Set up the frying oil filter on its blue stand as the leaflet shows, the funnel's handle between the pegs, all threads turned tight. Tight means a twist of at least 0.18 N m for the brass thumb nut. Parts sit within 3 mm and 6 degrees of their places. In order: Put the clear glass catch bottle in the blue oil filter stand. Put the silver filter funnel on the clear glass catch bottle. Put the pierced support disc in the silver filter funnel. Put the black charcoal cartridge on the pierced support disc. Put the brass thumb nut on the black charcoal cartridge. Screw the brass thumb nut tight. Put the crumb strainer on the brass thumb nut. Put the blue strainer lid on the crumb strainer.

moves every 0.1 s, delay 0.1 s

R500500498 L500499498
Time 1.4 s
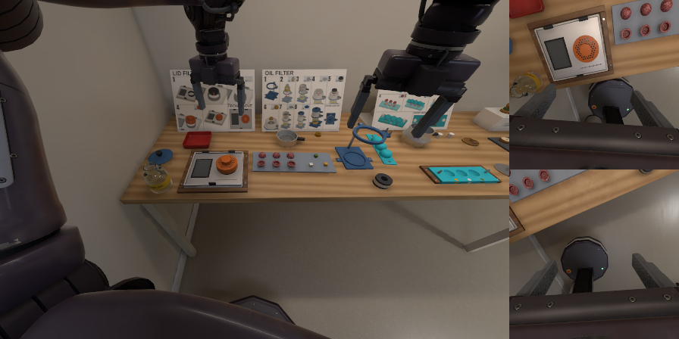C547 R566549323500600500596500473110e577485246 L478560364500600500596500473110e443495296

R500498498 L500498498
R500493499e498495503 L500493499e503495502
R500486499e499487504 L500487499e503488503
R500481498e500482504 L500481498e503483503
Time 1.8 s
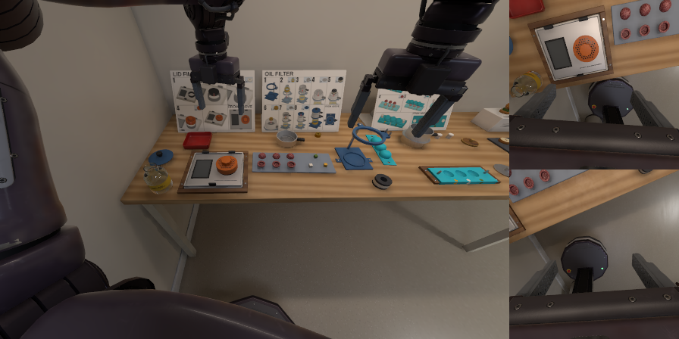C547 R566548323500600500596500473110e577485246 L478560364500600500596500473110e443494296

R500477498e497480503 L500477498e505481502
R500474499e494479503 L500473498e507479501
R500475499e495479504 L500475498e507480501
R500479498e498480504 L500478499e505481502
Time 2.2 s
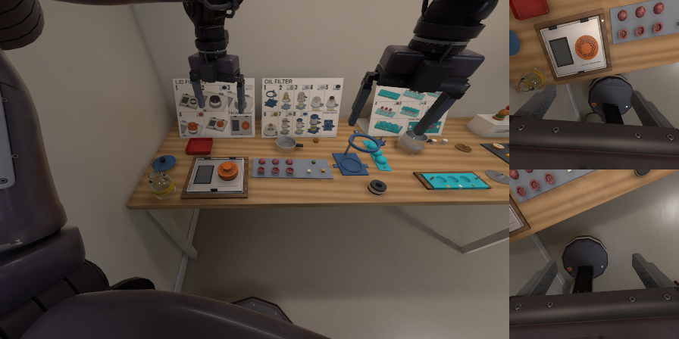C547 R566547323500600500596500473110e576485246 L478558364500600500596500473110e444494296

R500480498e499481503 L500480499e503481502
R500478499e497480503 L500478498e504481502
R500478499e497480504 L500478498e504481502
R500480498e500481504 L500479498e503481503
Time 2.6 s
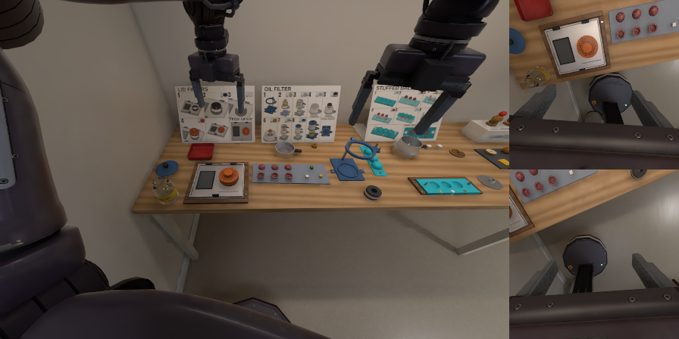C547 R566547323500600500596500473110e575485246 L478558364500600500596500473110e444494295

R500480498e500481504 L500480498e503481503
R500479498e499481503 L500479498e504481502
R500479499e498481503 L500479499e504481502
R500480498e498481503 L500479498e504481503
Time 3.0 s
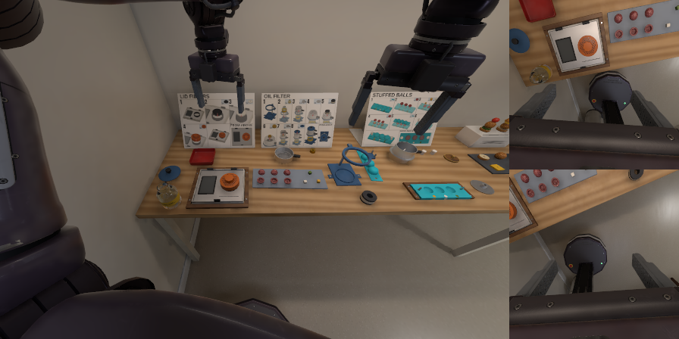C547 R566547323500600500596500473110e575485246 L477558364500600500596500473110e444494295

R500481498e500482504 L500481498e503482503
R500485498e504483504 L500485498e500484504
R500491499e504489504 L500491498e500489504
R500497499e500496504
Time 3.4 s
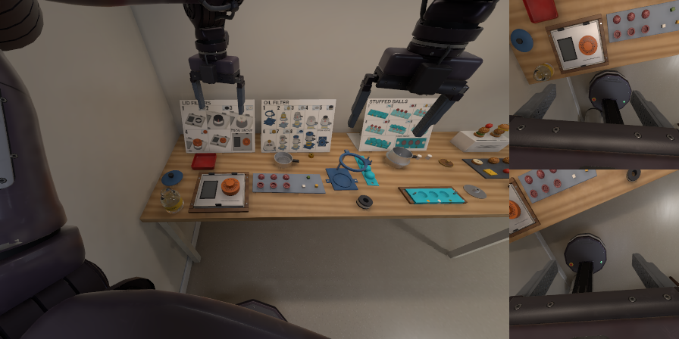C547 R566549323500600500596500473110e577485246 L478560364500600500596500473110e443495296

L500500499
hold
hold
hold
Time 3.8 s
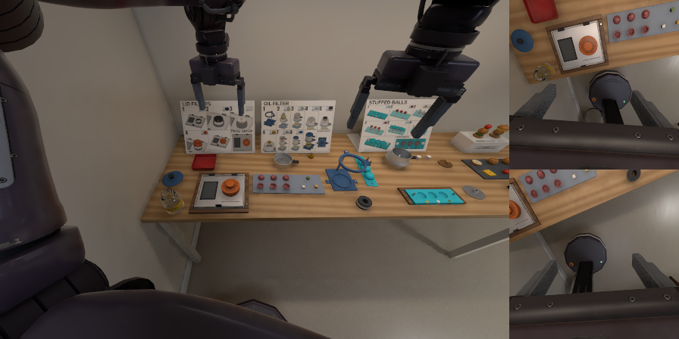C547 R566549323500600500596500473110e577485246 L478560364500600500596500473110e443495296

B501499502
B506495508
B513489517
B521483528
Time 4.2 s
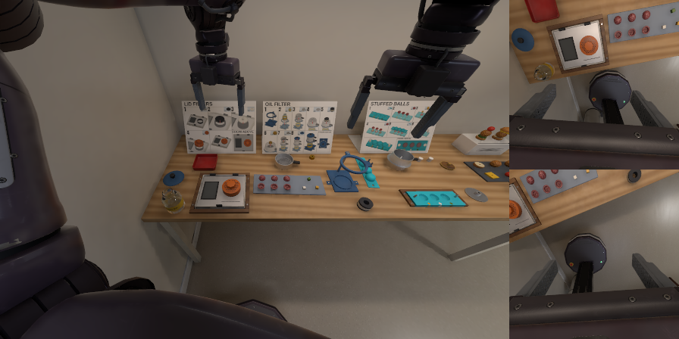C547 R566548323500600500596500473110e578486247 L478560364500600500596500473110e444495297

B528478537
B535473545
B540469551
B543467556
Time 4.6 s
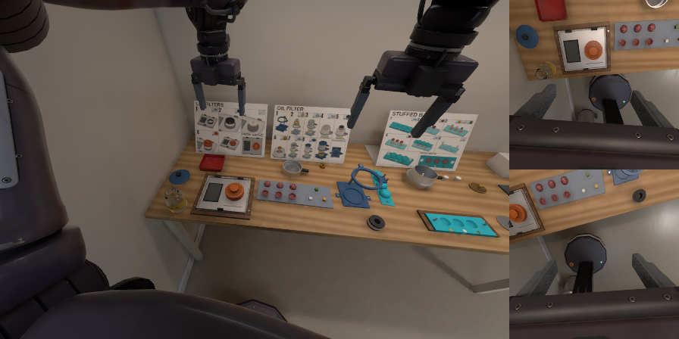C547 R567549324500600500596500473110e577486247 L478560365500600500596500473110e443495297

B545466560
B546465561
B546465560
B544467558
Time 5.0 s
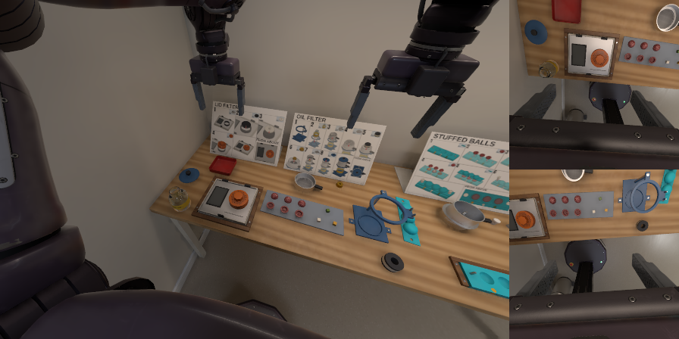C547 R566549323500600500596500473110e577485246 L478560364500600500596500473110e443495296

B541469554
B536472548
B530476540
B524481532
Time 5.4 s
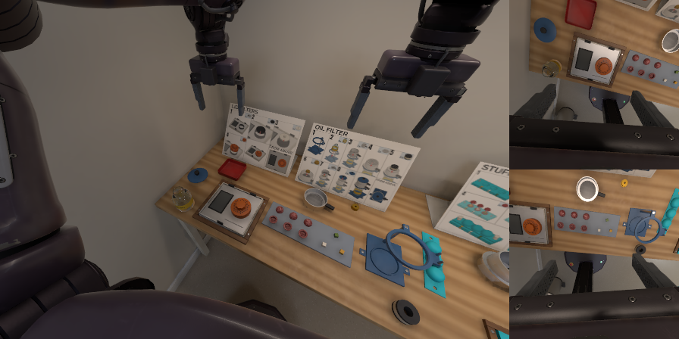C547 R566549323500600499596500473110e576485245 L477560364500600500596500473110e441494295

B517486522
B509492512
hold
hold
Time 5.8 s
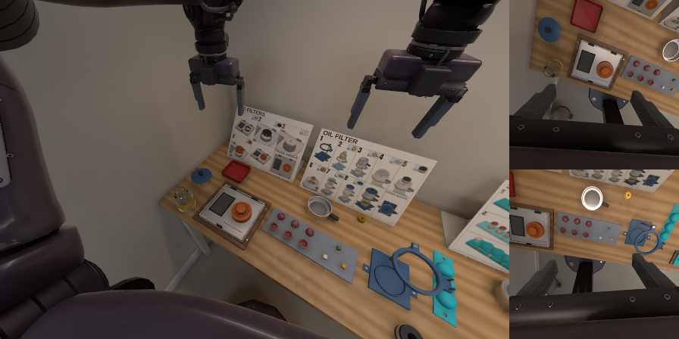C547 R566549322500600500596500473110e576485245 L477560363500600500596500473110e441494295

hold
hold
hold
hold
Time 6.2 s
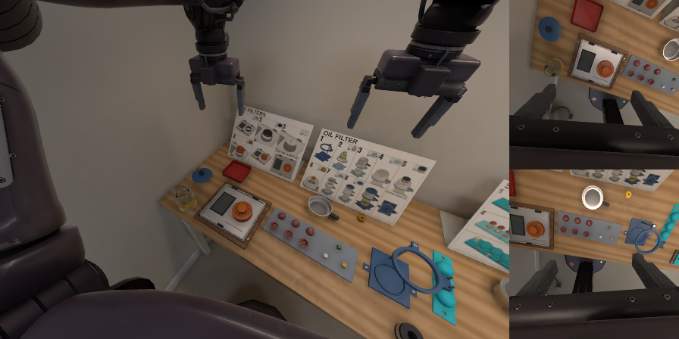C547 R566549323500600500596500473110e577485246 L478560364500600500596500473110e443495296

hold
hold
hold
hold
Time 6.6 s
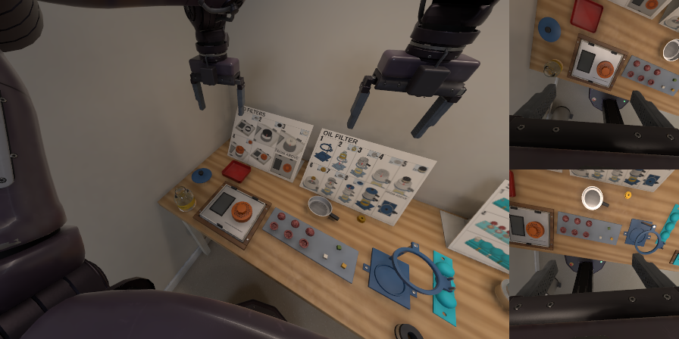C547 R566549323500600500596500473110e577485246 L478560364500600500596500473110e442495296

L492510498500500500465e494501501
L484522497e481503501
L476531496e471509503
L471537495
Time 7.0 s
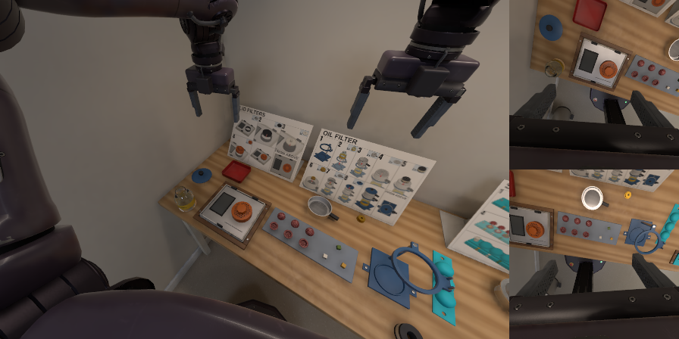C547 R566549323500600500596500473110e577485246 L471569363500600500596500473109e433496296

L468540495
L468541495
L469541495
L470540495
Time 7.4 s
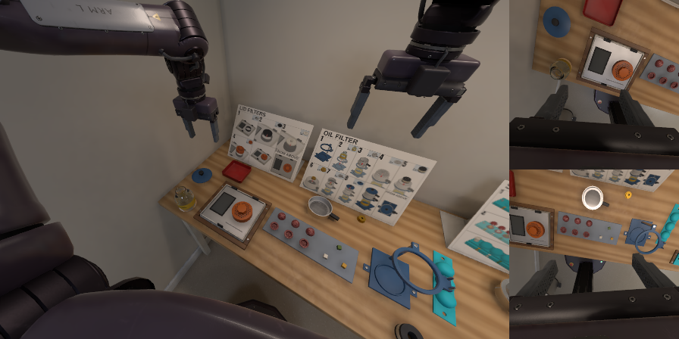C547 R566549323500600500596500473110e577485246 L457587362500600500596500473075e419504297

L470540495
L470540495
L469541494
L469541494e474534502
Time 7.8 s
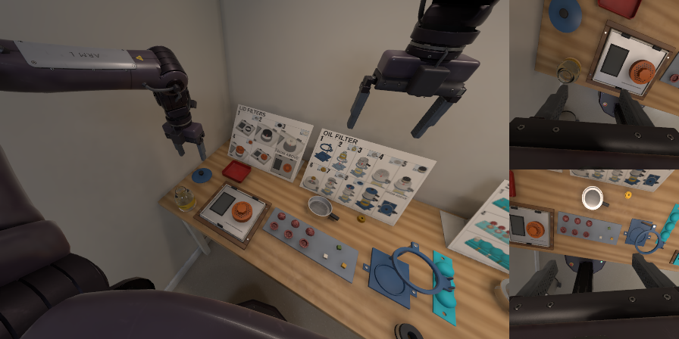C547 R566549323500600500596500473110e577485246 L443606360500600500596500473075e406516297

L469540495e475539501
L470540495e478539499
L472539496e482536498
L475536496e486533498
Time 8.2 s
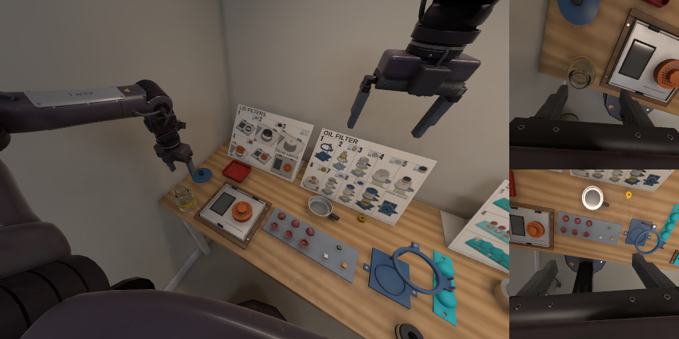C547 R566549323500600500596500473110e578485246 L430625358500600500596500473075e396533296

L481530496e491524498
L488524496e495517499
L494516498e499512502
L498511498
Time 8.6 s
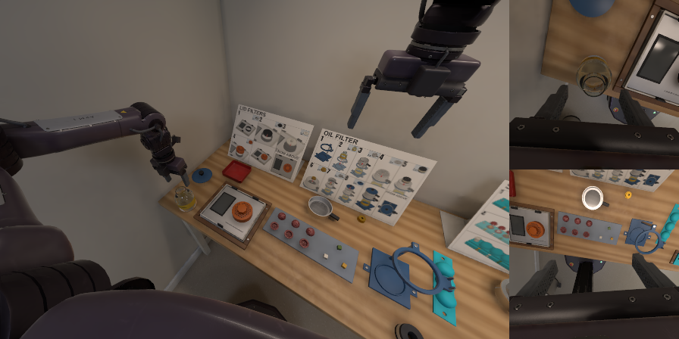C547 R567549323500600500596500473110e578485246 L423637358500600500596500473075e392542295

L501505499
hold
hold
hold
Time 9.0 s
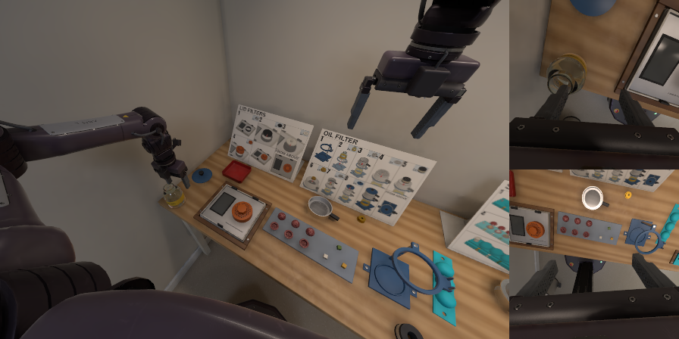C547 R567549323500600500596500473110e578485246 L423638358500600500596500473075e392542296

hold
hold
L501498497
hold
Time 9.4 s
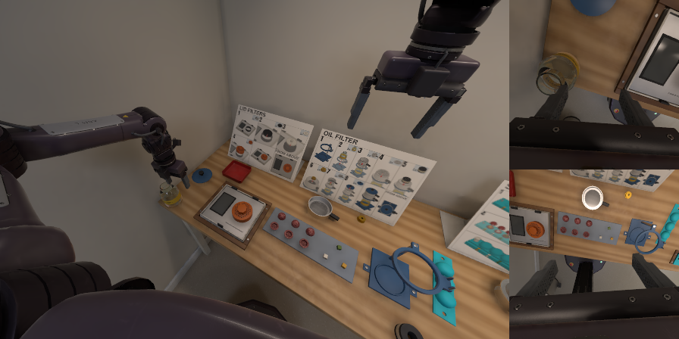C547 R567549323500600500596500473110e578485246 L423638357500600500596500473075e392542295

L501498498
hold
hold
L490499500503495499500
L479499501506489499500
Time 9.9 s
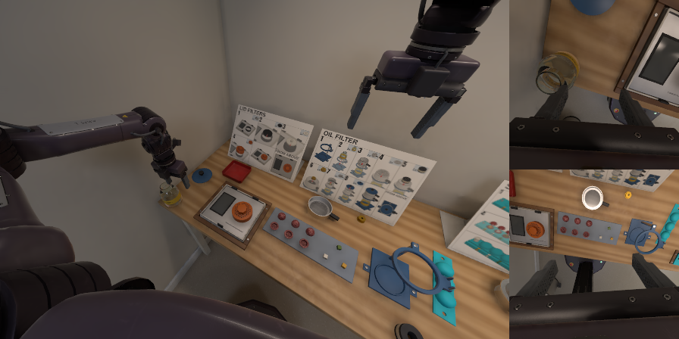C547 R566549323500600500596500473110e577485246 L421638357501600502597500476075e390543293

L475499501507486499500
L475498502508485499500
L477498503507486500500
L479499502506488500500
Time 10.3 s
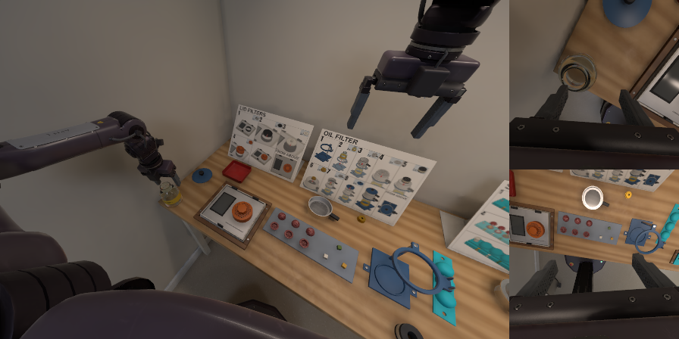C547 R567549323500600500596500473110e578485246 L411638359500599513600500498075e384547285

L484499501505491500500
L489499500503494500500
L495498500
L499499499
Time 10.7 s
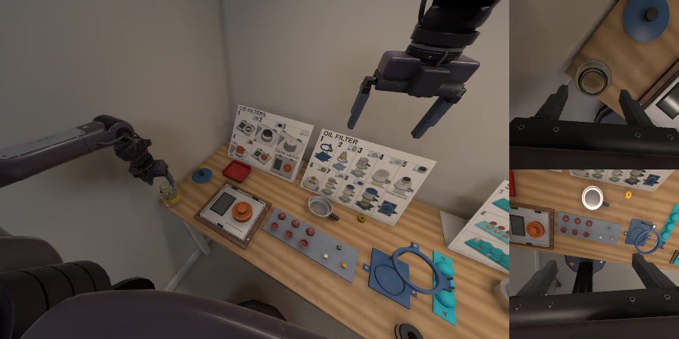C547 R567549323500600500596500473110e578486246 L405638360499599517600500508075e382549281

hold
hold
L500508502501500501500
L499518505e505504511
L499520504
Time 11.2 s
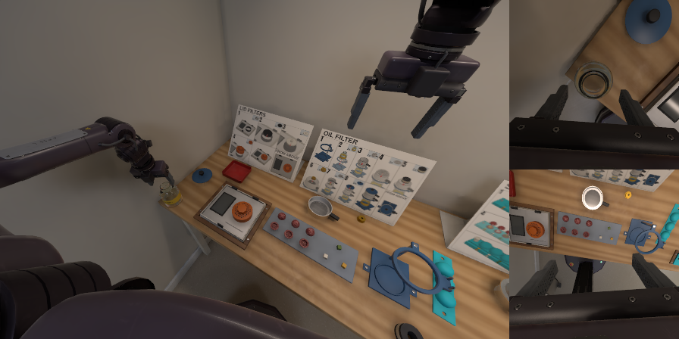C547 R567549323500600500596500473110e577485246 L404642361498598518600500508075e383549283

L501517502
L501514501
L501512500
L500506500
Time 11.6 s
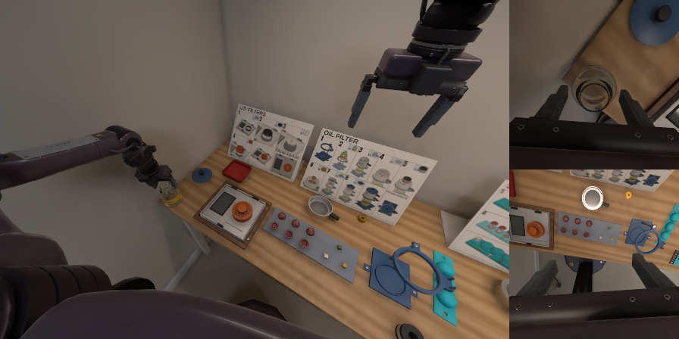C547 R567548323500600500596500473110e577485246 L405649363498598518600500507075e384550285

L500501499
hold
hold
L501499499500500500460
L501499499500500500460
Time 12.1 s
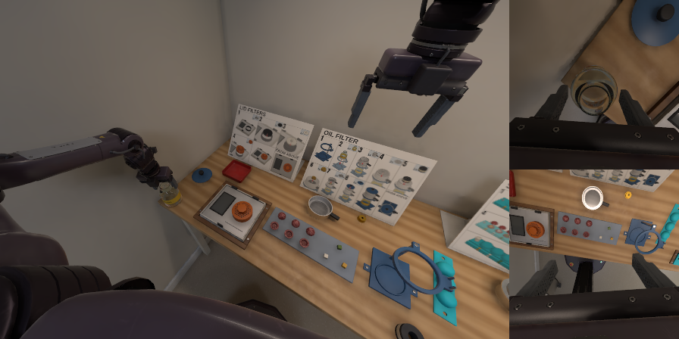C547 R567548323500600500596500473110e577485246 L404649363498598518600500508075e385550286

L500498499500500500460
L500498498
L501499498500500500460
L501499499500500500460
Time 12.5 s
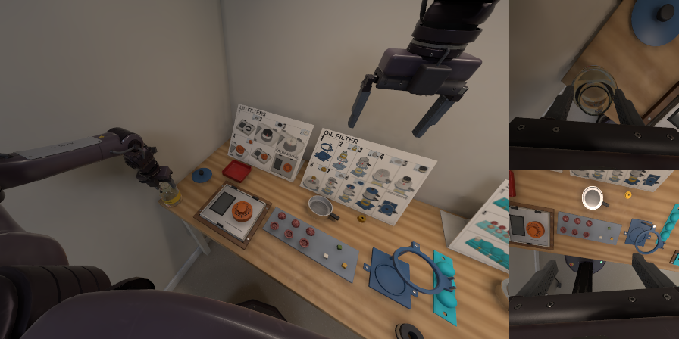C547 R567548323500600500596500473110e577485246 L404649363499598518600500507045e385550286

L500499499500500500460
L500499499500500500490
L500497498501500501490
L501488497501500501490
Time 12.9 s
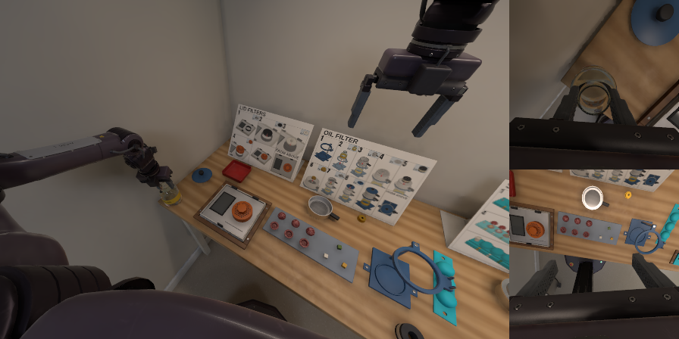C547 R567548323500600500596500473110e577485246 L404649363498598518600500507044e384550285

L502475494500500500500
L507464490500502500500
L513458487500503500500
L522459485500505500500
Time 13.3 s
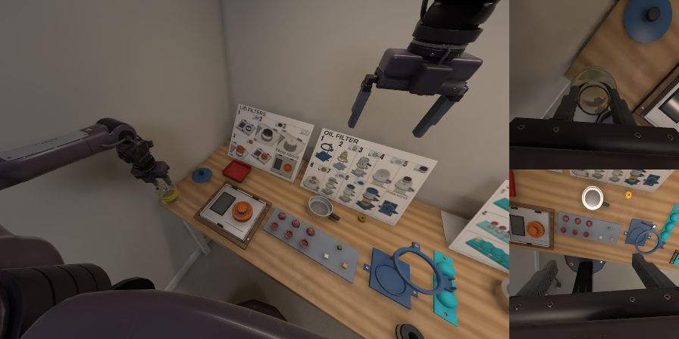C547 R567548323500600500596500473110e578485246 L407635359499598518600500505044e382550280

L530464483500508500500
L536470482500509500500
L540474482500510500500
L542478481500510500500
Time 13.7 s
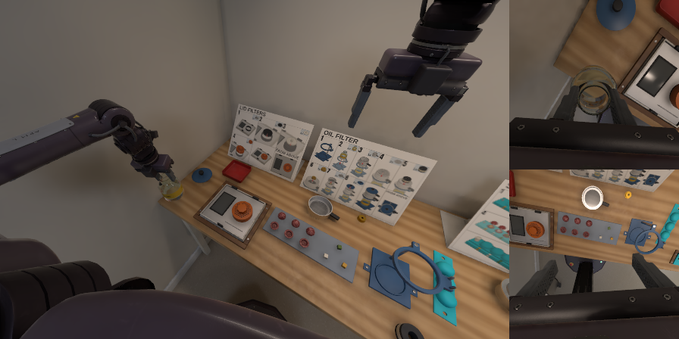C547 R567548323500600500596500473110e577485246 L422622352501598518600501492044e381549278

L543479481500510500500
L543480480499511500500e508486514
L543480480499511500500e509481515
L542480481500510499500e511481515
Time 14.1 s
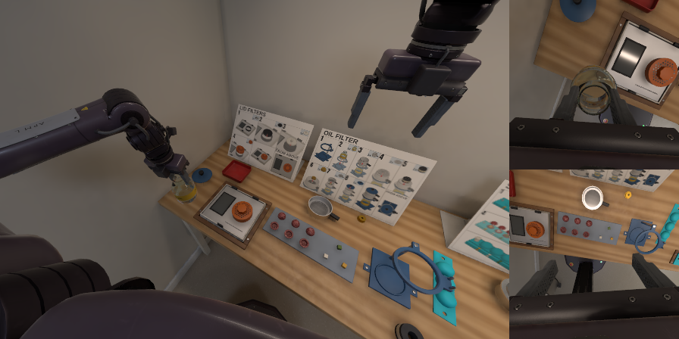C547 R567549323500600500596500473110e578485246 L441614344504598517597501476044e384544283

L542480481500510499500e513481516
L540481482500509500500e515477517
L537483483500507500500e517473515
L530486486500505500500e516475512
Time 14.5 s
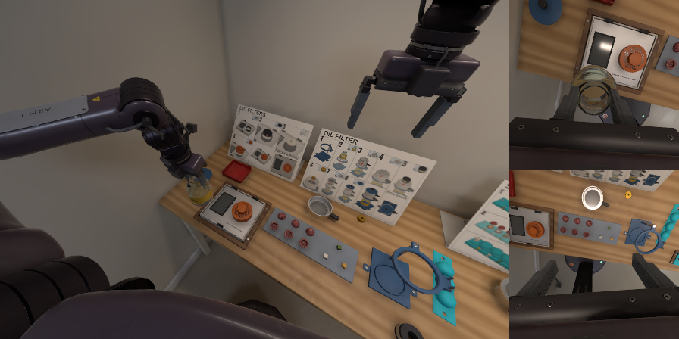C547 R566549323500600500596500473110e577485246 L458606336506598517593501463044e390534290

L522489489500504500500e513482509
L516492491500503500500
L511494494
hold
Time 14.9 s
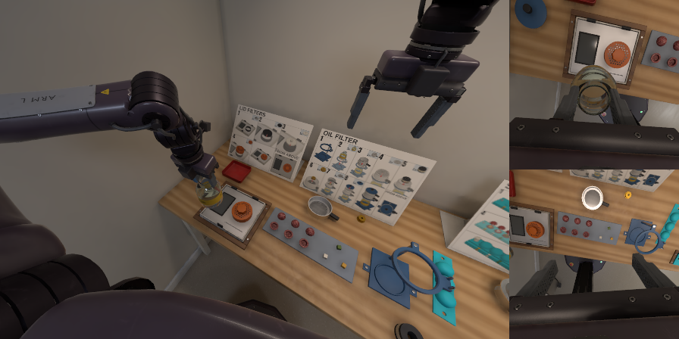C547 R566549323500600500596500473110e577485246 L465603333506598517591501459044e394528293

L502498498
hold
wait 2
B501494494
B503484484
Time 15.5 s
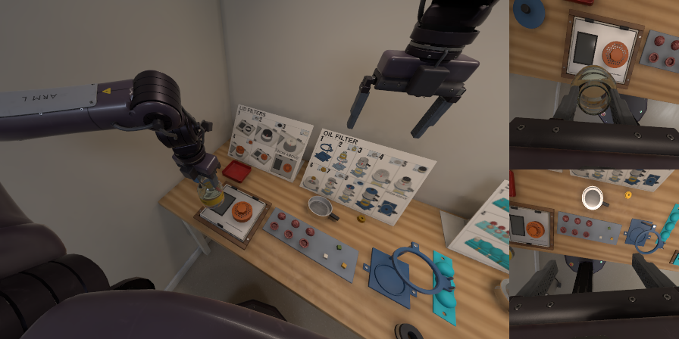C547 R566549323500600500596500473110e579485246 L466603333507598516591501459044e395528293

B505473472
B506462462
B506453453
B507446446
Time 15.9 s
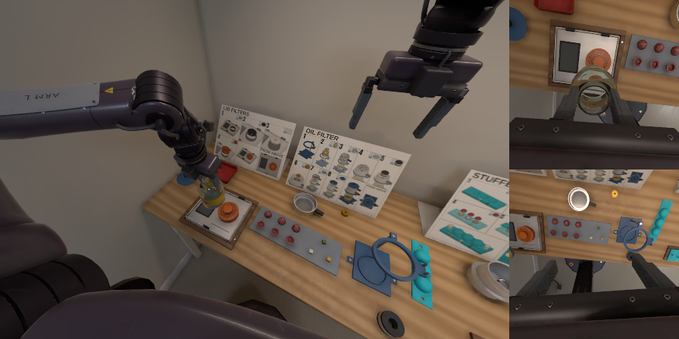C547 R568549323500600500596500473110e584485243 L467603333507598516591500459044e402527295

B508441441
B508438438
B507438438
L499498498 B507440439
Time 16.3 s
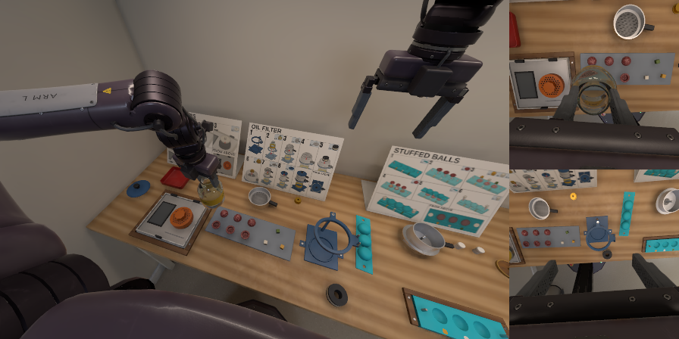C547 R567549323500600500596500473110e582485243 L466603332507598516591501459044e399528294

B507443442
B507448447
B507455455
B506465464
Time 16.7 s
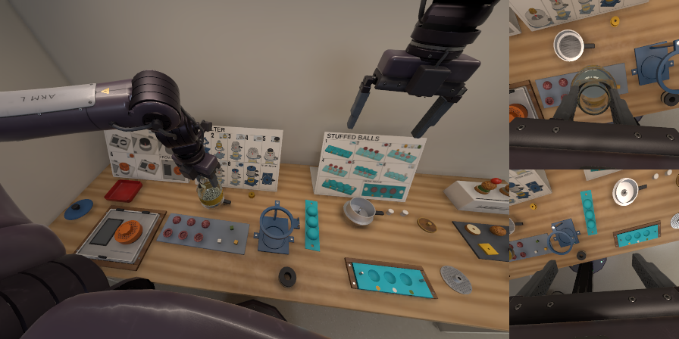C547 R566549323500600500596500473110e579485244 L465603333506598517591501459044e396528294

L496499499500501499500 B504475474
B502486485
hold
hold
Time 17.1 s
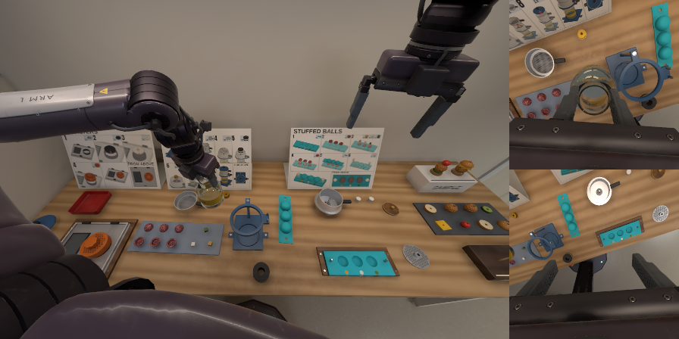C547 R565549323499600500596501473110e575485246 L464602333507598516591501458044e391529292

hold
hold
hold
hold
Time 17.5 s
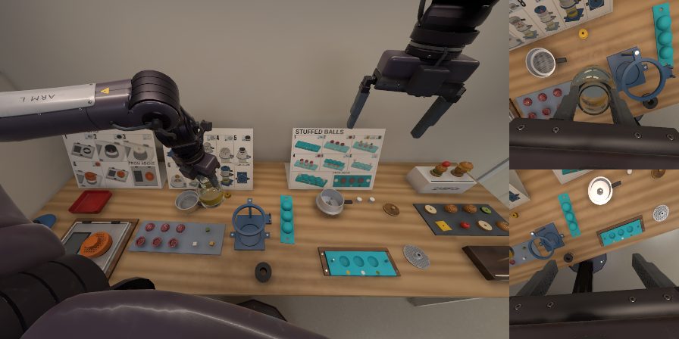C547 R567549323500600500596500473110e578485246 L466603333507598516591500458044e395528293

L502498498
hold
hold
hold
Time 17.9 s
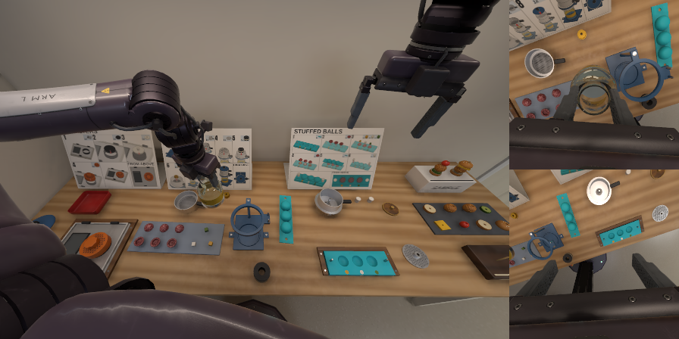C547 R566549323500600500596500473110e577485246 L465603333507598516591500458044e393528293

L513498492500504500500
L526498485500509500500
L534498481500514500500
L537499479500517500500
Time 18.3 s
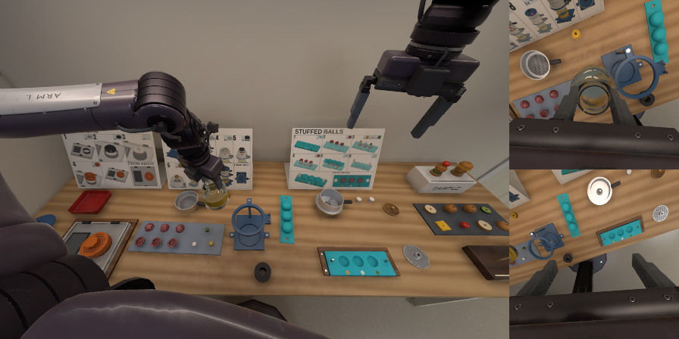C547 R567549323500600500596500473110e578485246 L473603329509598516587500450044e399525297

L537500478500518500500e524486515
L535501479500518499500e524487513
L530503482500514499500
L524506486500509500500
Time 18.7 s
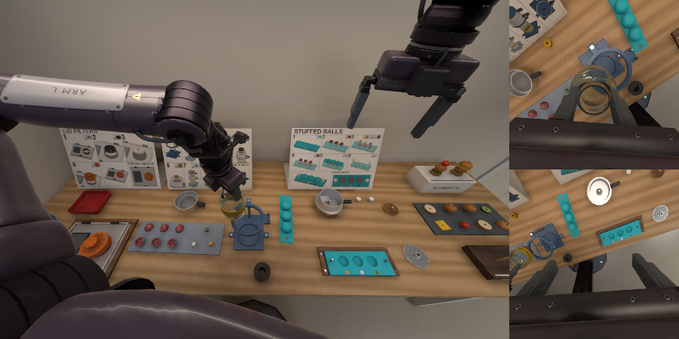C547 R566549323500600500596500473110e577485246 L488604320513598513570500429044e409520303

L515507492500504500500
L507508497
L502505499
hold
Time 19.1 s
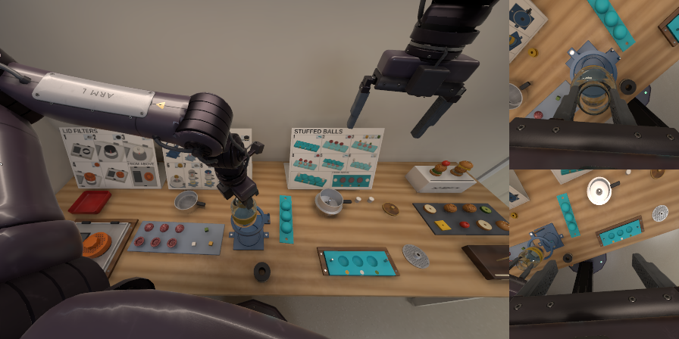C547 R566549323500600500596500473110e577485246 L494607318514598512566500425044e413520306

hold
hold
L504507503
L508517507
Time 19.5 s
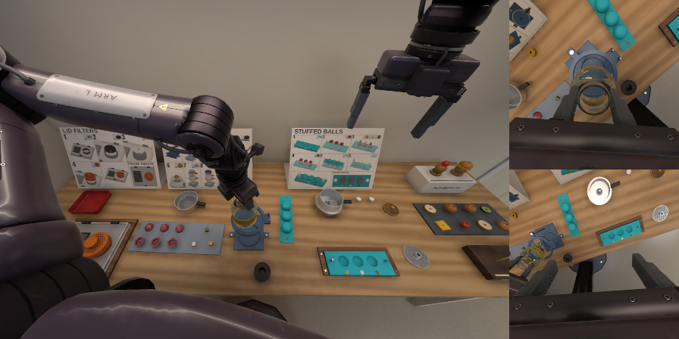C547 R566549323500600500596500473110e577485246 L494608318514598512566500425044e414521307

L507526504e513508511
L503531501e510511510
L500534499e508515510
L499535497e508516510
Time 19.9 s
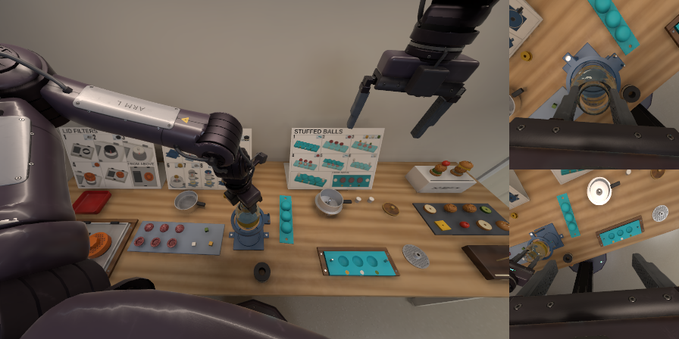C547 R566549323500600500596500473110e577485246 L496621320514598512566500425044e419526311

L499534497
L499534498
L500531499
L500527499
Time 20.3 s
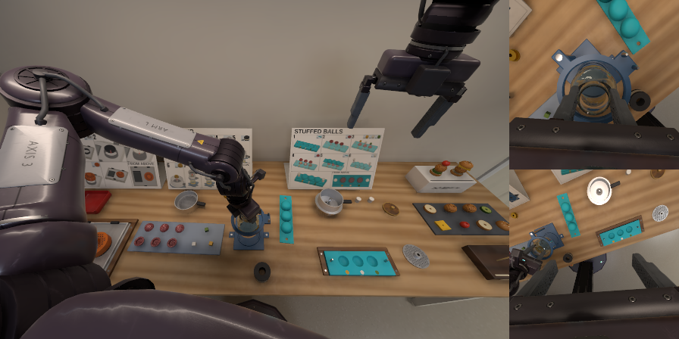C547 R566549323500600500596500473110e577485246 L496637320514598512566500425044e422534316

L500520499
L500513498
L500509498e500513502
L500508498e499514502
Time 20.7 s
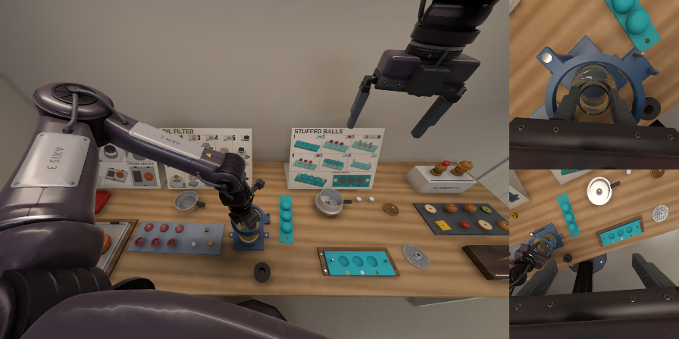C547 R566549323500600500596500473110e577485246 L496646320514598512566500425044e423540317

L500504499
hold
hold
hold
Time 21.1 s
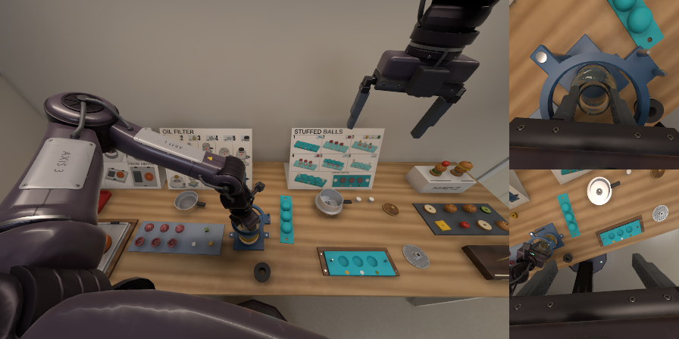C547 R566549323500600500596500473110e577485246 L496648320514598512566500425044e423542317

L500500499501501500510
hold
L500500499500500500500
hold
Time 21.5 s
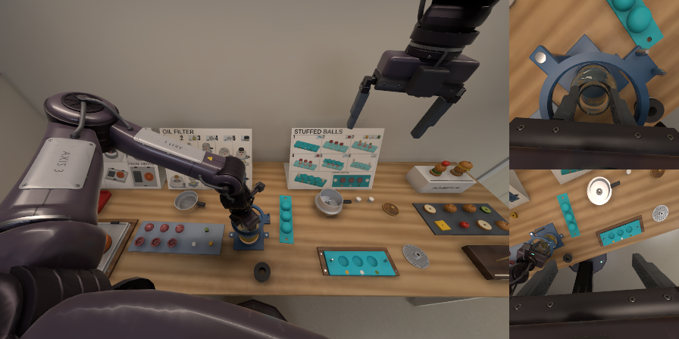C547 R566549323500600500596500473110e577485246 L496648320514598512566500424048e423542318

hold
hold
L500498498
L499489498
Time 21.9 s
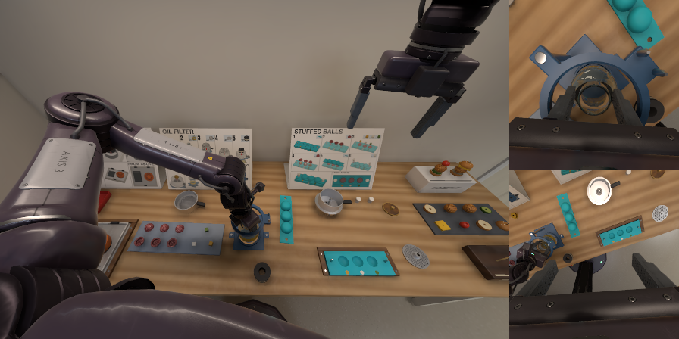C547 R566549323500600500596500473110e577485246 L496648320514598512566500424054e423542317

L498477498
L498466498
L498458498
L492455502e485477487
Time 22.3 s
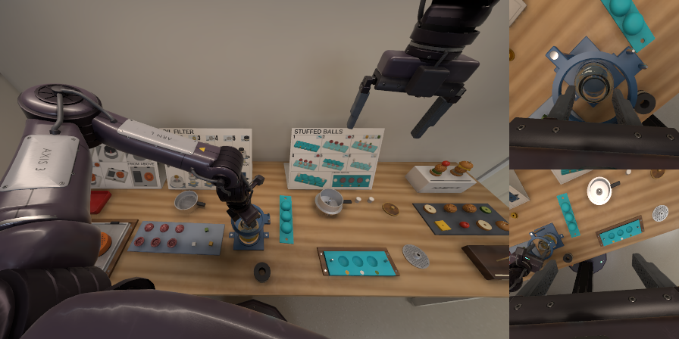C547 R566549323500600500596500473110e577485246 L495634320514598512566500425054e418536314

L483457507
L471467514
L461478519
L455484521
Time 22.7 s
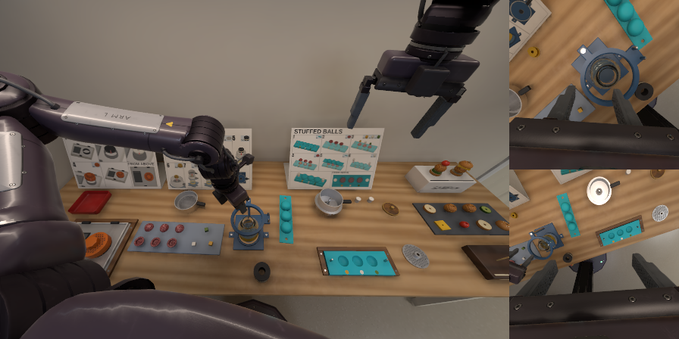C547 R566549323500600500596500473110e577485246 L483619326514598512566500424054e404531304

L455486522
L456486522e472508474
L456486521e478507476
L457486521
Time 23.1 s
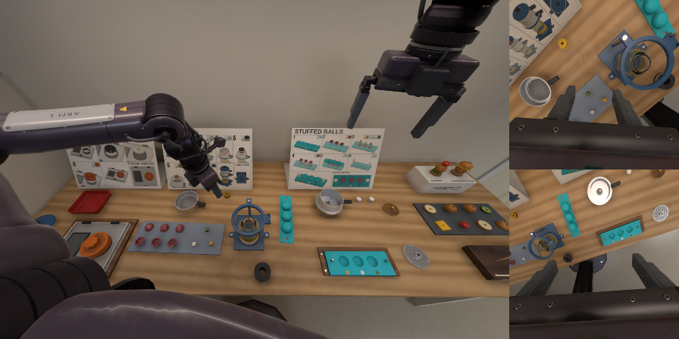C547 R566549323500600500596500473110e577485246 L463613336514598512565499424054e390536291

L457486521
L459486520
L462487518
L470490514e497498494
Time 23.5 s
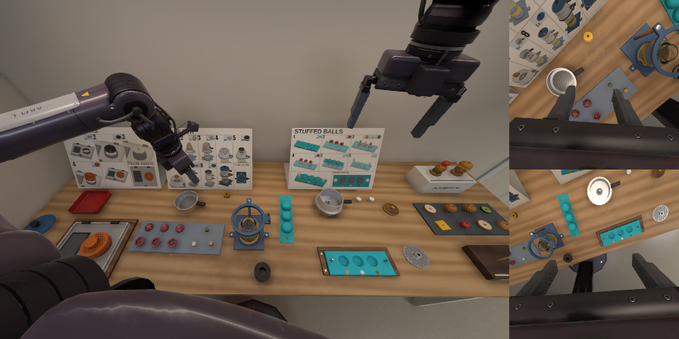C547 R566549323500600500596500473110e578485246 L444607345514598512565499424054e385540284

L479492510e499495497
L490495505e501495500
hold
hold
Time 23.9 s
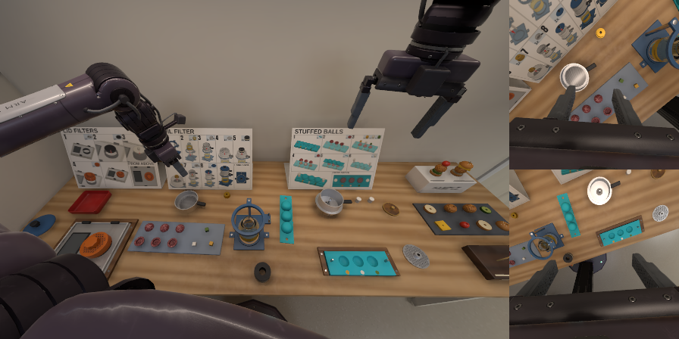C547 R567549323500600500596500473110e578485246 L439605348514598512565500424054e384539283

hold
hold
hold
R503511502500497500500e504503505
R506524506500494500500e510507509
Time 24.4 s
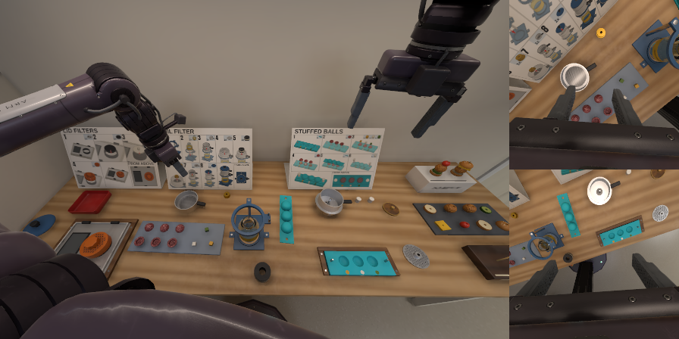C547 R567551324500600500597500475110e579486247 L439605348514598512566500424054e384539283

R509534510500491500500e515512513
R510541513500488500500e516515517
R510544514500486500500
R510544514501485500500
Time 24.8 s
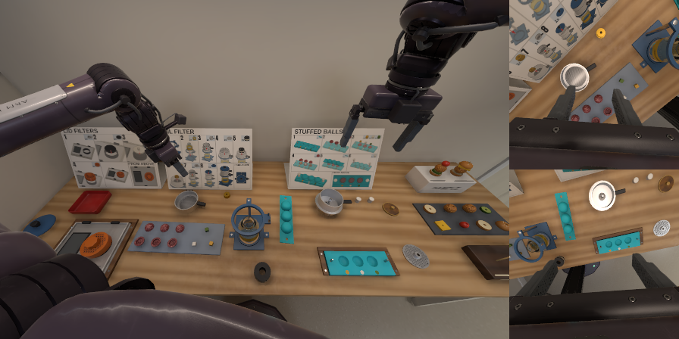C547 R570569330500600499600500492110e585492253 L439605348514598512566500424054e384539283

R509544513501484500500e517525522
R509542512501483500500e516528524
R510541513501483500500e512528523
R510541513501483500500e510529523
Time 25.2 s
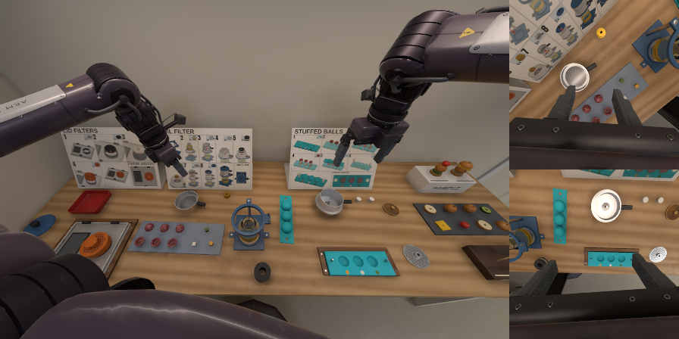C547 R574588336500600500598500518110e592503262 L439605348514598512566500424054e384539282

R510541512500483500500e508530522
R509541512500483500500e505530521
R509542513501483500500e505533521
R509543514501483500500e504537521
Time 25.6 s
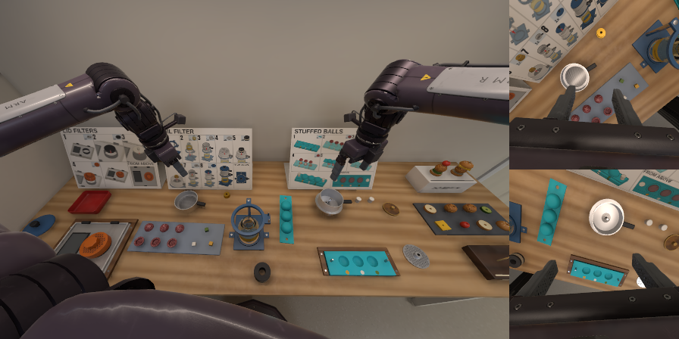C547 R578607343500600500590500544110e595516271 L438605348514598512566500424054e384539282

R510544513500484500500e500537520
R510544513501485500500e496535519
R509542513501487500500e495537517
R507538511501489500500
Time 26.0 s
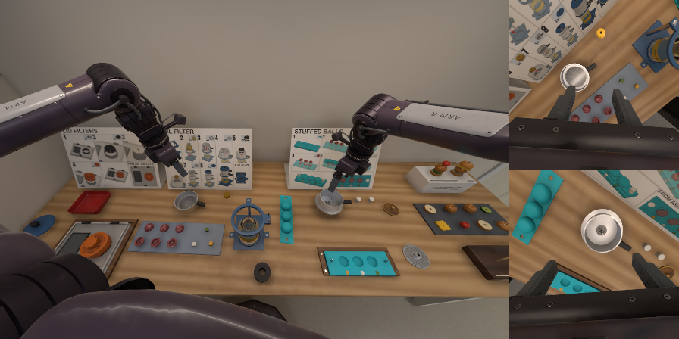C547 R582627349500600500577500563110e595532279 L438605348514598512566500424054e384539282

R505531507501492500500
R504523504501495500500e494522508
R503516501
R502510499
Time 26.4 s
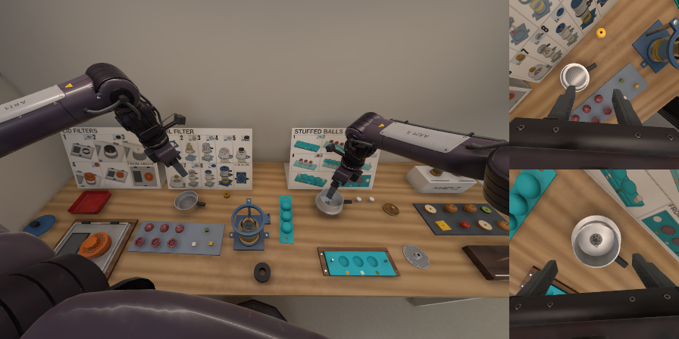C547 R584638352500600500572500570110e593541282 L438605348514598512566500424054e384539282

R501505499
R500501498500500500500
hold
hold
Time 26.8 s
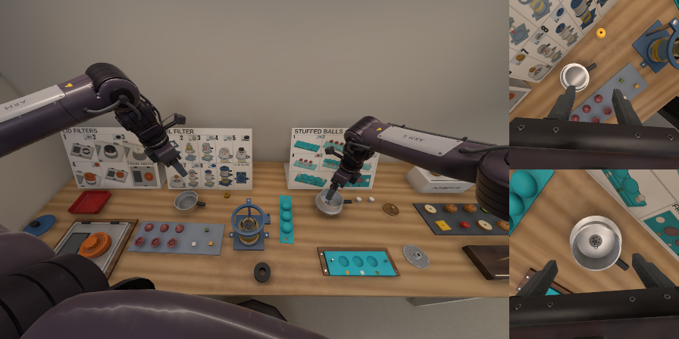C547 R584640352500600500572500570110e593542282 L438605348514598512566500424054e384539282

hold
hold
R501499497
R502498497
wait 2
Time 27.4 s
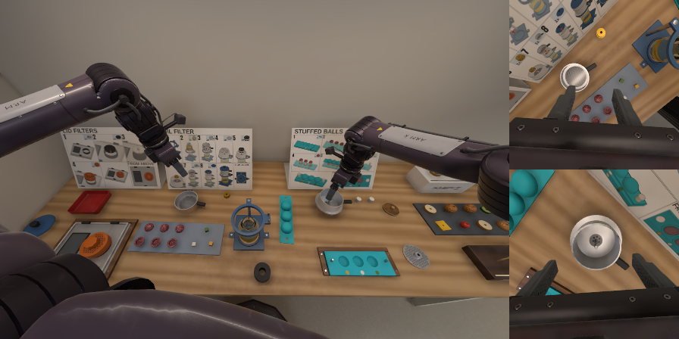C547 R584639352500600500572500570110e594542282 L438605348514598512566500424054e384539282

hold
R501509499
R501518499
R501523499
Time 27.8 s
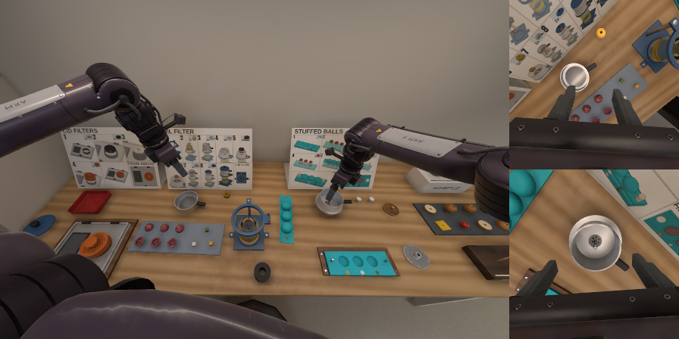C547 R585644352500600500572500570110e593544283 L438605348514598512566500424054e384539282

R502522500e493523505
R502520499
R501517498
R500514498
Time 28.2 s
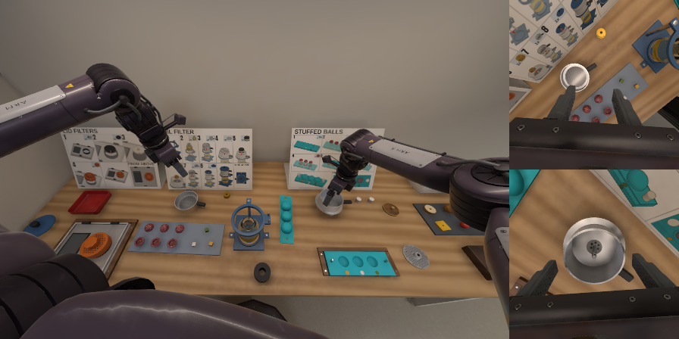C547 R585653353500600500572500570110e591552284 L438605348514598512566500424054e384539282

R500513498
R501512498
R501511498
R500506498
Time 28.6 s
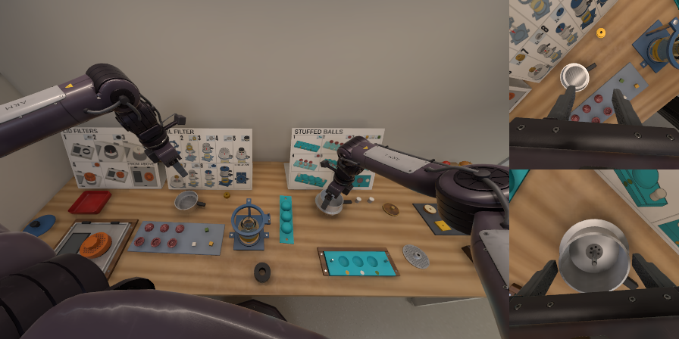C547 R585659353500600500572500570110e590556284 L438605348514598512566500424054e384539282

hold
hold
R501499498500500500460
R501499498500500500460
R500500498500500500460
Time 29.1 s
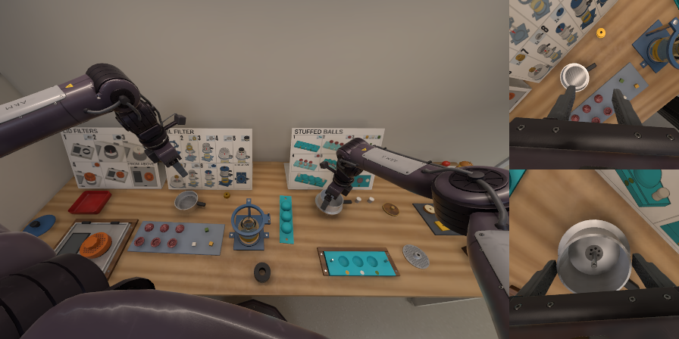C547 R585659353500600500572500570107e589556285 L438605348514598512566500424054e384539282

R500500498500500500460
R500499498501500500490
R500499498501500500490
R500498498500500501490
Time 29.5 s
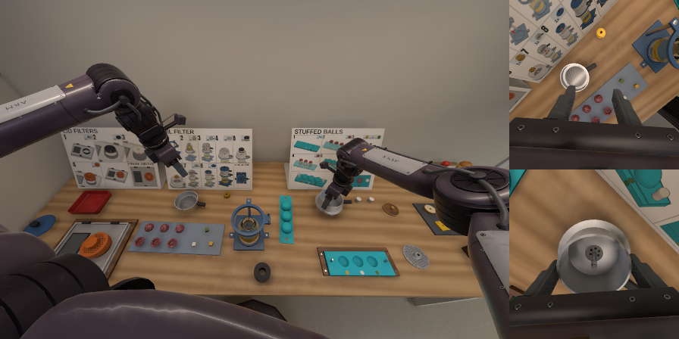C547 R585659353500600500572499570097e590556284 L438605348514598512566500424054e384539282

R500487498
R500473498
R497460496
R490454493
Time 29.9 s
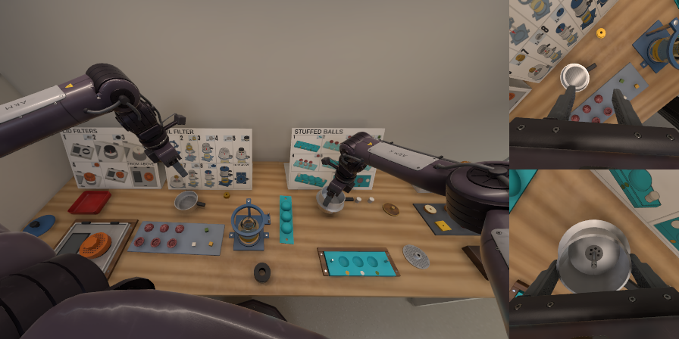C547 R584649352499600500572500570097e593550282 L438605348514598512566500424054e383539282

R481455490e503473496
R472460487e500475497
R466466485
R461471484
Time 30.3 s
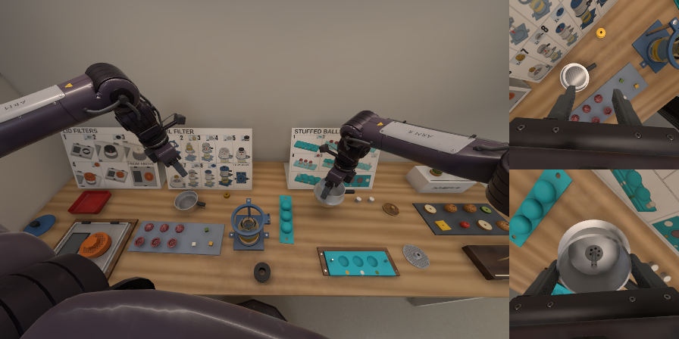C547 R572632348500600501572500570097e596538280 L438605348514598512566500424054e384539282

R459475482e491483501
R458477482e487480502
R457478482e483479503
R457478482e481480503
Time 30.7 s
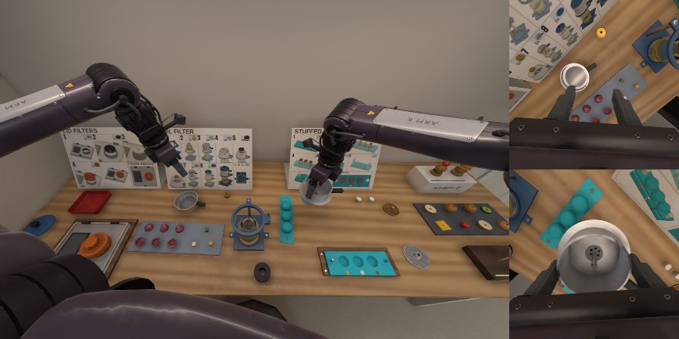C547 R553621340500600500572500570097e592529280 L438605348514598512566500424054e384539282

R458478482e481483503
R458478482e478481503
R457480481e476484504
R456483481e475488504
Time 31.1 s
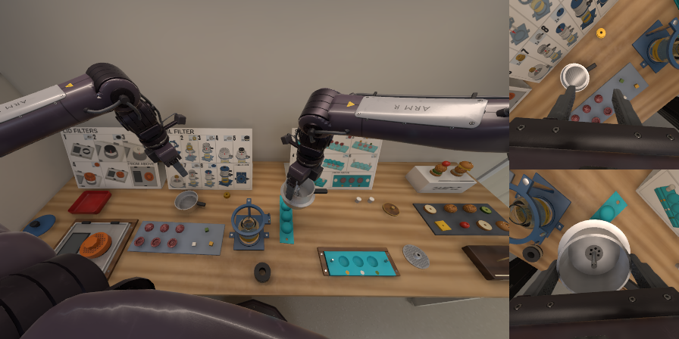C547 R534612333500600500572500570097e583521280 L439605348514598512566500424054e384539282

R455485481e471486503
R455487481e469488503
R454493481e469496506
R455498481500500500500
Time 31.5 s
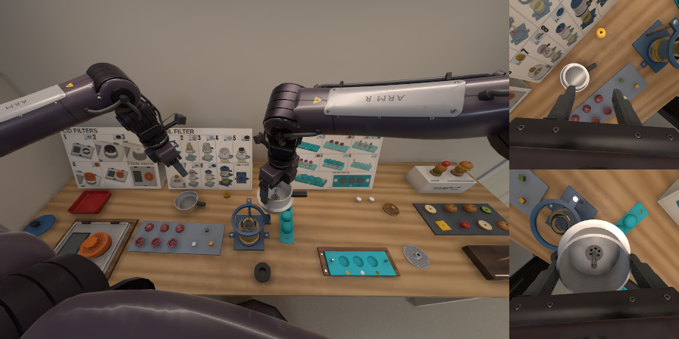C547 R513607325500600500572500570097e571516282 L439605348514598512566500424054e384539282

R458506482
R464514484
R477520490
R490521495
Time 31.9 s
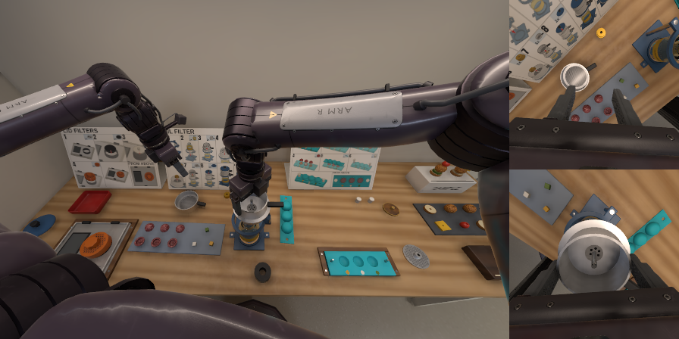C547 R497614319500600500572500570097e561521285 L439605348514598512566500424054e385539283

R498517497
R501512498
hold
R501500498
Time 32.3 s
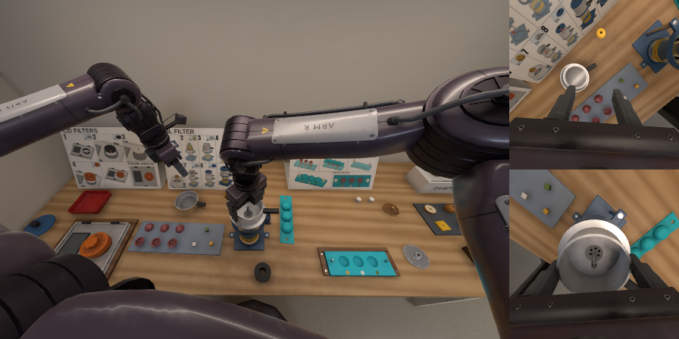C547 R496620319500600500572500570097e560524287 L439605348514598512566500424054e384539282

hold
hold
R501506499
R501514500500499500500
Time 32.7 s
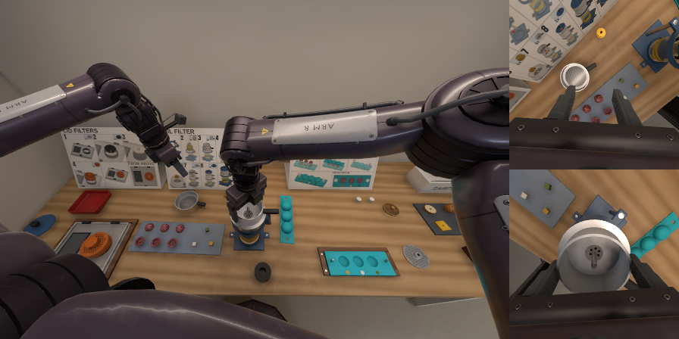C547 R497621319500600500572500570097e560525287 L439605348514598512566500424054e384539283

R501516500e493508503
R501515499e493506502
R501511498
R501508498500500500500
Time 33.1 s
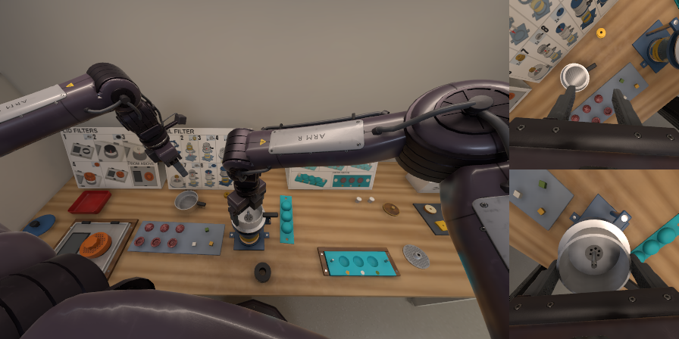C547 R497628319500600500571500570097e558528288 L439605348514598512566500424054e384539282

R501507498
R501507498
R501504499
hold
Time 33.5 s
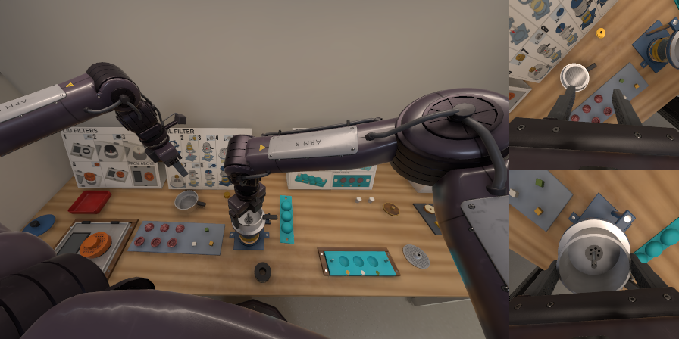C547 R497631319500600500571500570097e558530289 L439605348514598512566500424054e384539282

hold
R501500498500500500513
hold
hold
hold
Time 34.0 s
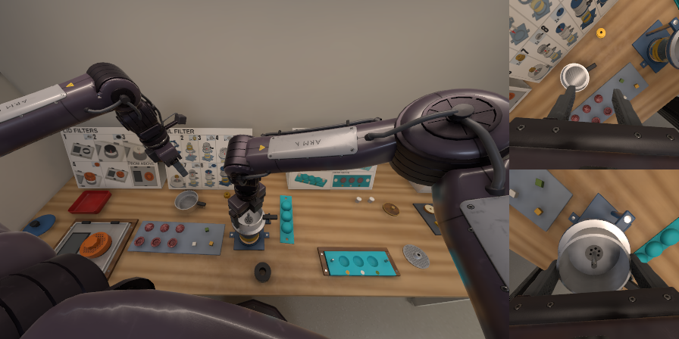C547 R497631319500600500571500570110e558530289 L439605348514598512566500424054e384539283

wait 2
R501498499
R501493499
R501486499
R500480498
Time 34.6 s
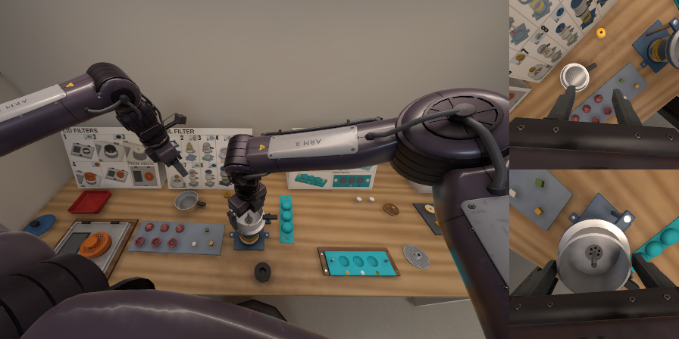C547 R497629319500600500571500570110e558528288 L439605348514598512566500424054e384539282

R500478498
R501480499
R501484499
R501491499
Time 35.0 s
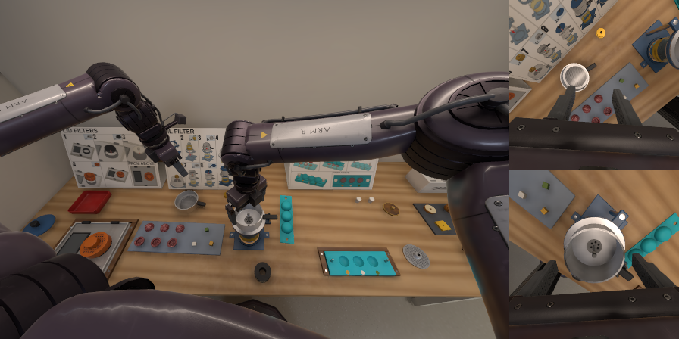C547 R497620319500600500571500570110e559524287 L439605348514598512566500424054e384539283

hold
hold
hold
hold
R514499496500500500460
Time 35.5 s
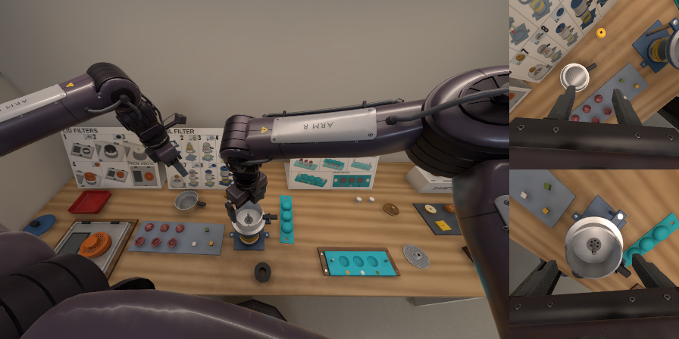C547 R497619319500600500571500570110e559524287 L439605348514598512566500424054e384539283

R528499494500500500460e522495497
R540500493500500500460e532494494
R548501492e539496491
R552502492500500500460e541497488
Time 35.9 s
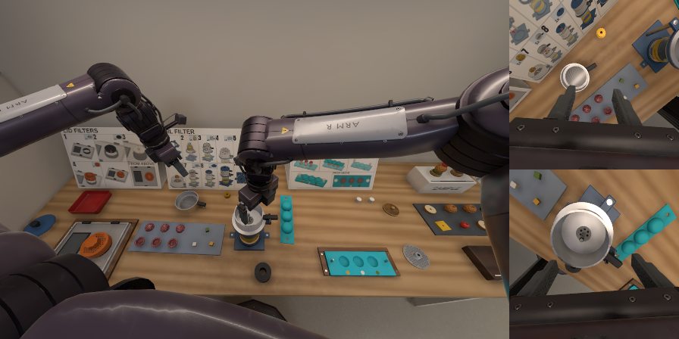C547 R510620317500600500571500570093e575522284 L439605348514598512566500424054e385539283

R552503492500500500464e540498486
R552506492e538500484
R551507492e536502483
R551509492e534503481
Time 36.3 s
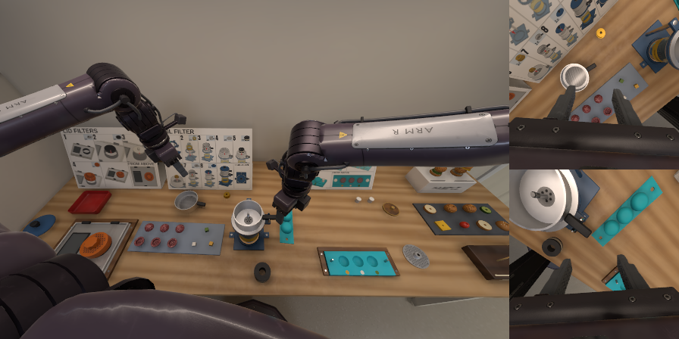C547 R533622314500600500571500570052e593521276 L439605348514598512566500424054e384539282

R551510491e532504480
R551511491e530505479
R550512492e528506478
R550513493
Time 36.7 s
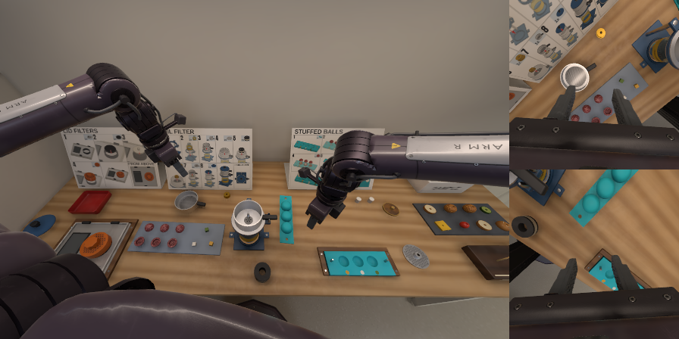C547 R555627311500600500571500570050e607524266 L439605348514598512566500424054e384539283

R551512492e528516476
R551512492e528519475
R550512492e525522475
R551512492e521521475
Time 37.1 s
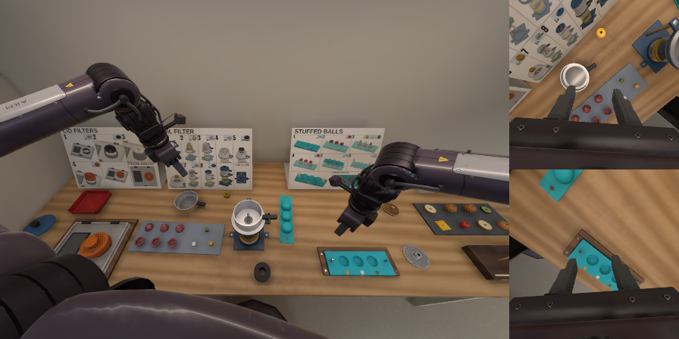C547 R578633308500600500571500570050e620532254 L438605348514598512566500424054e384539283

R551512492e518520475
R550512492
R550512492
R550512493e510515480
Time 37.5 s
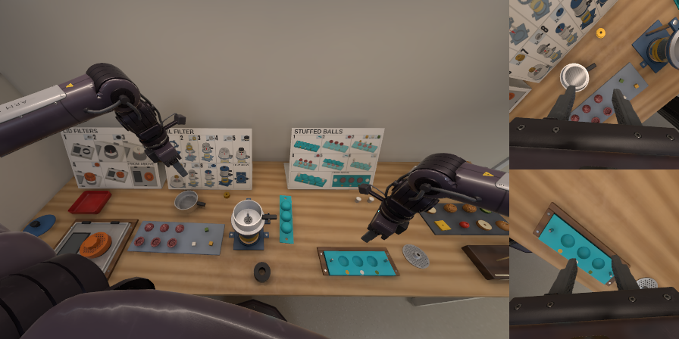C547 R600638305500600500571500570050e627538242 L438605348514598512566500424054e383539283

R550512493
R551513492
R550512493e504513491
R549512492e503511493
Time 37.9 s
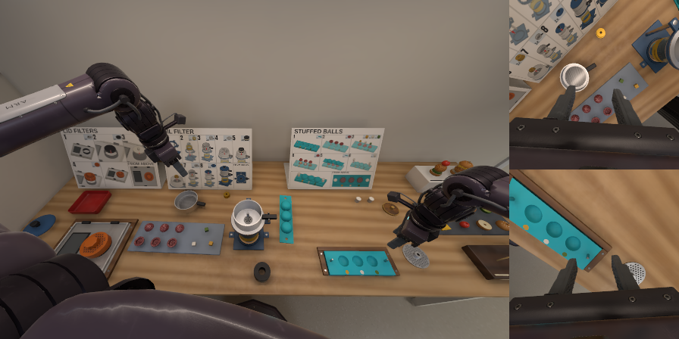C547 R623644303500600500571500570050e630545235 L438605348514598512566500424054e383539283

R549513492
R547514493e501511502
R542517493
R532519494
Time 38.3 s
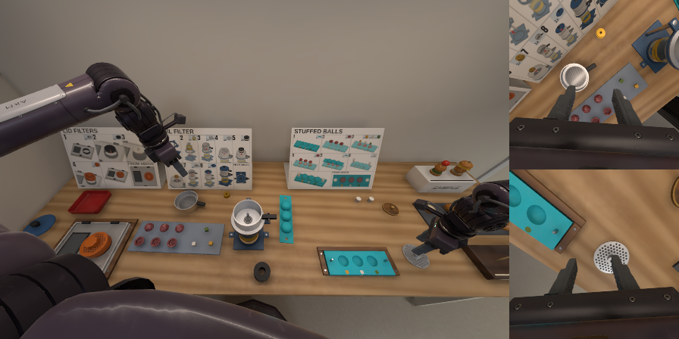C547 R645651300500600500571501570050e630550235 L438605348514598512566500424054e383539283

R520519497
R509515499
R502511499
R499506499
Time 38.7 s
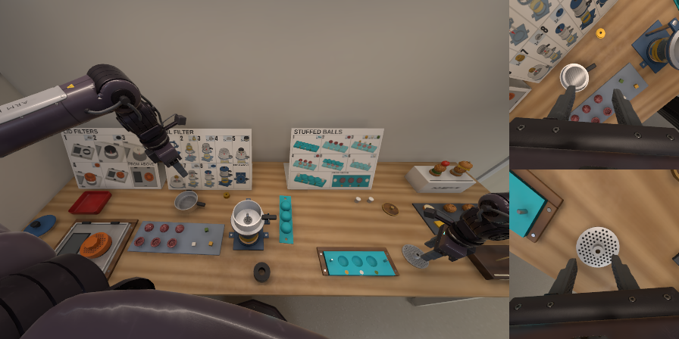C547 R652659299500600500571500570050e629553238 L438606348514598512566500424054e383539283

hold
hold
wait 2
R498499500
hold
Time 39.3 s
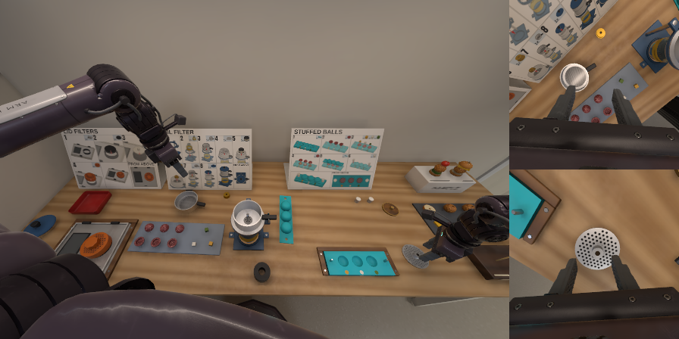C547 R652660299500600500571500570050e629553238 L438606348514598512566500424054e383539283

hold
hold
R502508500
R504516501
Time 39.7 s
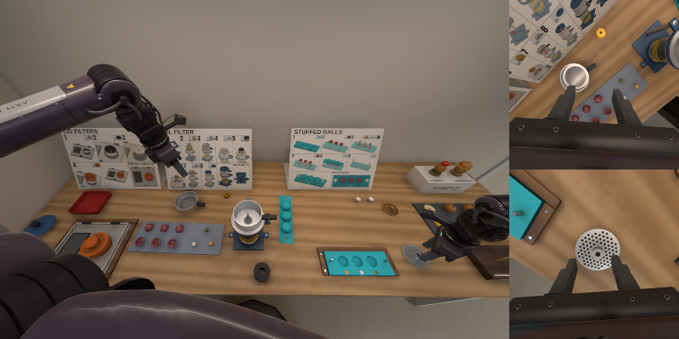C547 R653662299500600500571500570050e629554239 L438606348514598512566500424054e383539283

R503518501501500500500e497514509
R501517501
R501515499
R500511499
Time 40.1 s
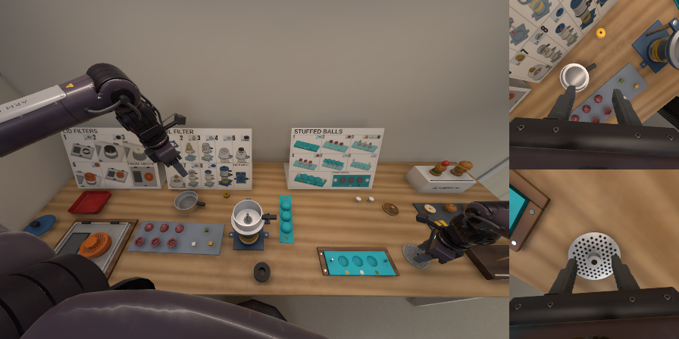C547 R654669300500600500571500570050e627558242 L438605348514598512566500424054e383539283

R499506498
R499501499
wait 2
R499499499500500500460
R499499499500500500460
R500499499500500500460
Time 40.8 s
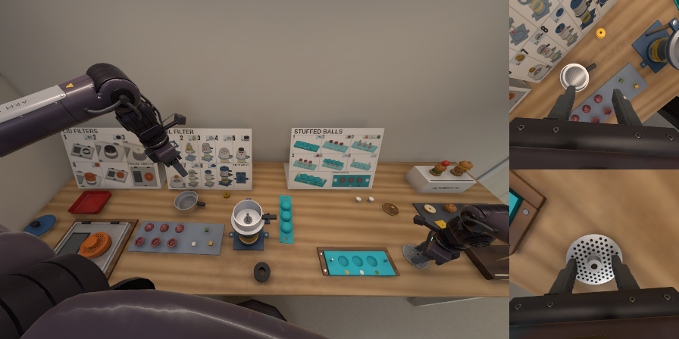C547 R654671300500600501571500570050e627559243 L438605348514598512566500424054e383539283

hold
R499499499500500500464
hold
hold
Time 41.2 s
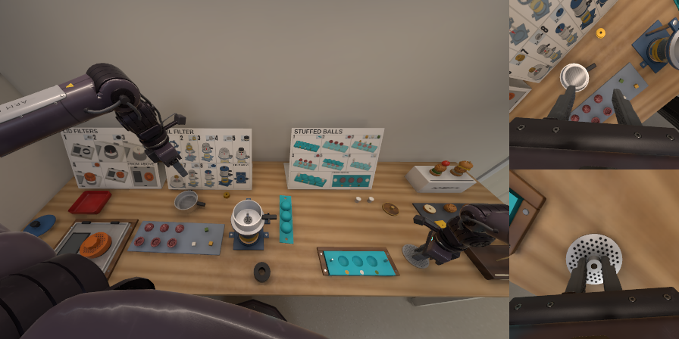C547 R654671300500600500571500570020e627559243 L438605348514598512566500424054e383539283

hold
R500492499
R500479499
R495466499
R488457500
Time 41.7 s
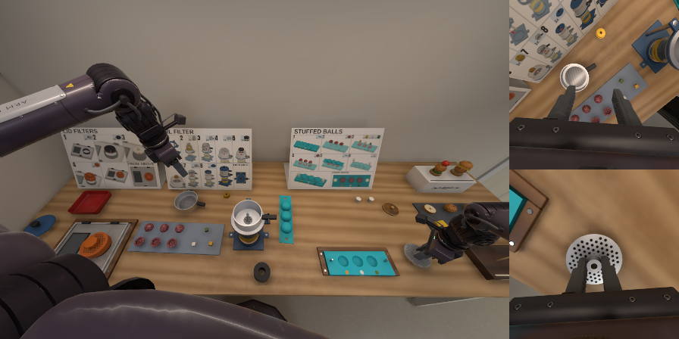C547 R653665300500600501571500570020e629555239 L438605348514598512566500424054e383539282

R479455503
R469459505
R462465507
R457471508
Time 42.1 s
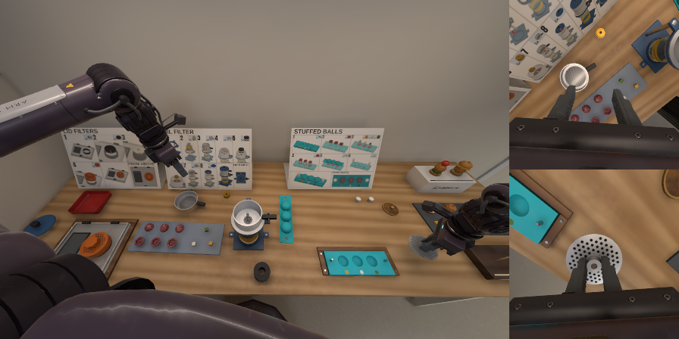C547 R643647302500600501571499570020e630549233 L438605348514598512566500424054e383539283

R455474508e498490506
R454475508e497489510
R453475508e495487515
R452476508e493479517
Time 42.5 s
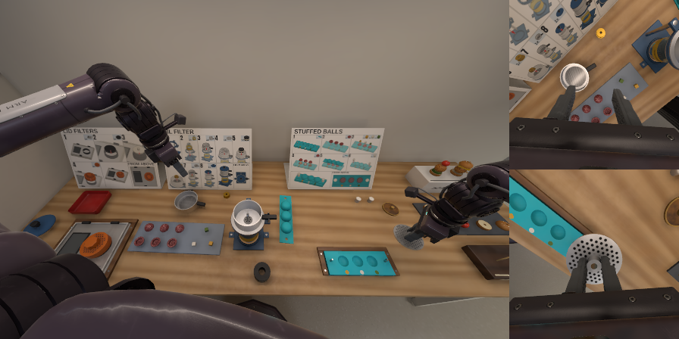C547 R623635306500600501571499570020e629544236 L438605348514598512566500424054e383539283

R453476508e492479518
R454476508e490479520
R454477508e488479522
R454476508e485477523
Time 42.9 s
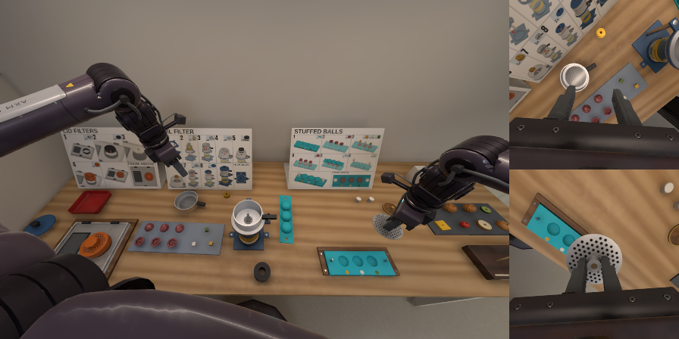C547 R602625310500600501571499570020e625535244 L438605348514598512566500424054e383539283

R454476508e482476524
R454476508e479475524
R455477507e477476523
R458478507e477480522
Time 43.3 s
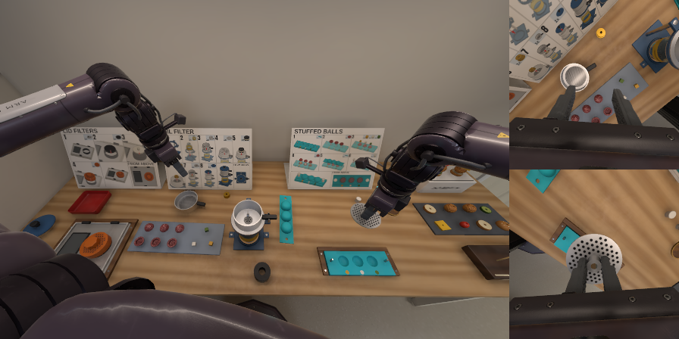C547 R581614314500600500571499570020e617523253 L438605348514598512566500424054e384539283

R464481506e478481518
R472485504e480483513
R480489502
R487492501 L501498498
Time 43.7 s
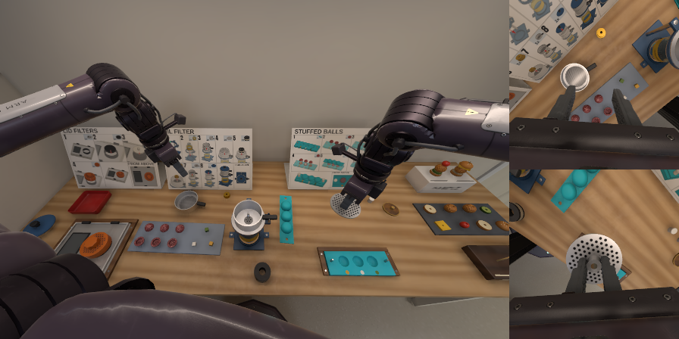C547 R567607317500600500571499570020e609516259 L438605348514598512566500424054e384539282

R493495501
R498498499
hold
hold
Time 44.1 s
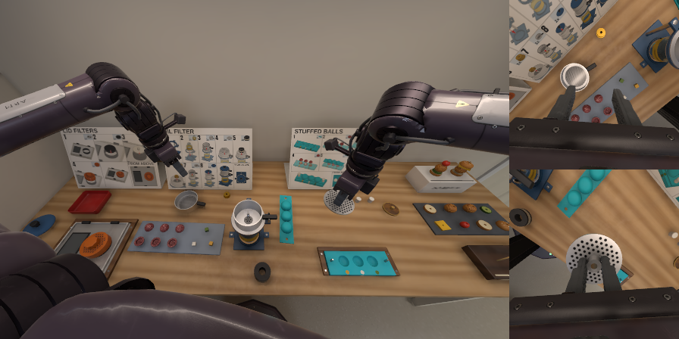C547 R563605317500600500571500570020e608516260 L438605348514598512566500424054e384539282

hold
hold
hold
R502500498
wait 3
B498504500
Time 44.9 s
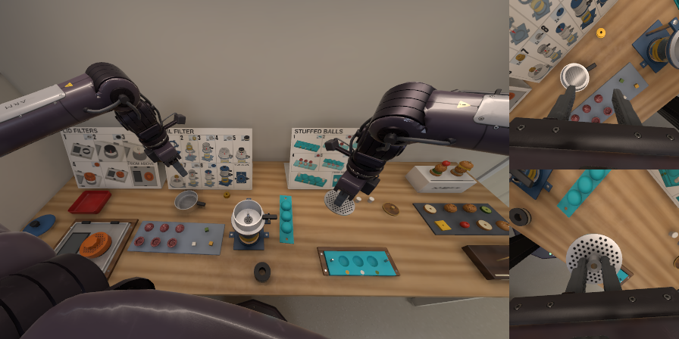C547 R564605317500600500571500570020e608516259 L438605348514598512566500424054e384539282

R501499499 B491514500
B482527500
B476536500
B475538500
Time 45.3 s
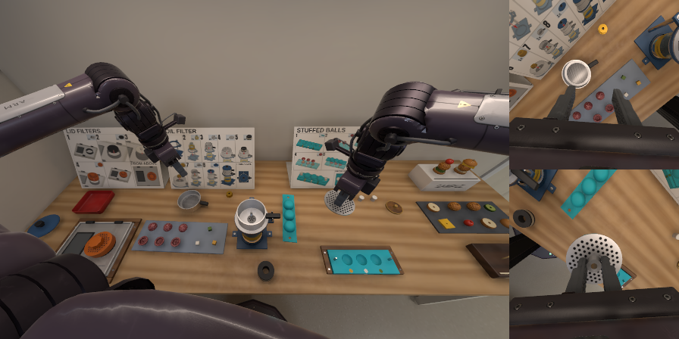C547 R563606317499600500571501570020e603516257 L437605347513598512566500424054e378540280

B479532500
B487520500
hold
hold
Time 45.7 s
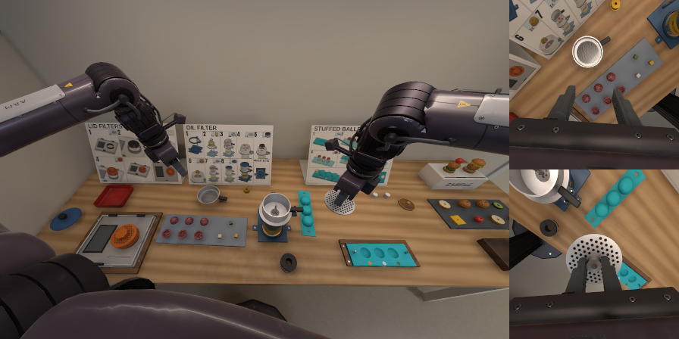C547 R566604318501600501571499570020e612516261 L440605349515598512566499425054e389539285

hold
hold
hold
hold
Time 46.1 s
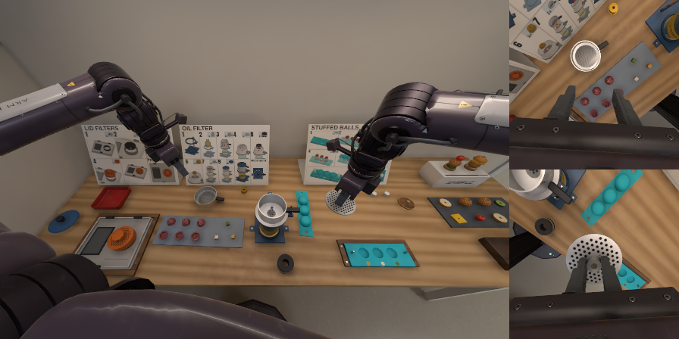C547 R563605317499600500571500570020e606516259 L438605348513598512566500424054e381539282

hold
hold
hold
hold
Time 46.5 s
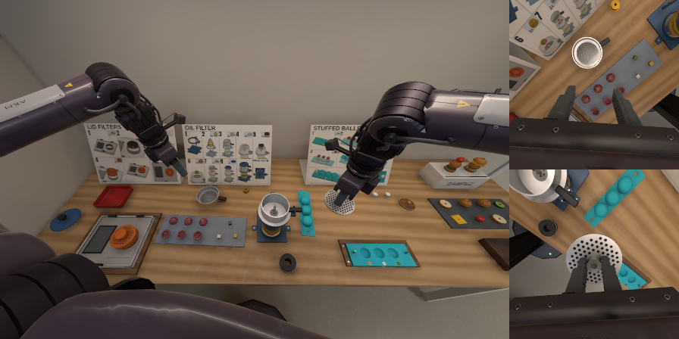C547 R564605317500600500571500570020e609516260 L439605348514598512566500424054e384539283

R487502501
R471505503
R460508506
R453510509
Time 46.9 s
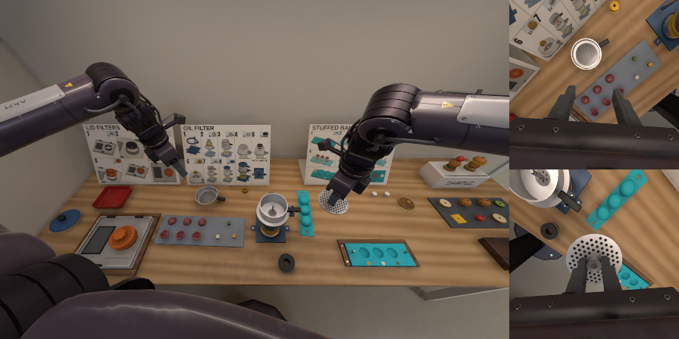C547 R556607319500600500571500570020e602517267 L438605348514598512566500424054e383539283

R451511510e465504529
R451511509e462505527
R453511508e463508525
R456513507e464510522
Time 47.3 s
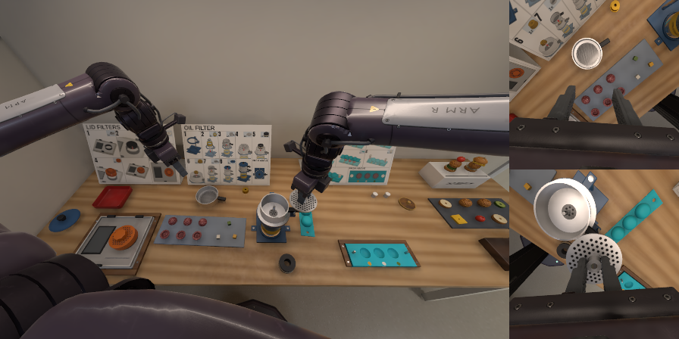C547 R534612323500600500571500570020e586519278 L439605348514598512566500424054e384539282

R465513505
R475512504
R487511502
R497510500
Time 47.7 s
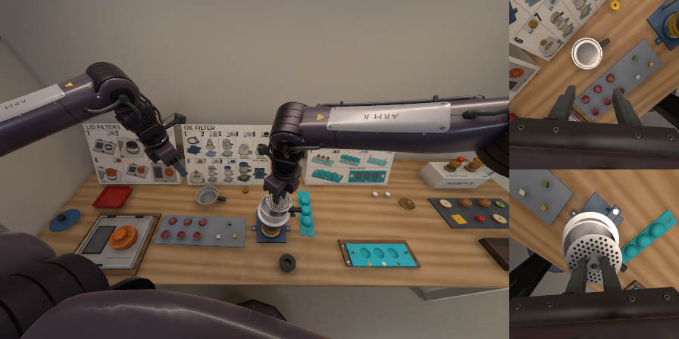C547 R520618326500600500571500570020e576524284 L439605348514598512566500425054e384539282

R501506498
hold
hold
hold
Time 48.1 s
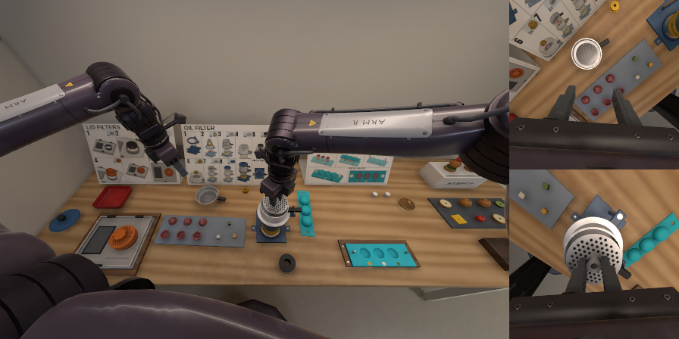C547 R519621326500600500571500570020e576525284 L439605348514598512565500424054e384539282

hold
hold
R500499499
hold
hold
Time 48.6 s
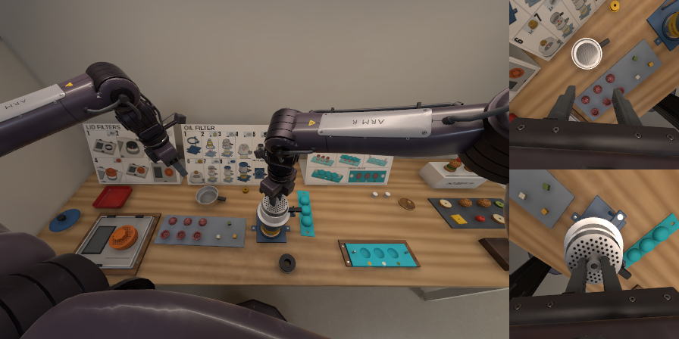C547 R519620326500600500571500570020e576525285 L439605348514598512566500424054e384539282

hold
R501503498
R501508498
R501511498
R500511498
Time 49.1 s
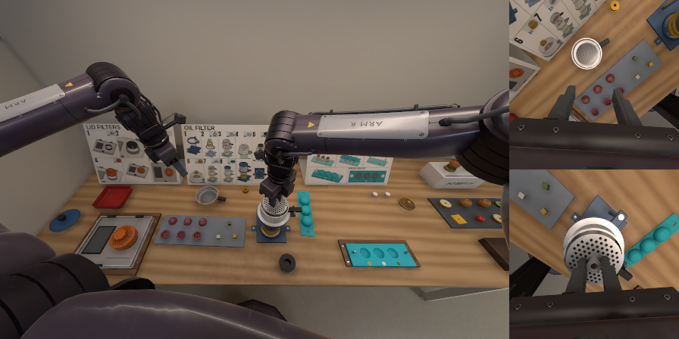C547 R519623326500600500571500570020e576527285 L439605348514598512566500424054e384539282

R500510499
R501510499
R501512498
R501514498
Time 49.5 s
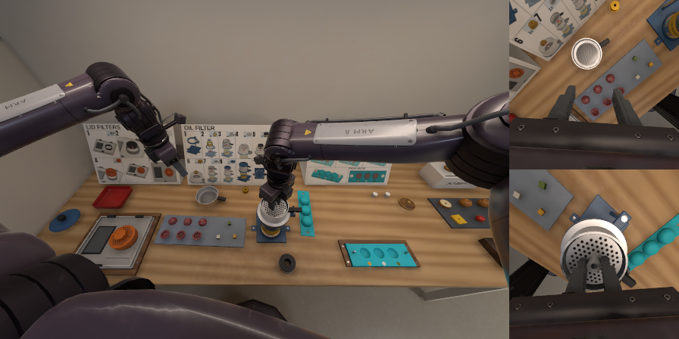C547 R519628326500600500571500570020e575530286 L439605348514598512566500424054e384539282

R501516499
R500516499e496507503
R500513499
R501509498
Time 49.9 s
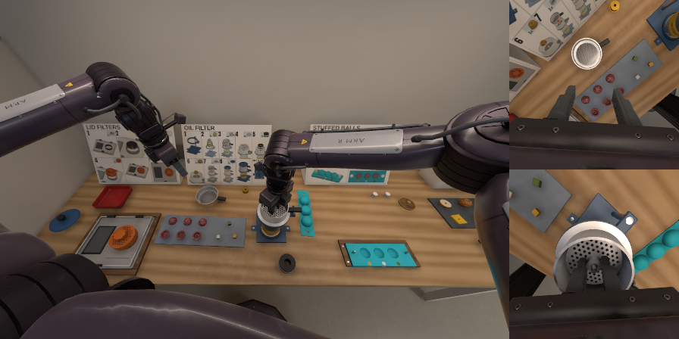C547 R519635326500600500571500570020e574533288 L439605348514598512566500424054e384539282

R501504498
hold
hold
R501499499500500500514
hold
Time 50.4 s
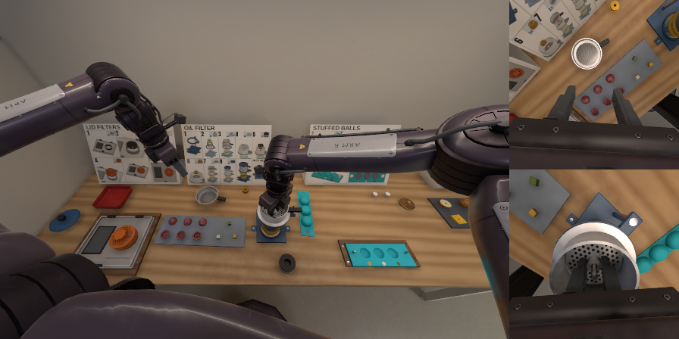C547 R519637326500600500571500570020e574534288 L439605348514598512566500424054e384539282

hold
hold
hold
hold
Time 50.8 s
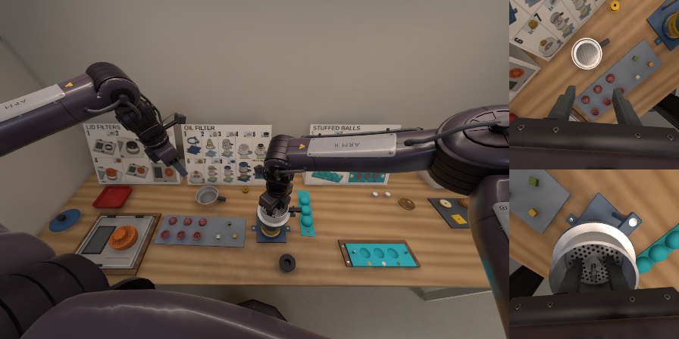C547 R519637326500600500571500570034e574534288 L439605348514598512566500424054e384539282

R501494498
R501484498
R501473499
R501464498
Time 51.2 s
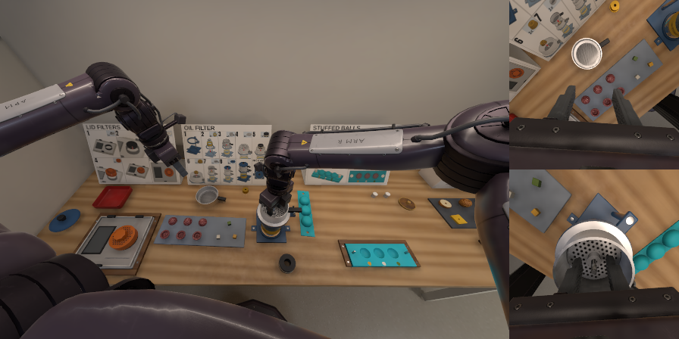C547 R519631326500600500571500570034e575530287 L439605348514598512566500424054e384539282

R508460497e507477490
R521463496e516477486
R534472495e525483484
R544483494e531490483
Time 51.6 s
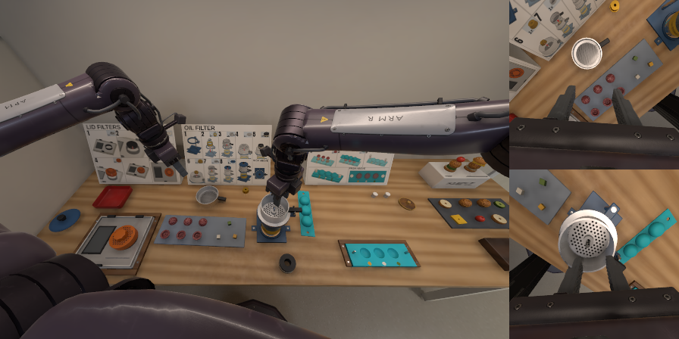C547 R528615325500600501571500570034e583521281 L439605348514598512566500424054e385539282

R549491494e533494481
R549493493500500500500e531496480
R548493493e529497479
R549492493e527497478
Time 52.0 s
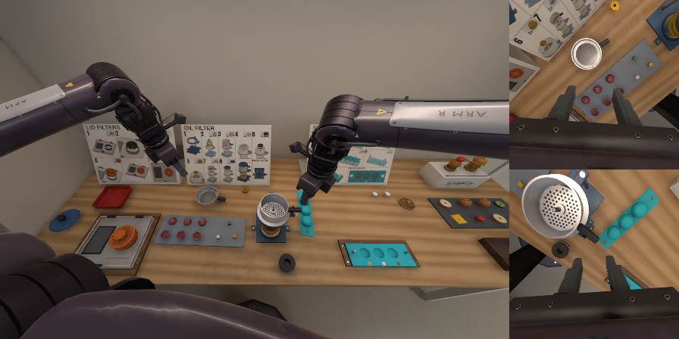C547 R549612323499600501571500570034e598518271 L439605348514598512566500424054e384539282

R549493493e525498477
R549493493e522498477
R549493493e520499477
R549493494e518500478
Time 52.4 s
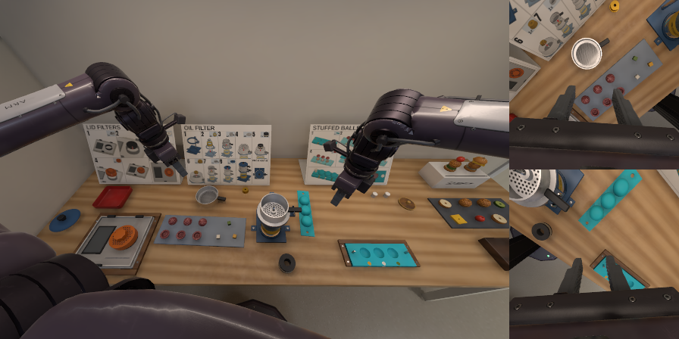C547 R570609321499600501571500570034e609517259 L438605348514598512566500424054e384539282

R547493494e515500480
R544493494
R537494494
R528496495
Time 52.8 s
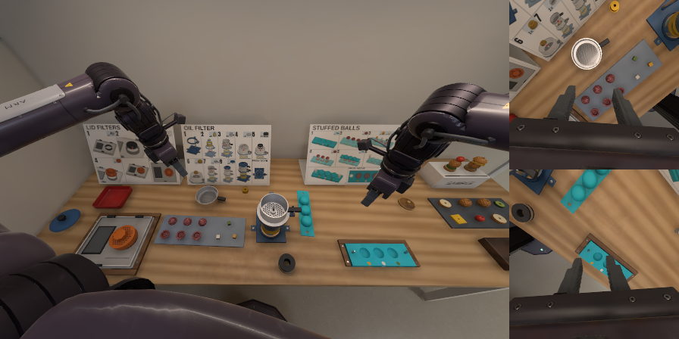C547 R589606319499600501571500570034e616518250 L438605348514598512566500424054e383539283

R517497497
R507498498
R502499499
hold
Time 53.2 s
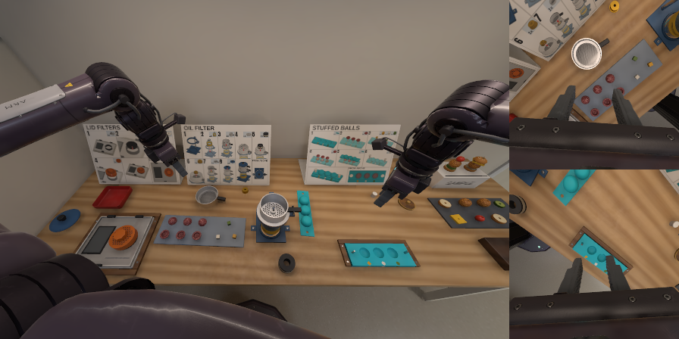C547 R594605318500600501571500570034e617518248 L438605348514598512566500424054e384539283

hold
L512500491500501500531
L525501483500502501500
L535501478499504501500
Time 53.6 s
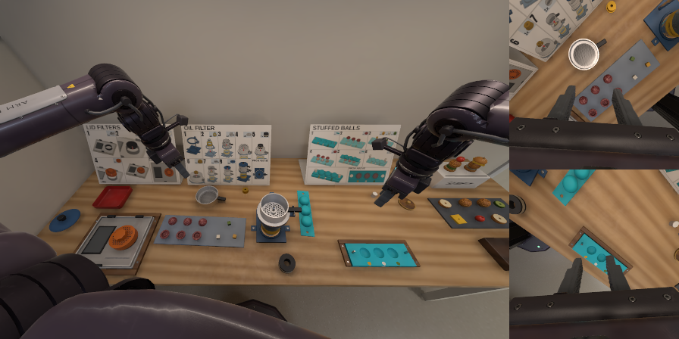C547 R594605318500600501571500570034e617518248 L444605345513598512564500423054e385538283

L542502473499505501500
L545502471499506502500e517481519
L545503470498507502500e523477522
L546502471498507501500e527477523
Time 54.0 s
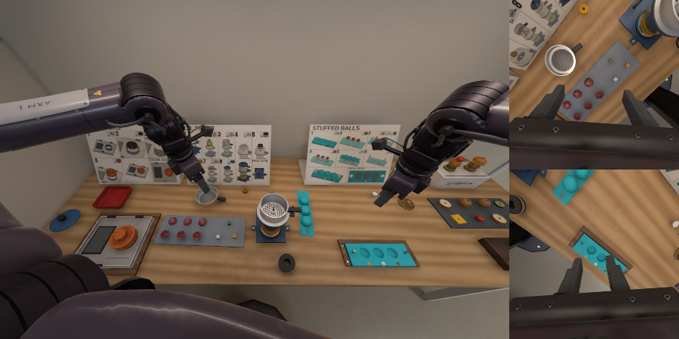C547 R594606318500600501571500570034e617518249 L463607333511599508557501418085e391531291

L545502471498507501500
L545502471498508502500
L546503471499508502500
L546503471499508502500
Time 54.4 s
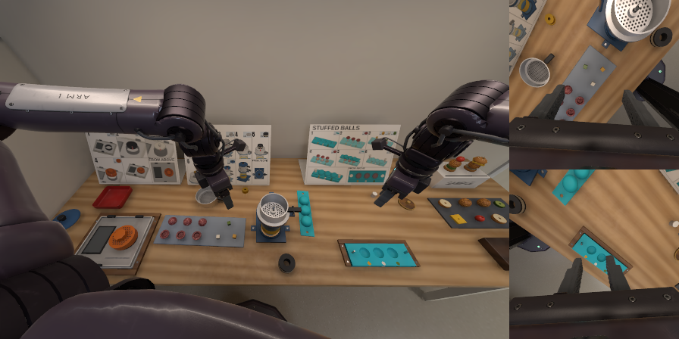C547 R594605318500600501571500570034e617518249 L483608321509599505547501412085e407522303

L545503471498509502500e549484522
L545502471498508502500e552485518
L545502471499508502500e554491516
L545503471499508502500e555495513
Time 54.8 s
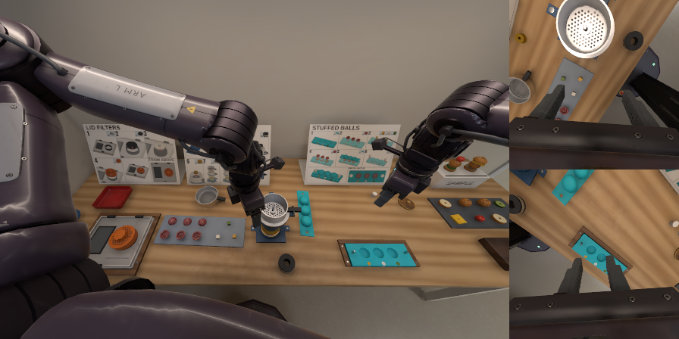C547 R594605318500600501571500570034e616518248 L503610308505600502536500407085e430516311

L544505472499507502500e557496508
L542511473499507501500
L539518474499507501500
L532530479500506501500
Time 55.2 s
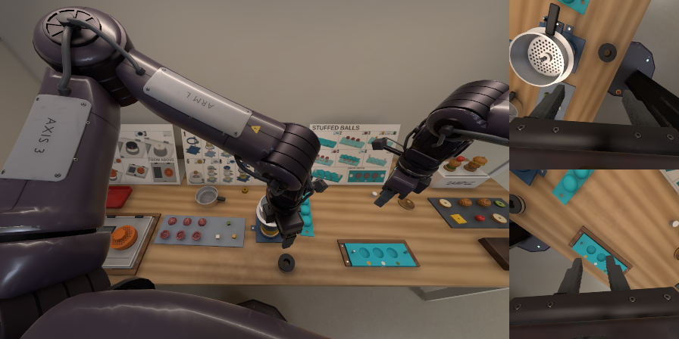C547 R594605318500600501571500570034e616518249 L523615296501600500525500403085e455517314

L524540485500505501500e544521502
L513547491500504501500e533525503
L504551496e524529504
L499550498500501499500
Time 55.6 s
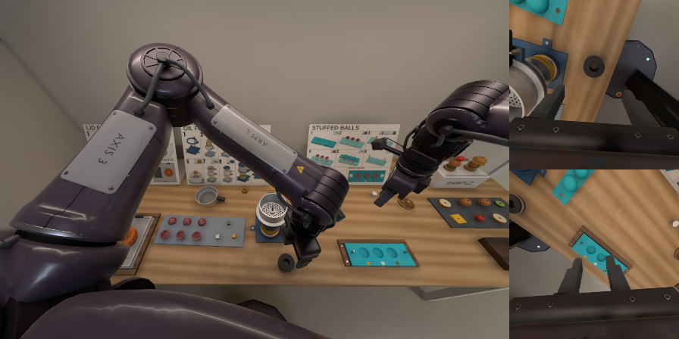C547 R594606318500600501571500570034e616518249 L530636292499600500519500402085e471528315

L498546499
R498499499 L498538500
L498529500
L499519499e507511499
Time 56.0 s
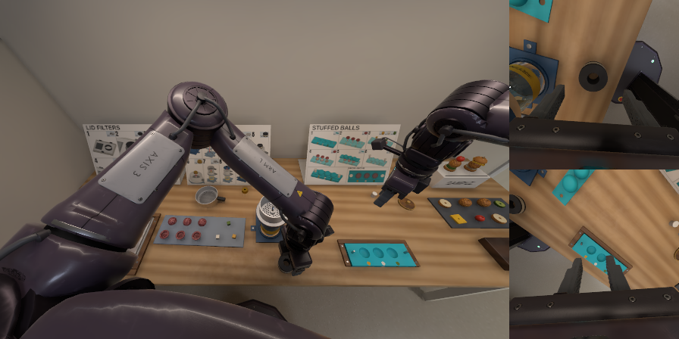C547 R594605318500600501571500570034e616518249 L530653292500600500519500402085e476540316

L498512499
L498506500
L499501500
hold
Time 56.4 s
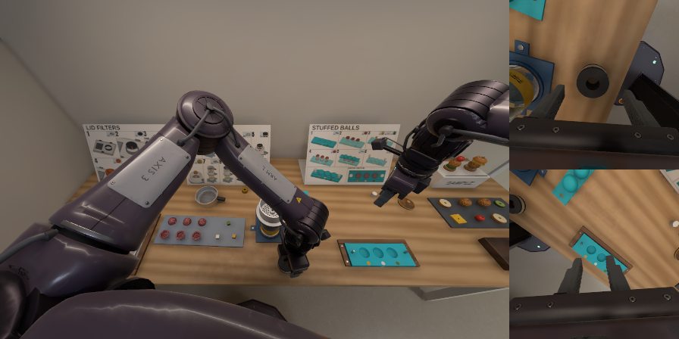C547 R594605318500600501571500570034e616518249 L530657292500600500519500402085e477541316

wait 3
L498500499
L497500500
hold
hold
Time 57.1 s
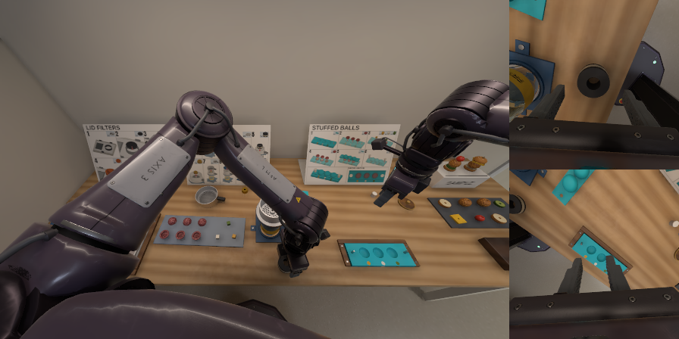C547 R594605318500600501571500570034e616518249 L530657292500600500519500402085e476541316

hold
L499507499
L499515500
L499517500
L499515500
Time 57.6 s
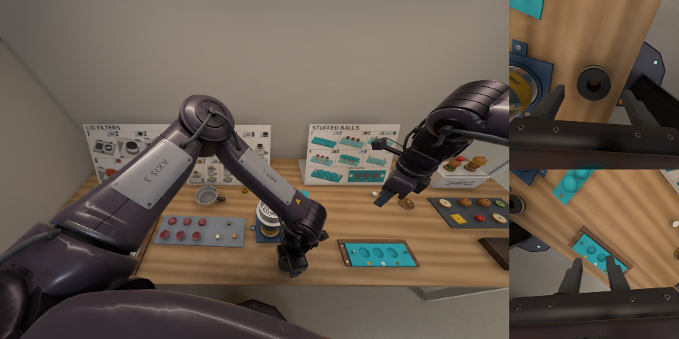C547 R594605318500600501571500570034e616518249 L530661292500600500519500402085e478545316

L498513499
L498510499
L499505498500500500500
L499501499
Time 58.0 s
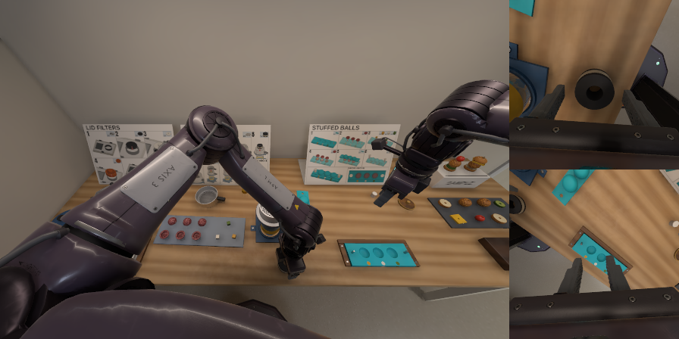C547 R594605318500600501571500570034e616518249 L529667292500600500519500402085e479549316

hold
hold
L499499499500500500460
L499499499500500500460
L499499500500500500460
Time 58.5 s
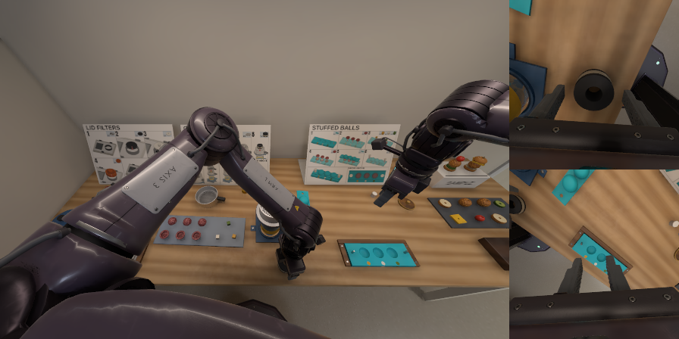C547 R594605318500600501571500570034e616518249 L529667292500600500519500402083e479549316

L499499500500500500460
L499500500500500500460
L499500499500500500460
L499500499500500500490
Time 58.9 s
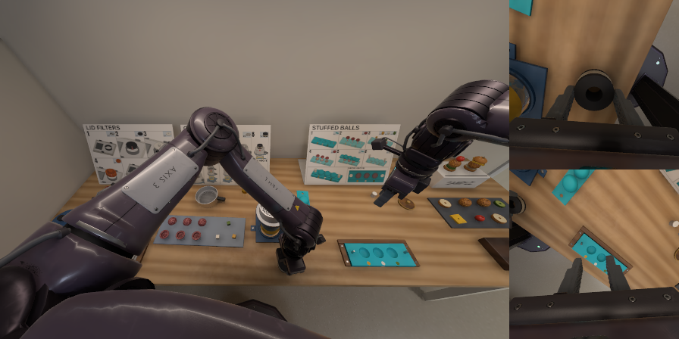C547 R594605318500600501571500570034e616518249 L530667292499600500519500402056e479549316

L499500499500500500490
L499493499500500500490
L499480499e496485501
L499466500e494474500
L499455499
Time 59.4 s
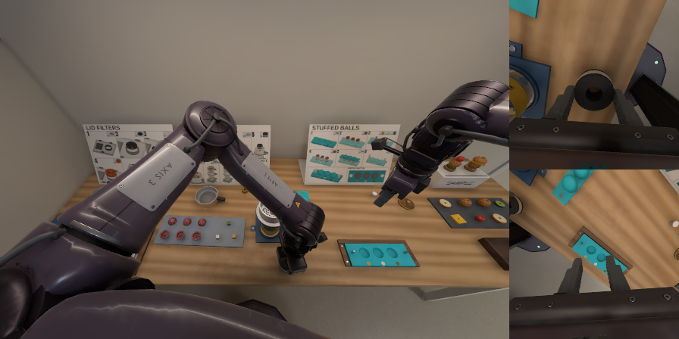C547 R593606318500600501571500570034e616518248 L530659292499600500519500402056e477542316

L499449499
L499448499
L498448501e485468496
L497448504e483467494
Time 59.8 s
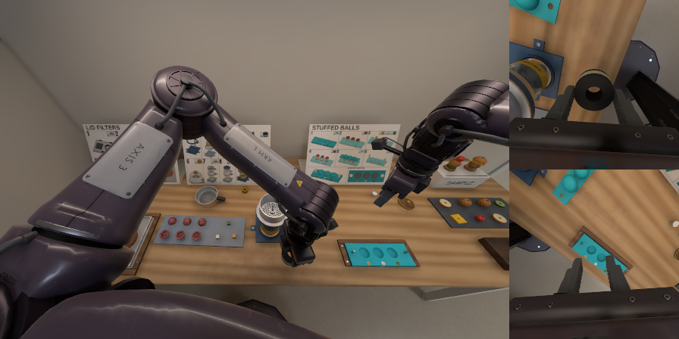C547 R594605318500600501571500570034e616518249 L530635292500600500519500402056e470528315

L495450511e478471495
L491455521e475476495
L487464532500500500500
L484477541
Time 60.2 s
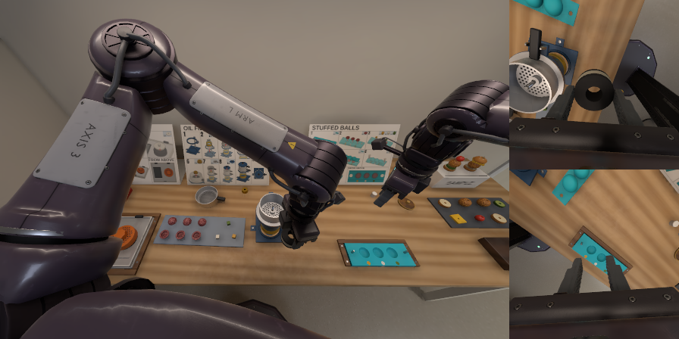C547 R594605318500600501571500570034e616518249 L526616302500600500519500402056e458517313

L482488545
L482494545
L485499539e489499500
L488503529
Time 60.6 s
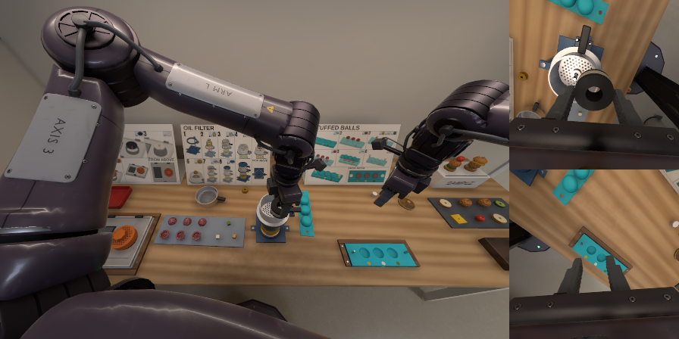C547 R594605318500600501571500570034e616518248 L519613321500600499519499402056e450515313

L492506518
L495509508
L497508502
L499503499
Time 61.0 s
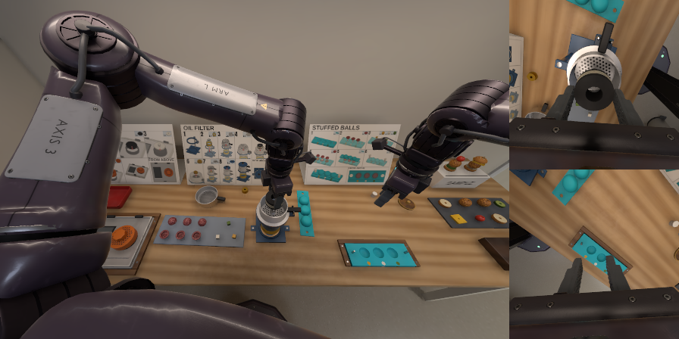C547 R594605318500600501571500570034e616518248 L517616327499600500519500402056e449517314

hold
hold
hold
L499508499
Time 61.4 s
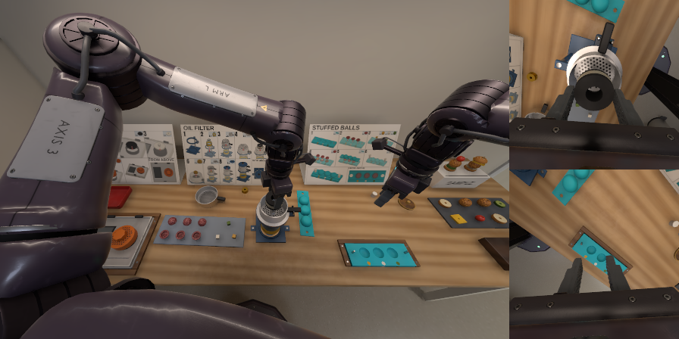C547 R594605318500600501571500570034e616518248 L517616326499600500519500402056e449517314

L499516499
L499519499
L498518499
L498516498
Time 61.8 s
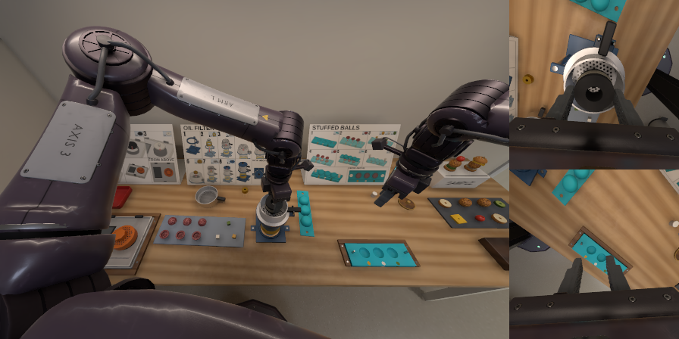C547 R594605318500600501571500570034e616518248 L517624326499600500519500402056e451522316

L499513498
L499511499e504505502
L498510499e504505502
L499509499e503505502
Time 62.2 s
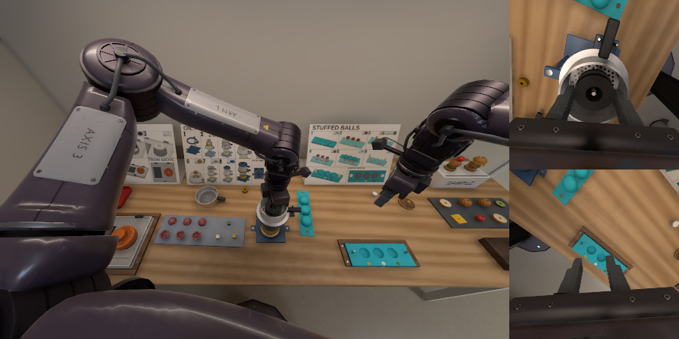C547 R594605318500600501571500570034e616518248 L517630326499600500519500402056e452525317

L499508499e503505502
L499504500
hold
L498500499
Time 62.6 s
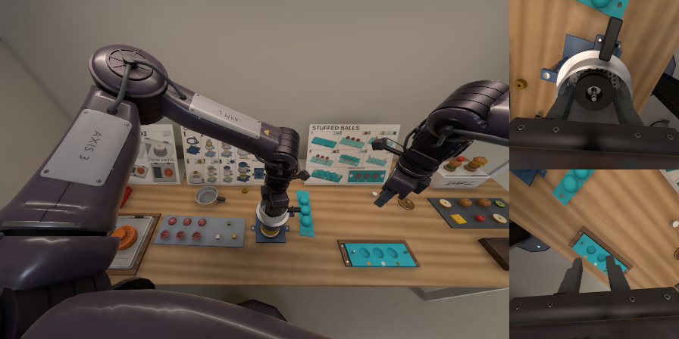C547 R594606318500600501571500570034e616518248 L517632326500600500519500402056e453526318

hold
L498500499500500500510
L498500499500500500507
hold
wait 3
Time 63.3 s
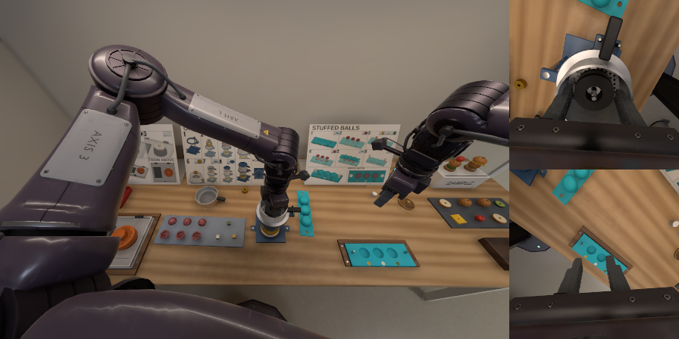C547 R594606318500600501571500570034e616518248 L517633326499600500519500402063e453526318

L499498499
L499492499
L499484499
L499478499
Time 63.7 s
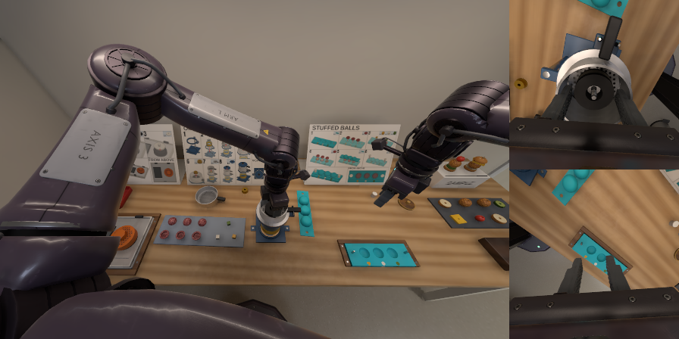C547 R594606318500600501571500570034e616518248 L517630326499600500519500402063e452524317

L499476499
L499478499
L499483499
L499490500
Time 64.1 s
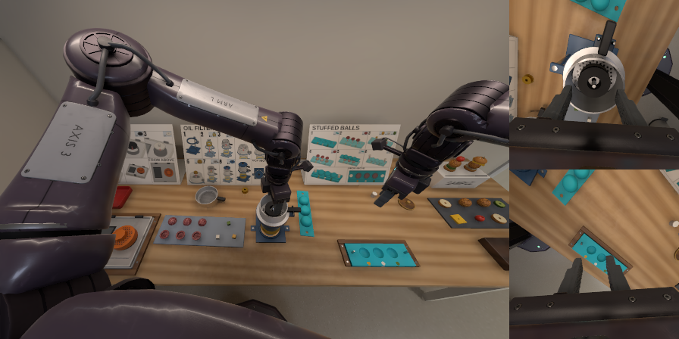C547 R594606318500600501571500570034e616518248 L518621326500600500519500402063e450520316

L499497499e502497498
hold
hold
L492499511500496500489
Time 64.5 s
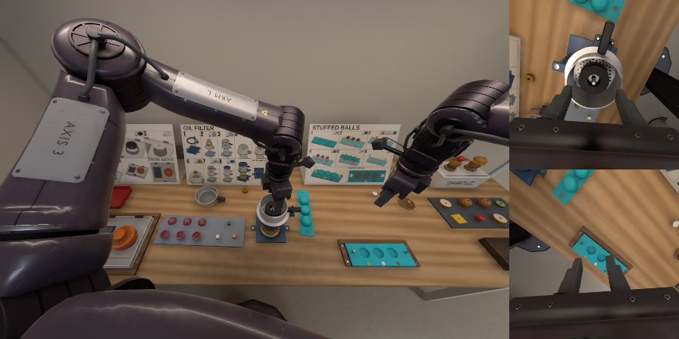C547 R594605318500600501571500570034e616518248 L517619326500600500519500402063e450518315

L485500523500491500500
L480500530500487499500
L478501533501484499500
L479502533501482500500
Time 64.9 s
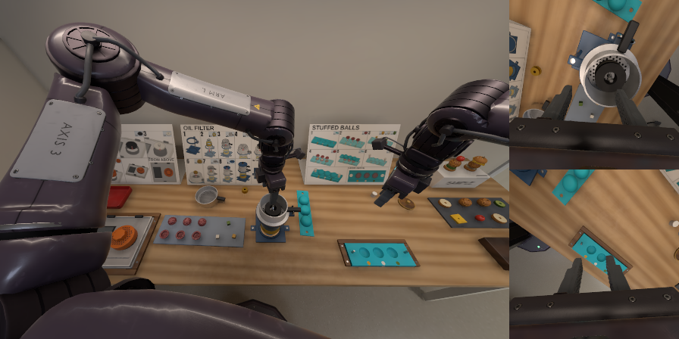C547 R594605318500600501571500570034e616518248 L511619337500600500534500406053e444521316

L481502530500482500500e496505502
L482503528500482500500
L483504528501482500500
L482507527500482500500
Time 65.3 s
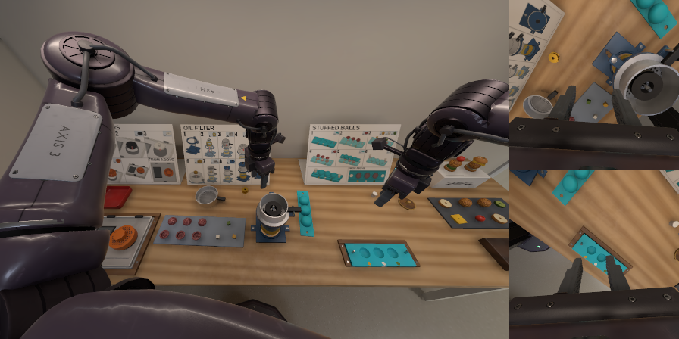C547 R594605318500600501571500570034e616518248 L503621351500600500559500419052e441523317

L482508526500483500500
L483511526501483500500
L484514526501482500500
L485519524500482500500
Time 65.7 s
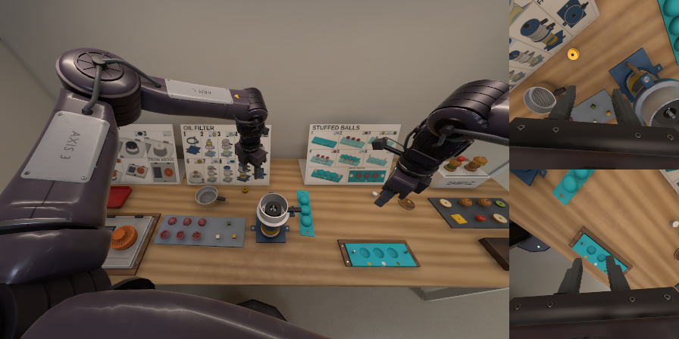C547 R594605318500600501571500570034e616518248 L496625363500600500579500438052e441529319

L486524522500483500500
L488533519501483500500
L490540515501484500500
L493544508500490500500
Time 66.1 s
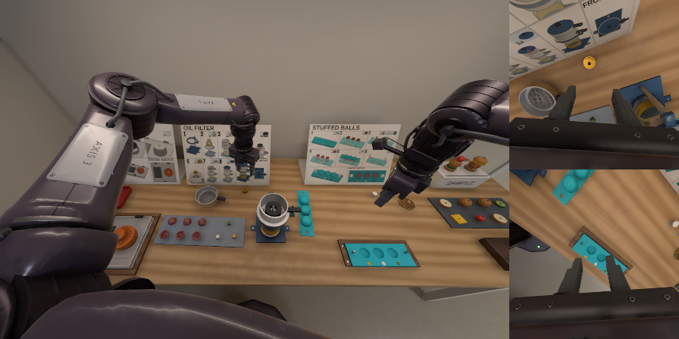C547 R594605318500600501571500570034e616518248 L490638373500600500592500462052e444541321

L496543503
L499535500501499500500
L499525499
L500517499
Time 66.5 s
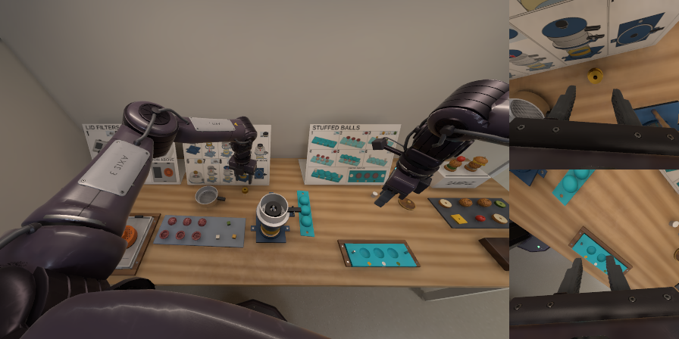C547 R594605318500600501571500570034e616518248 L489656375500600500595500468052e448551322

L499512499
L499506498
hold
hold
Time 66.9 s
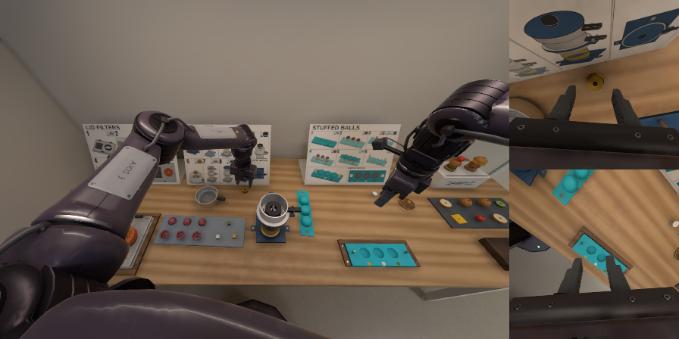C547 R594605318500600501571500570034e616518248 L489661375500600500595500468052e448554322

hold
hold
L500508499
L500516499
L500518498
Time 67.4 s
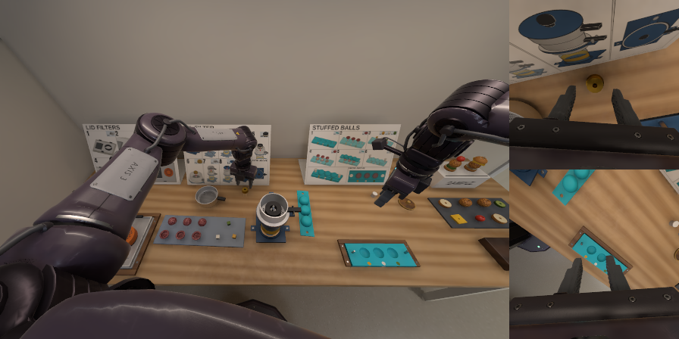C547 R594605318500600501571500570034e616518248 L489664375500600500595500468052e450557322

L500516499
L499514499
L499511498500501499500
L499505498e503512498
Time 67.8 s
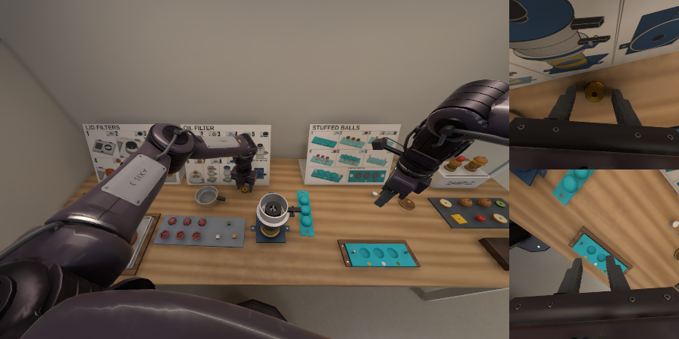C547 R594605318500600501571500570034e616518248 L489671375500600500594500467052e452561322

Le503508499
hold
hold
hold
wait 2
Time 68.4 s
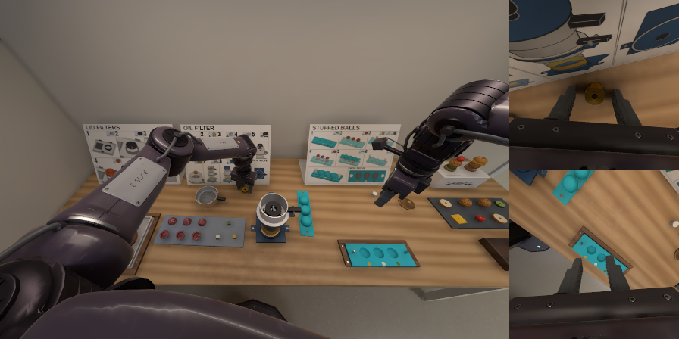C547 R594605318500600501571500570034e616518248 L489671375500600500594499467052e452563321

L499499497
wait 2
L499499499
hold
L499499498500500500460
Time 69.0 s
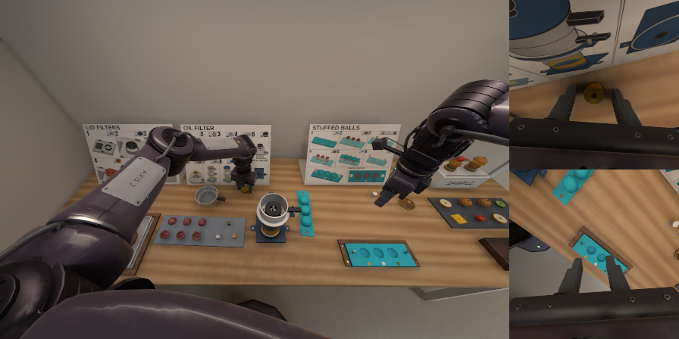C547 R594605318500600501571500570034e616518248 L489671375500600500594499467052e451563321

L499499498500500500460
L499499499501500500460
L499499499501500500460
L499499498500500500467
hold
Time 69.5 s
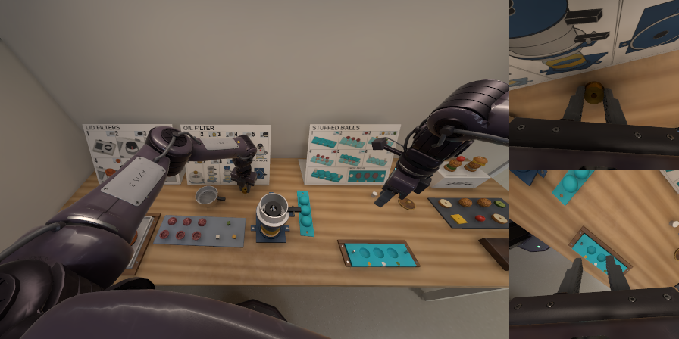C547 R594605318500600501571500570034e616518248 L489671375500600500594500467026e451562322

L499492499
L499480499
L500467497
L500457494
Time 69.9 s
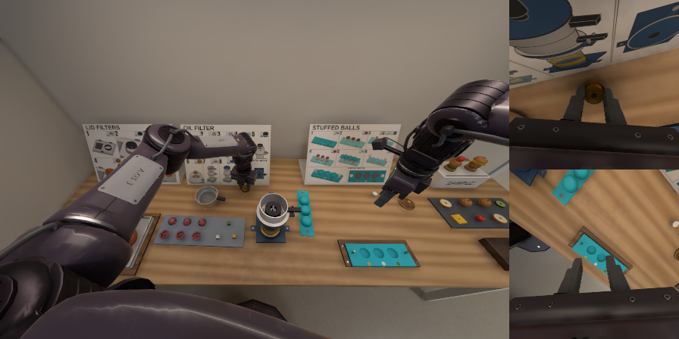C547 R594605318500600501571500570034e616518248 L489666374500600500594500467026e448557322

Re498500504 L503451490500501500500e490471501
L507451485499502500500e493471499
L510453480499502500500e494474498
L512455476500502500500e493476497
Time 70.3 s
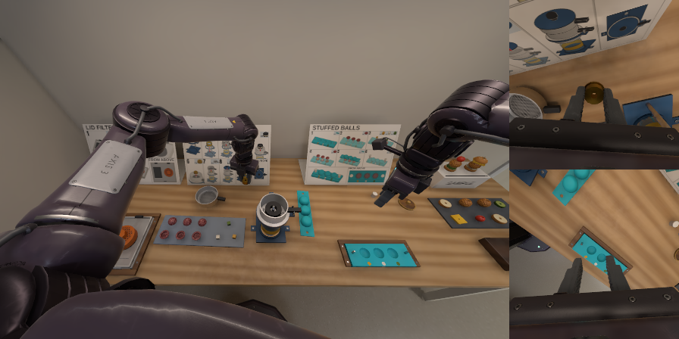C547 R594605318500600501571500570034e616518248 L492645370501600500594500465026e441544322

L514457473500503500500e496479497
L516461470499503500500e500479496
L518464468499503500500e505474495
L520468464499503500500e506477495
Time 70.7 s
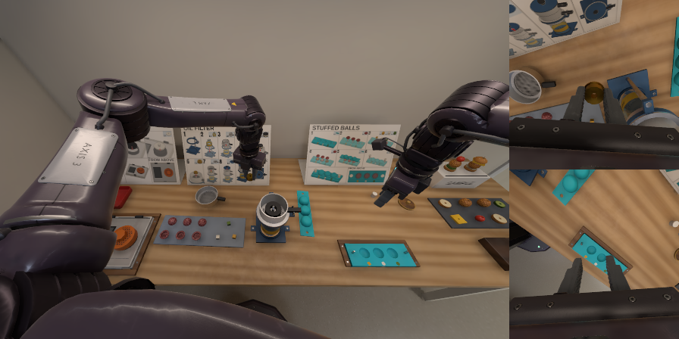C547 R594605318500600501571500570034e616518248 L499626358501600501592500461026e439533319

L521474461500503500500e509479495
L523482458500503500500e512481495
L524490457499503500500e515489497
L523497458499502500500e515498500
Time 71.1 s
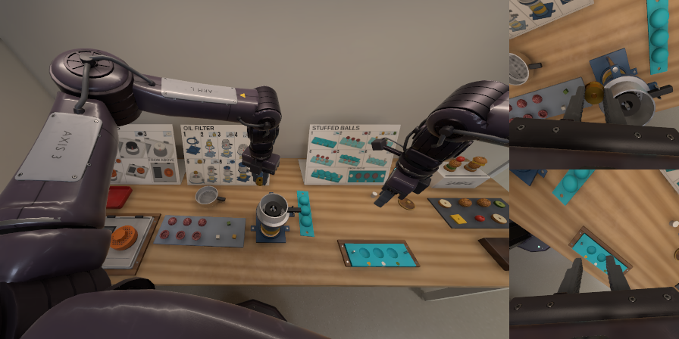C547 R594606318500600501571500570034e616519248 L509617341500600501590500457026e442525317

L519503464e515502502
L514507473500501500500
L509509483
L503509491500501499500
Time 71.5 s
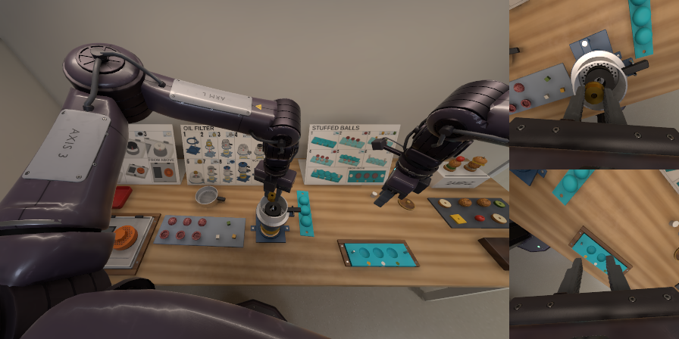C547 R594606318500600501571500570034e616518248 L517619327500600500589500455026e448526318

L500507497
L498503499
hold
hold
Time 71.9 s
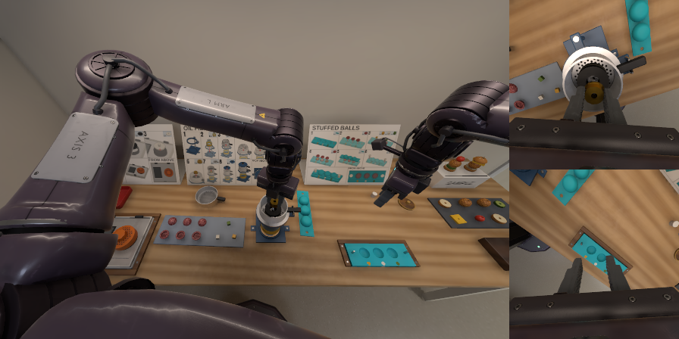C547 R594606318500600501571500570034e616518248 L518621326501600500589500455026e448527318

hold
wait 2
L498500501
hold
hold
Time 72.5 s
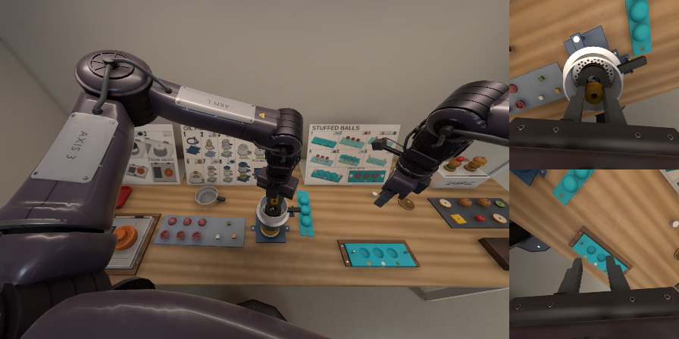C547 R594606318500600501571500570034e616518248 L518621326501600500589500455026e447527318

hold
L499503499
L499507499
L498509499
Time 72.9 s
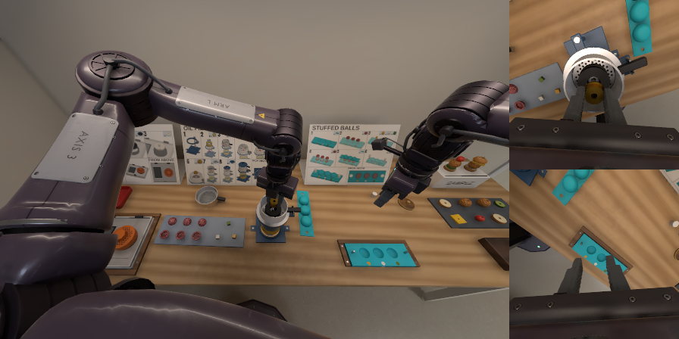C547 R594606318500600501571500570034e616518248 L518623326500600500589500455026e448528319

L498510499499500500500
L499509499
L499507499
L499506499
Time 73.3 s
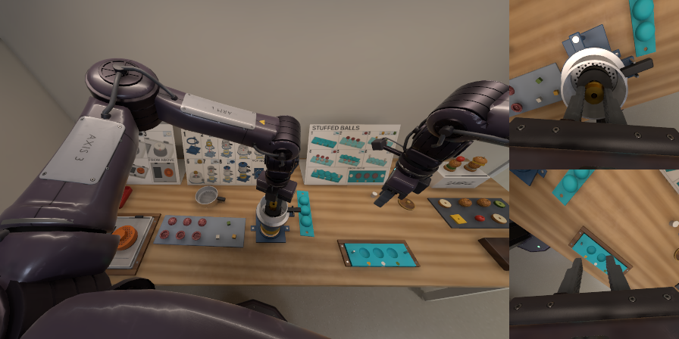C547 R594606318500600501571500570034e616518248 L518627326500600499589499455026e448531319

L499505499
hold
hold
L499500499500522500500e504493498
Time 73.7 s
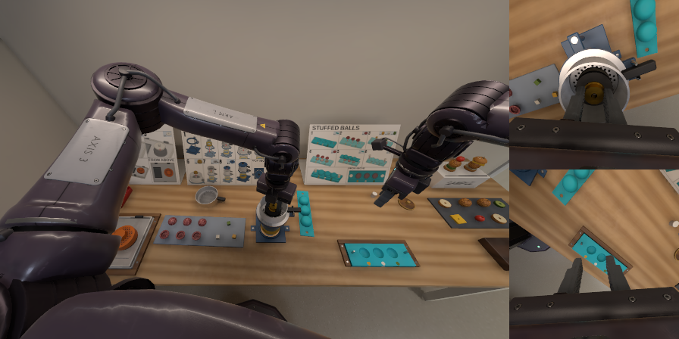C547 R594606318500600501571500570034e616518248 L518629326500600499589499455026e449532320

L499500499501545500500
L499500499501552499500
L499500499500552499500e506488495
L499500499500552500500
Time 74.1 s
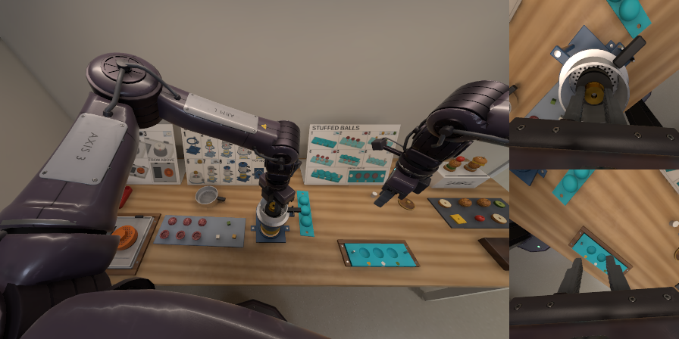C547 R594606318500600501571500570034e616518248 L518629326500600500544499410026e451526318

L499500499500552500500
L499500499500552499500e508486494
L499500499500553499500
L499500499501553500500
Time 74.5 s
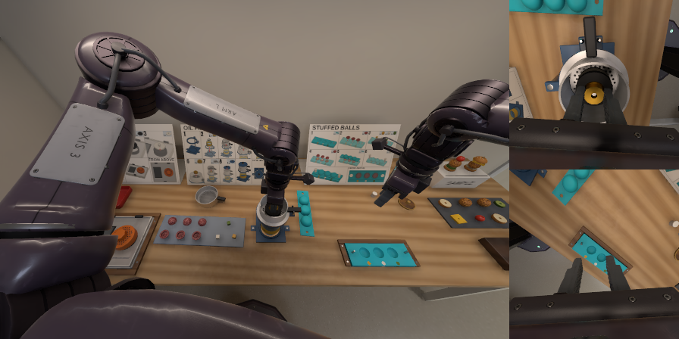C547 R594605318500600501571500570034e616518248 L518629326500600499466500406026e454519315

L499500498501552500500
L499500498500552499500e504497498
L499500498500552499500e501502501
L499500498500552499500e501502501
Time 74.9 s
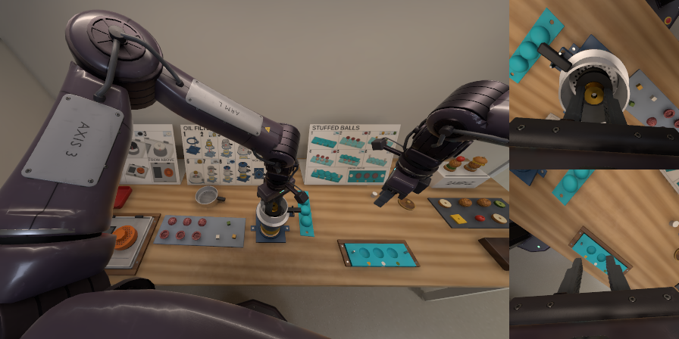C547 R594606318500600501571500570034e616518248 L518629326500600499408500460026e455517314

L499500498500553499500e500504502
L498500498500553499500
L498500498500552499500e501501500
L499500498500552499500e501503501
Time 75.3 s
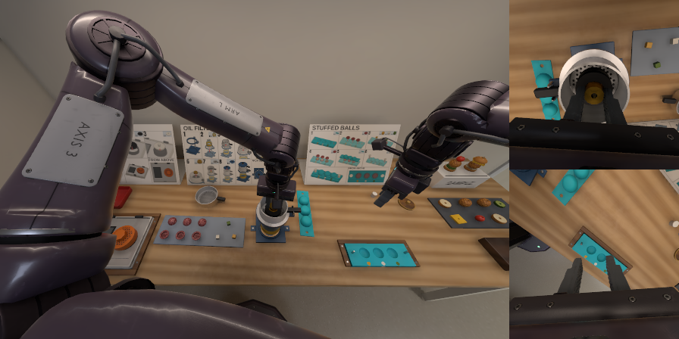C547 R594606318500600501571500570034e616518248 L518629326500600500408500540026e456516313

L499500499500552499500e500504502
L499500499500552499500e500504502
L498500499500552499500e501502501
L498500499500552499500e500503502
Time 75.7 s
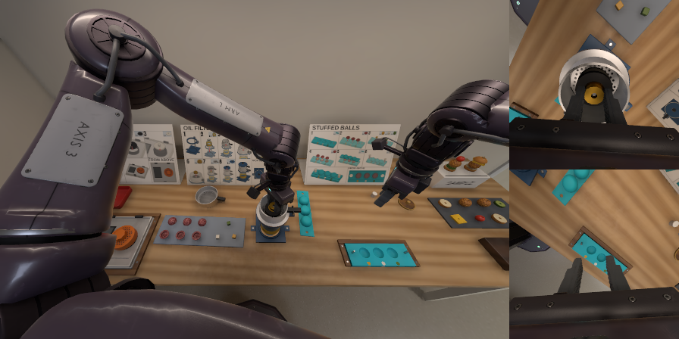C547 R594605318500600501571500570034e616518248 L518629326500600500465500594026e456516313

L498500499500552499500e501502501
L498500499500552500500e501502501
L498500499500553500500
L499500499500553500500e503501500
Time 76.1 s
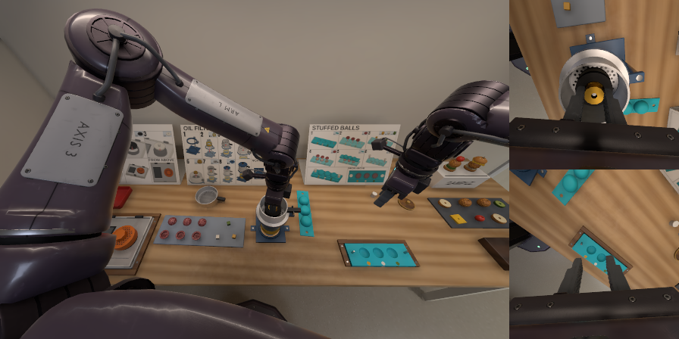C547 R594606318500600501571500570034e616518248 L518629326500600500543500590026e456516313

L499500499500552500500
L499500499500552499500
L499500499500549499500
L499500499500530500500
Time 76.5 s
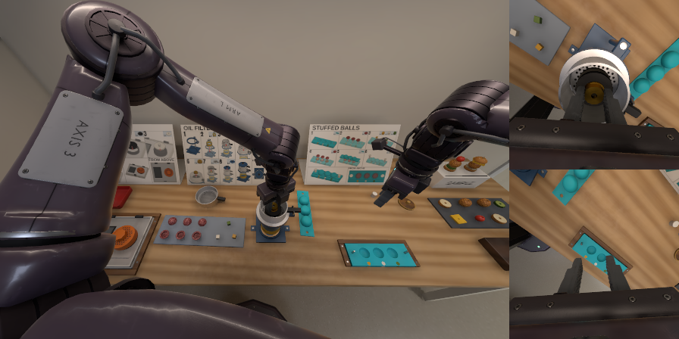C547 R594605318500600501571500570034e616518248 L518629326500600499595500531026e458513311

hold
hold
hold
L499500499500500500512
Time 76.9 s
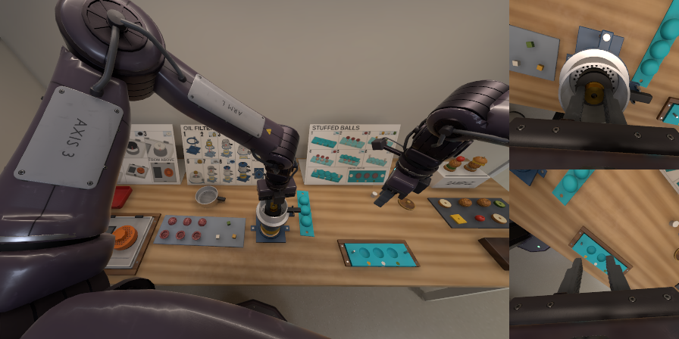C547 R594605318500600501571500570034e616518248 L518629326500600499599500514026e459512311

hold
hold
hold
hold
hold
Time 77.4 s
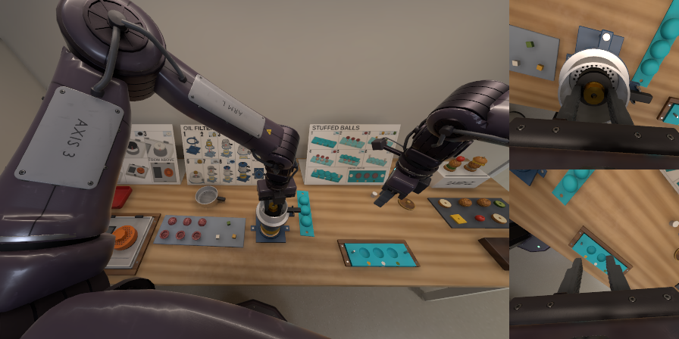C547 R594606318500600501571500570034e616518248 L518629326500600499599500514038e459512311

L499499499500488500500
L499499499500466500500
L498500500500451500500
L498500500500447500500
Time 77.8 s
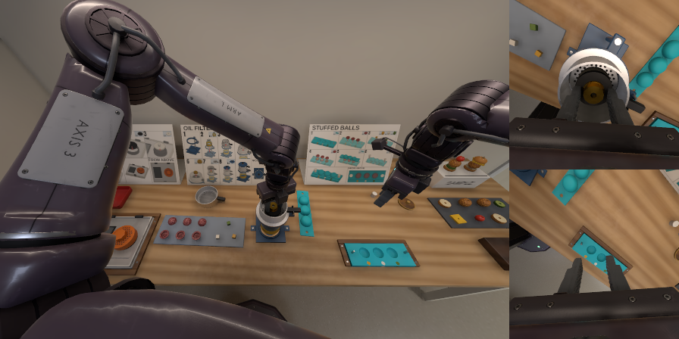C547 R594605318500600501571500570034e616518248 L518629326500600499583500556038e456516313

L499499500500447500500
L499499499500448500500e495513507
L499500499500447500500
L499500498500447500500
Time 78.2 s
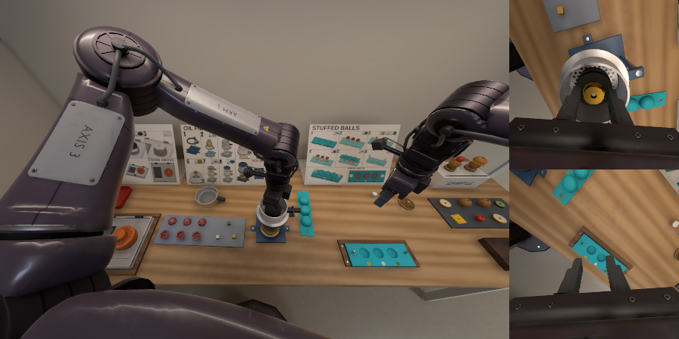C547 R594606318500600501571500570034e616518248 L518629326501600499515501599038e452522316

L498500499500447500500
L498499499500447501500
L499499499500447501500e499512504
L499500499500447500500
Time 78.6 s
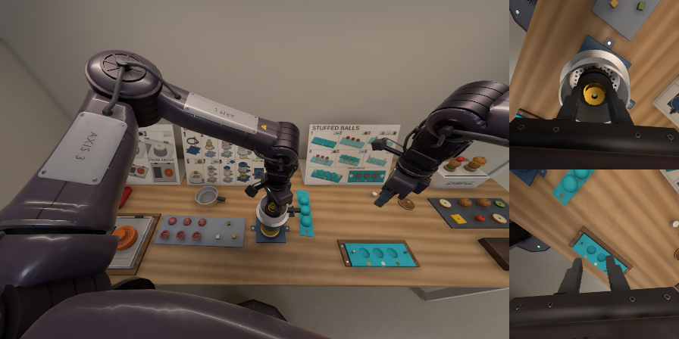C547 R594606318500600501571500570034e616518248 L518629326500600499438501578038e450528319

L499500499500447500500
L499499499500447500500
L499499499500447500500e498511503
L499500499500447500500e502501500
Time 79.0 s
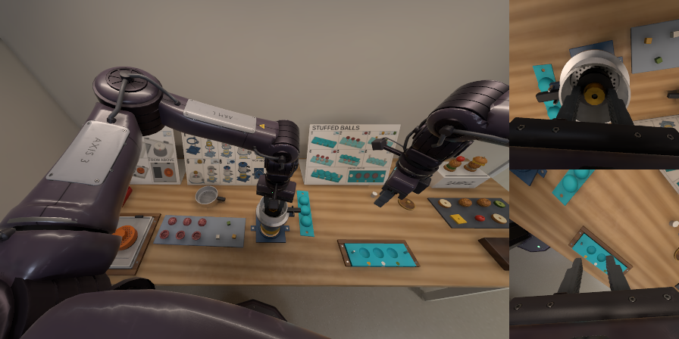C547 R594606318500600501571500570034e616518248 L518629326501600499400501508038e448534320

L498500499500447501500e503500500
L499499499500447501500e502503501
L499499499500447500500e502500500
L499500499500447500500e503497499
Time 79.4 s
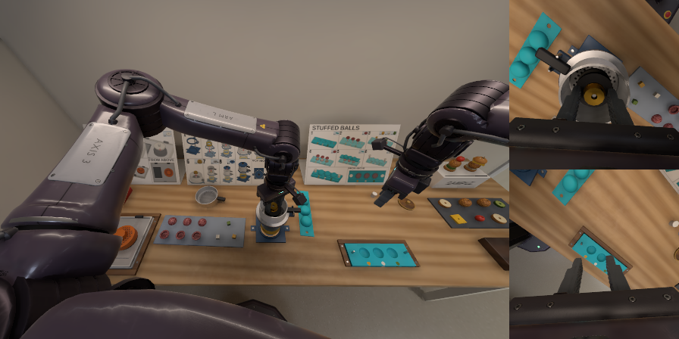C547 R594606318500600501571500570034e616518248 L518629326500600500427500432038e448534320

L498499499500448500500e501500500
L499499499500448500500e500504501
L499500499500447500500e502500500
L499500500500447500500e502500500
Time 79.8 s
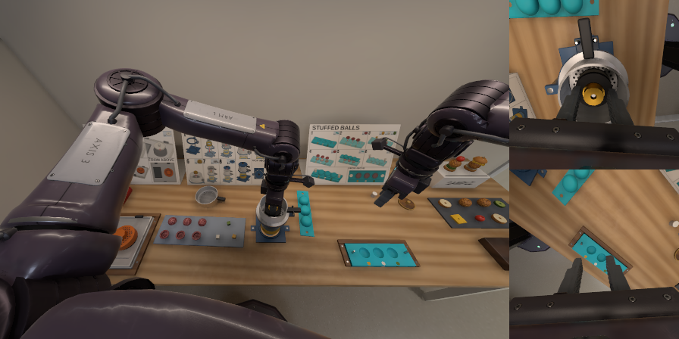C547 R594605318500600501571500570034e616518248 L518629326500600500499500400038e448533320

L499499499500447500500e502500500
L498499499499447500500e502501500
L498499499499447500500
L499500499500447500500
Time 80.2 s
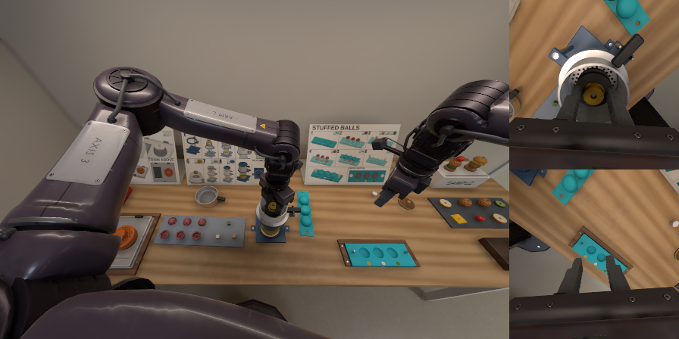C547 R594605318500600501571500570034e616518248 L517629326500600499573499431038e448534321

L499500499500459500500e500509502
L499499499500481500500
L499499499
hold
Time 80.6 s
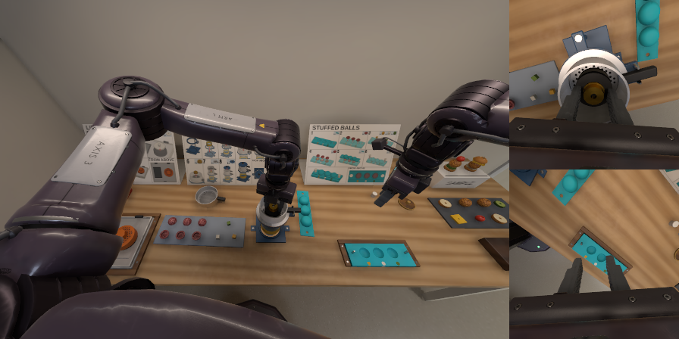C547 R594605318500600501571500570034e616518248 L518629326500600500593500463038e448537321

hold
L498500499500500500462
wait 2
L499499499
hold
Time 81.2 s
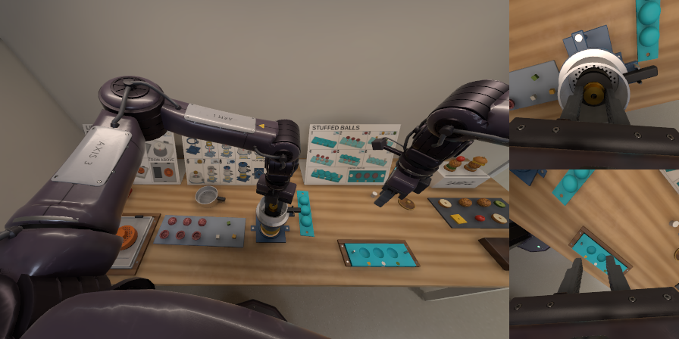C547 R594605318500600501571500570034e616518248 L517629326500600500593500463028e448537321

hold
L499499499500512499500
L499499499500534499500
L499499499500548500500e505490498
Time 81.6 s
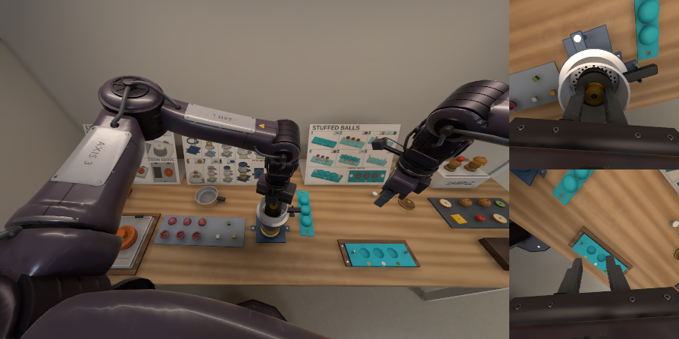C547 R594605318500600501571500570034e616518248 L517629326500600499586499449028e447536321

L500499499500552500500
L500499499500553499500e505488497
L499499499500553499500
L499499499501553499500
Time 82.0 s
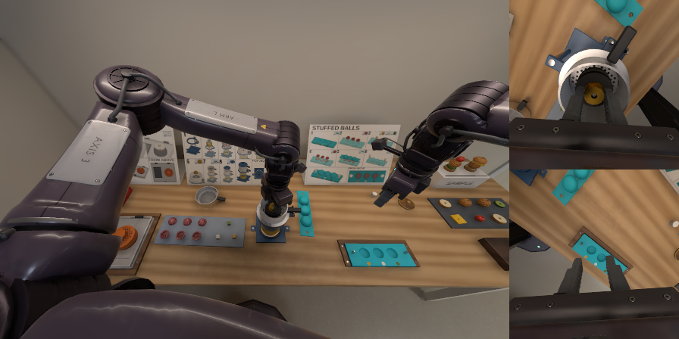C547 R594606318500600501571500570034e616518248 L518630326500600499523499403028e449530319

L499499499500553499500e507487495
L499499499500553500500
L499499499501553500500
L499499498501553500500e508487495
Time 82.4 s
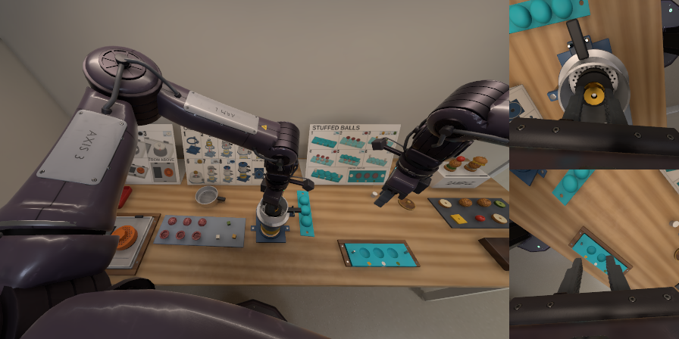C547 R594605318500600501571500570034e616518248 L518629326500600499444500417028e452524317

L499499498500553499500
L499499498500553499500
L499499499500553500500e510488493
L498499500501552500500
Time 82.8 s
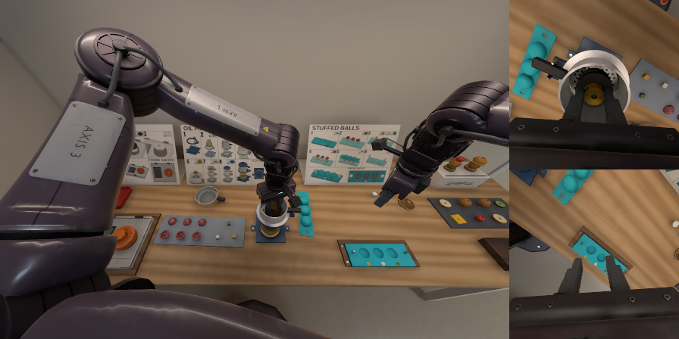C547 R594606318500600501571500570034e616518248 L518630326500600499401500484027e455519314

L499499500501552499500e504495497
L499499499500553499500e500502501
L499499499500553499500e501502501
L499499499500553499500e500502501
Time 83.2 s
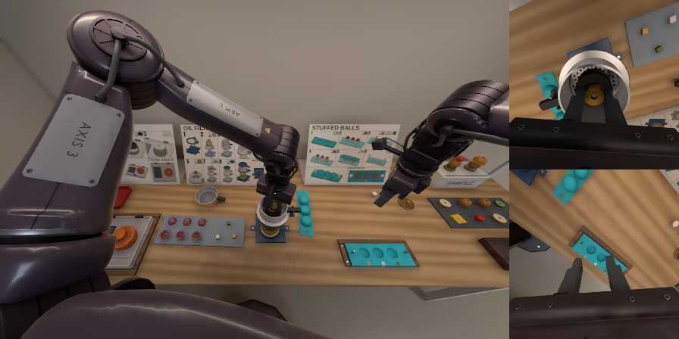C547 R594605318500600501571500570034e616518248 L518629326500600500421500561026e456517314

L499499499500553499500e500503501
L499499499500553499500e500502501
L499499499500553499500e500503502
L499499499500552499500e501502501
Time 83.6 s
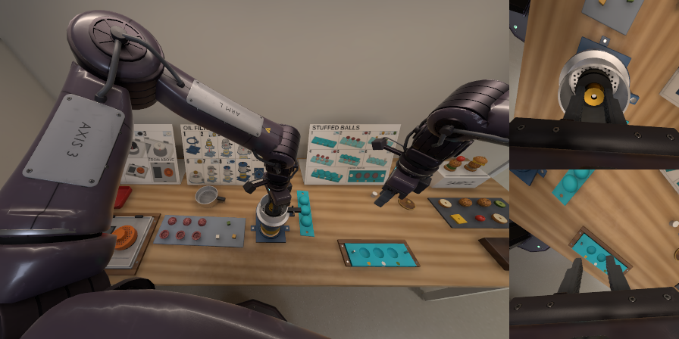C547 R594605318500600501571500570034e616518248 L517629326500600500491500600026e456517314

L499499499500552499500e500502501
L499499498500553499500e500502501
L499499498500553500500e501501500
L499499498500553500500
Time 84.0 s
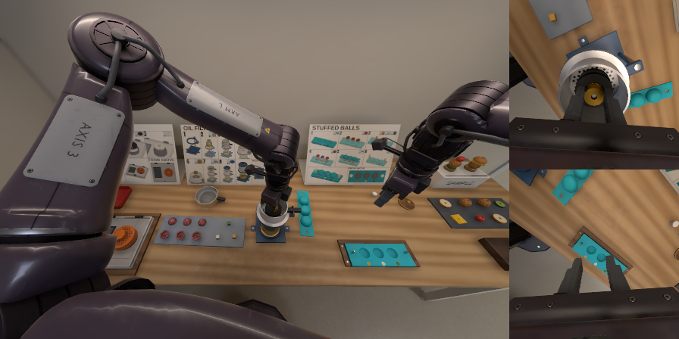C547 R594606318500600501571500570034e616518248 L518630326500600500566500575026e456517313

L499499498500553500500
L499499498500541500500
L499499498500519500500
hold
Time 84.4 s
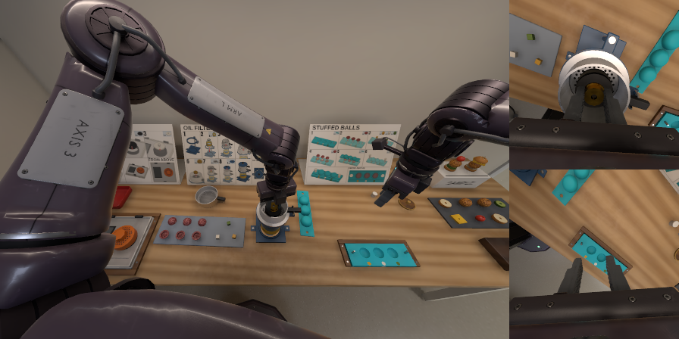C547 R594605318500600501571500570034e616518248 L518629326500600500598500518026e458513311

hold
L499499498500500499512
hold
hold
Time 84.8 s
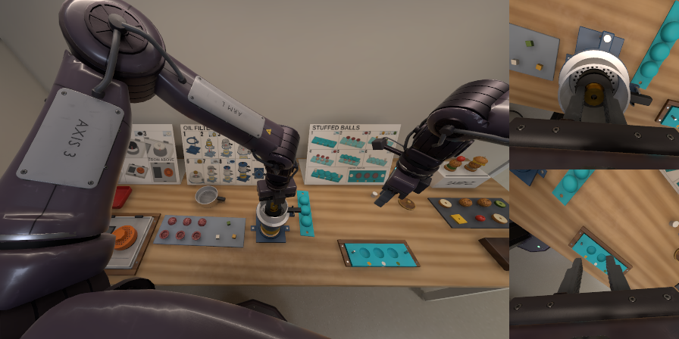C547 R594605318500600501571500570034e616518248 L518629326500600500599500516026e458513311

hold
L498500500500496500500
L498500500500477500500
L499500500500456500500
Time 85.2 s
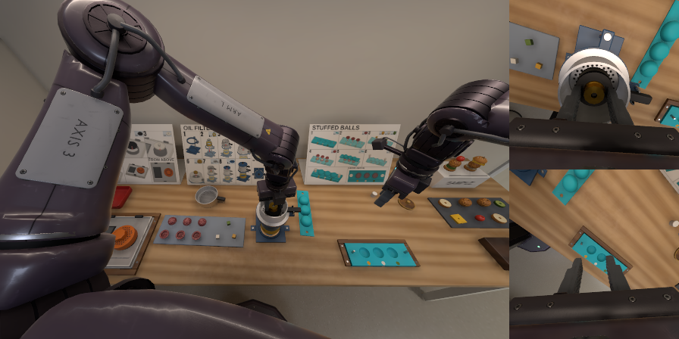C547 R594605318500600501571500570034e616518249 L517629326500600500597500524038e457515312

L499500500499448500500
L498499499499447500500
L498499499500447500500
L499499499500447500500e497512506
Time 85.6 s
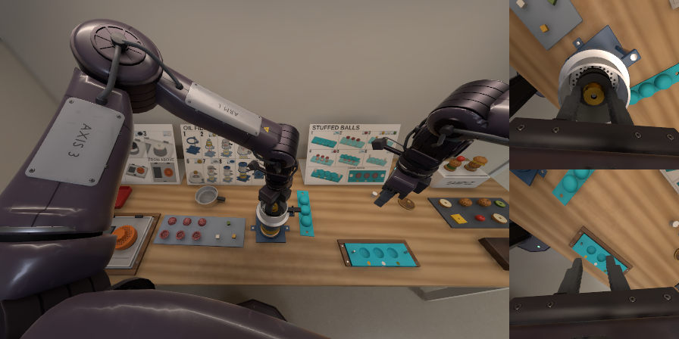C547 R594605318500600501571500570034e616518248 L518629326501600499551500586038e453521316

L499499499500447501500
L499500499500448501500
L499500499500447500500
L499499499500447500500
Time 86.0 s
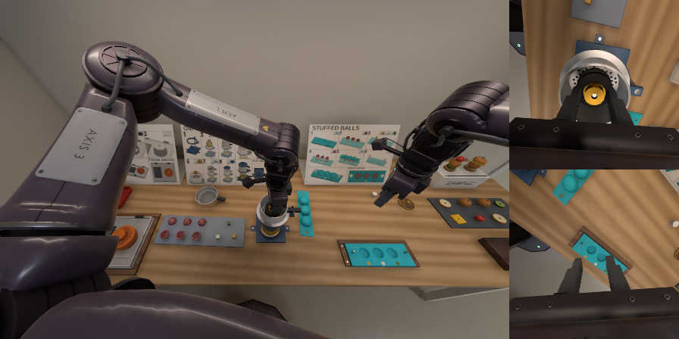C547 R594606318500600501571500570034e616518248 L518630326500600499472501596038e450527319

L498500499500447500500
L498500499500447500500e498512503
L499499499500447500500
L500499499500447500500
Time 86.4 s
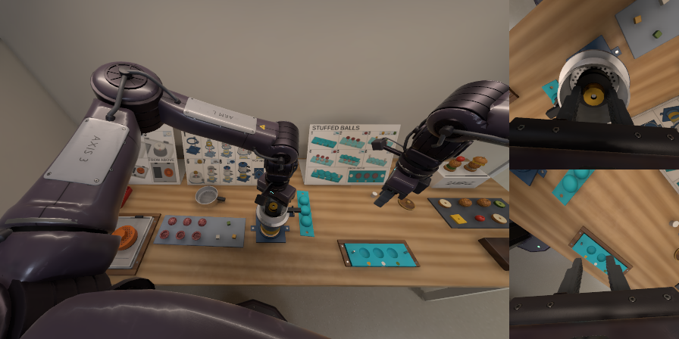C547 R594605318500600501571500570034e616518248 L518629326501600499411501545038e448533320

L499500499500447501500e502503501
L498500499500447501500e503499500
L499499499500447500500e504496499
L499499499500447500500
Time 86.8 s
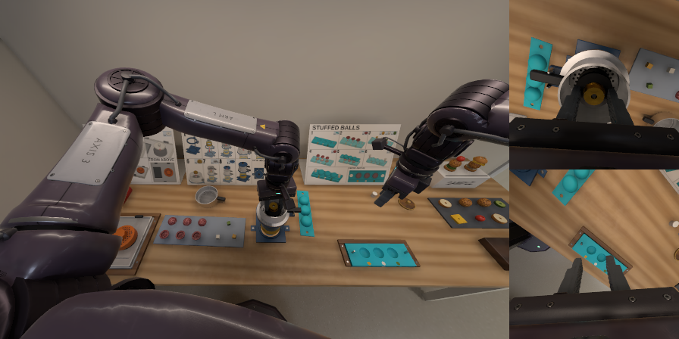C547 R594605318500600501571500570034e616518248 L518630326500600499406500465038e448533320

L499499499500447500500e502501500
L498500499500447500500e502500500
L498499499500447500500e500503501
L499499499499447500500e502500500
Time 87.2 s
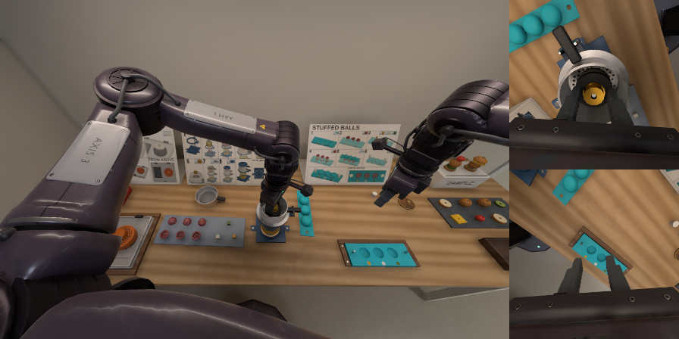C547 R594605318500600501571500570034e616518248 L518630326500600500462500407038e448534320

L499500499499447500500
L499499499500447500500e502500500
L498499499500447501500
L499499499500448500500e501504501
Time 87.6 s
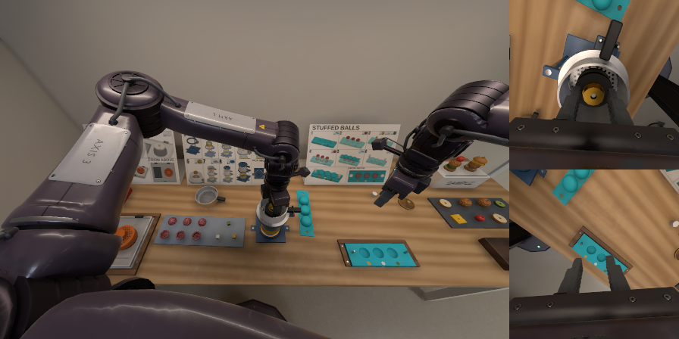C547 R594606318500600501571500570034e616518248 L518630326500600500542500409038e448535321

L498500499500447500500e500500500
L498499500500450500500e501501500
L499500499500470500500
hold
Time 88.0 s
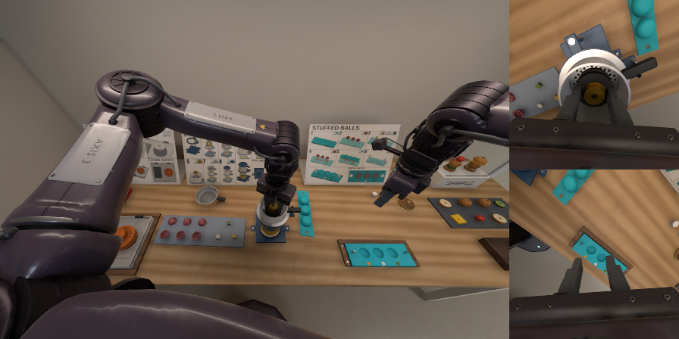C547 R594605318500600501571500570034e616518248 L517629326500600500593500462038e448535321

L499499499500499500500
hold
L499499499500500500462
hold
hold
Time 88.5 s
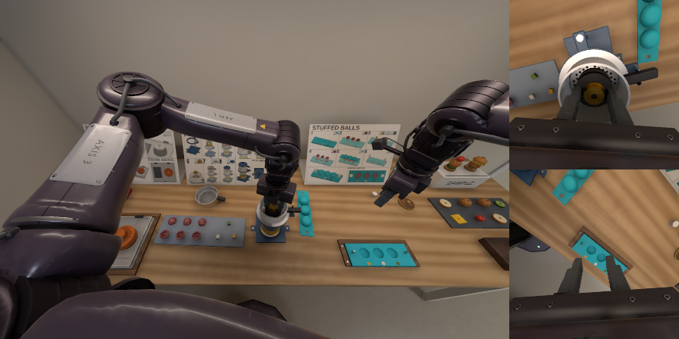C547 R594605318500600501571500570034e616518248 L518629326500600500594500465038e448535321

hold
hold
hold
L499500499500504499500
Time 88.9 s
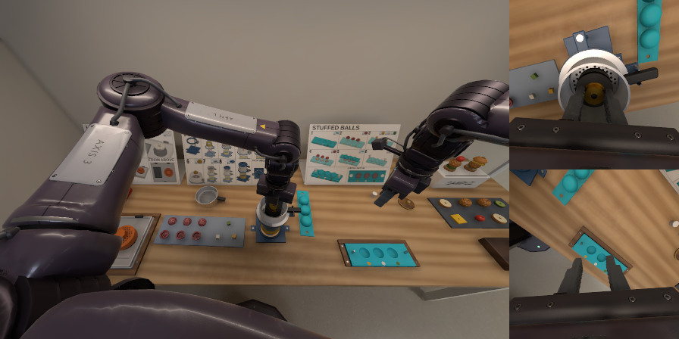C547 R594605318500600501571500570034e616518248 L518629326500600500594500465028e448535321

L499500499500523499500
L499500499500543500500e504491498
L499500499500551500500
L499500499500553500500e506486496
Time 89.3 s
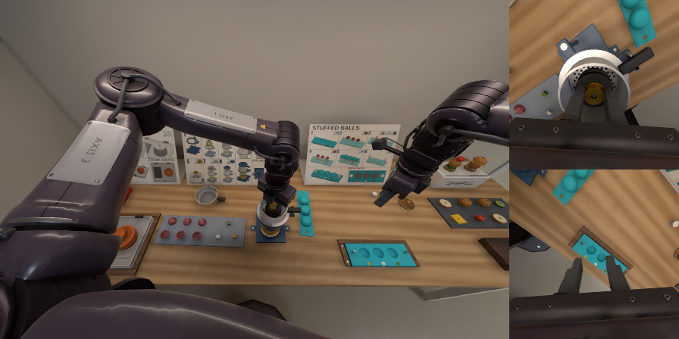C547 R594605318500600501571500570034e616518248 L518630326500600500562499421028e449532320

L499500499500553500500
L499500499500553500500
L499500499500554499500e506489496
L499500499500553499500
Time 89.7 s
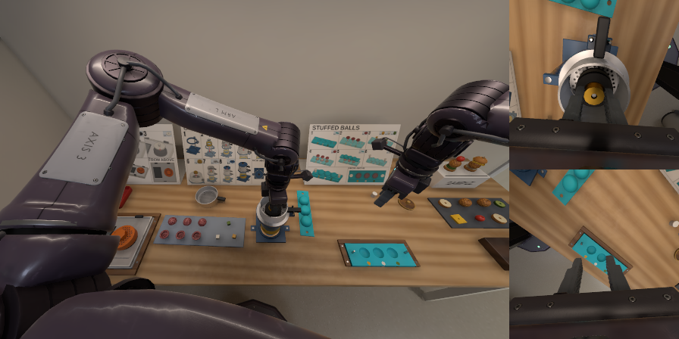C547 R594605318500600501571500570034e616518248 L518630326500600499484499401028e451526318

L499500499501553500500e508486494
L499500499501553500500
L499500499500553500500
L499500499500553499500e508487493
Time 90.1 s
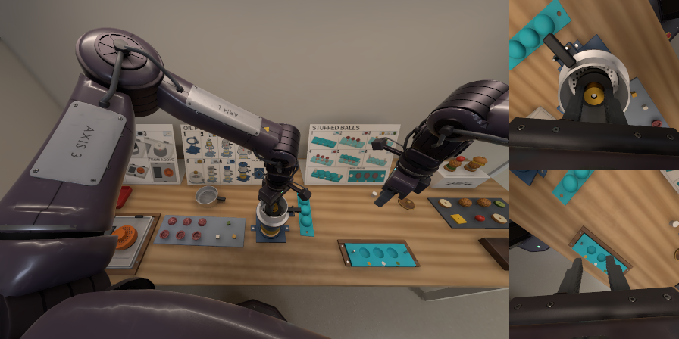C547 R594605318500600501571500570034e616518248 L518630326500600500417500445028e454520315

L499500499500553499500e505493496
L499500499501553500500e502500500
L499500499500553499500e501502501
L499500499500553499500e502499500
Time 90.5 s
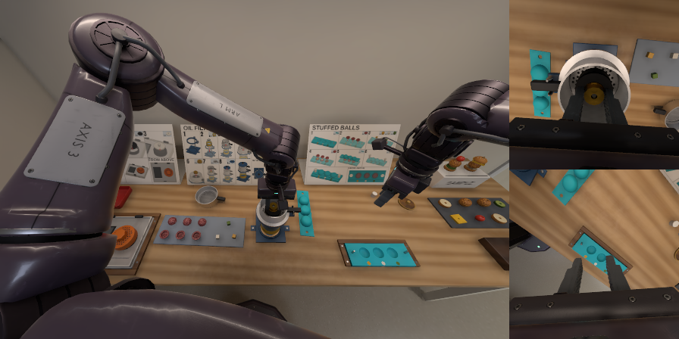C547 R594605318500600501571500570034e616518248 L518630326500600499403500523028e455517314

L499500499500553499500e502500500
L499500499500553500500e500502501
L499500499500553500500e500502501
L499500499500553499500e500504502
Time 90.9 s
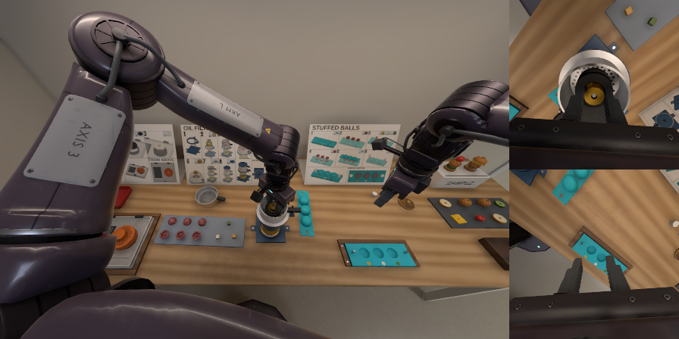C547 R594605318500600501571500570034e616518248 L518630326500600500451500587028e456517314

L499500499500554499500e501501501
L499500499500554499500e501501500
L499500499500553500500e500503501
L498500499500553500500e501502501
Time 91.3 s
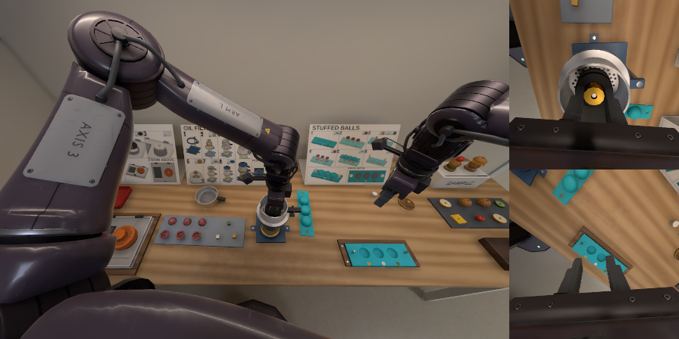C547 R594605318500600501571500570034e616518248 L518630326500600500531500595028e456517314

L499500499500553500500e501503502
L499500499500553500500
L499500499500553499500
L499500499500549499500
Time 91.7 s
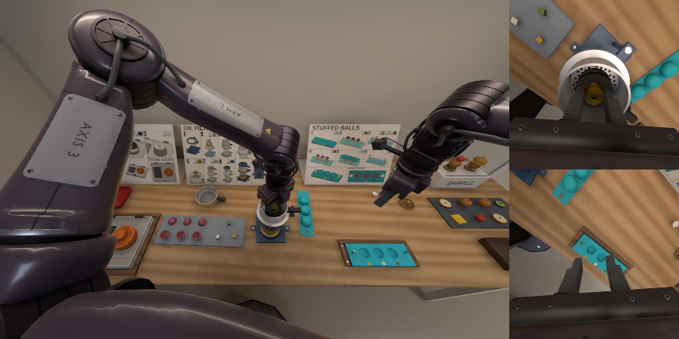C547 R594605318500600501571500570034e616518248 L518630326500600499591500542028e457515313

L498499499500530500500
L498499499500510500500
hold
hold
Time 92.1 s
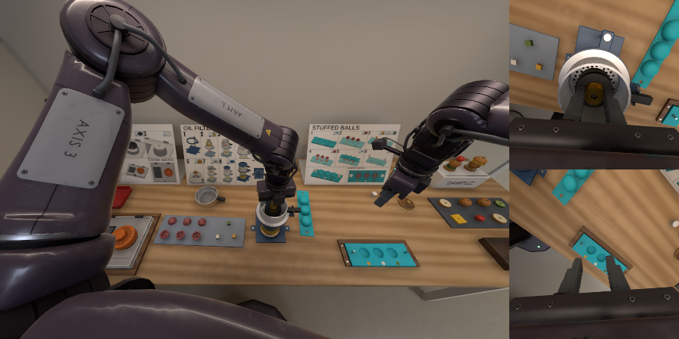C547 R594605318500600501571500570034e616518248 L517630326500600499599500516026e458513311

L499499499500500500512
hold
hold
hold
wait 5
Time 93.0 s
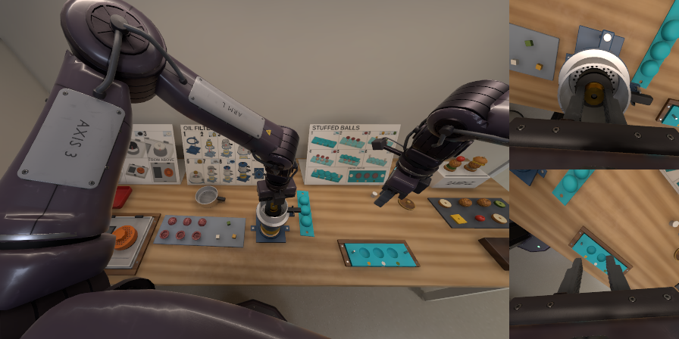C547 R594605318500600501571500570034e616518248 L518630326500600499599500516033e458513311

hold
L498500500500488500500
L498500500500466500500
L498500499500451500500
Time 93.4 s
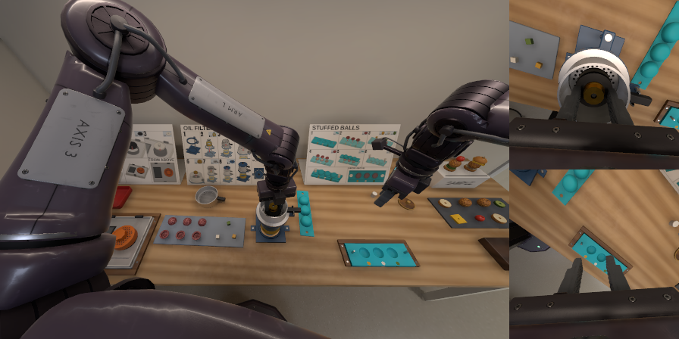C547 R594605318500600501571500570034e616518248 L517630326500600499595500531038e457515313

L499499499500447500500
L499499499500447500500
L499500499500447500500
L499500499500447500500e497513506
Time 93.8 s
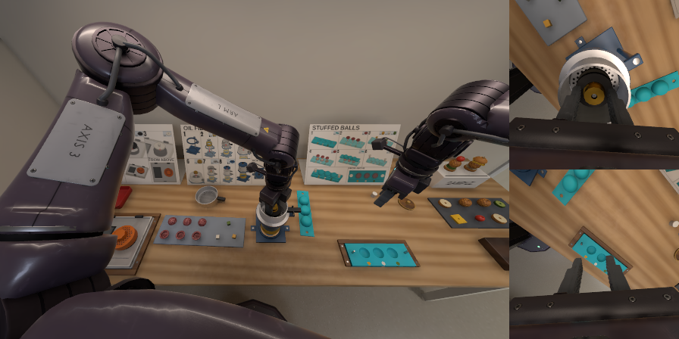C547 R594605318500600501571500570034e616518248 L518630326501600499543500590038e453522316

L499499499500447501500
L499499499500448500500
L498500499500447500500
L498500499500447500500
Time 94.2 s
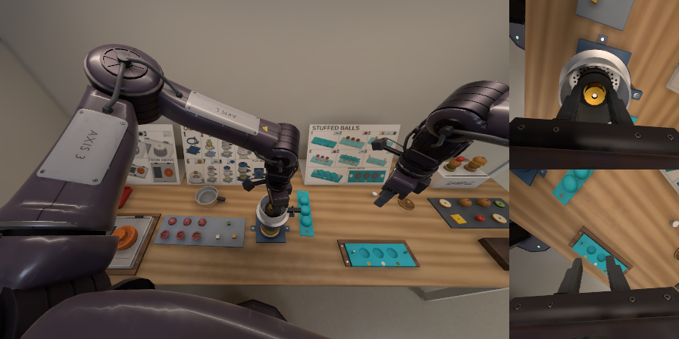C547 R594606318500600501571500570034e616518248 L517630326501600499463501593038e450528319

L499500499500447500500
L499499499500447501500e499511503
L499499499500447501500
L499499499500447500500e499508502
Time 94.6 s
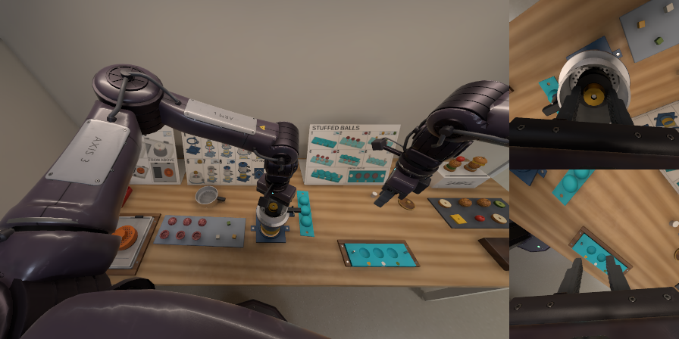C547 R594605318500600501571500570034e616518248 L518630326500600500407500536038e449533320

L499500499500447500500e502500500
L498500499500447500500
L499499499500447500500e502500500
L498499499500447500500e502500500
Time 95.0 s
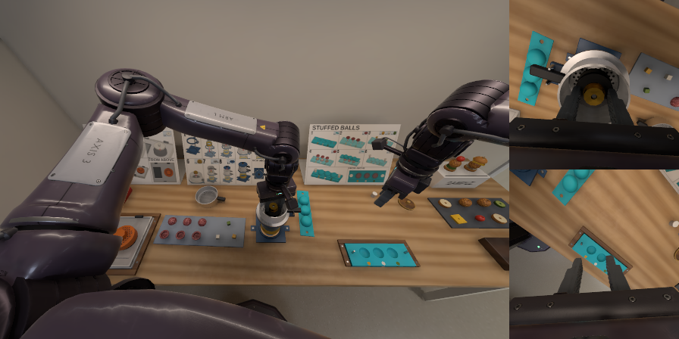C547 R594605318500600501571500570034e616518248 L518630326501600500410500456038e448534320

L499499499500447500500e504497499
L499500499499447500500
L499499499500447500500e502501500
L498500499500447500500e502499500
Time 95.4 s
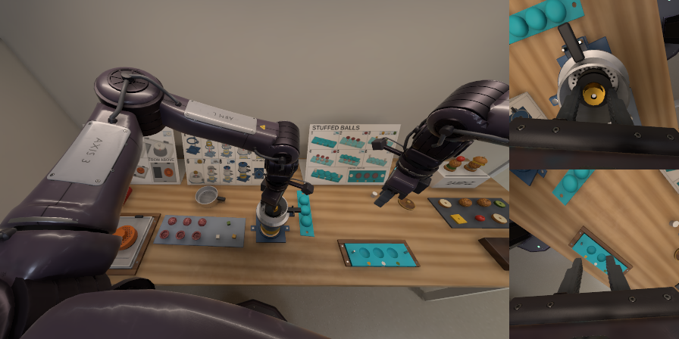C547 R594605318500600501571500570034e616518248 L518630326501600499471500404038e448534320

L499499499500448500500e503500500
L499499499500447500500e502501500
L499500499499447500500
L499499499499447500500e500503501
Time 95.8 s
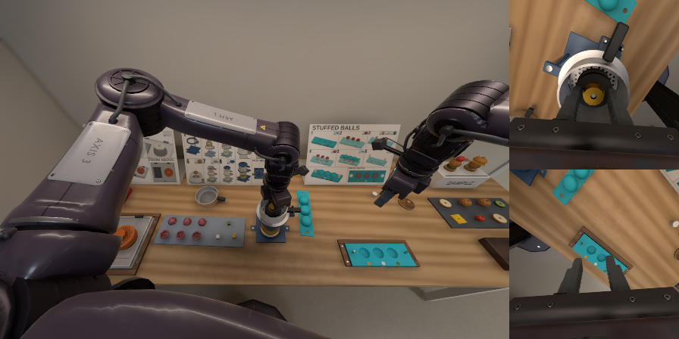C547 R594605318500600501571500570034e616518248 L518630326500600500550500413038e448535321

L498500500500447500500e502499500
L499499499500459500500
L498500498500481500500
hold
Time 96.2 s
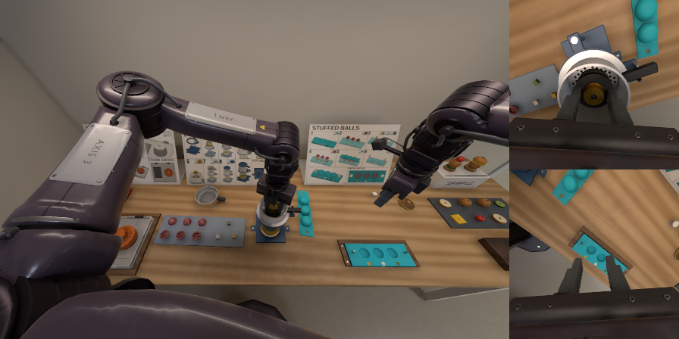C547 R594606318500600501571500570034e616518248 L518630326500600499593500464038e448536321

hold
L499499500
L499499500500500500462
L499499499
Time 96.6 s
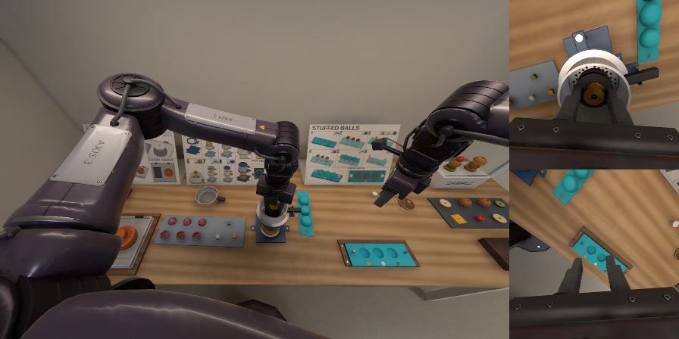C547 R594606318500600501571500570034e616518248 L518630326500600500593500464038e448536321

hold
hold
hold
hold
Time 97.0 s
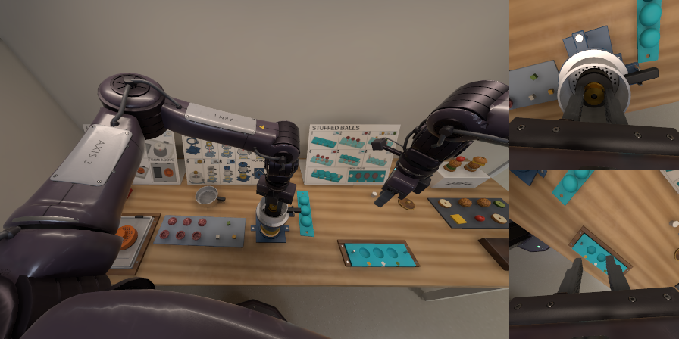C547 R594606318500600501571500570034e616518248 L518630326500600500593500465028e448536321

L499499499500511500500
L499499499500529500500e504492498
L499499499500541499500
L499500499500545499500
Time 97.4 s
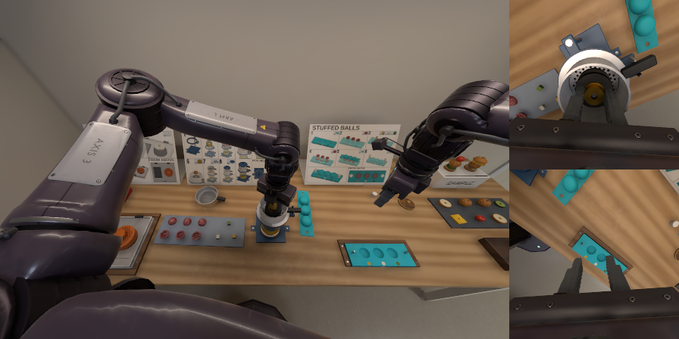C547 R594605318500600501571500570034e616518248 L518630326500600500573500432028e449533320

L499500499500546500500e506489497
L499500499500546500500
L499500499500545500500
L499500499500545499500e505490496
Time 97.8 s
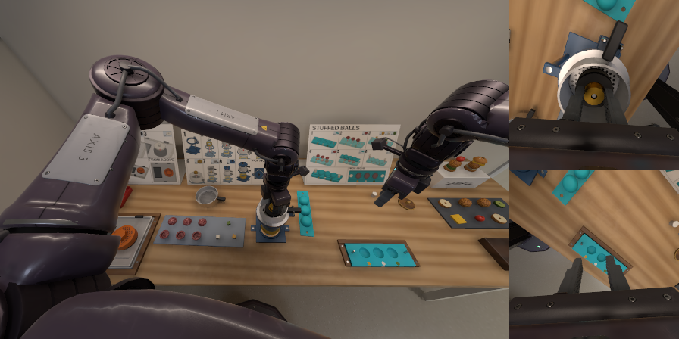C547 R594605318500600501571500570034e616518248 L518630326500600499512499401028e451528319

L499500499500545499500
L499500499501546500500
L499500499501546500500e509488495
L499500499500545500500
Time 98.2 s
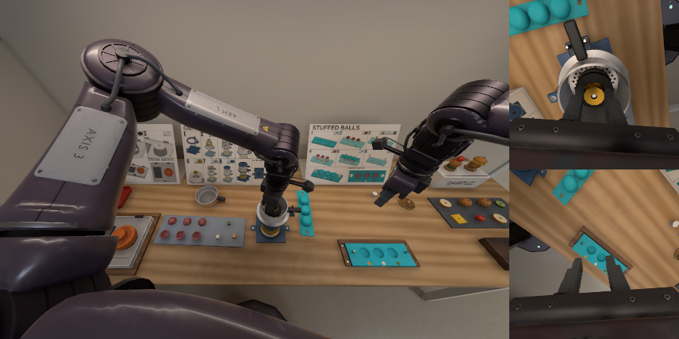C547 R594605318500600501571500570034e616518248 L518630326500600500444500417028e453522316

L499500499500534500500
L499499499500516499500
hold
hold
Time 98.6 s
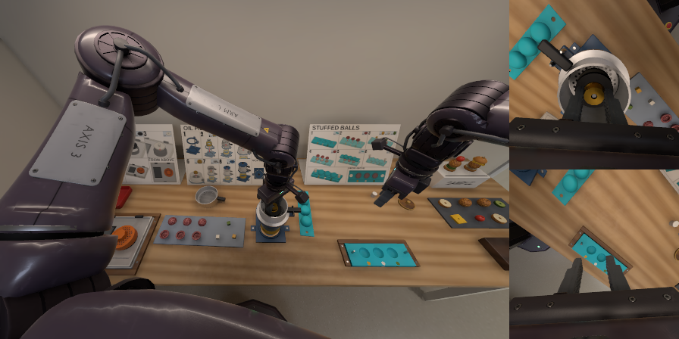C547 R594606318500600501571500570034e616518248 L518630326500600499421500438028e454520315

L499499499500500500500
L499499499500505500500
L499499499500515500500
L499499498500516500500
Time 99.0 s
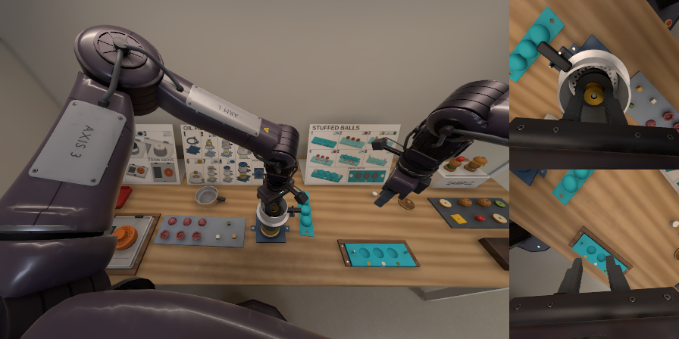C547 R594605318500600501571500570034e616518248 L518630326500600499415500447028e454520315

hold
L498500499500502500500
hold
hold
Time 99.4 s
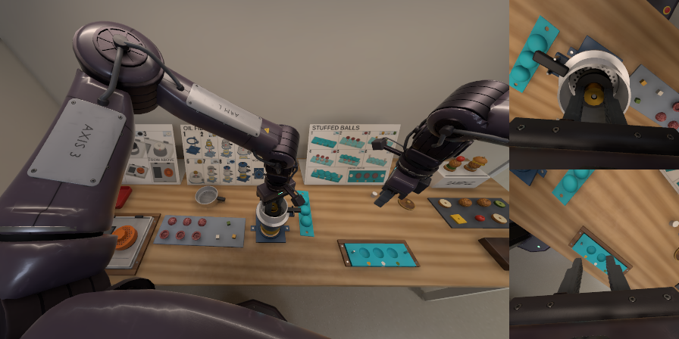C547 R594605318500600501571500570034e616518248 L518630326500600499411500453027e454519315

L499499499500509500500
L499499499500517500500
L498499499500512500500e505496497
hold
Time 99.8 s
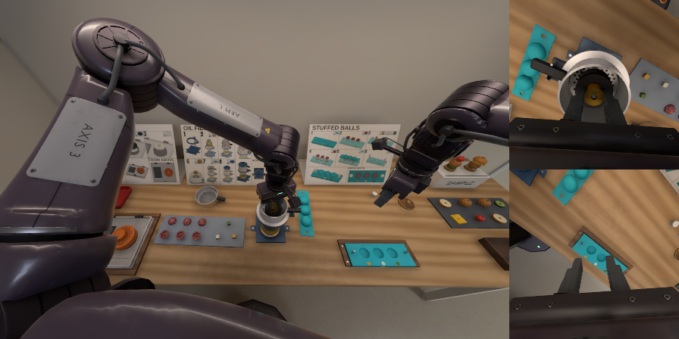C547 R594605318500600501571500570034e616518248 L518630326500600499405500468026e455518314

hold
hold
L499499499500510500500
L499499499500519499500e499505503
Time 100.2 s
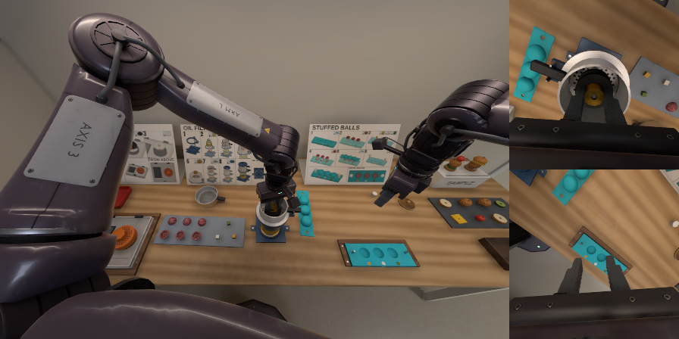C547 R594605318500600501571500570034e616518248 L518630326500600499403500474026e456517314

L499499499500514499500
hold
hold
L499499498500510500500
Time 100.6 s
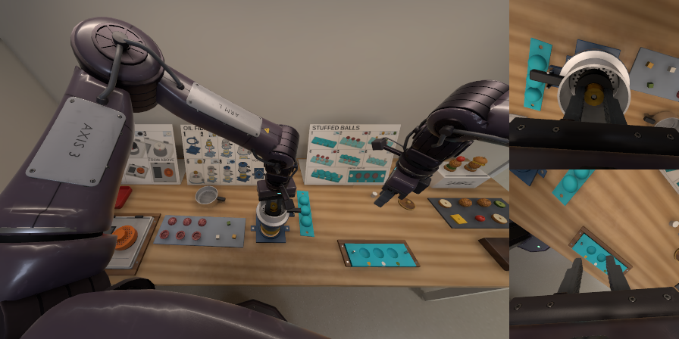C547 R594606318500600501571500570034e616518248 L518630326500600499401500486026e455518314

L499499498500518500500
L499499498500514500500
hold
hold
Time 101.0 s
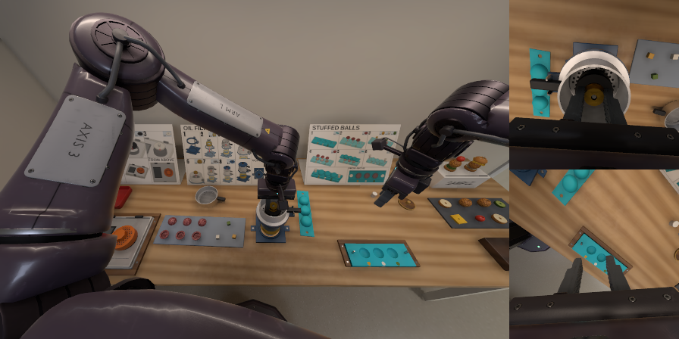C547 R594605318500600501571500570034e616518248 L518630326500600499400500503026e456517314

L499499498500501500511
hold
hold
hold
hold
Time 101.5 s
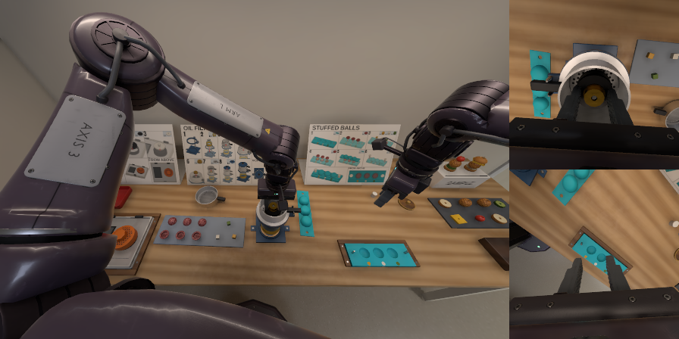C547 R594605318500600501571500570034e616518248 L518630326500600499400500503037e456517314

hold
L498498500
L498490499
L499480499
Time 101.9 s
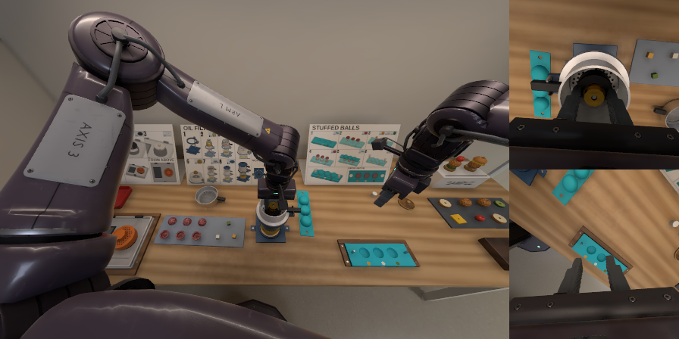C547 R594606318500600501571500570034e616518248 L517628326500600499400500503037e455516313

L499475499
L498477499
L498487499
L499496499
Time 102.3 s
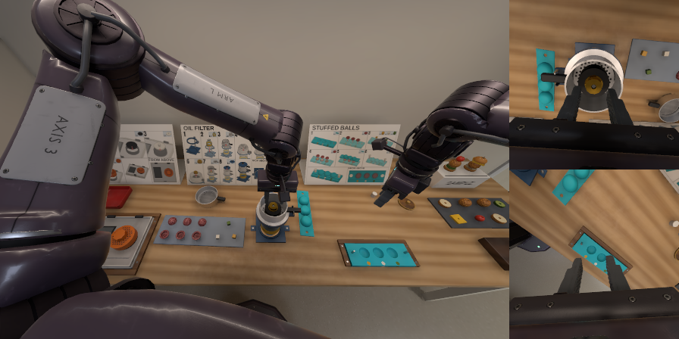C547 R594605318500600501571500570034e616518249 L517619326500600500400500503037e453512311

hold
hold
L488499505500499500540
L476499510500498500540
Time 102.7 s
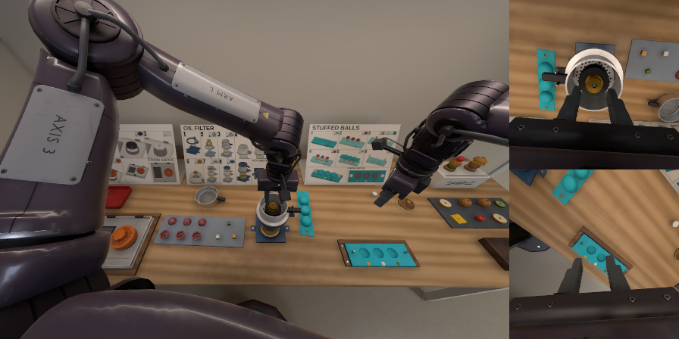C547 R594606318500600501571500570034e616518248 L516619327500600499400500503037e451512311

L466499516500497499540e470508504
L459500520500496499540e462515506
L456501521500494500540e462517505
L456502521500494501540e463519503
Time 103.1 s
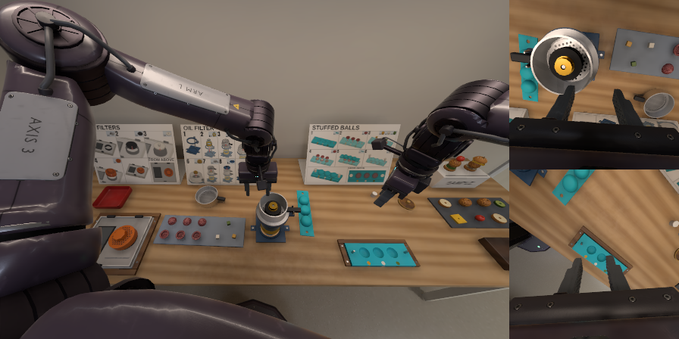C547 R594605318500600501571500570034e616518248 L499620336501600499400501496070e435517313

L456502522501494501540e466517499
L456502522501493500500e467517497
L456502521500493500500e471515496
L456504521500493501500e477510494
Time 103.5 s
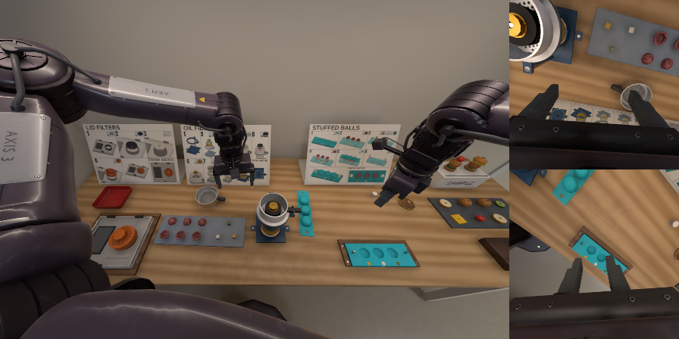C547 R594606318500600501571500570034e616518248 L480621346501600500401501486110e419524311

L456505521500493501500e483507494
L457505522500494500500
L458508521501494500500e483515496
L459513520501494500500e486518498
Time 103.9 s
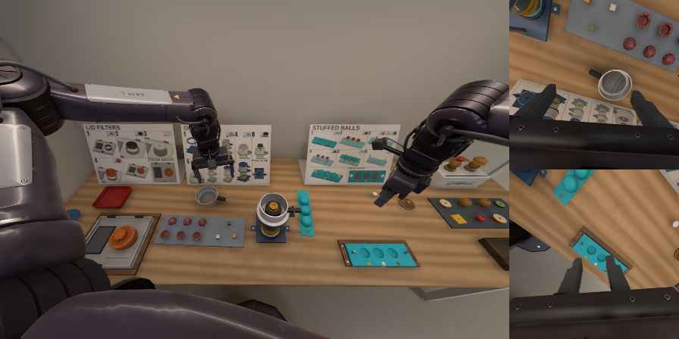C547 R594605318500600501571500570034e616518248 L461624356500600500403500476110e410528307

L462521518500494501500e490520500
L468528515500495501500e495521503
L478535511e498524505
L488537506501499500500e502525507
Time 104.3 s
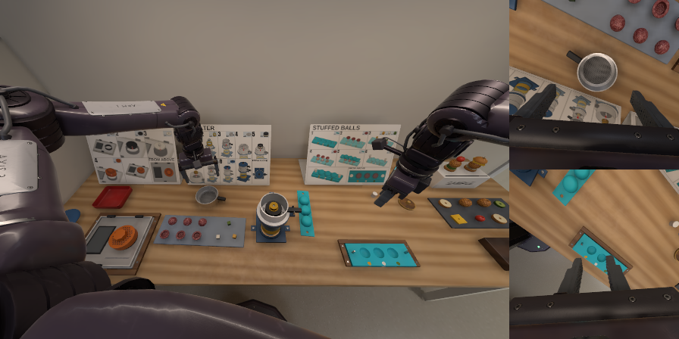C547 R594605318500600501571500570034e617518248 L447636363500600499405500470110e406538308

L495533501
L499525499
L501517498
L501511498
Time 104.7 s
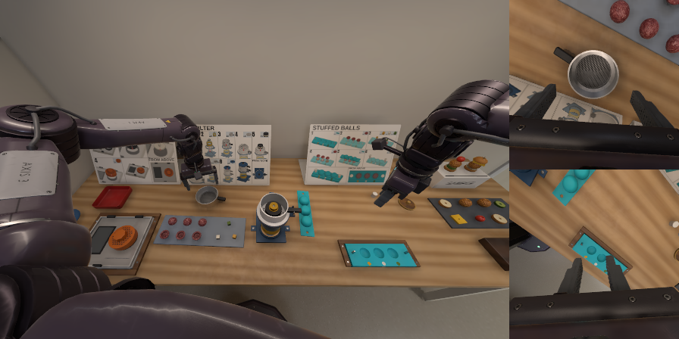C547 R594605318500600501571500570034e617518248 L445649363500600500405500469110e407544309

L500505499
hold
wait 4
L501499498
hold
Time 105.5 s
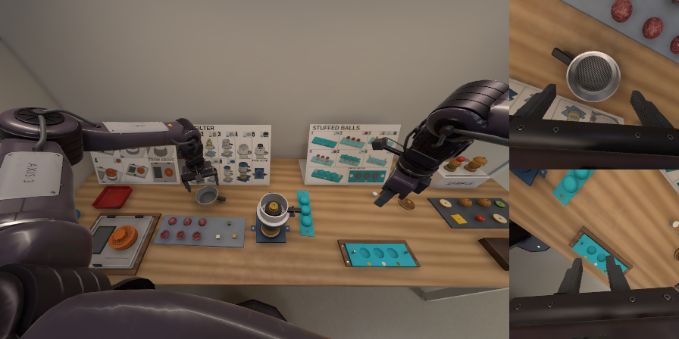C547 R594605318500600501571500570034e617518248 L445650363500600500405500469110e407545310

L501498498
hold
L500499499
L500501499
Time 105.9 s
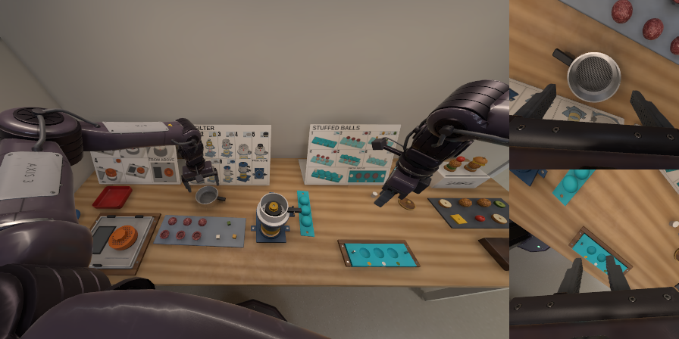C547 R594605318500600501571500570034e617518248 L445650363500600500405500469110e407545309

L500511499
L500520499
L500525499
L500525499
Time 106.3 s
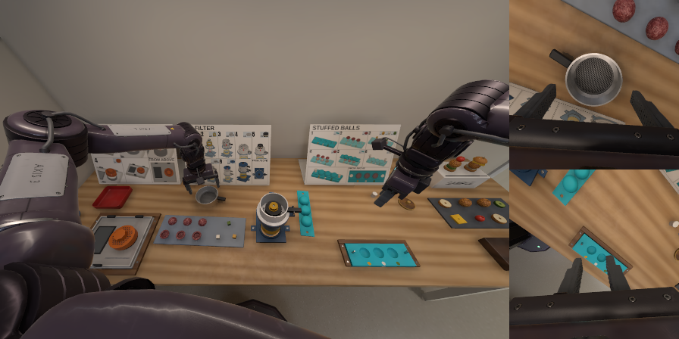C547 R594605318500600501571500570034e617518248 L445656363500600500405500469110e409549311

L500521498
L500516498
L500514499
L500512499
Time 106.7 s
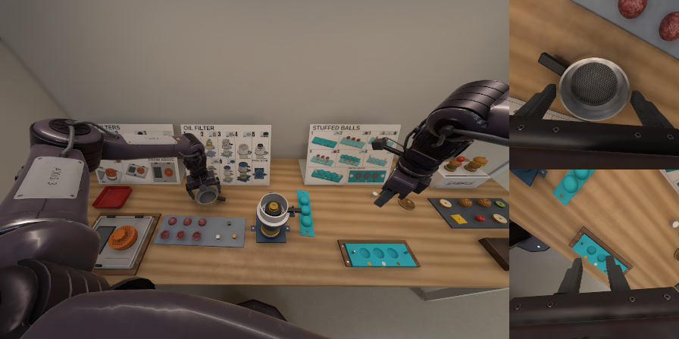C547 R594605318500600501571500570034e617518248 L445666363500600500405500469110e411553312

L501507498
L500501499
hold
hold
L500499499500499500460
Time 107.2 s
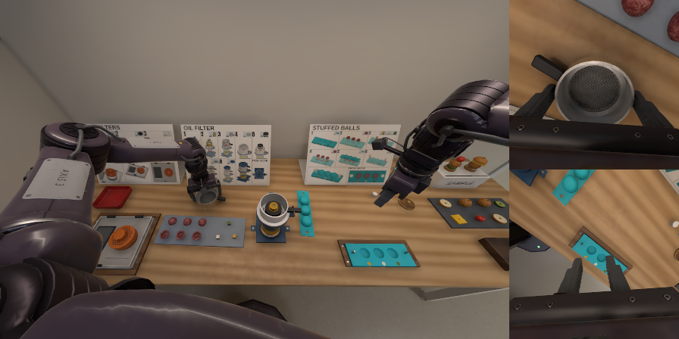C547 R594605318500600501571500570034e617518248 L445669363500600500405500469110e412554313

L500499499500499500460
L500499499500500500460
hold
L500499499500500500460
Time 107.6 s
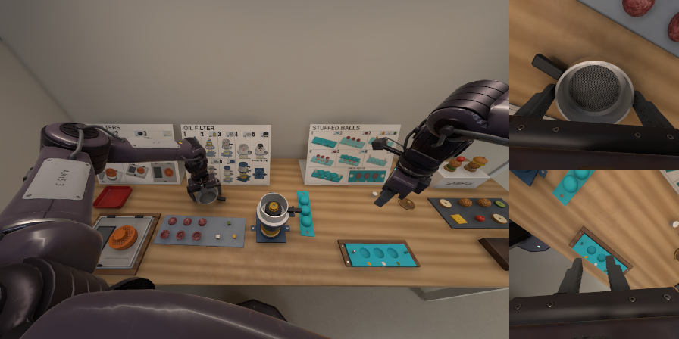C547 R594605318500600501571500570034e617518248 L445669363500600500405500469103e412554313

L500499498500500500490
L500493498500500500490
L500481499500500500490
L502468498
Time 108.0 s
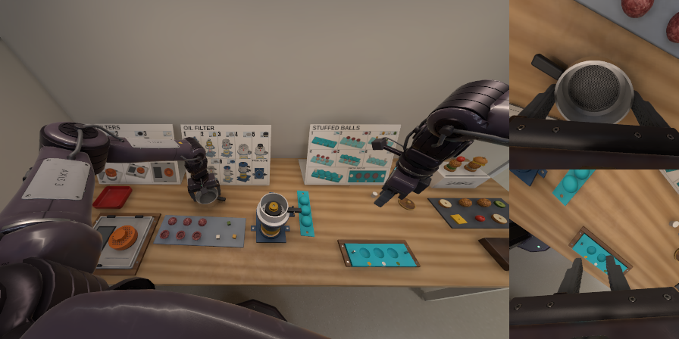C547 R594605318500600501571500570034e617518248 L445667363500600500405500469103e411552312

L506458496
L512455493500499501500
L519456489500498501500
L526460486500497500500
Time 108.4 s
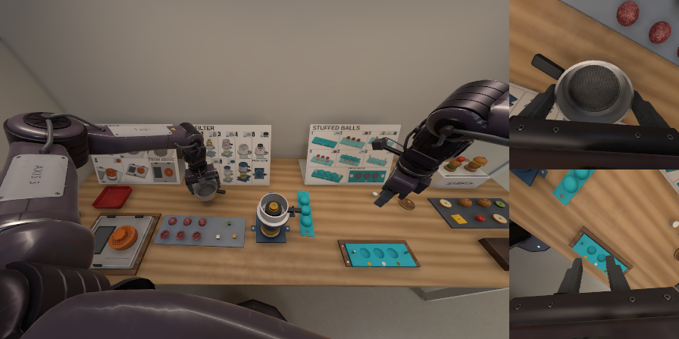C547 R594605318500600501571500570034e617518248 L449649361499600500405500468103e407545309

L531464484499497500500
L535468482499497500500e511485505
L537471480500497500500
L537472480500497500500e518484507
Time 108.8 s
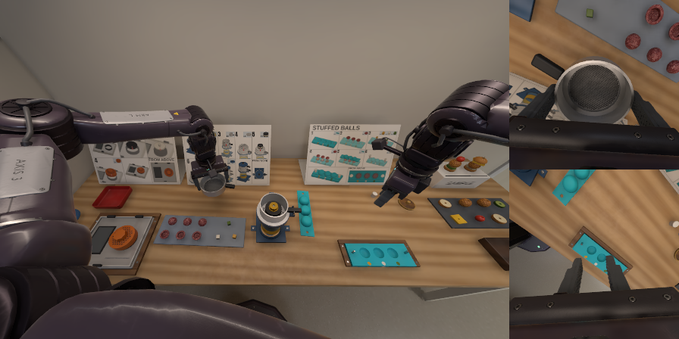C547 R594605318500600501571500570034e617518248 L463633354500600500407500463103e410539310

L537473479499496500500e521480507
L538474479500496500500e524477506
L538476479500497500500e526478506
L539478479499497499500e529478505
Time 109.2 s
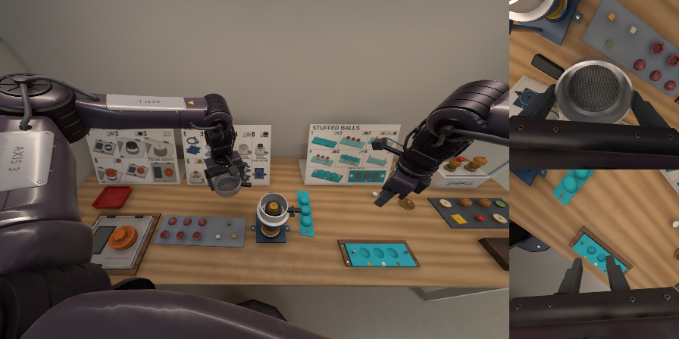C547 R594605318500600501571500570034e616518248 L480622346499600501409500458103e420529313

L541480479500496499500e532479504
L541485478500497500500e534487505
L542490477500497500500e535495507
L542495478500497499500e537494505
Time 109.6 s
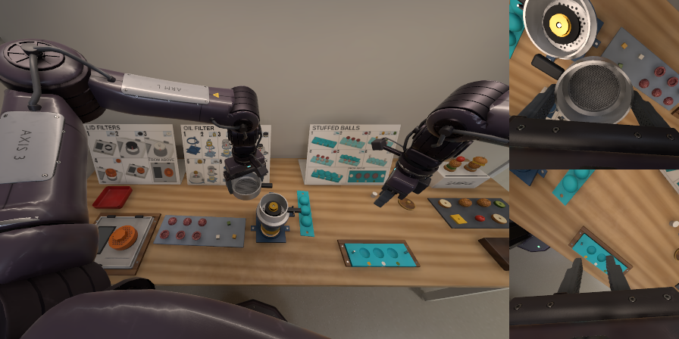C547 R594605318500600501571500570034e616518248 L499614337499600500412500453103e433522315

L539499479500498499500e538490501
L533503482500498500500e533496501
L525506486e525504503
L514508491e516506503
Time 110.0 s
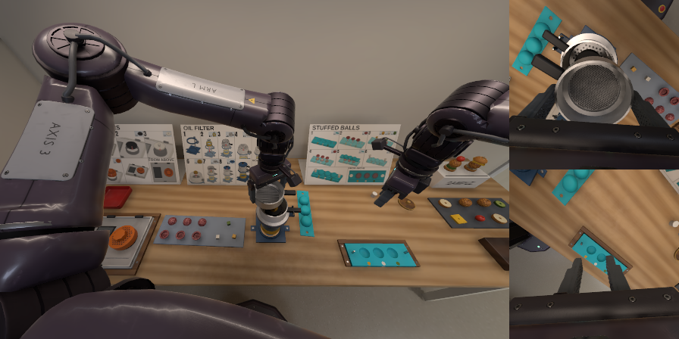C547 R594605318500600501571500570034e616518248 L515615328499600500413499450103e447520316

L504509496
L500507498500500499500
L499503499
hold
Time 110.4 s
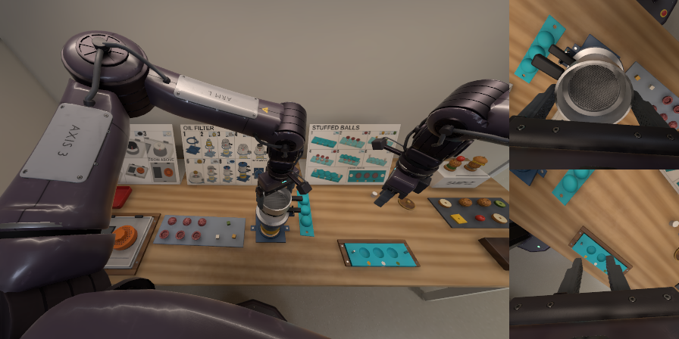C547 R594605318500600501571500570034e616518248 L518618327500600500413500450103e449522316

hold
hold
hold
L497499500
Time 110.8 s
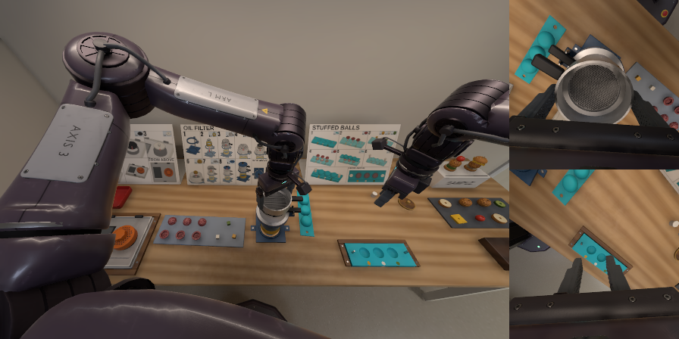C547 R594605318500600501571500570034e616518248 L518618327500600500413500450103e449522316

hold
hold
hold
L498503499
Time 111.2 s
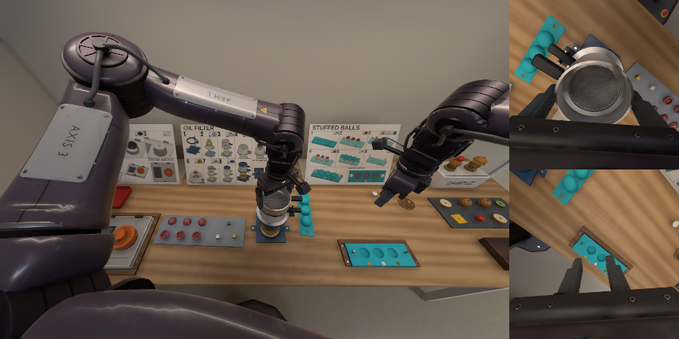C547 R594605318500600501571500570034e616518248 L518618327500600500413500450103e449522316

L498507498
L498507498
L498505499
L498505499
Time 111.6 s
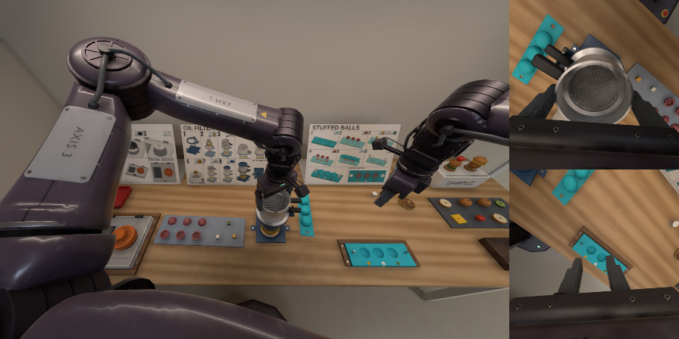C547 R594605318500600501571500570034e616518248 L517622327500600500413500450103e449524317

L499504499
L499502499
hold
hold
L499501499499499500510
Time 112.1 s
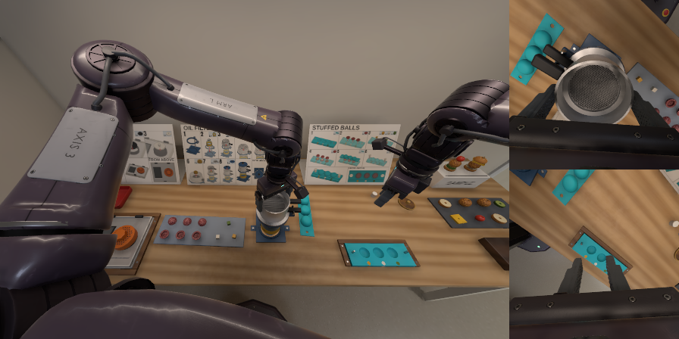C547 R594605318500600501571500570034e616518248 L518623327500600500413500450103e449524318

hold
L498501499500500500500
hold
hold
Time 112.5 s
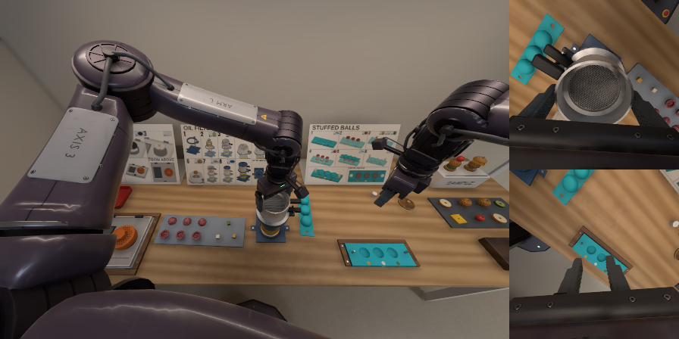C547 R594605318500600501571500570034e616518248 L517623327500600500414500450110e449524318

L499500499
L499494499
L499485499
L499475499
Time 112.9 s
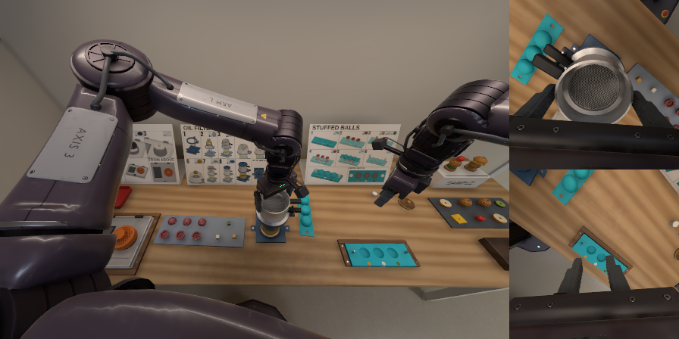C547 R594605318500600501571500570034e616518248 L517620327500600500414500450110e449523317

L499468499
L498468499
L498474499e499483492
L499483499e502485492
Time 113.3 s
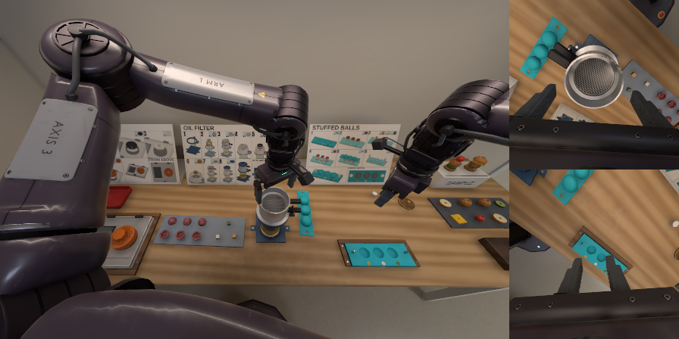C547 R594605318500600501571500570034e616518248 L517607327500600500414500449110e447516314

L499492499e502493496
L499498499
hold
hold
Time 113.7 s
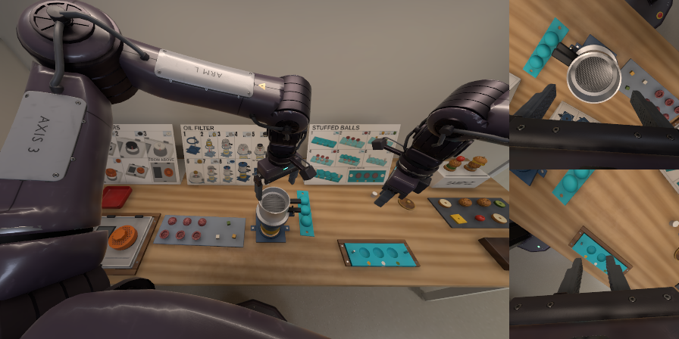C547 R594605318500600501571500570034e616518248 L518605327500600500414500450110e447514313

B500502503
B502506511
B506513523
B509520534
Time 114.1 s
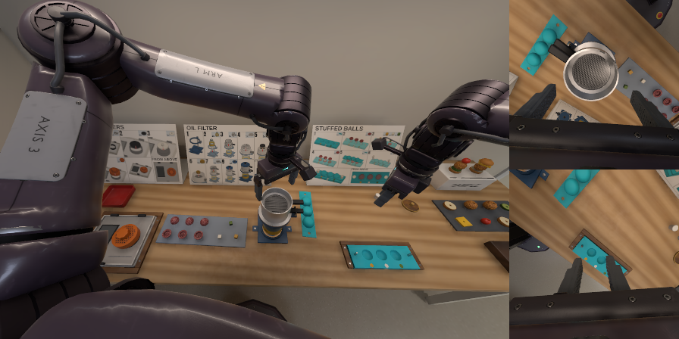C547 R593605319499600501571500570034e614518250 L517605327499600500414499450110e445514314

B511526545
B512531554
B513535562
B515538567
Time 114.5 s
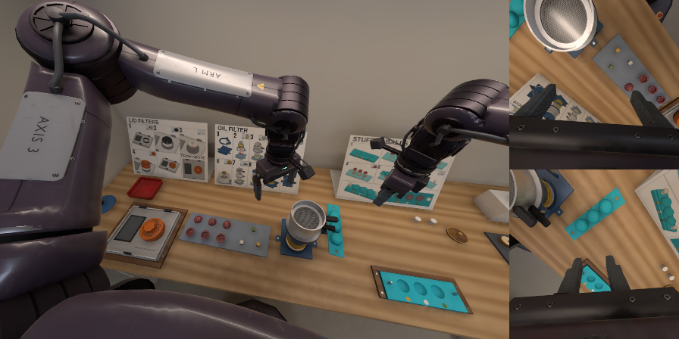C547 R593605318500600500571500570034e615518248 L517605327500600499414499449110e446514312

B516541572
B516543575
B515543575
B515543574
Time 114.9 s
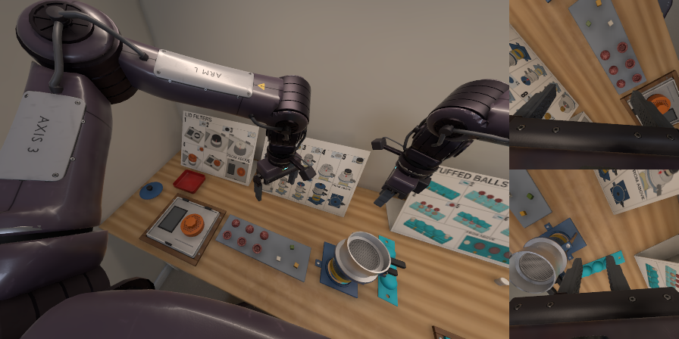C547 R593605318500600500571500570034e616518248 L517605327500600500414499450110e446514312

B515541571
B514537566
B513533559
B512529550
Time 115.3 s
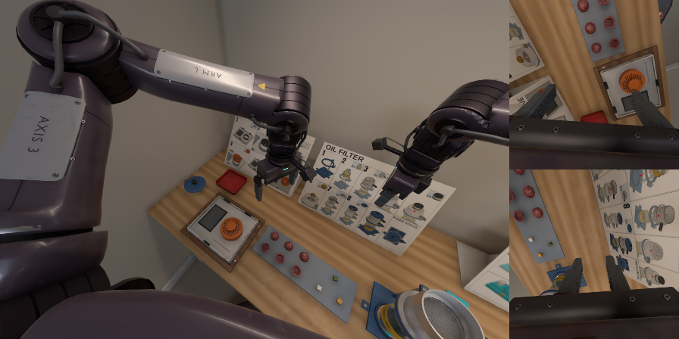C547 R594605318500600500571500570034e617518247 L518605326500600499414500450110e448514312

B510523541
B507517530
B504510519
hold
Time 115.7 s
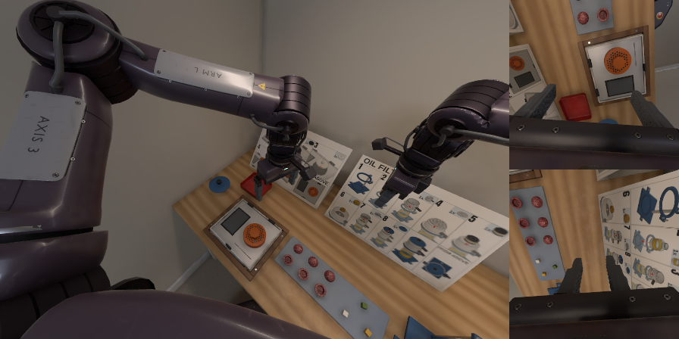C547 R594605318500600500571500570034e617518247 L518605326500600499414500450110e448514311

hold
hold
hold
hold
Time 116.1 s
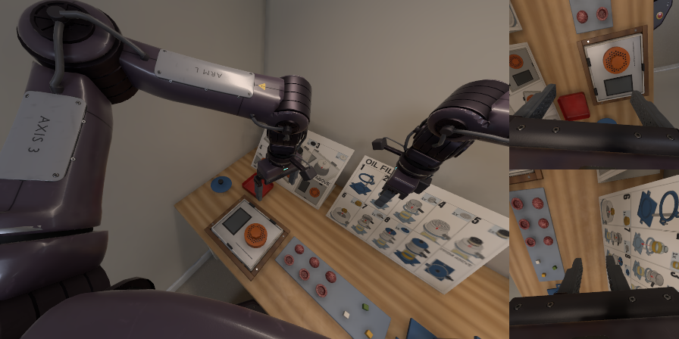C547 R594605318500600501571500570034e615518249 L517605327500600500414500450110e446514313

hold
hold
hold
hold
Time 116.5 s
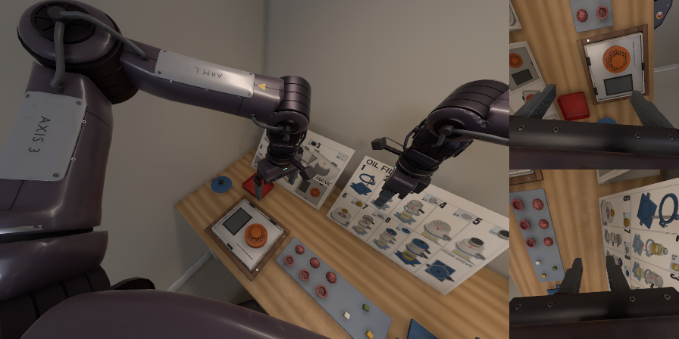C547 R594605318500600501571500570034e616518248 L518605327500600500414500450110e447514312

L499499499500482500460e502501501
L499500499500463500460e502499499
L498500499500458500460
L498499499500458500500e502501501
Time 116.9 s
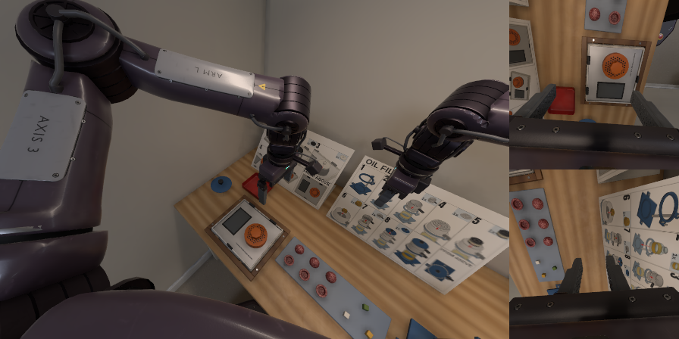C547 R594605318500600501571500570034e616518248 L517605327500600500444499417098e447514313

L498499500500458500460e503499500
L499499499500458500469
L499500498500458500500e503501500
L499500499500458500500e503497498
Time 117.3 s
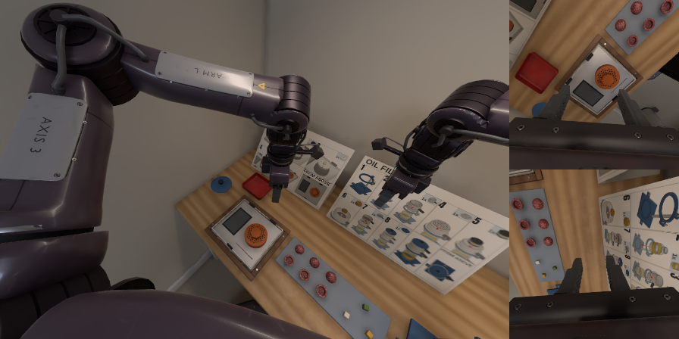C547 R594605318500600501571500570034e616518248 L517605327500600499506499400062e447514313

L499499499500458500500
L497500500500460500500e501501501
L489506507501473500500
L482512515501487499500e489504502
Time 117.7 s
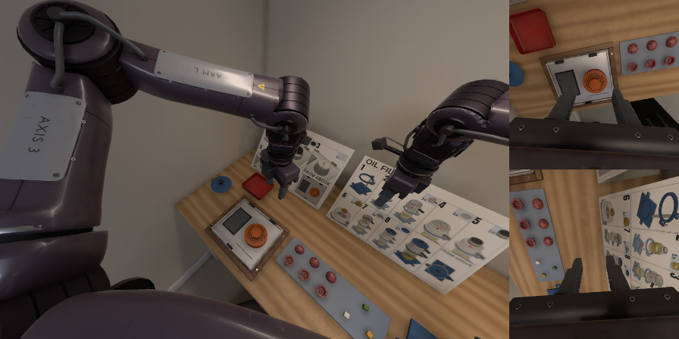C547 R594605318500600501571500570034e616518248 L516606328500600500557500418052e445515313

L474519522501491498500
L468522528502489498500
L466525529502486498500
L465525530502485498500
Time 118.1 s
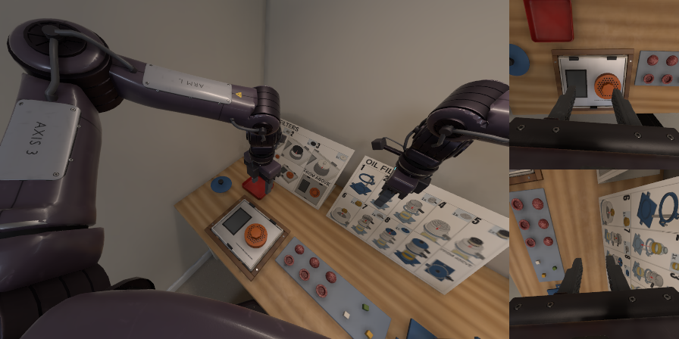C547 R594605318500600501571500570034e616518248 L503616340502600502571500430052e436521315

L466525530503484498500
L466524530503483498500
L466524529503483498500
L466524530504483498500
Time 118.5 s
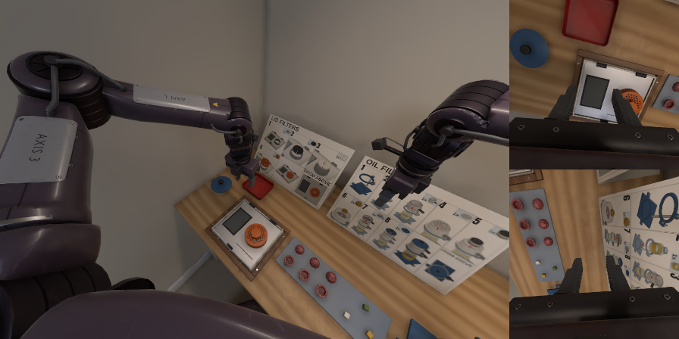C547 R594605318500600501571500570034e616518248 L488628354504600507587500450052e425529315

L466525531504482499500e486525502
L466525531503483499500
L466525530503484499500
L466524529504485499500
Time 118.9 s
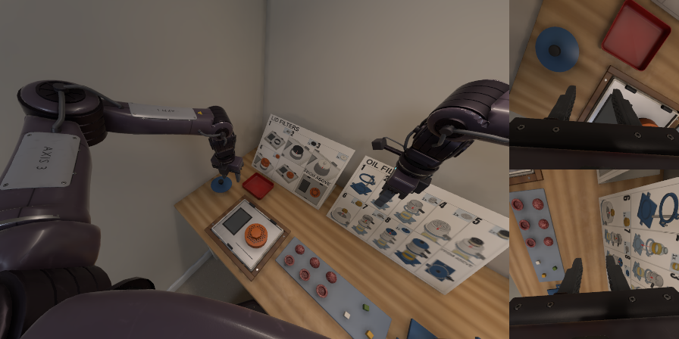C547 R594605318500600501571500570034e616518248 L473639368503599512597500475052e419538315

L468524527504487499500e496524502
L471523525503488500500
L478521520502491500500
L486517514502495500500
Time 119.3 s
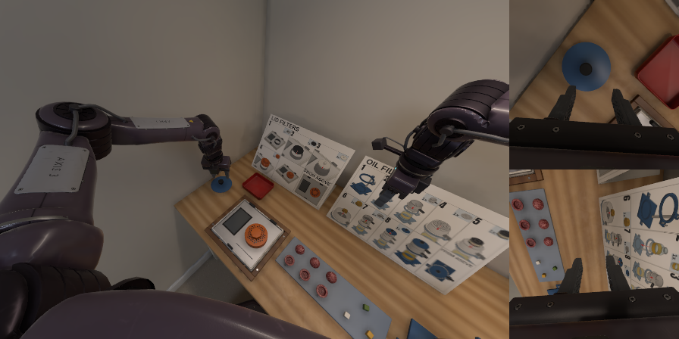C547 R594605318500600501571500570034e617518248 L461650379501599516600500493052e418547316

L493513508501498500500
L497509503
L500505500
hold
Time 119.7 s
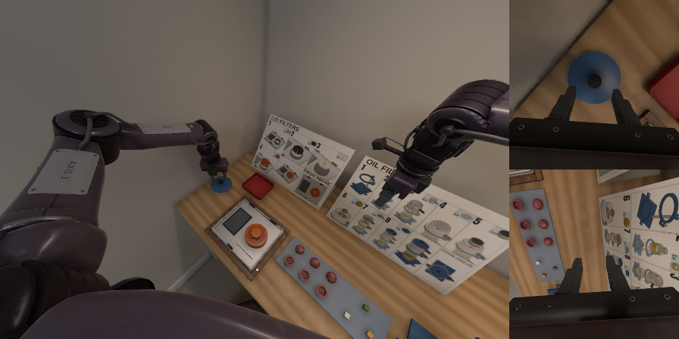C547 R594605318500600501571500570034e616518248 L458655382501599517600500495052e419550316

hold
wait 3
L501499498
hold
hold
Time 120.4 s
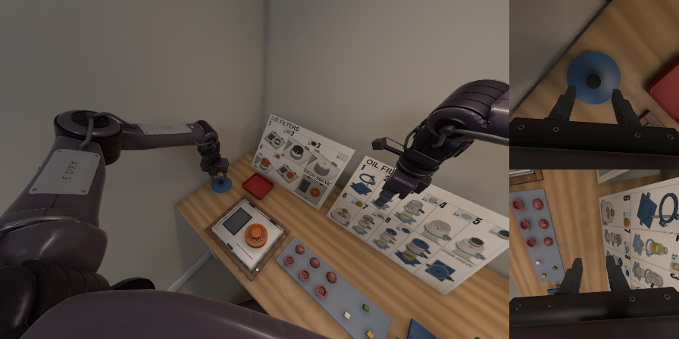C547 R594605318500600501571500570034e616518248 L459655382501598517600500494052e420550316

hold
L500509501
L499520503
L499521503
L500517503
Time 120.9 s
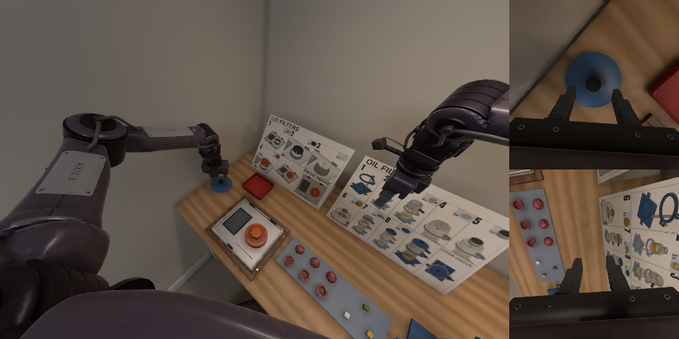C547 R594605318500600501571500570034e616518248 L459661383501599517600500495052e422554318

L500515502
L499513501
L500507499
hold
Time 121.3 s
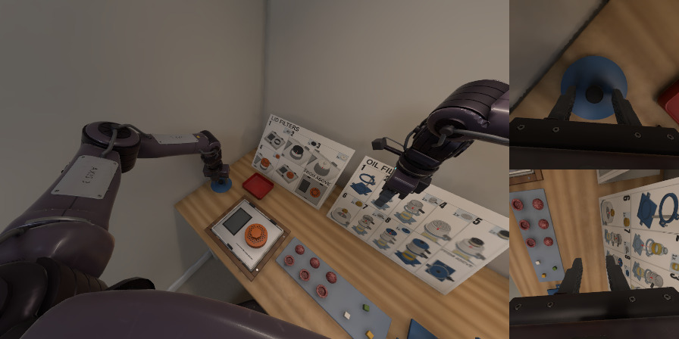C547 R594605318500600501571500570034e616518248 L459668384501599517600500494052e425558318

hold
hold
L500499499500500500460
L500499499500500500460
L500499499500500500460
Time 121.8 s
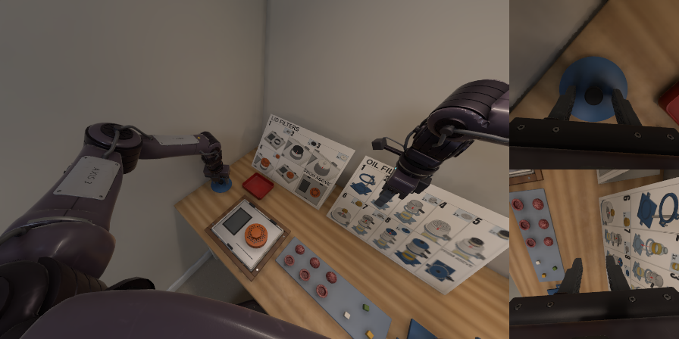C547 R594605318500600501571500570034e616518248 L459668384501599517600500494047e425558318

L499499499500500500460
L499499498500500500467
hold
L500497498
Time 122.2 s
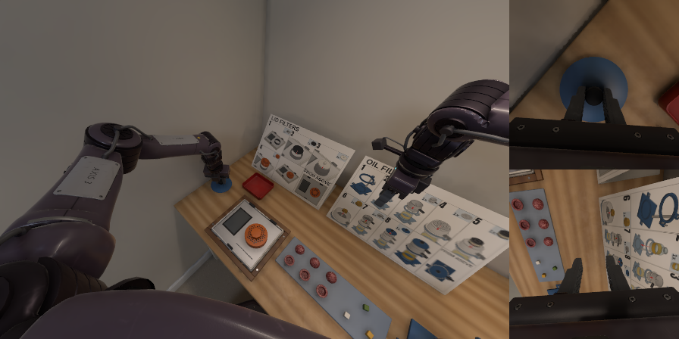C547 R594605318500600501571500570034e616518248 L459668384501599517600500494025e425558318

L500487497e501491501
L501474494
L504463489501502500500
L507458484500504500500
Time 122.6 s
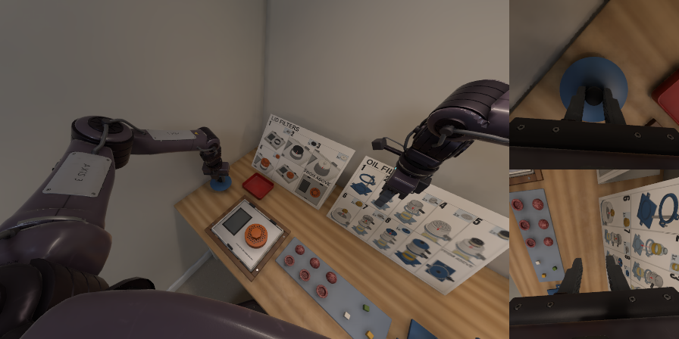C547 R594605318500600500571500570034e616518248 L460658382501598518600500493025e420551316

L514458479500507500500
L520461474500509500500e493478495
L525466471500510501500
L528470468499512501500
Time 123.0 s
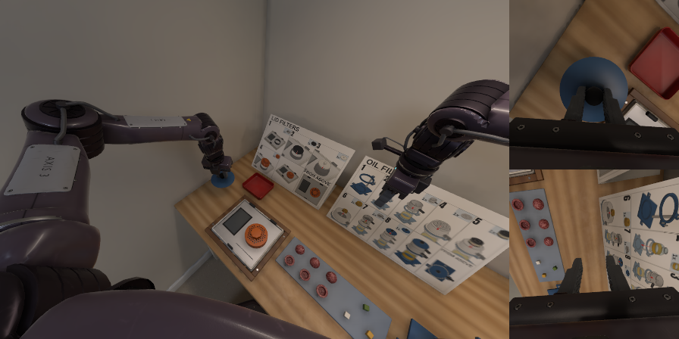C547 R594605318500600501571500570034e617518248 L468641371503598518598500480025e415542314

L529472467499513500500
L530473467500513500500
L530474467500513500500
L530474467499513500500e511486502
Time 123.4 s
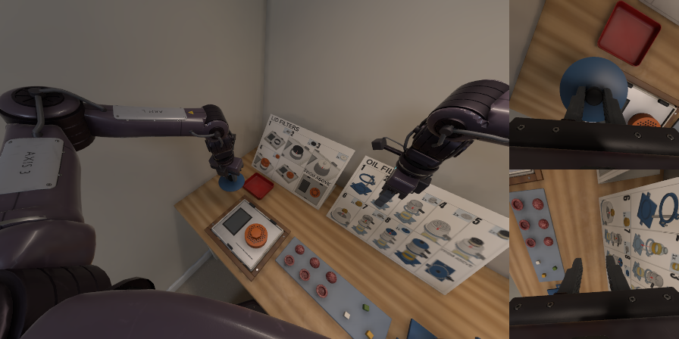C547 R594605318500600501571500570034e616518248 L481629357506598517592501461025e415536313

L530474467499513500500e512484502
L530474467500513500500e513486502
L530475467500513500500e514486502
L530475467499512500500
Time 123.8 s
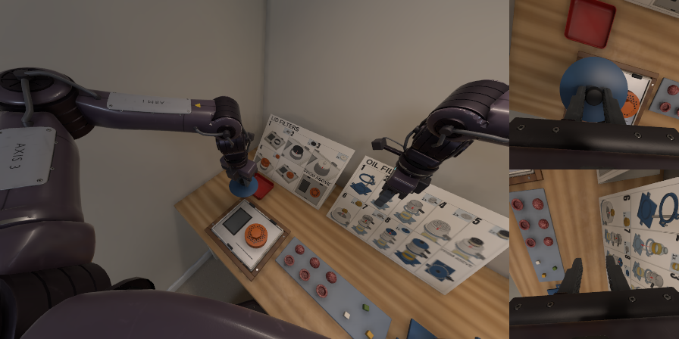C547 R594605318500600501571500570034e616518248 L495618343509598515582501443025e420529313

R499499499 L529475469499510500500
L526477471500509500500
L521481475500507499500
L515486481500505499500
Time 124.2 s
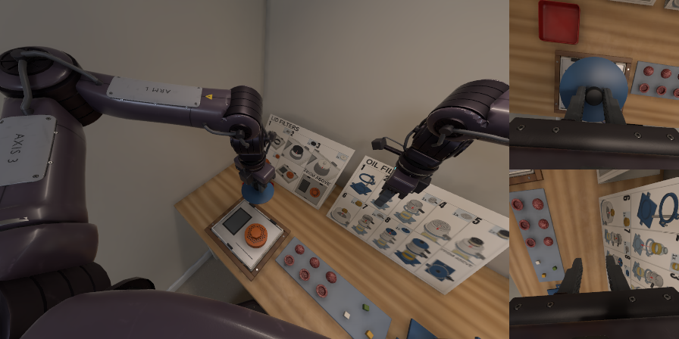C547 R594605318500600501571500570034e616518248 L506608330511598513574500432025e426524314

L510490487500503500500
L506493491500502500500
L503496495
hold
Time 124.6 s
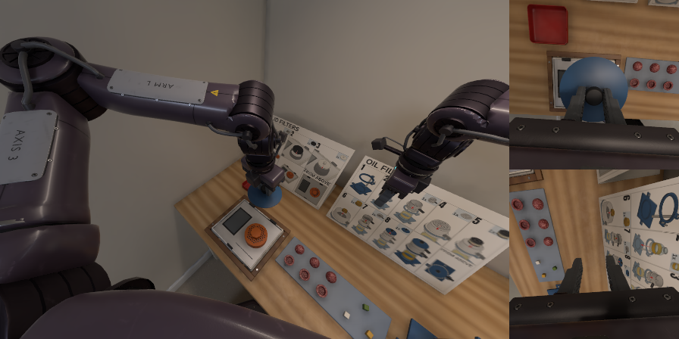C547 R594605318500600501571500570034e616518248 L510605327512598513571501430025e429523314

hold
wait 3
L498499500
hold
hold
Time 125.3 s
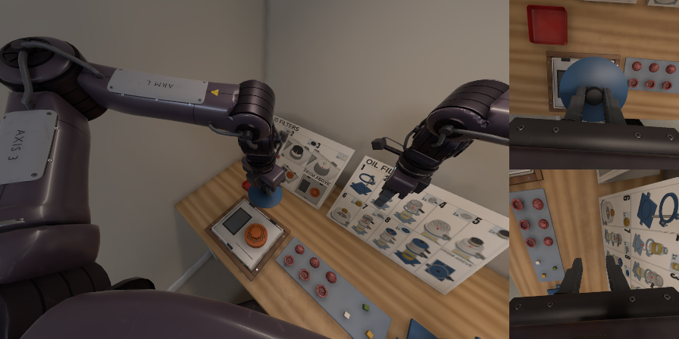C547 R594605318500600501571500570034e616518248 L510605327512598513571500430025e429523314

hold
B500497497
B498490488
L501499498 B495479476
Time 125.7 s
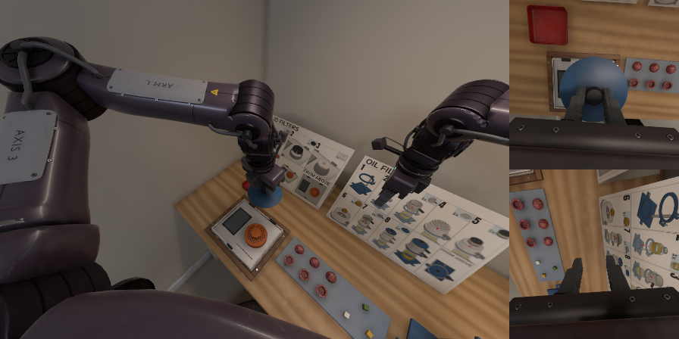C547 R594605318500600500571500570034e618518247 L510605327512598513571500430025e432523314

B493468463
B491459453
B489452445
B487447439
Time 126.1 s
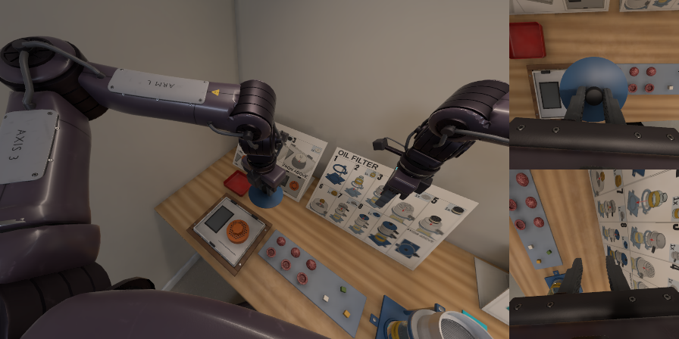C547 R595605317500600500571500570034e621518243 L511605326512598513571500430025e436522313

B486446436
B486446437
B487448439
B488453444
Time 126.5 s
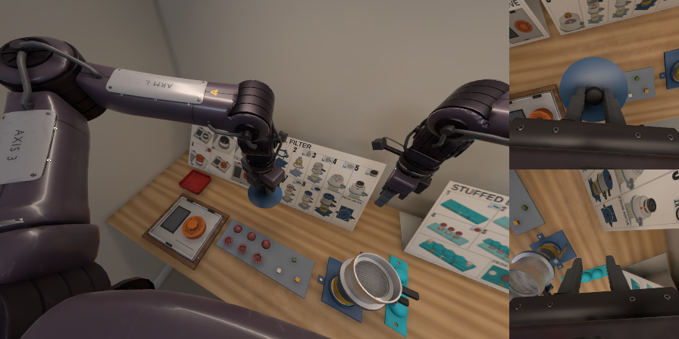C547 R593605318500600501571500570034e619518244 L509605326512598513571501430025e433522314

L498500500 B490459452
B493467462
B495477473
B498488486
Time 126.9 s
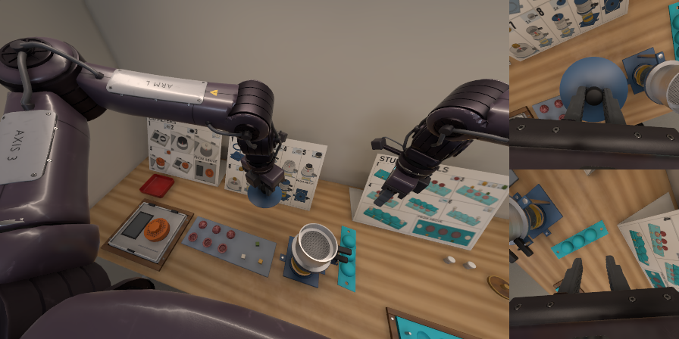C547 R593605319499600501571500570034e615518248 L509605327511598513571501430025e428523315

hold
hold
hold
hold
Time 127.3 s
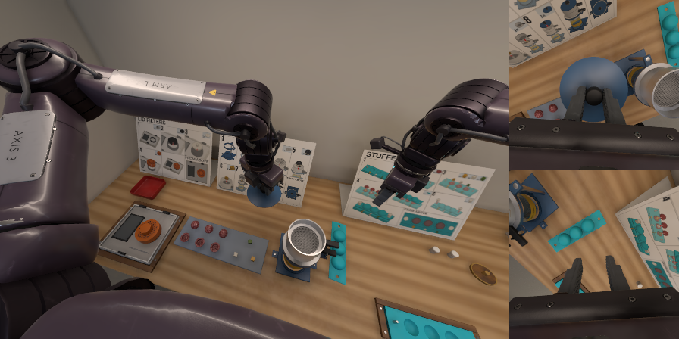C547 R593605318500600500571500570034e616518249 L509605327512598513571500430025e429523314

hold
hold
hold
hold
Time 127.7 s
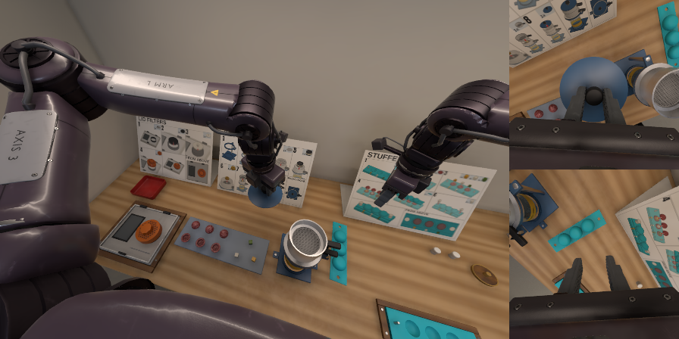C547 R594605318500600501571500570034e616518249 L510605327512598513571501430025e429523314

hold
R508499497 L506499490500503500500e509494500
R519498494 L516499480500506500500e518488499
R522498493 L525498471500510500500e526488499
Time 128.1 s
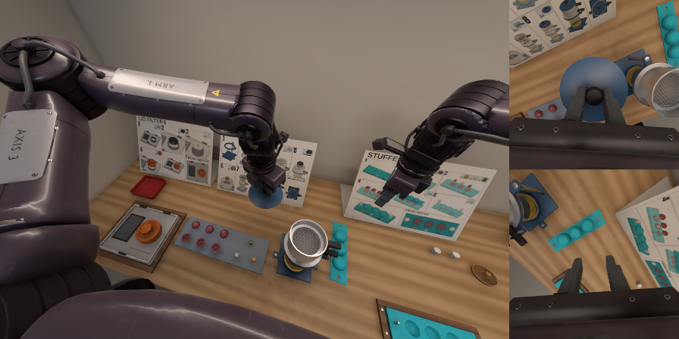C547 R597605317500600500571500570034e618519246 L513605324512598512569500428025e434520313

R519500493 L531498465500513500500e530492501
R510500496 L532498464500515500500e532496502
R502499499 L530499465499516500500e533498501
L528501467499515500500e533498500
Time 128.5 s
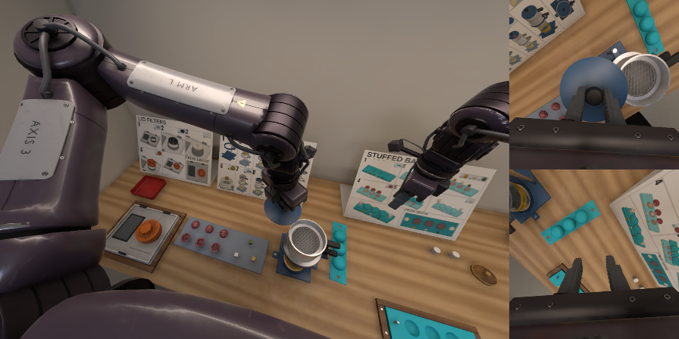C547 R603605316499600501571500570034e618519245 L525605310514599510553501415025e446517314

L526503469499512499500e531500499
L521504475500509499500
L515505483500505499500
L508507491500502500500
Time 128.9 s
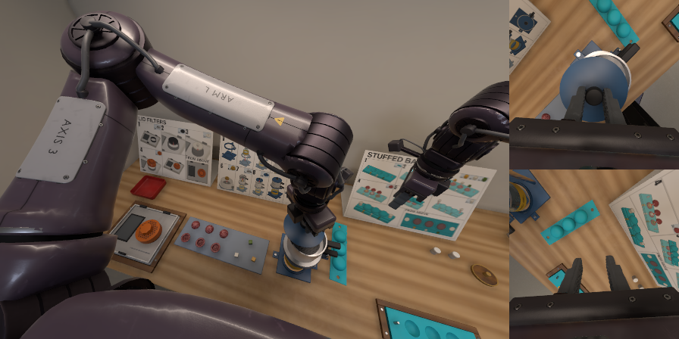C547 R603605316500600501571500570034e618519244 L537607298516599506538500407025e458517313

L502508497
L499505499
L498501499500500499500
L498499499
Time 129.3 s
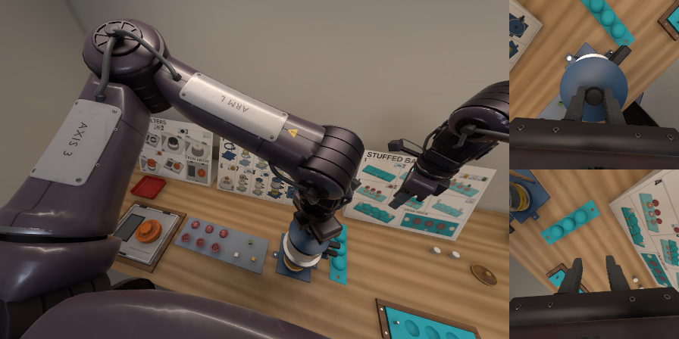C547 R603605316500600501571500570034e618519244 L538610296516599506537500407025e460518314

hold
hold
L499499499
R498499499
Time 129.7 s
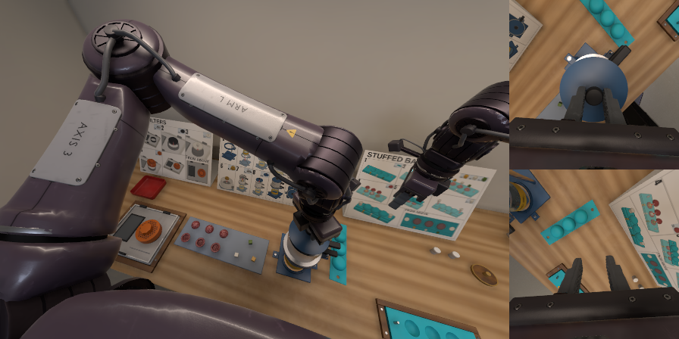C547 R603605316500600501571500570034e618519244 L539610296516599506537500407025e460518314

hold
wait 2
R498499499 L499503499
L499507499
L499508499500500501500
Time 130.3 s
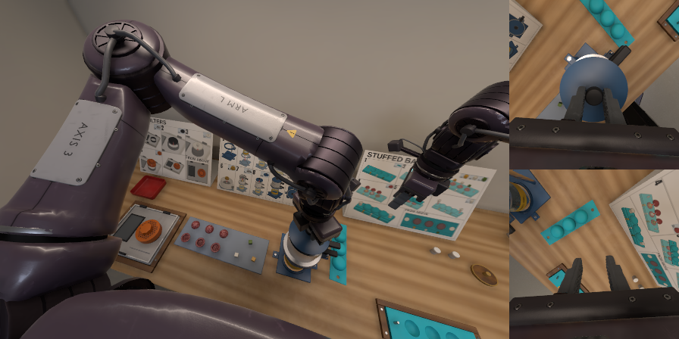C547 R603605316500600501571500570034e618519245 L539611296516599506537500407025e461519314

L499506500
L499505500
L499504499
L498502498
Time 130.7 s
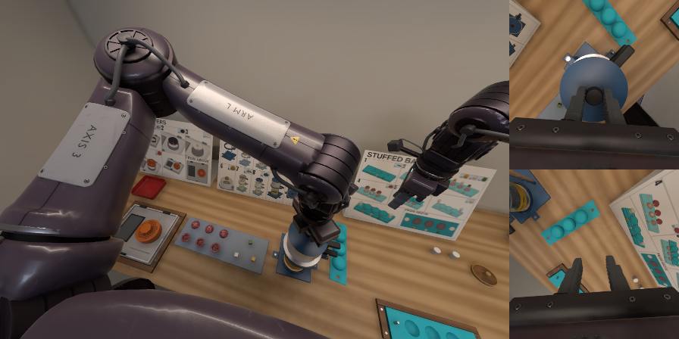C547 R602605316500600501571500570034e618519244 L539614296515599506537500407025e462521315

L498500499
hold
hold
L499500499500500500530
hold
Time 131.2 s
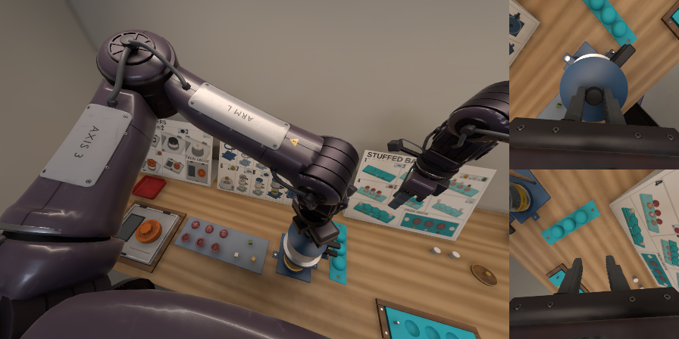C547 R602605316500600501571500570034e618519245 L539614296515599506537500407025e462521315

hold
hold
hold
hold
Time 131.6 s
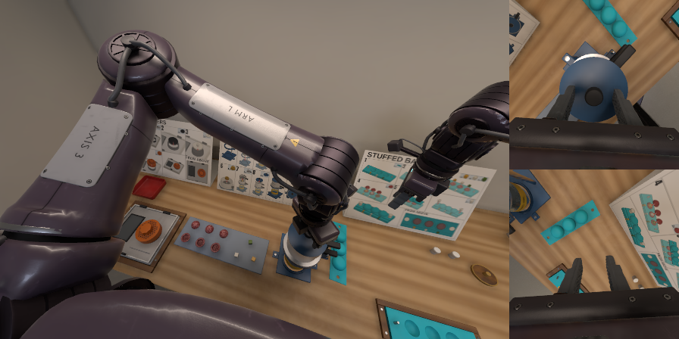C547 R602605316500600501571500570034e618519245 L539615296515599506537500407055e462521315

L498493499
L497483498
L493473496e490485495
L490465493e485481493
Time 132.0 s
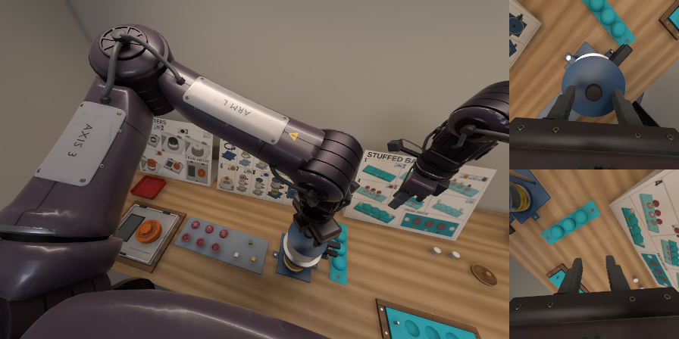C547 R602605316500600501571500570034e618519244 L538608296515599506537500407055e459517313

L483464488e480483493
L474470482e476486494
L473477481
L477484485
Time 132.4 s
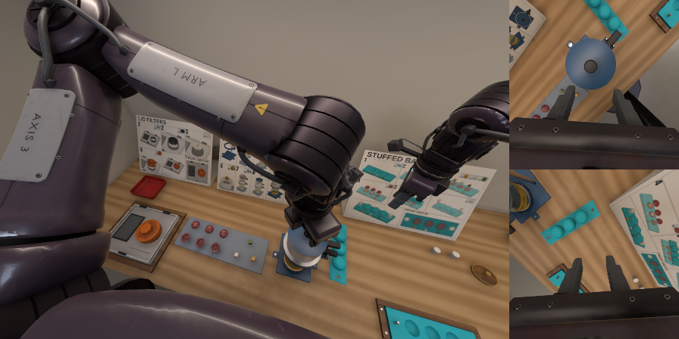C547 R602605316500600501571500570034e618519245 L529594289515599506537500407055e450511311

L485490490
hold
hold
L499500499
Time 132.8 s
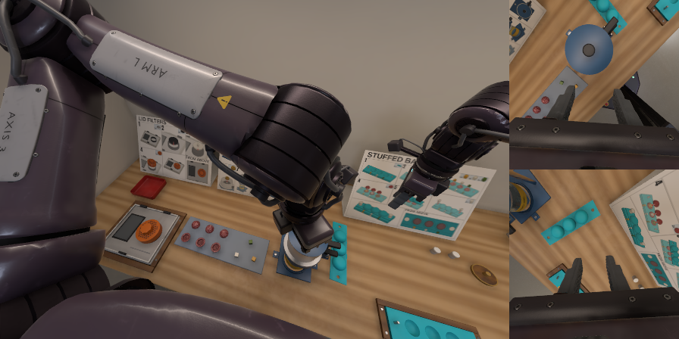C547 R603605316500600501571500570034e618519245 L525592287515599506537500407055e447510310

hold
hold
hold
L498499499
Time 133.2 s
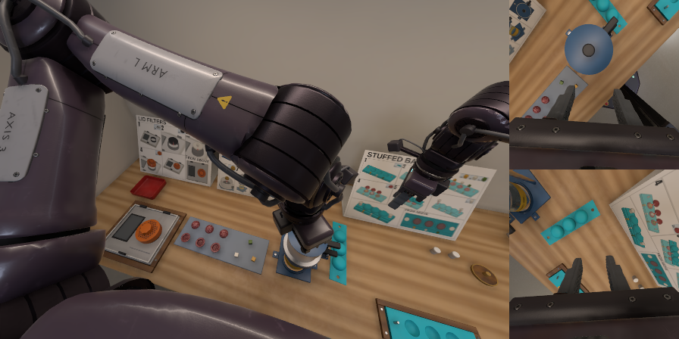C547 R603605316500600501571500570034e618519245 L525592287515599506537500407055e447510310

hold
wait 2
L498500498
hold
hold
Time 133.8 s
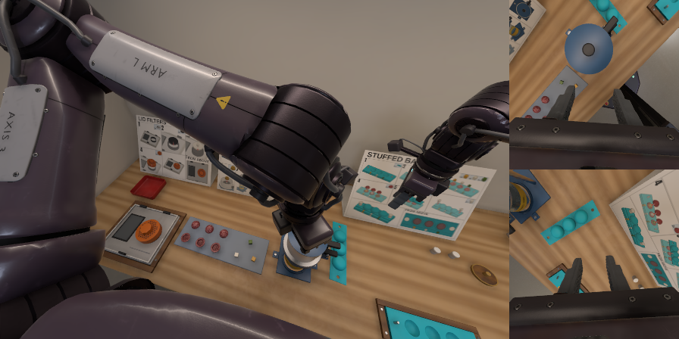C547 R603605316500600501571500570034e618519245 L525592287515599506537500407055e447510310

hold
hold
hold
hold
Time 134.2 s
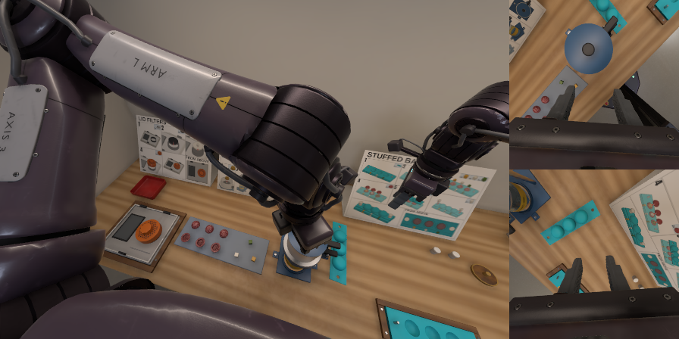C547 R603605316500600501571500570034e618519245 L525592287515599506537500407055e447510310

hold
hold
hold
hold
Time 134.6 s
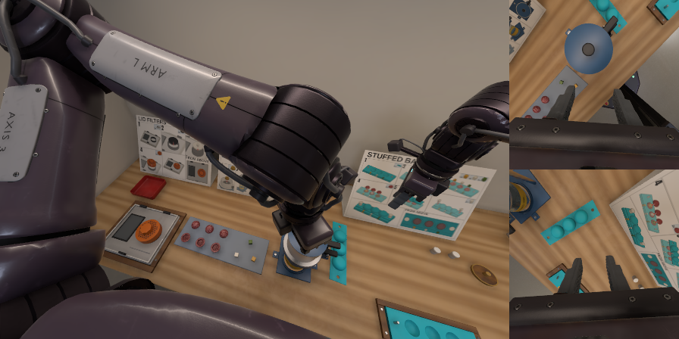C547 R603605316500600501571500570034e618519245 L525592287515599506537500407055e447510310

done
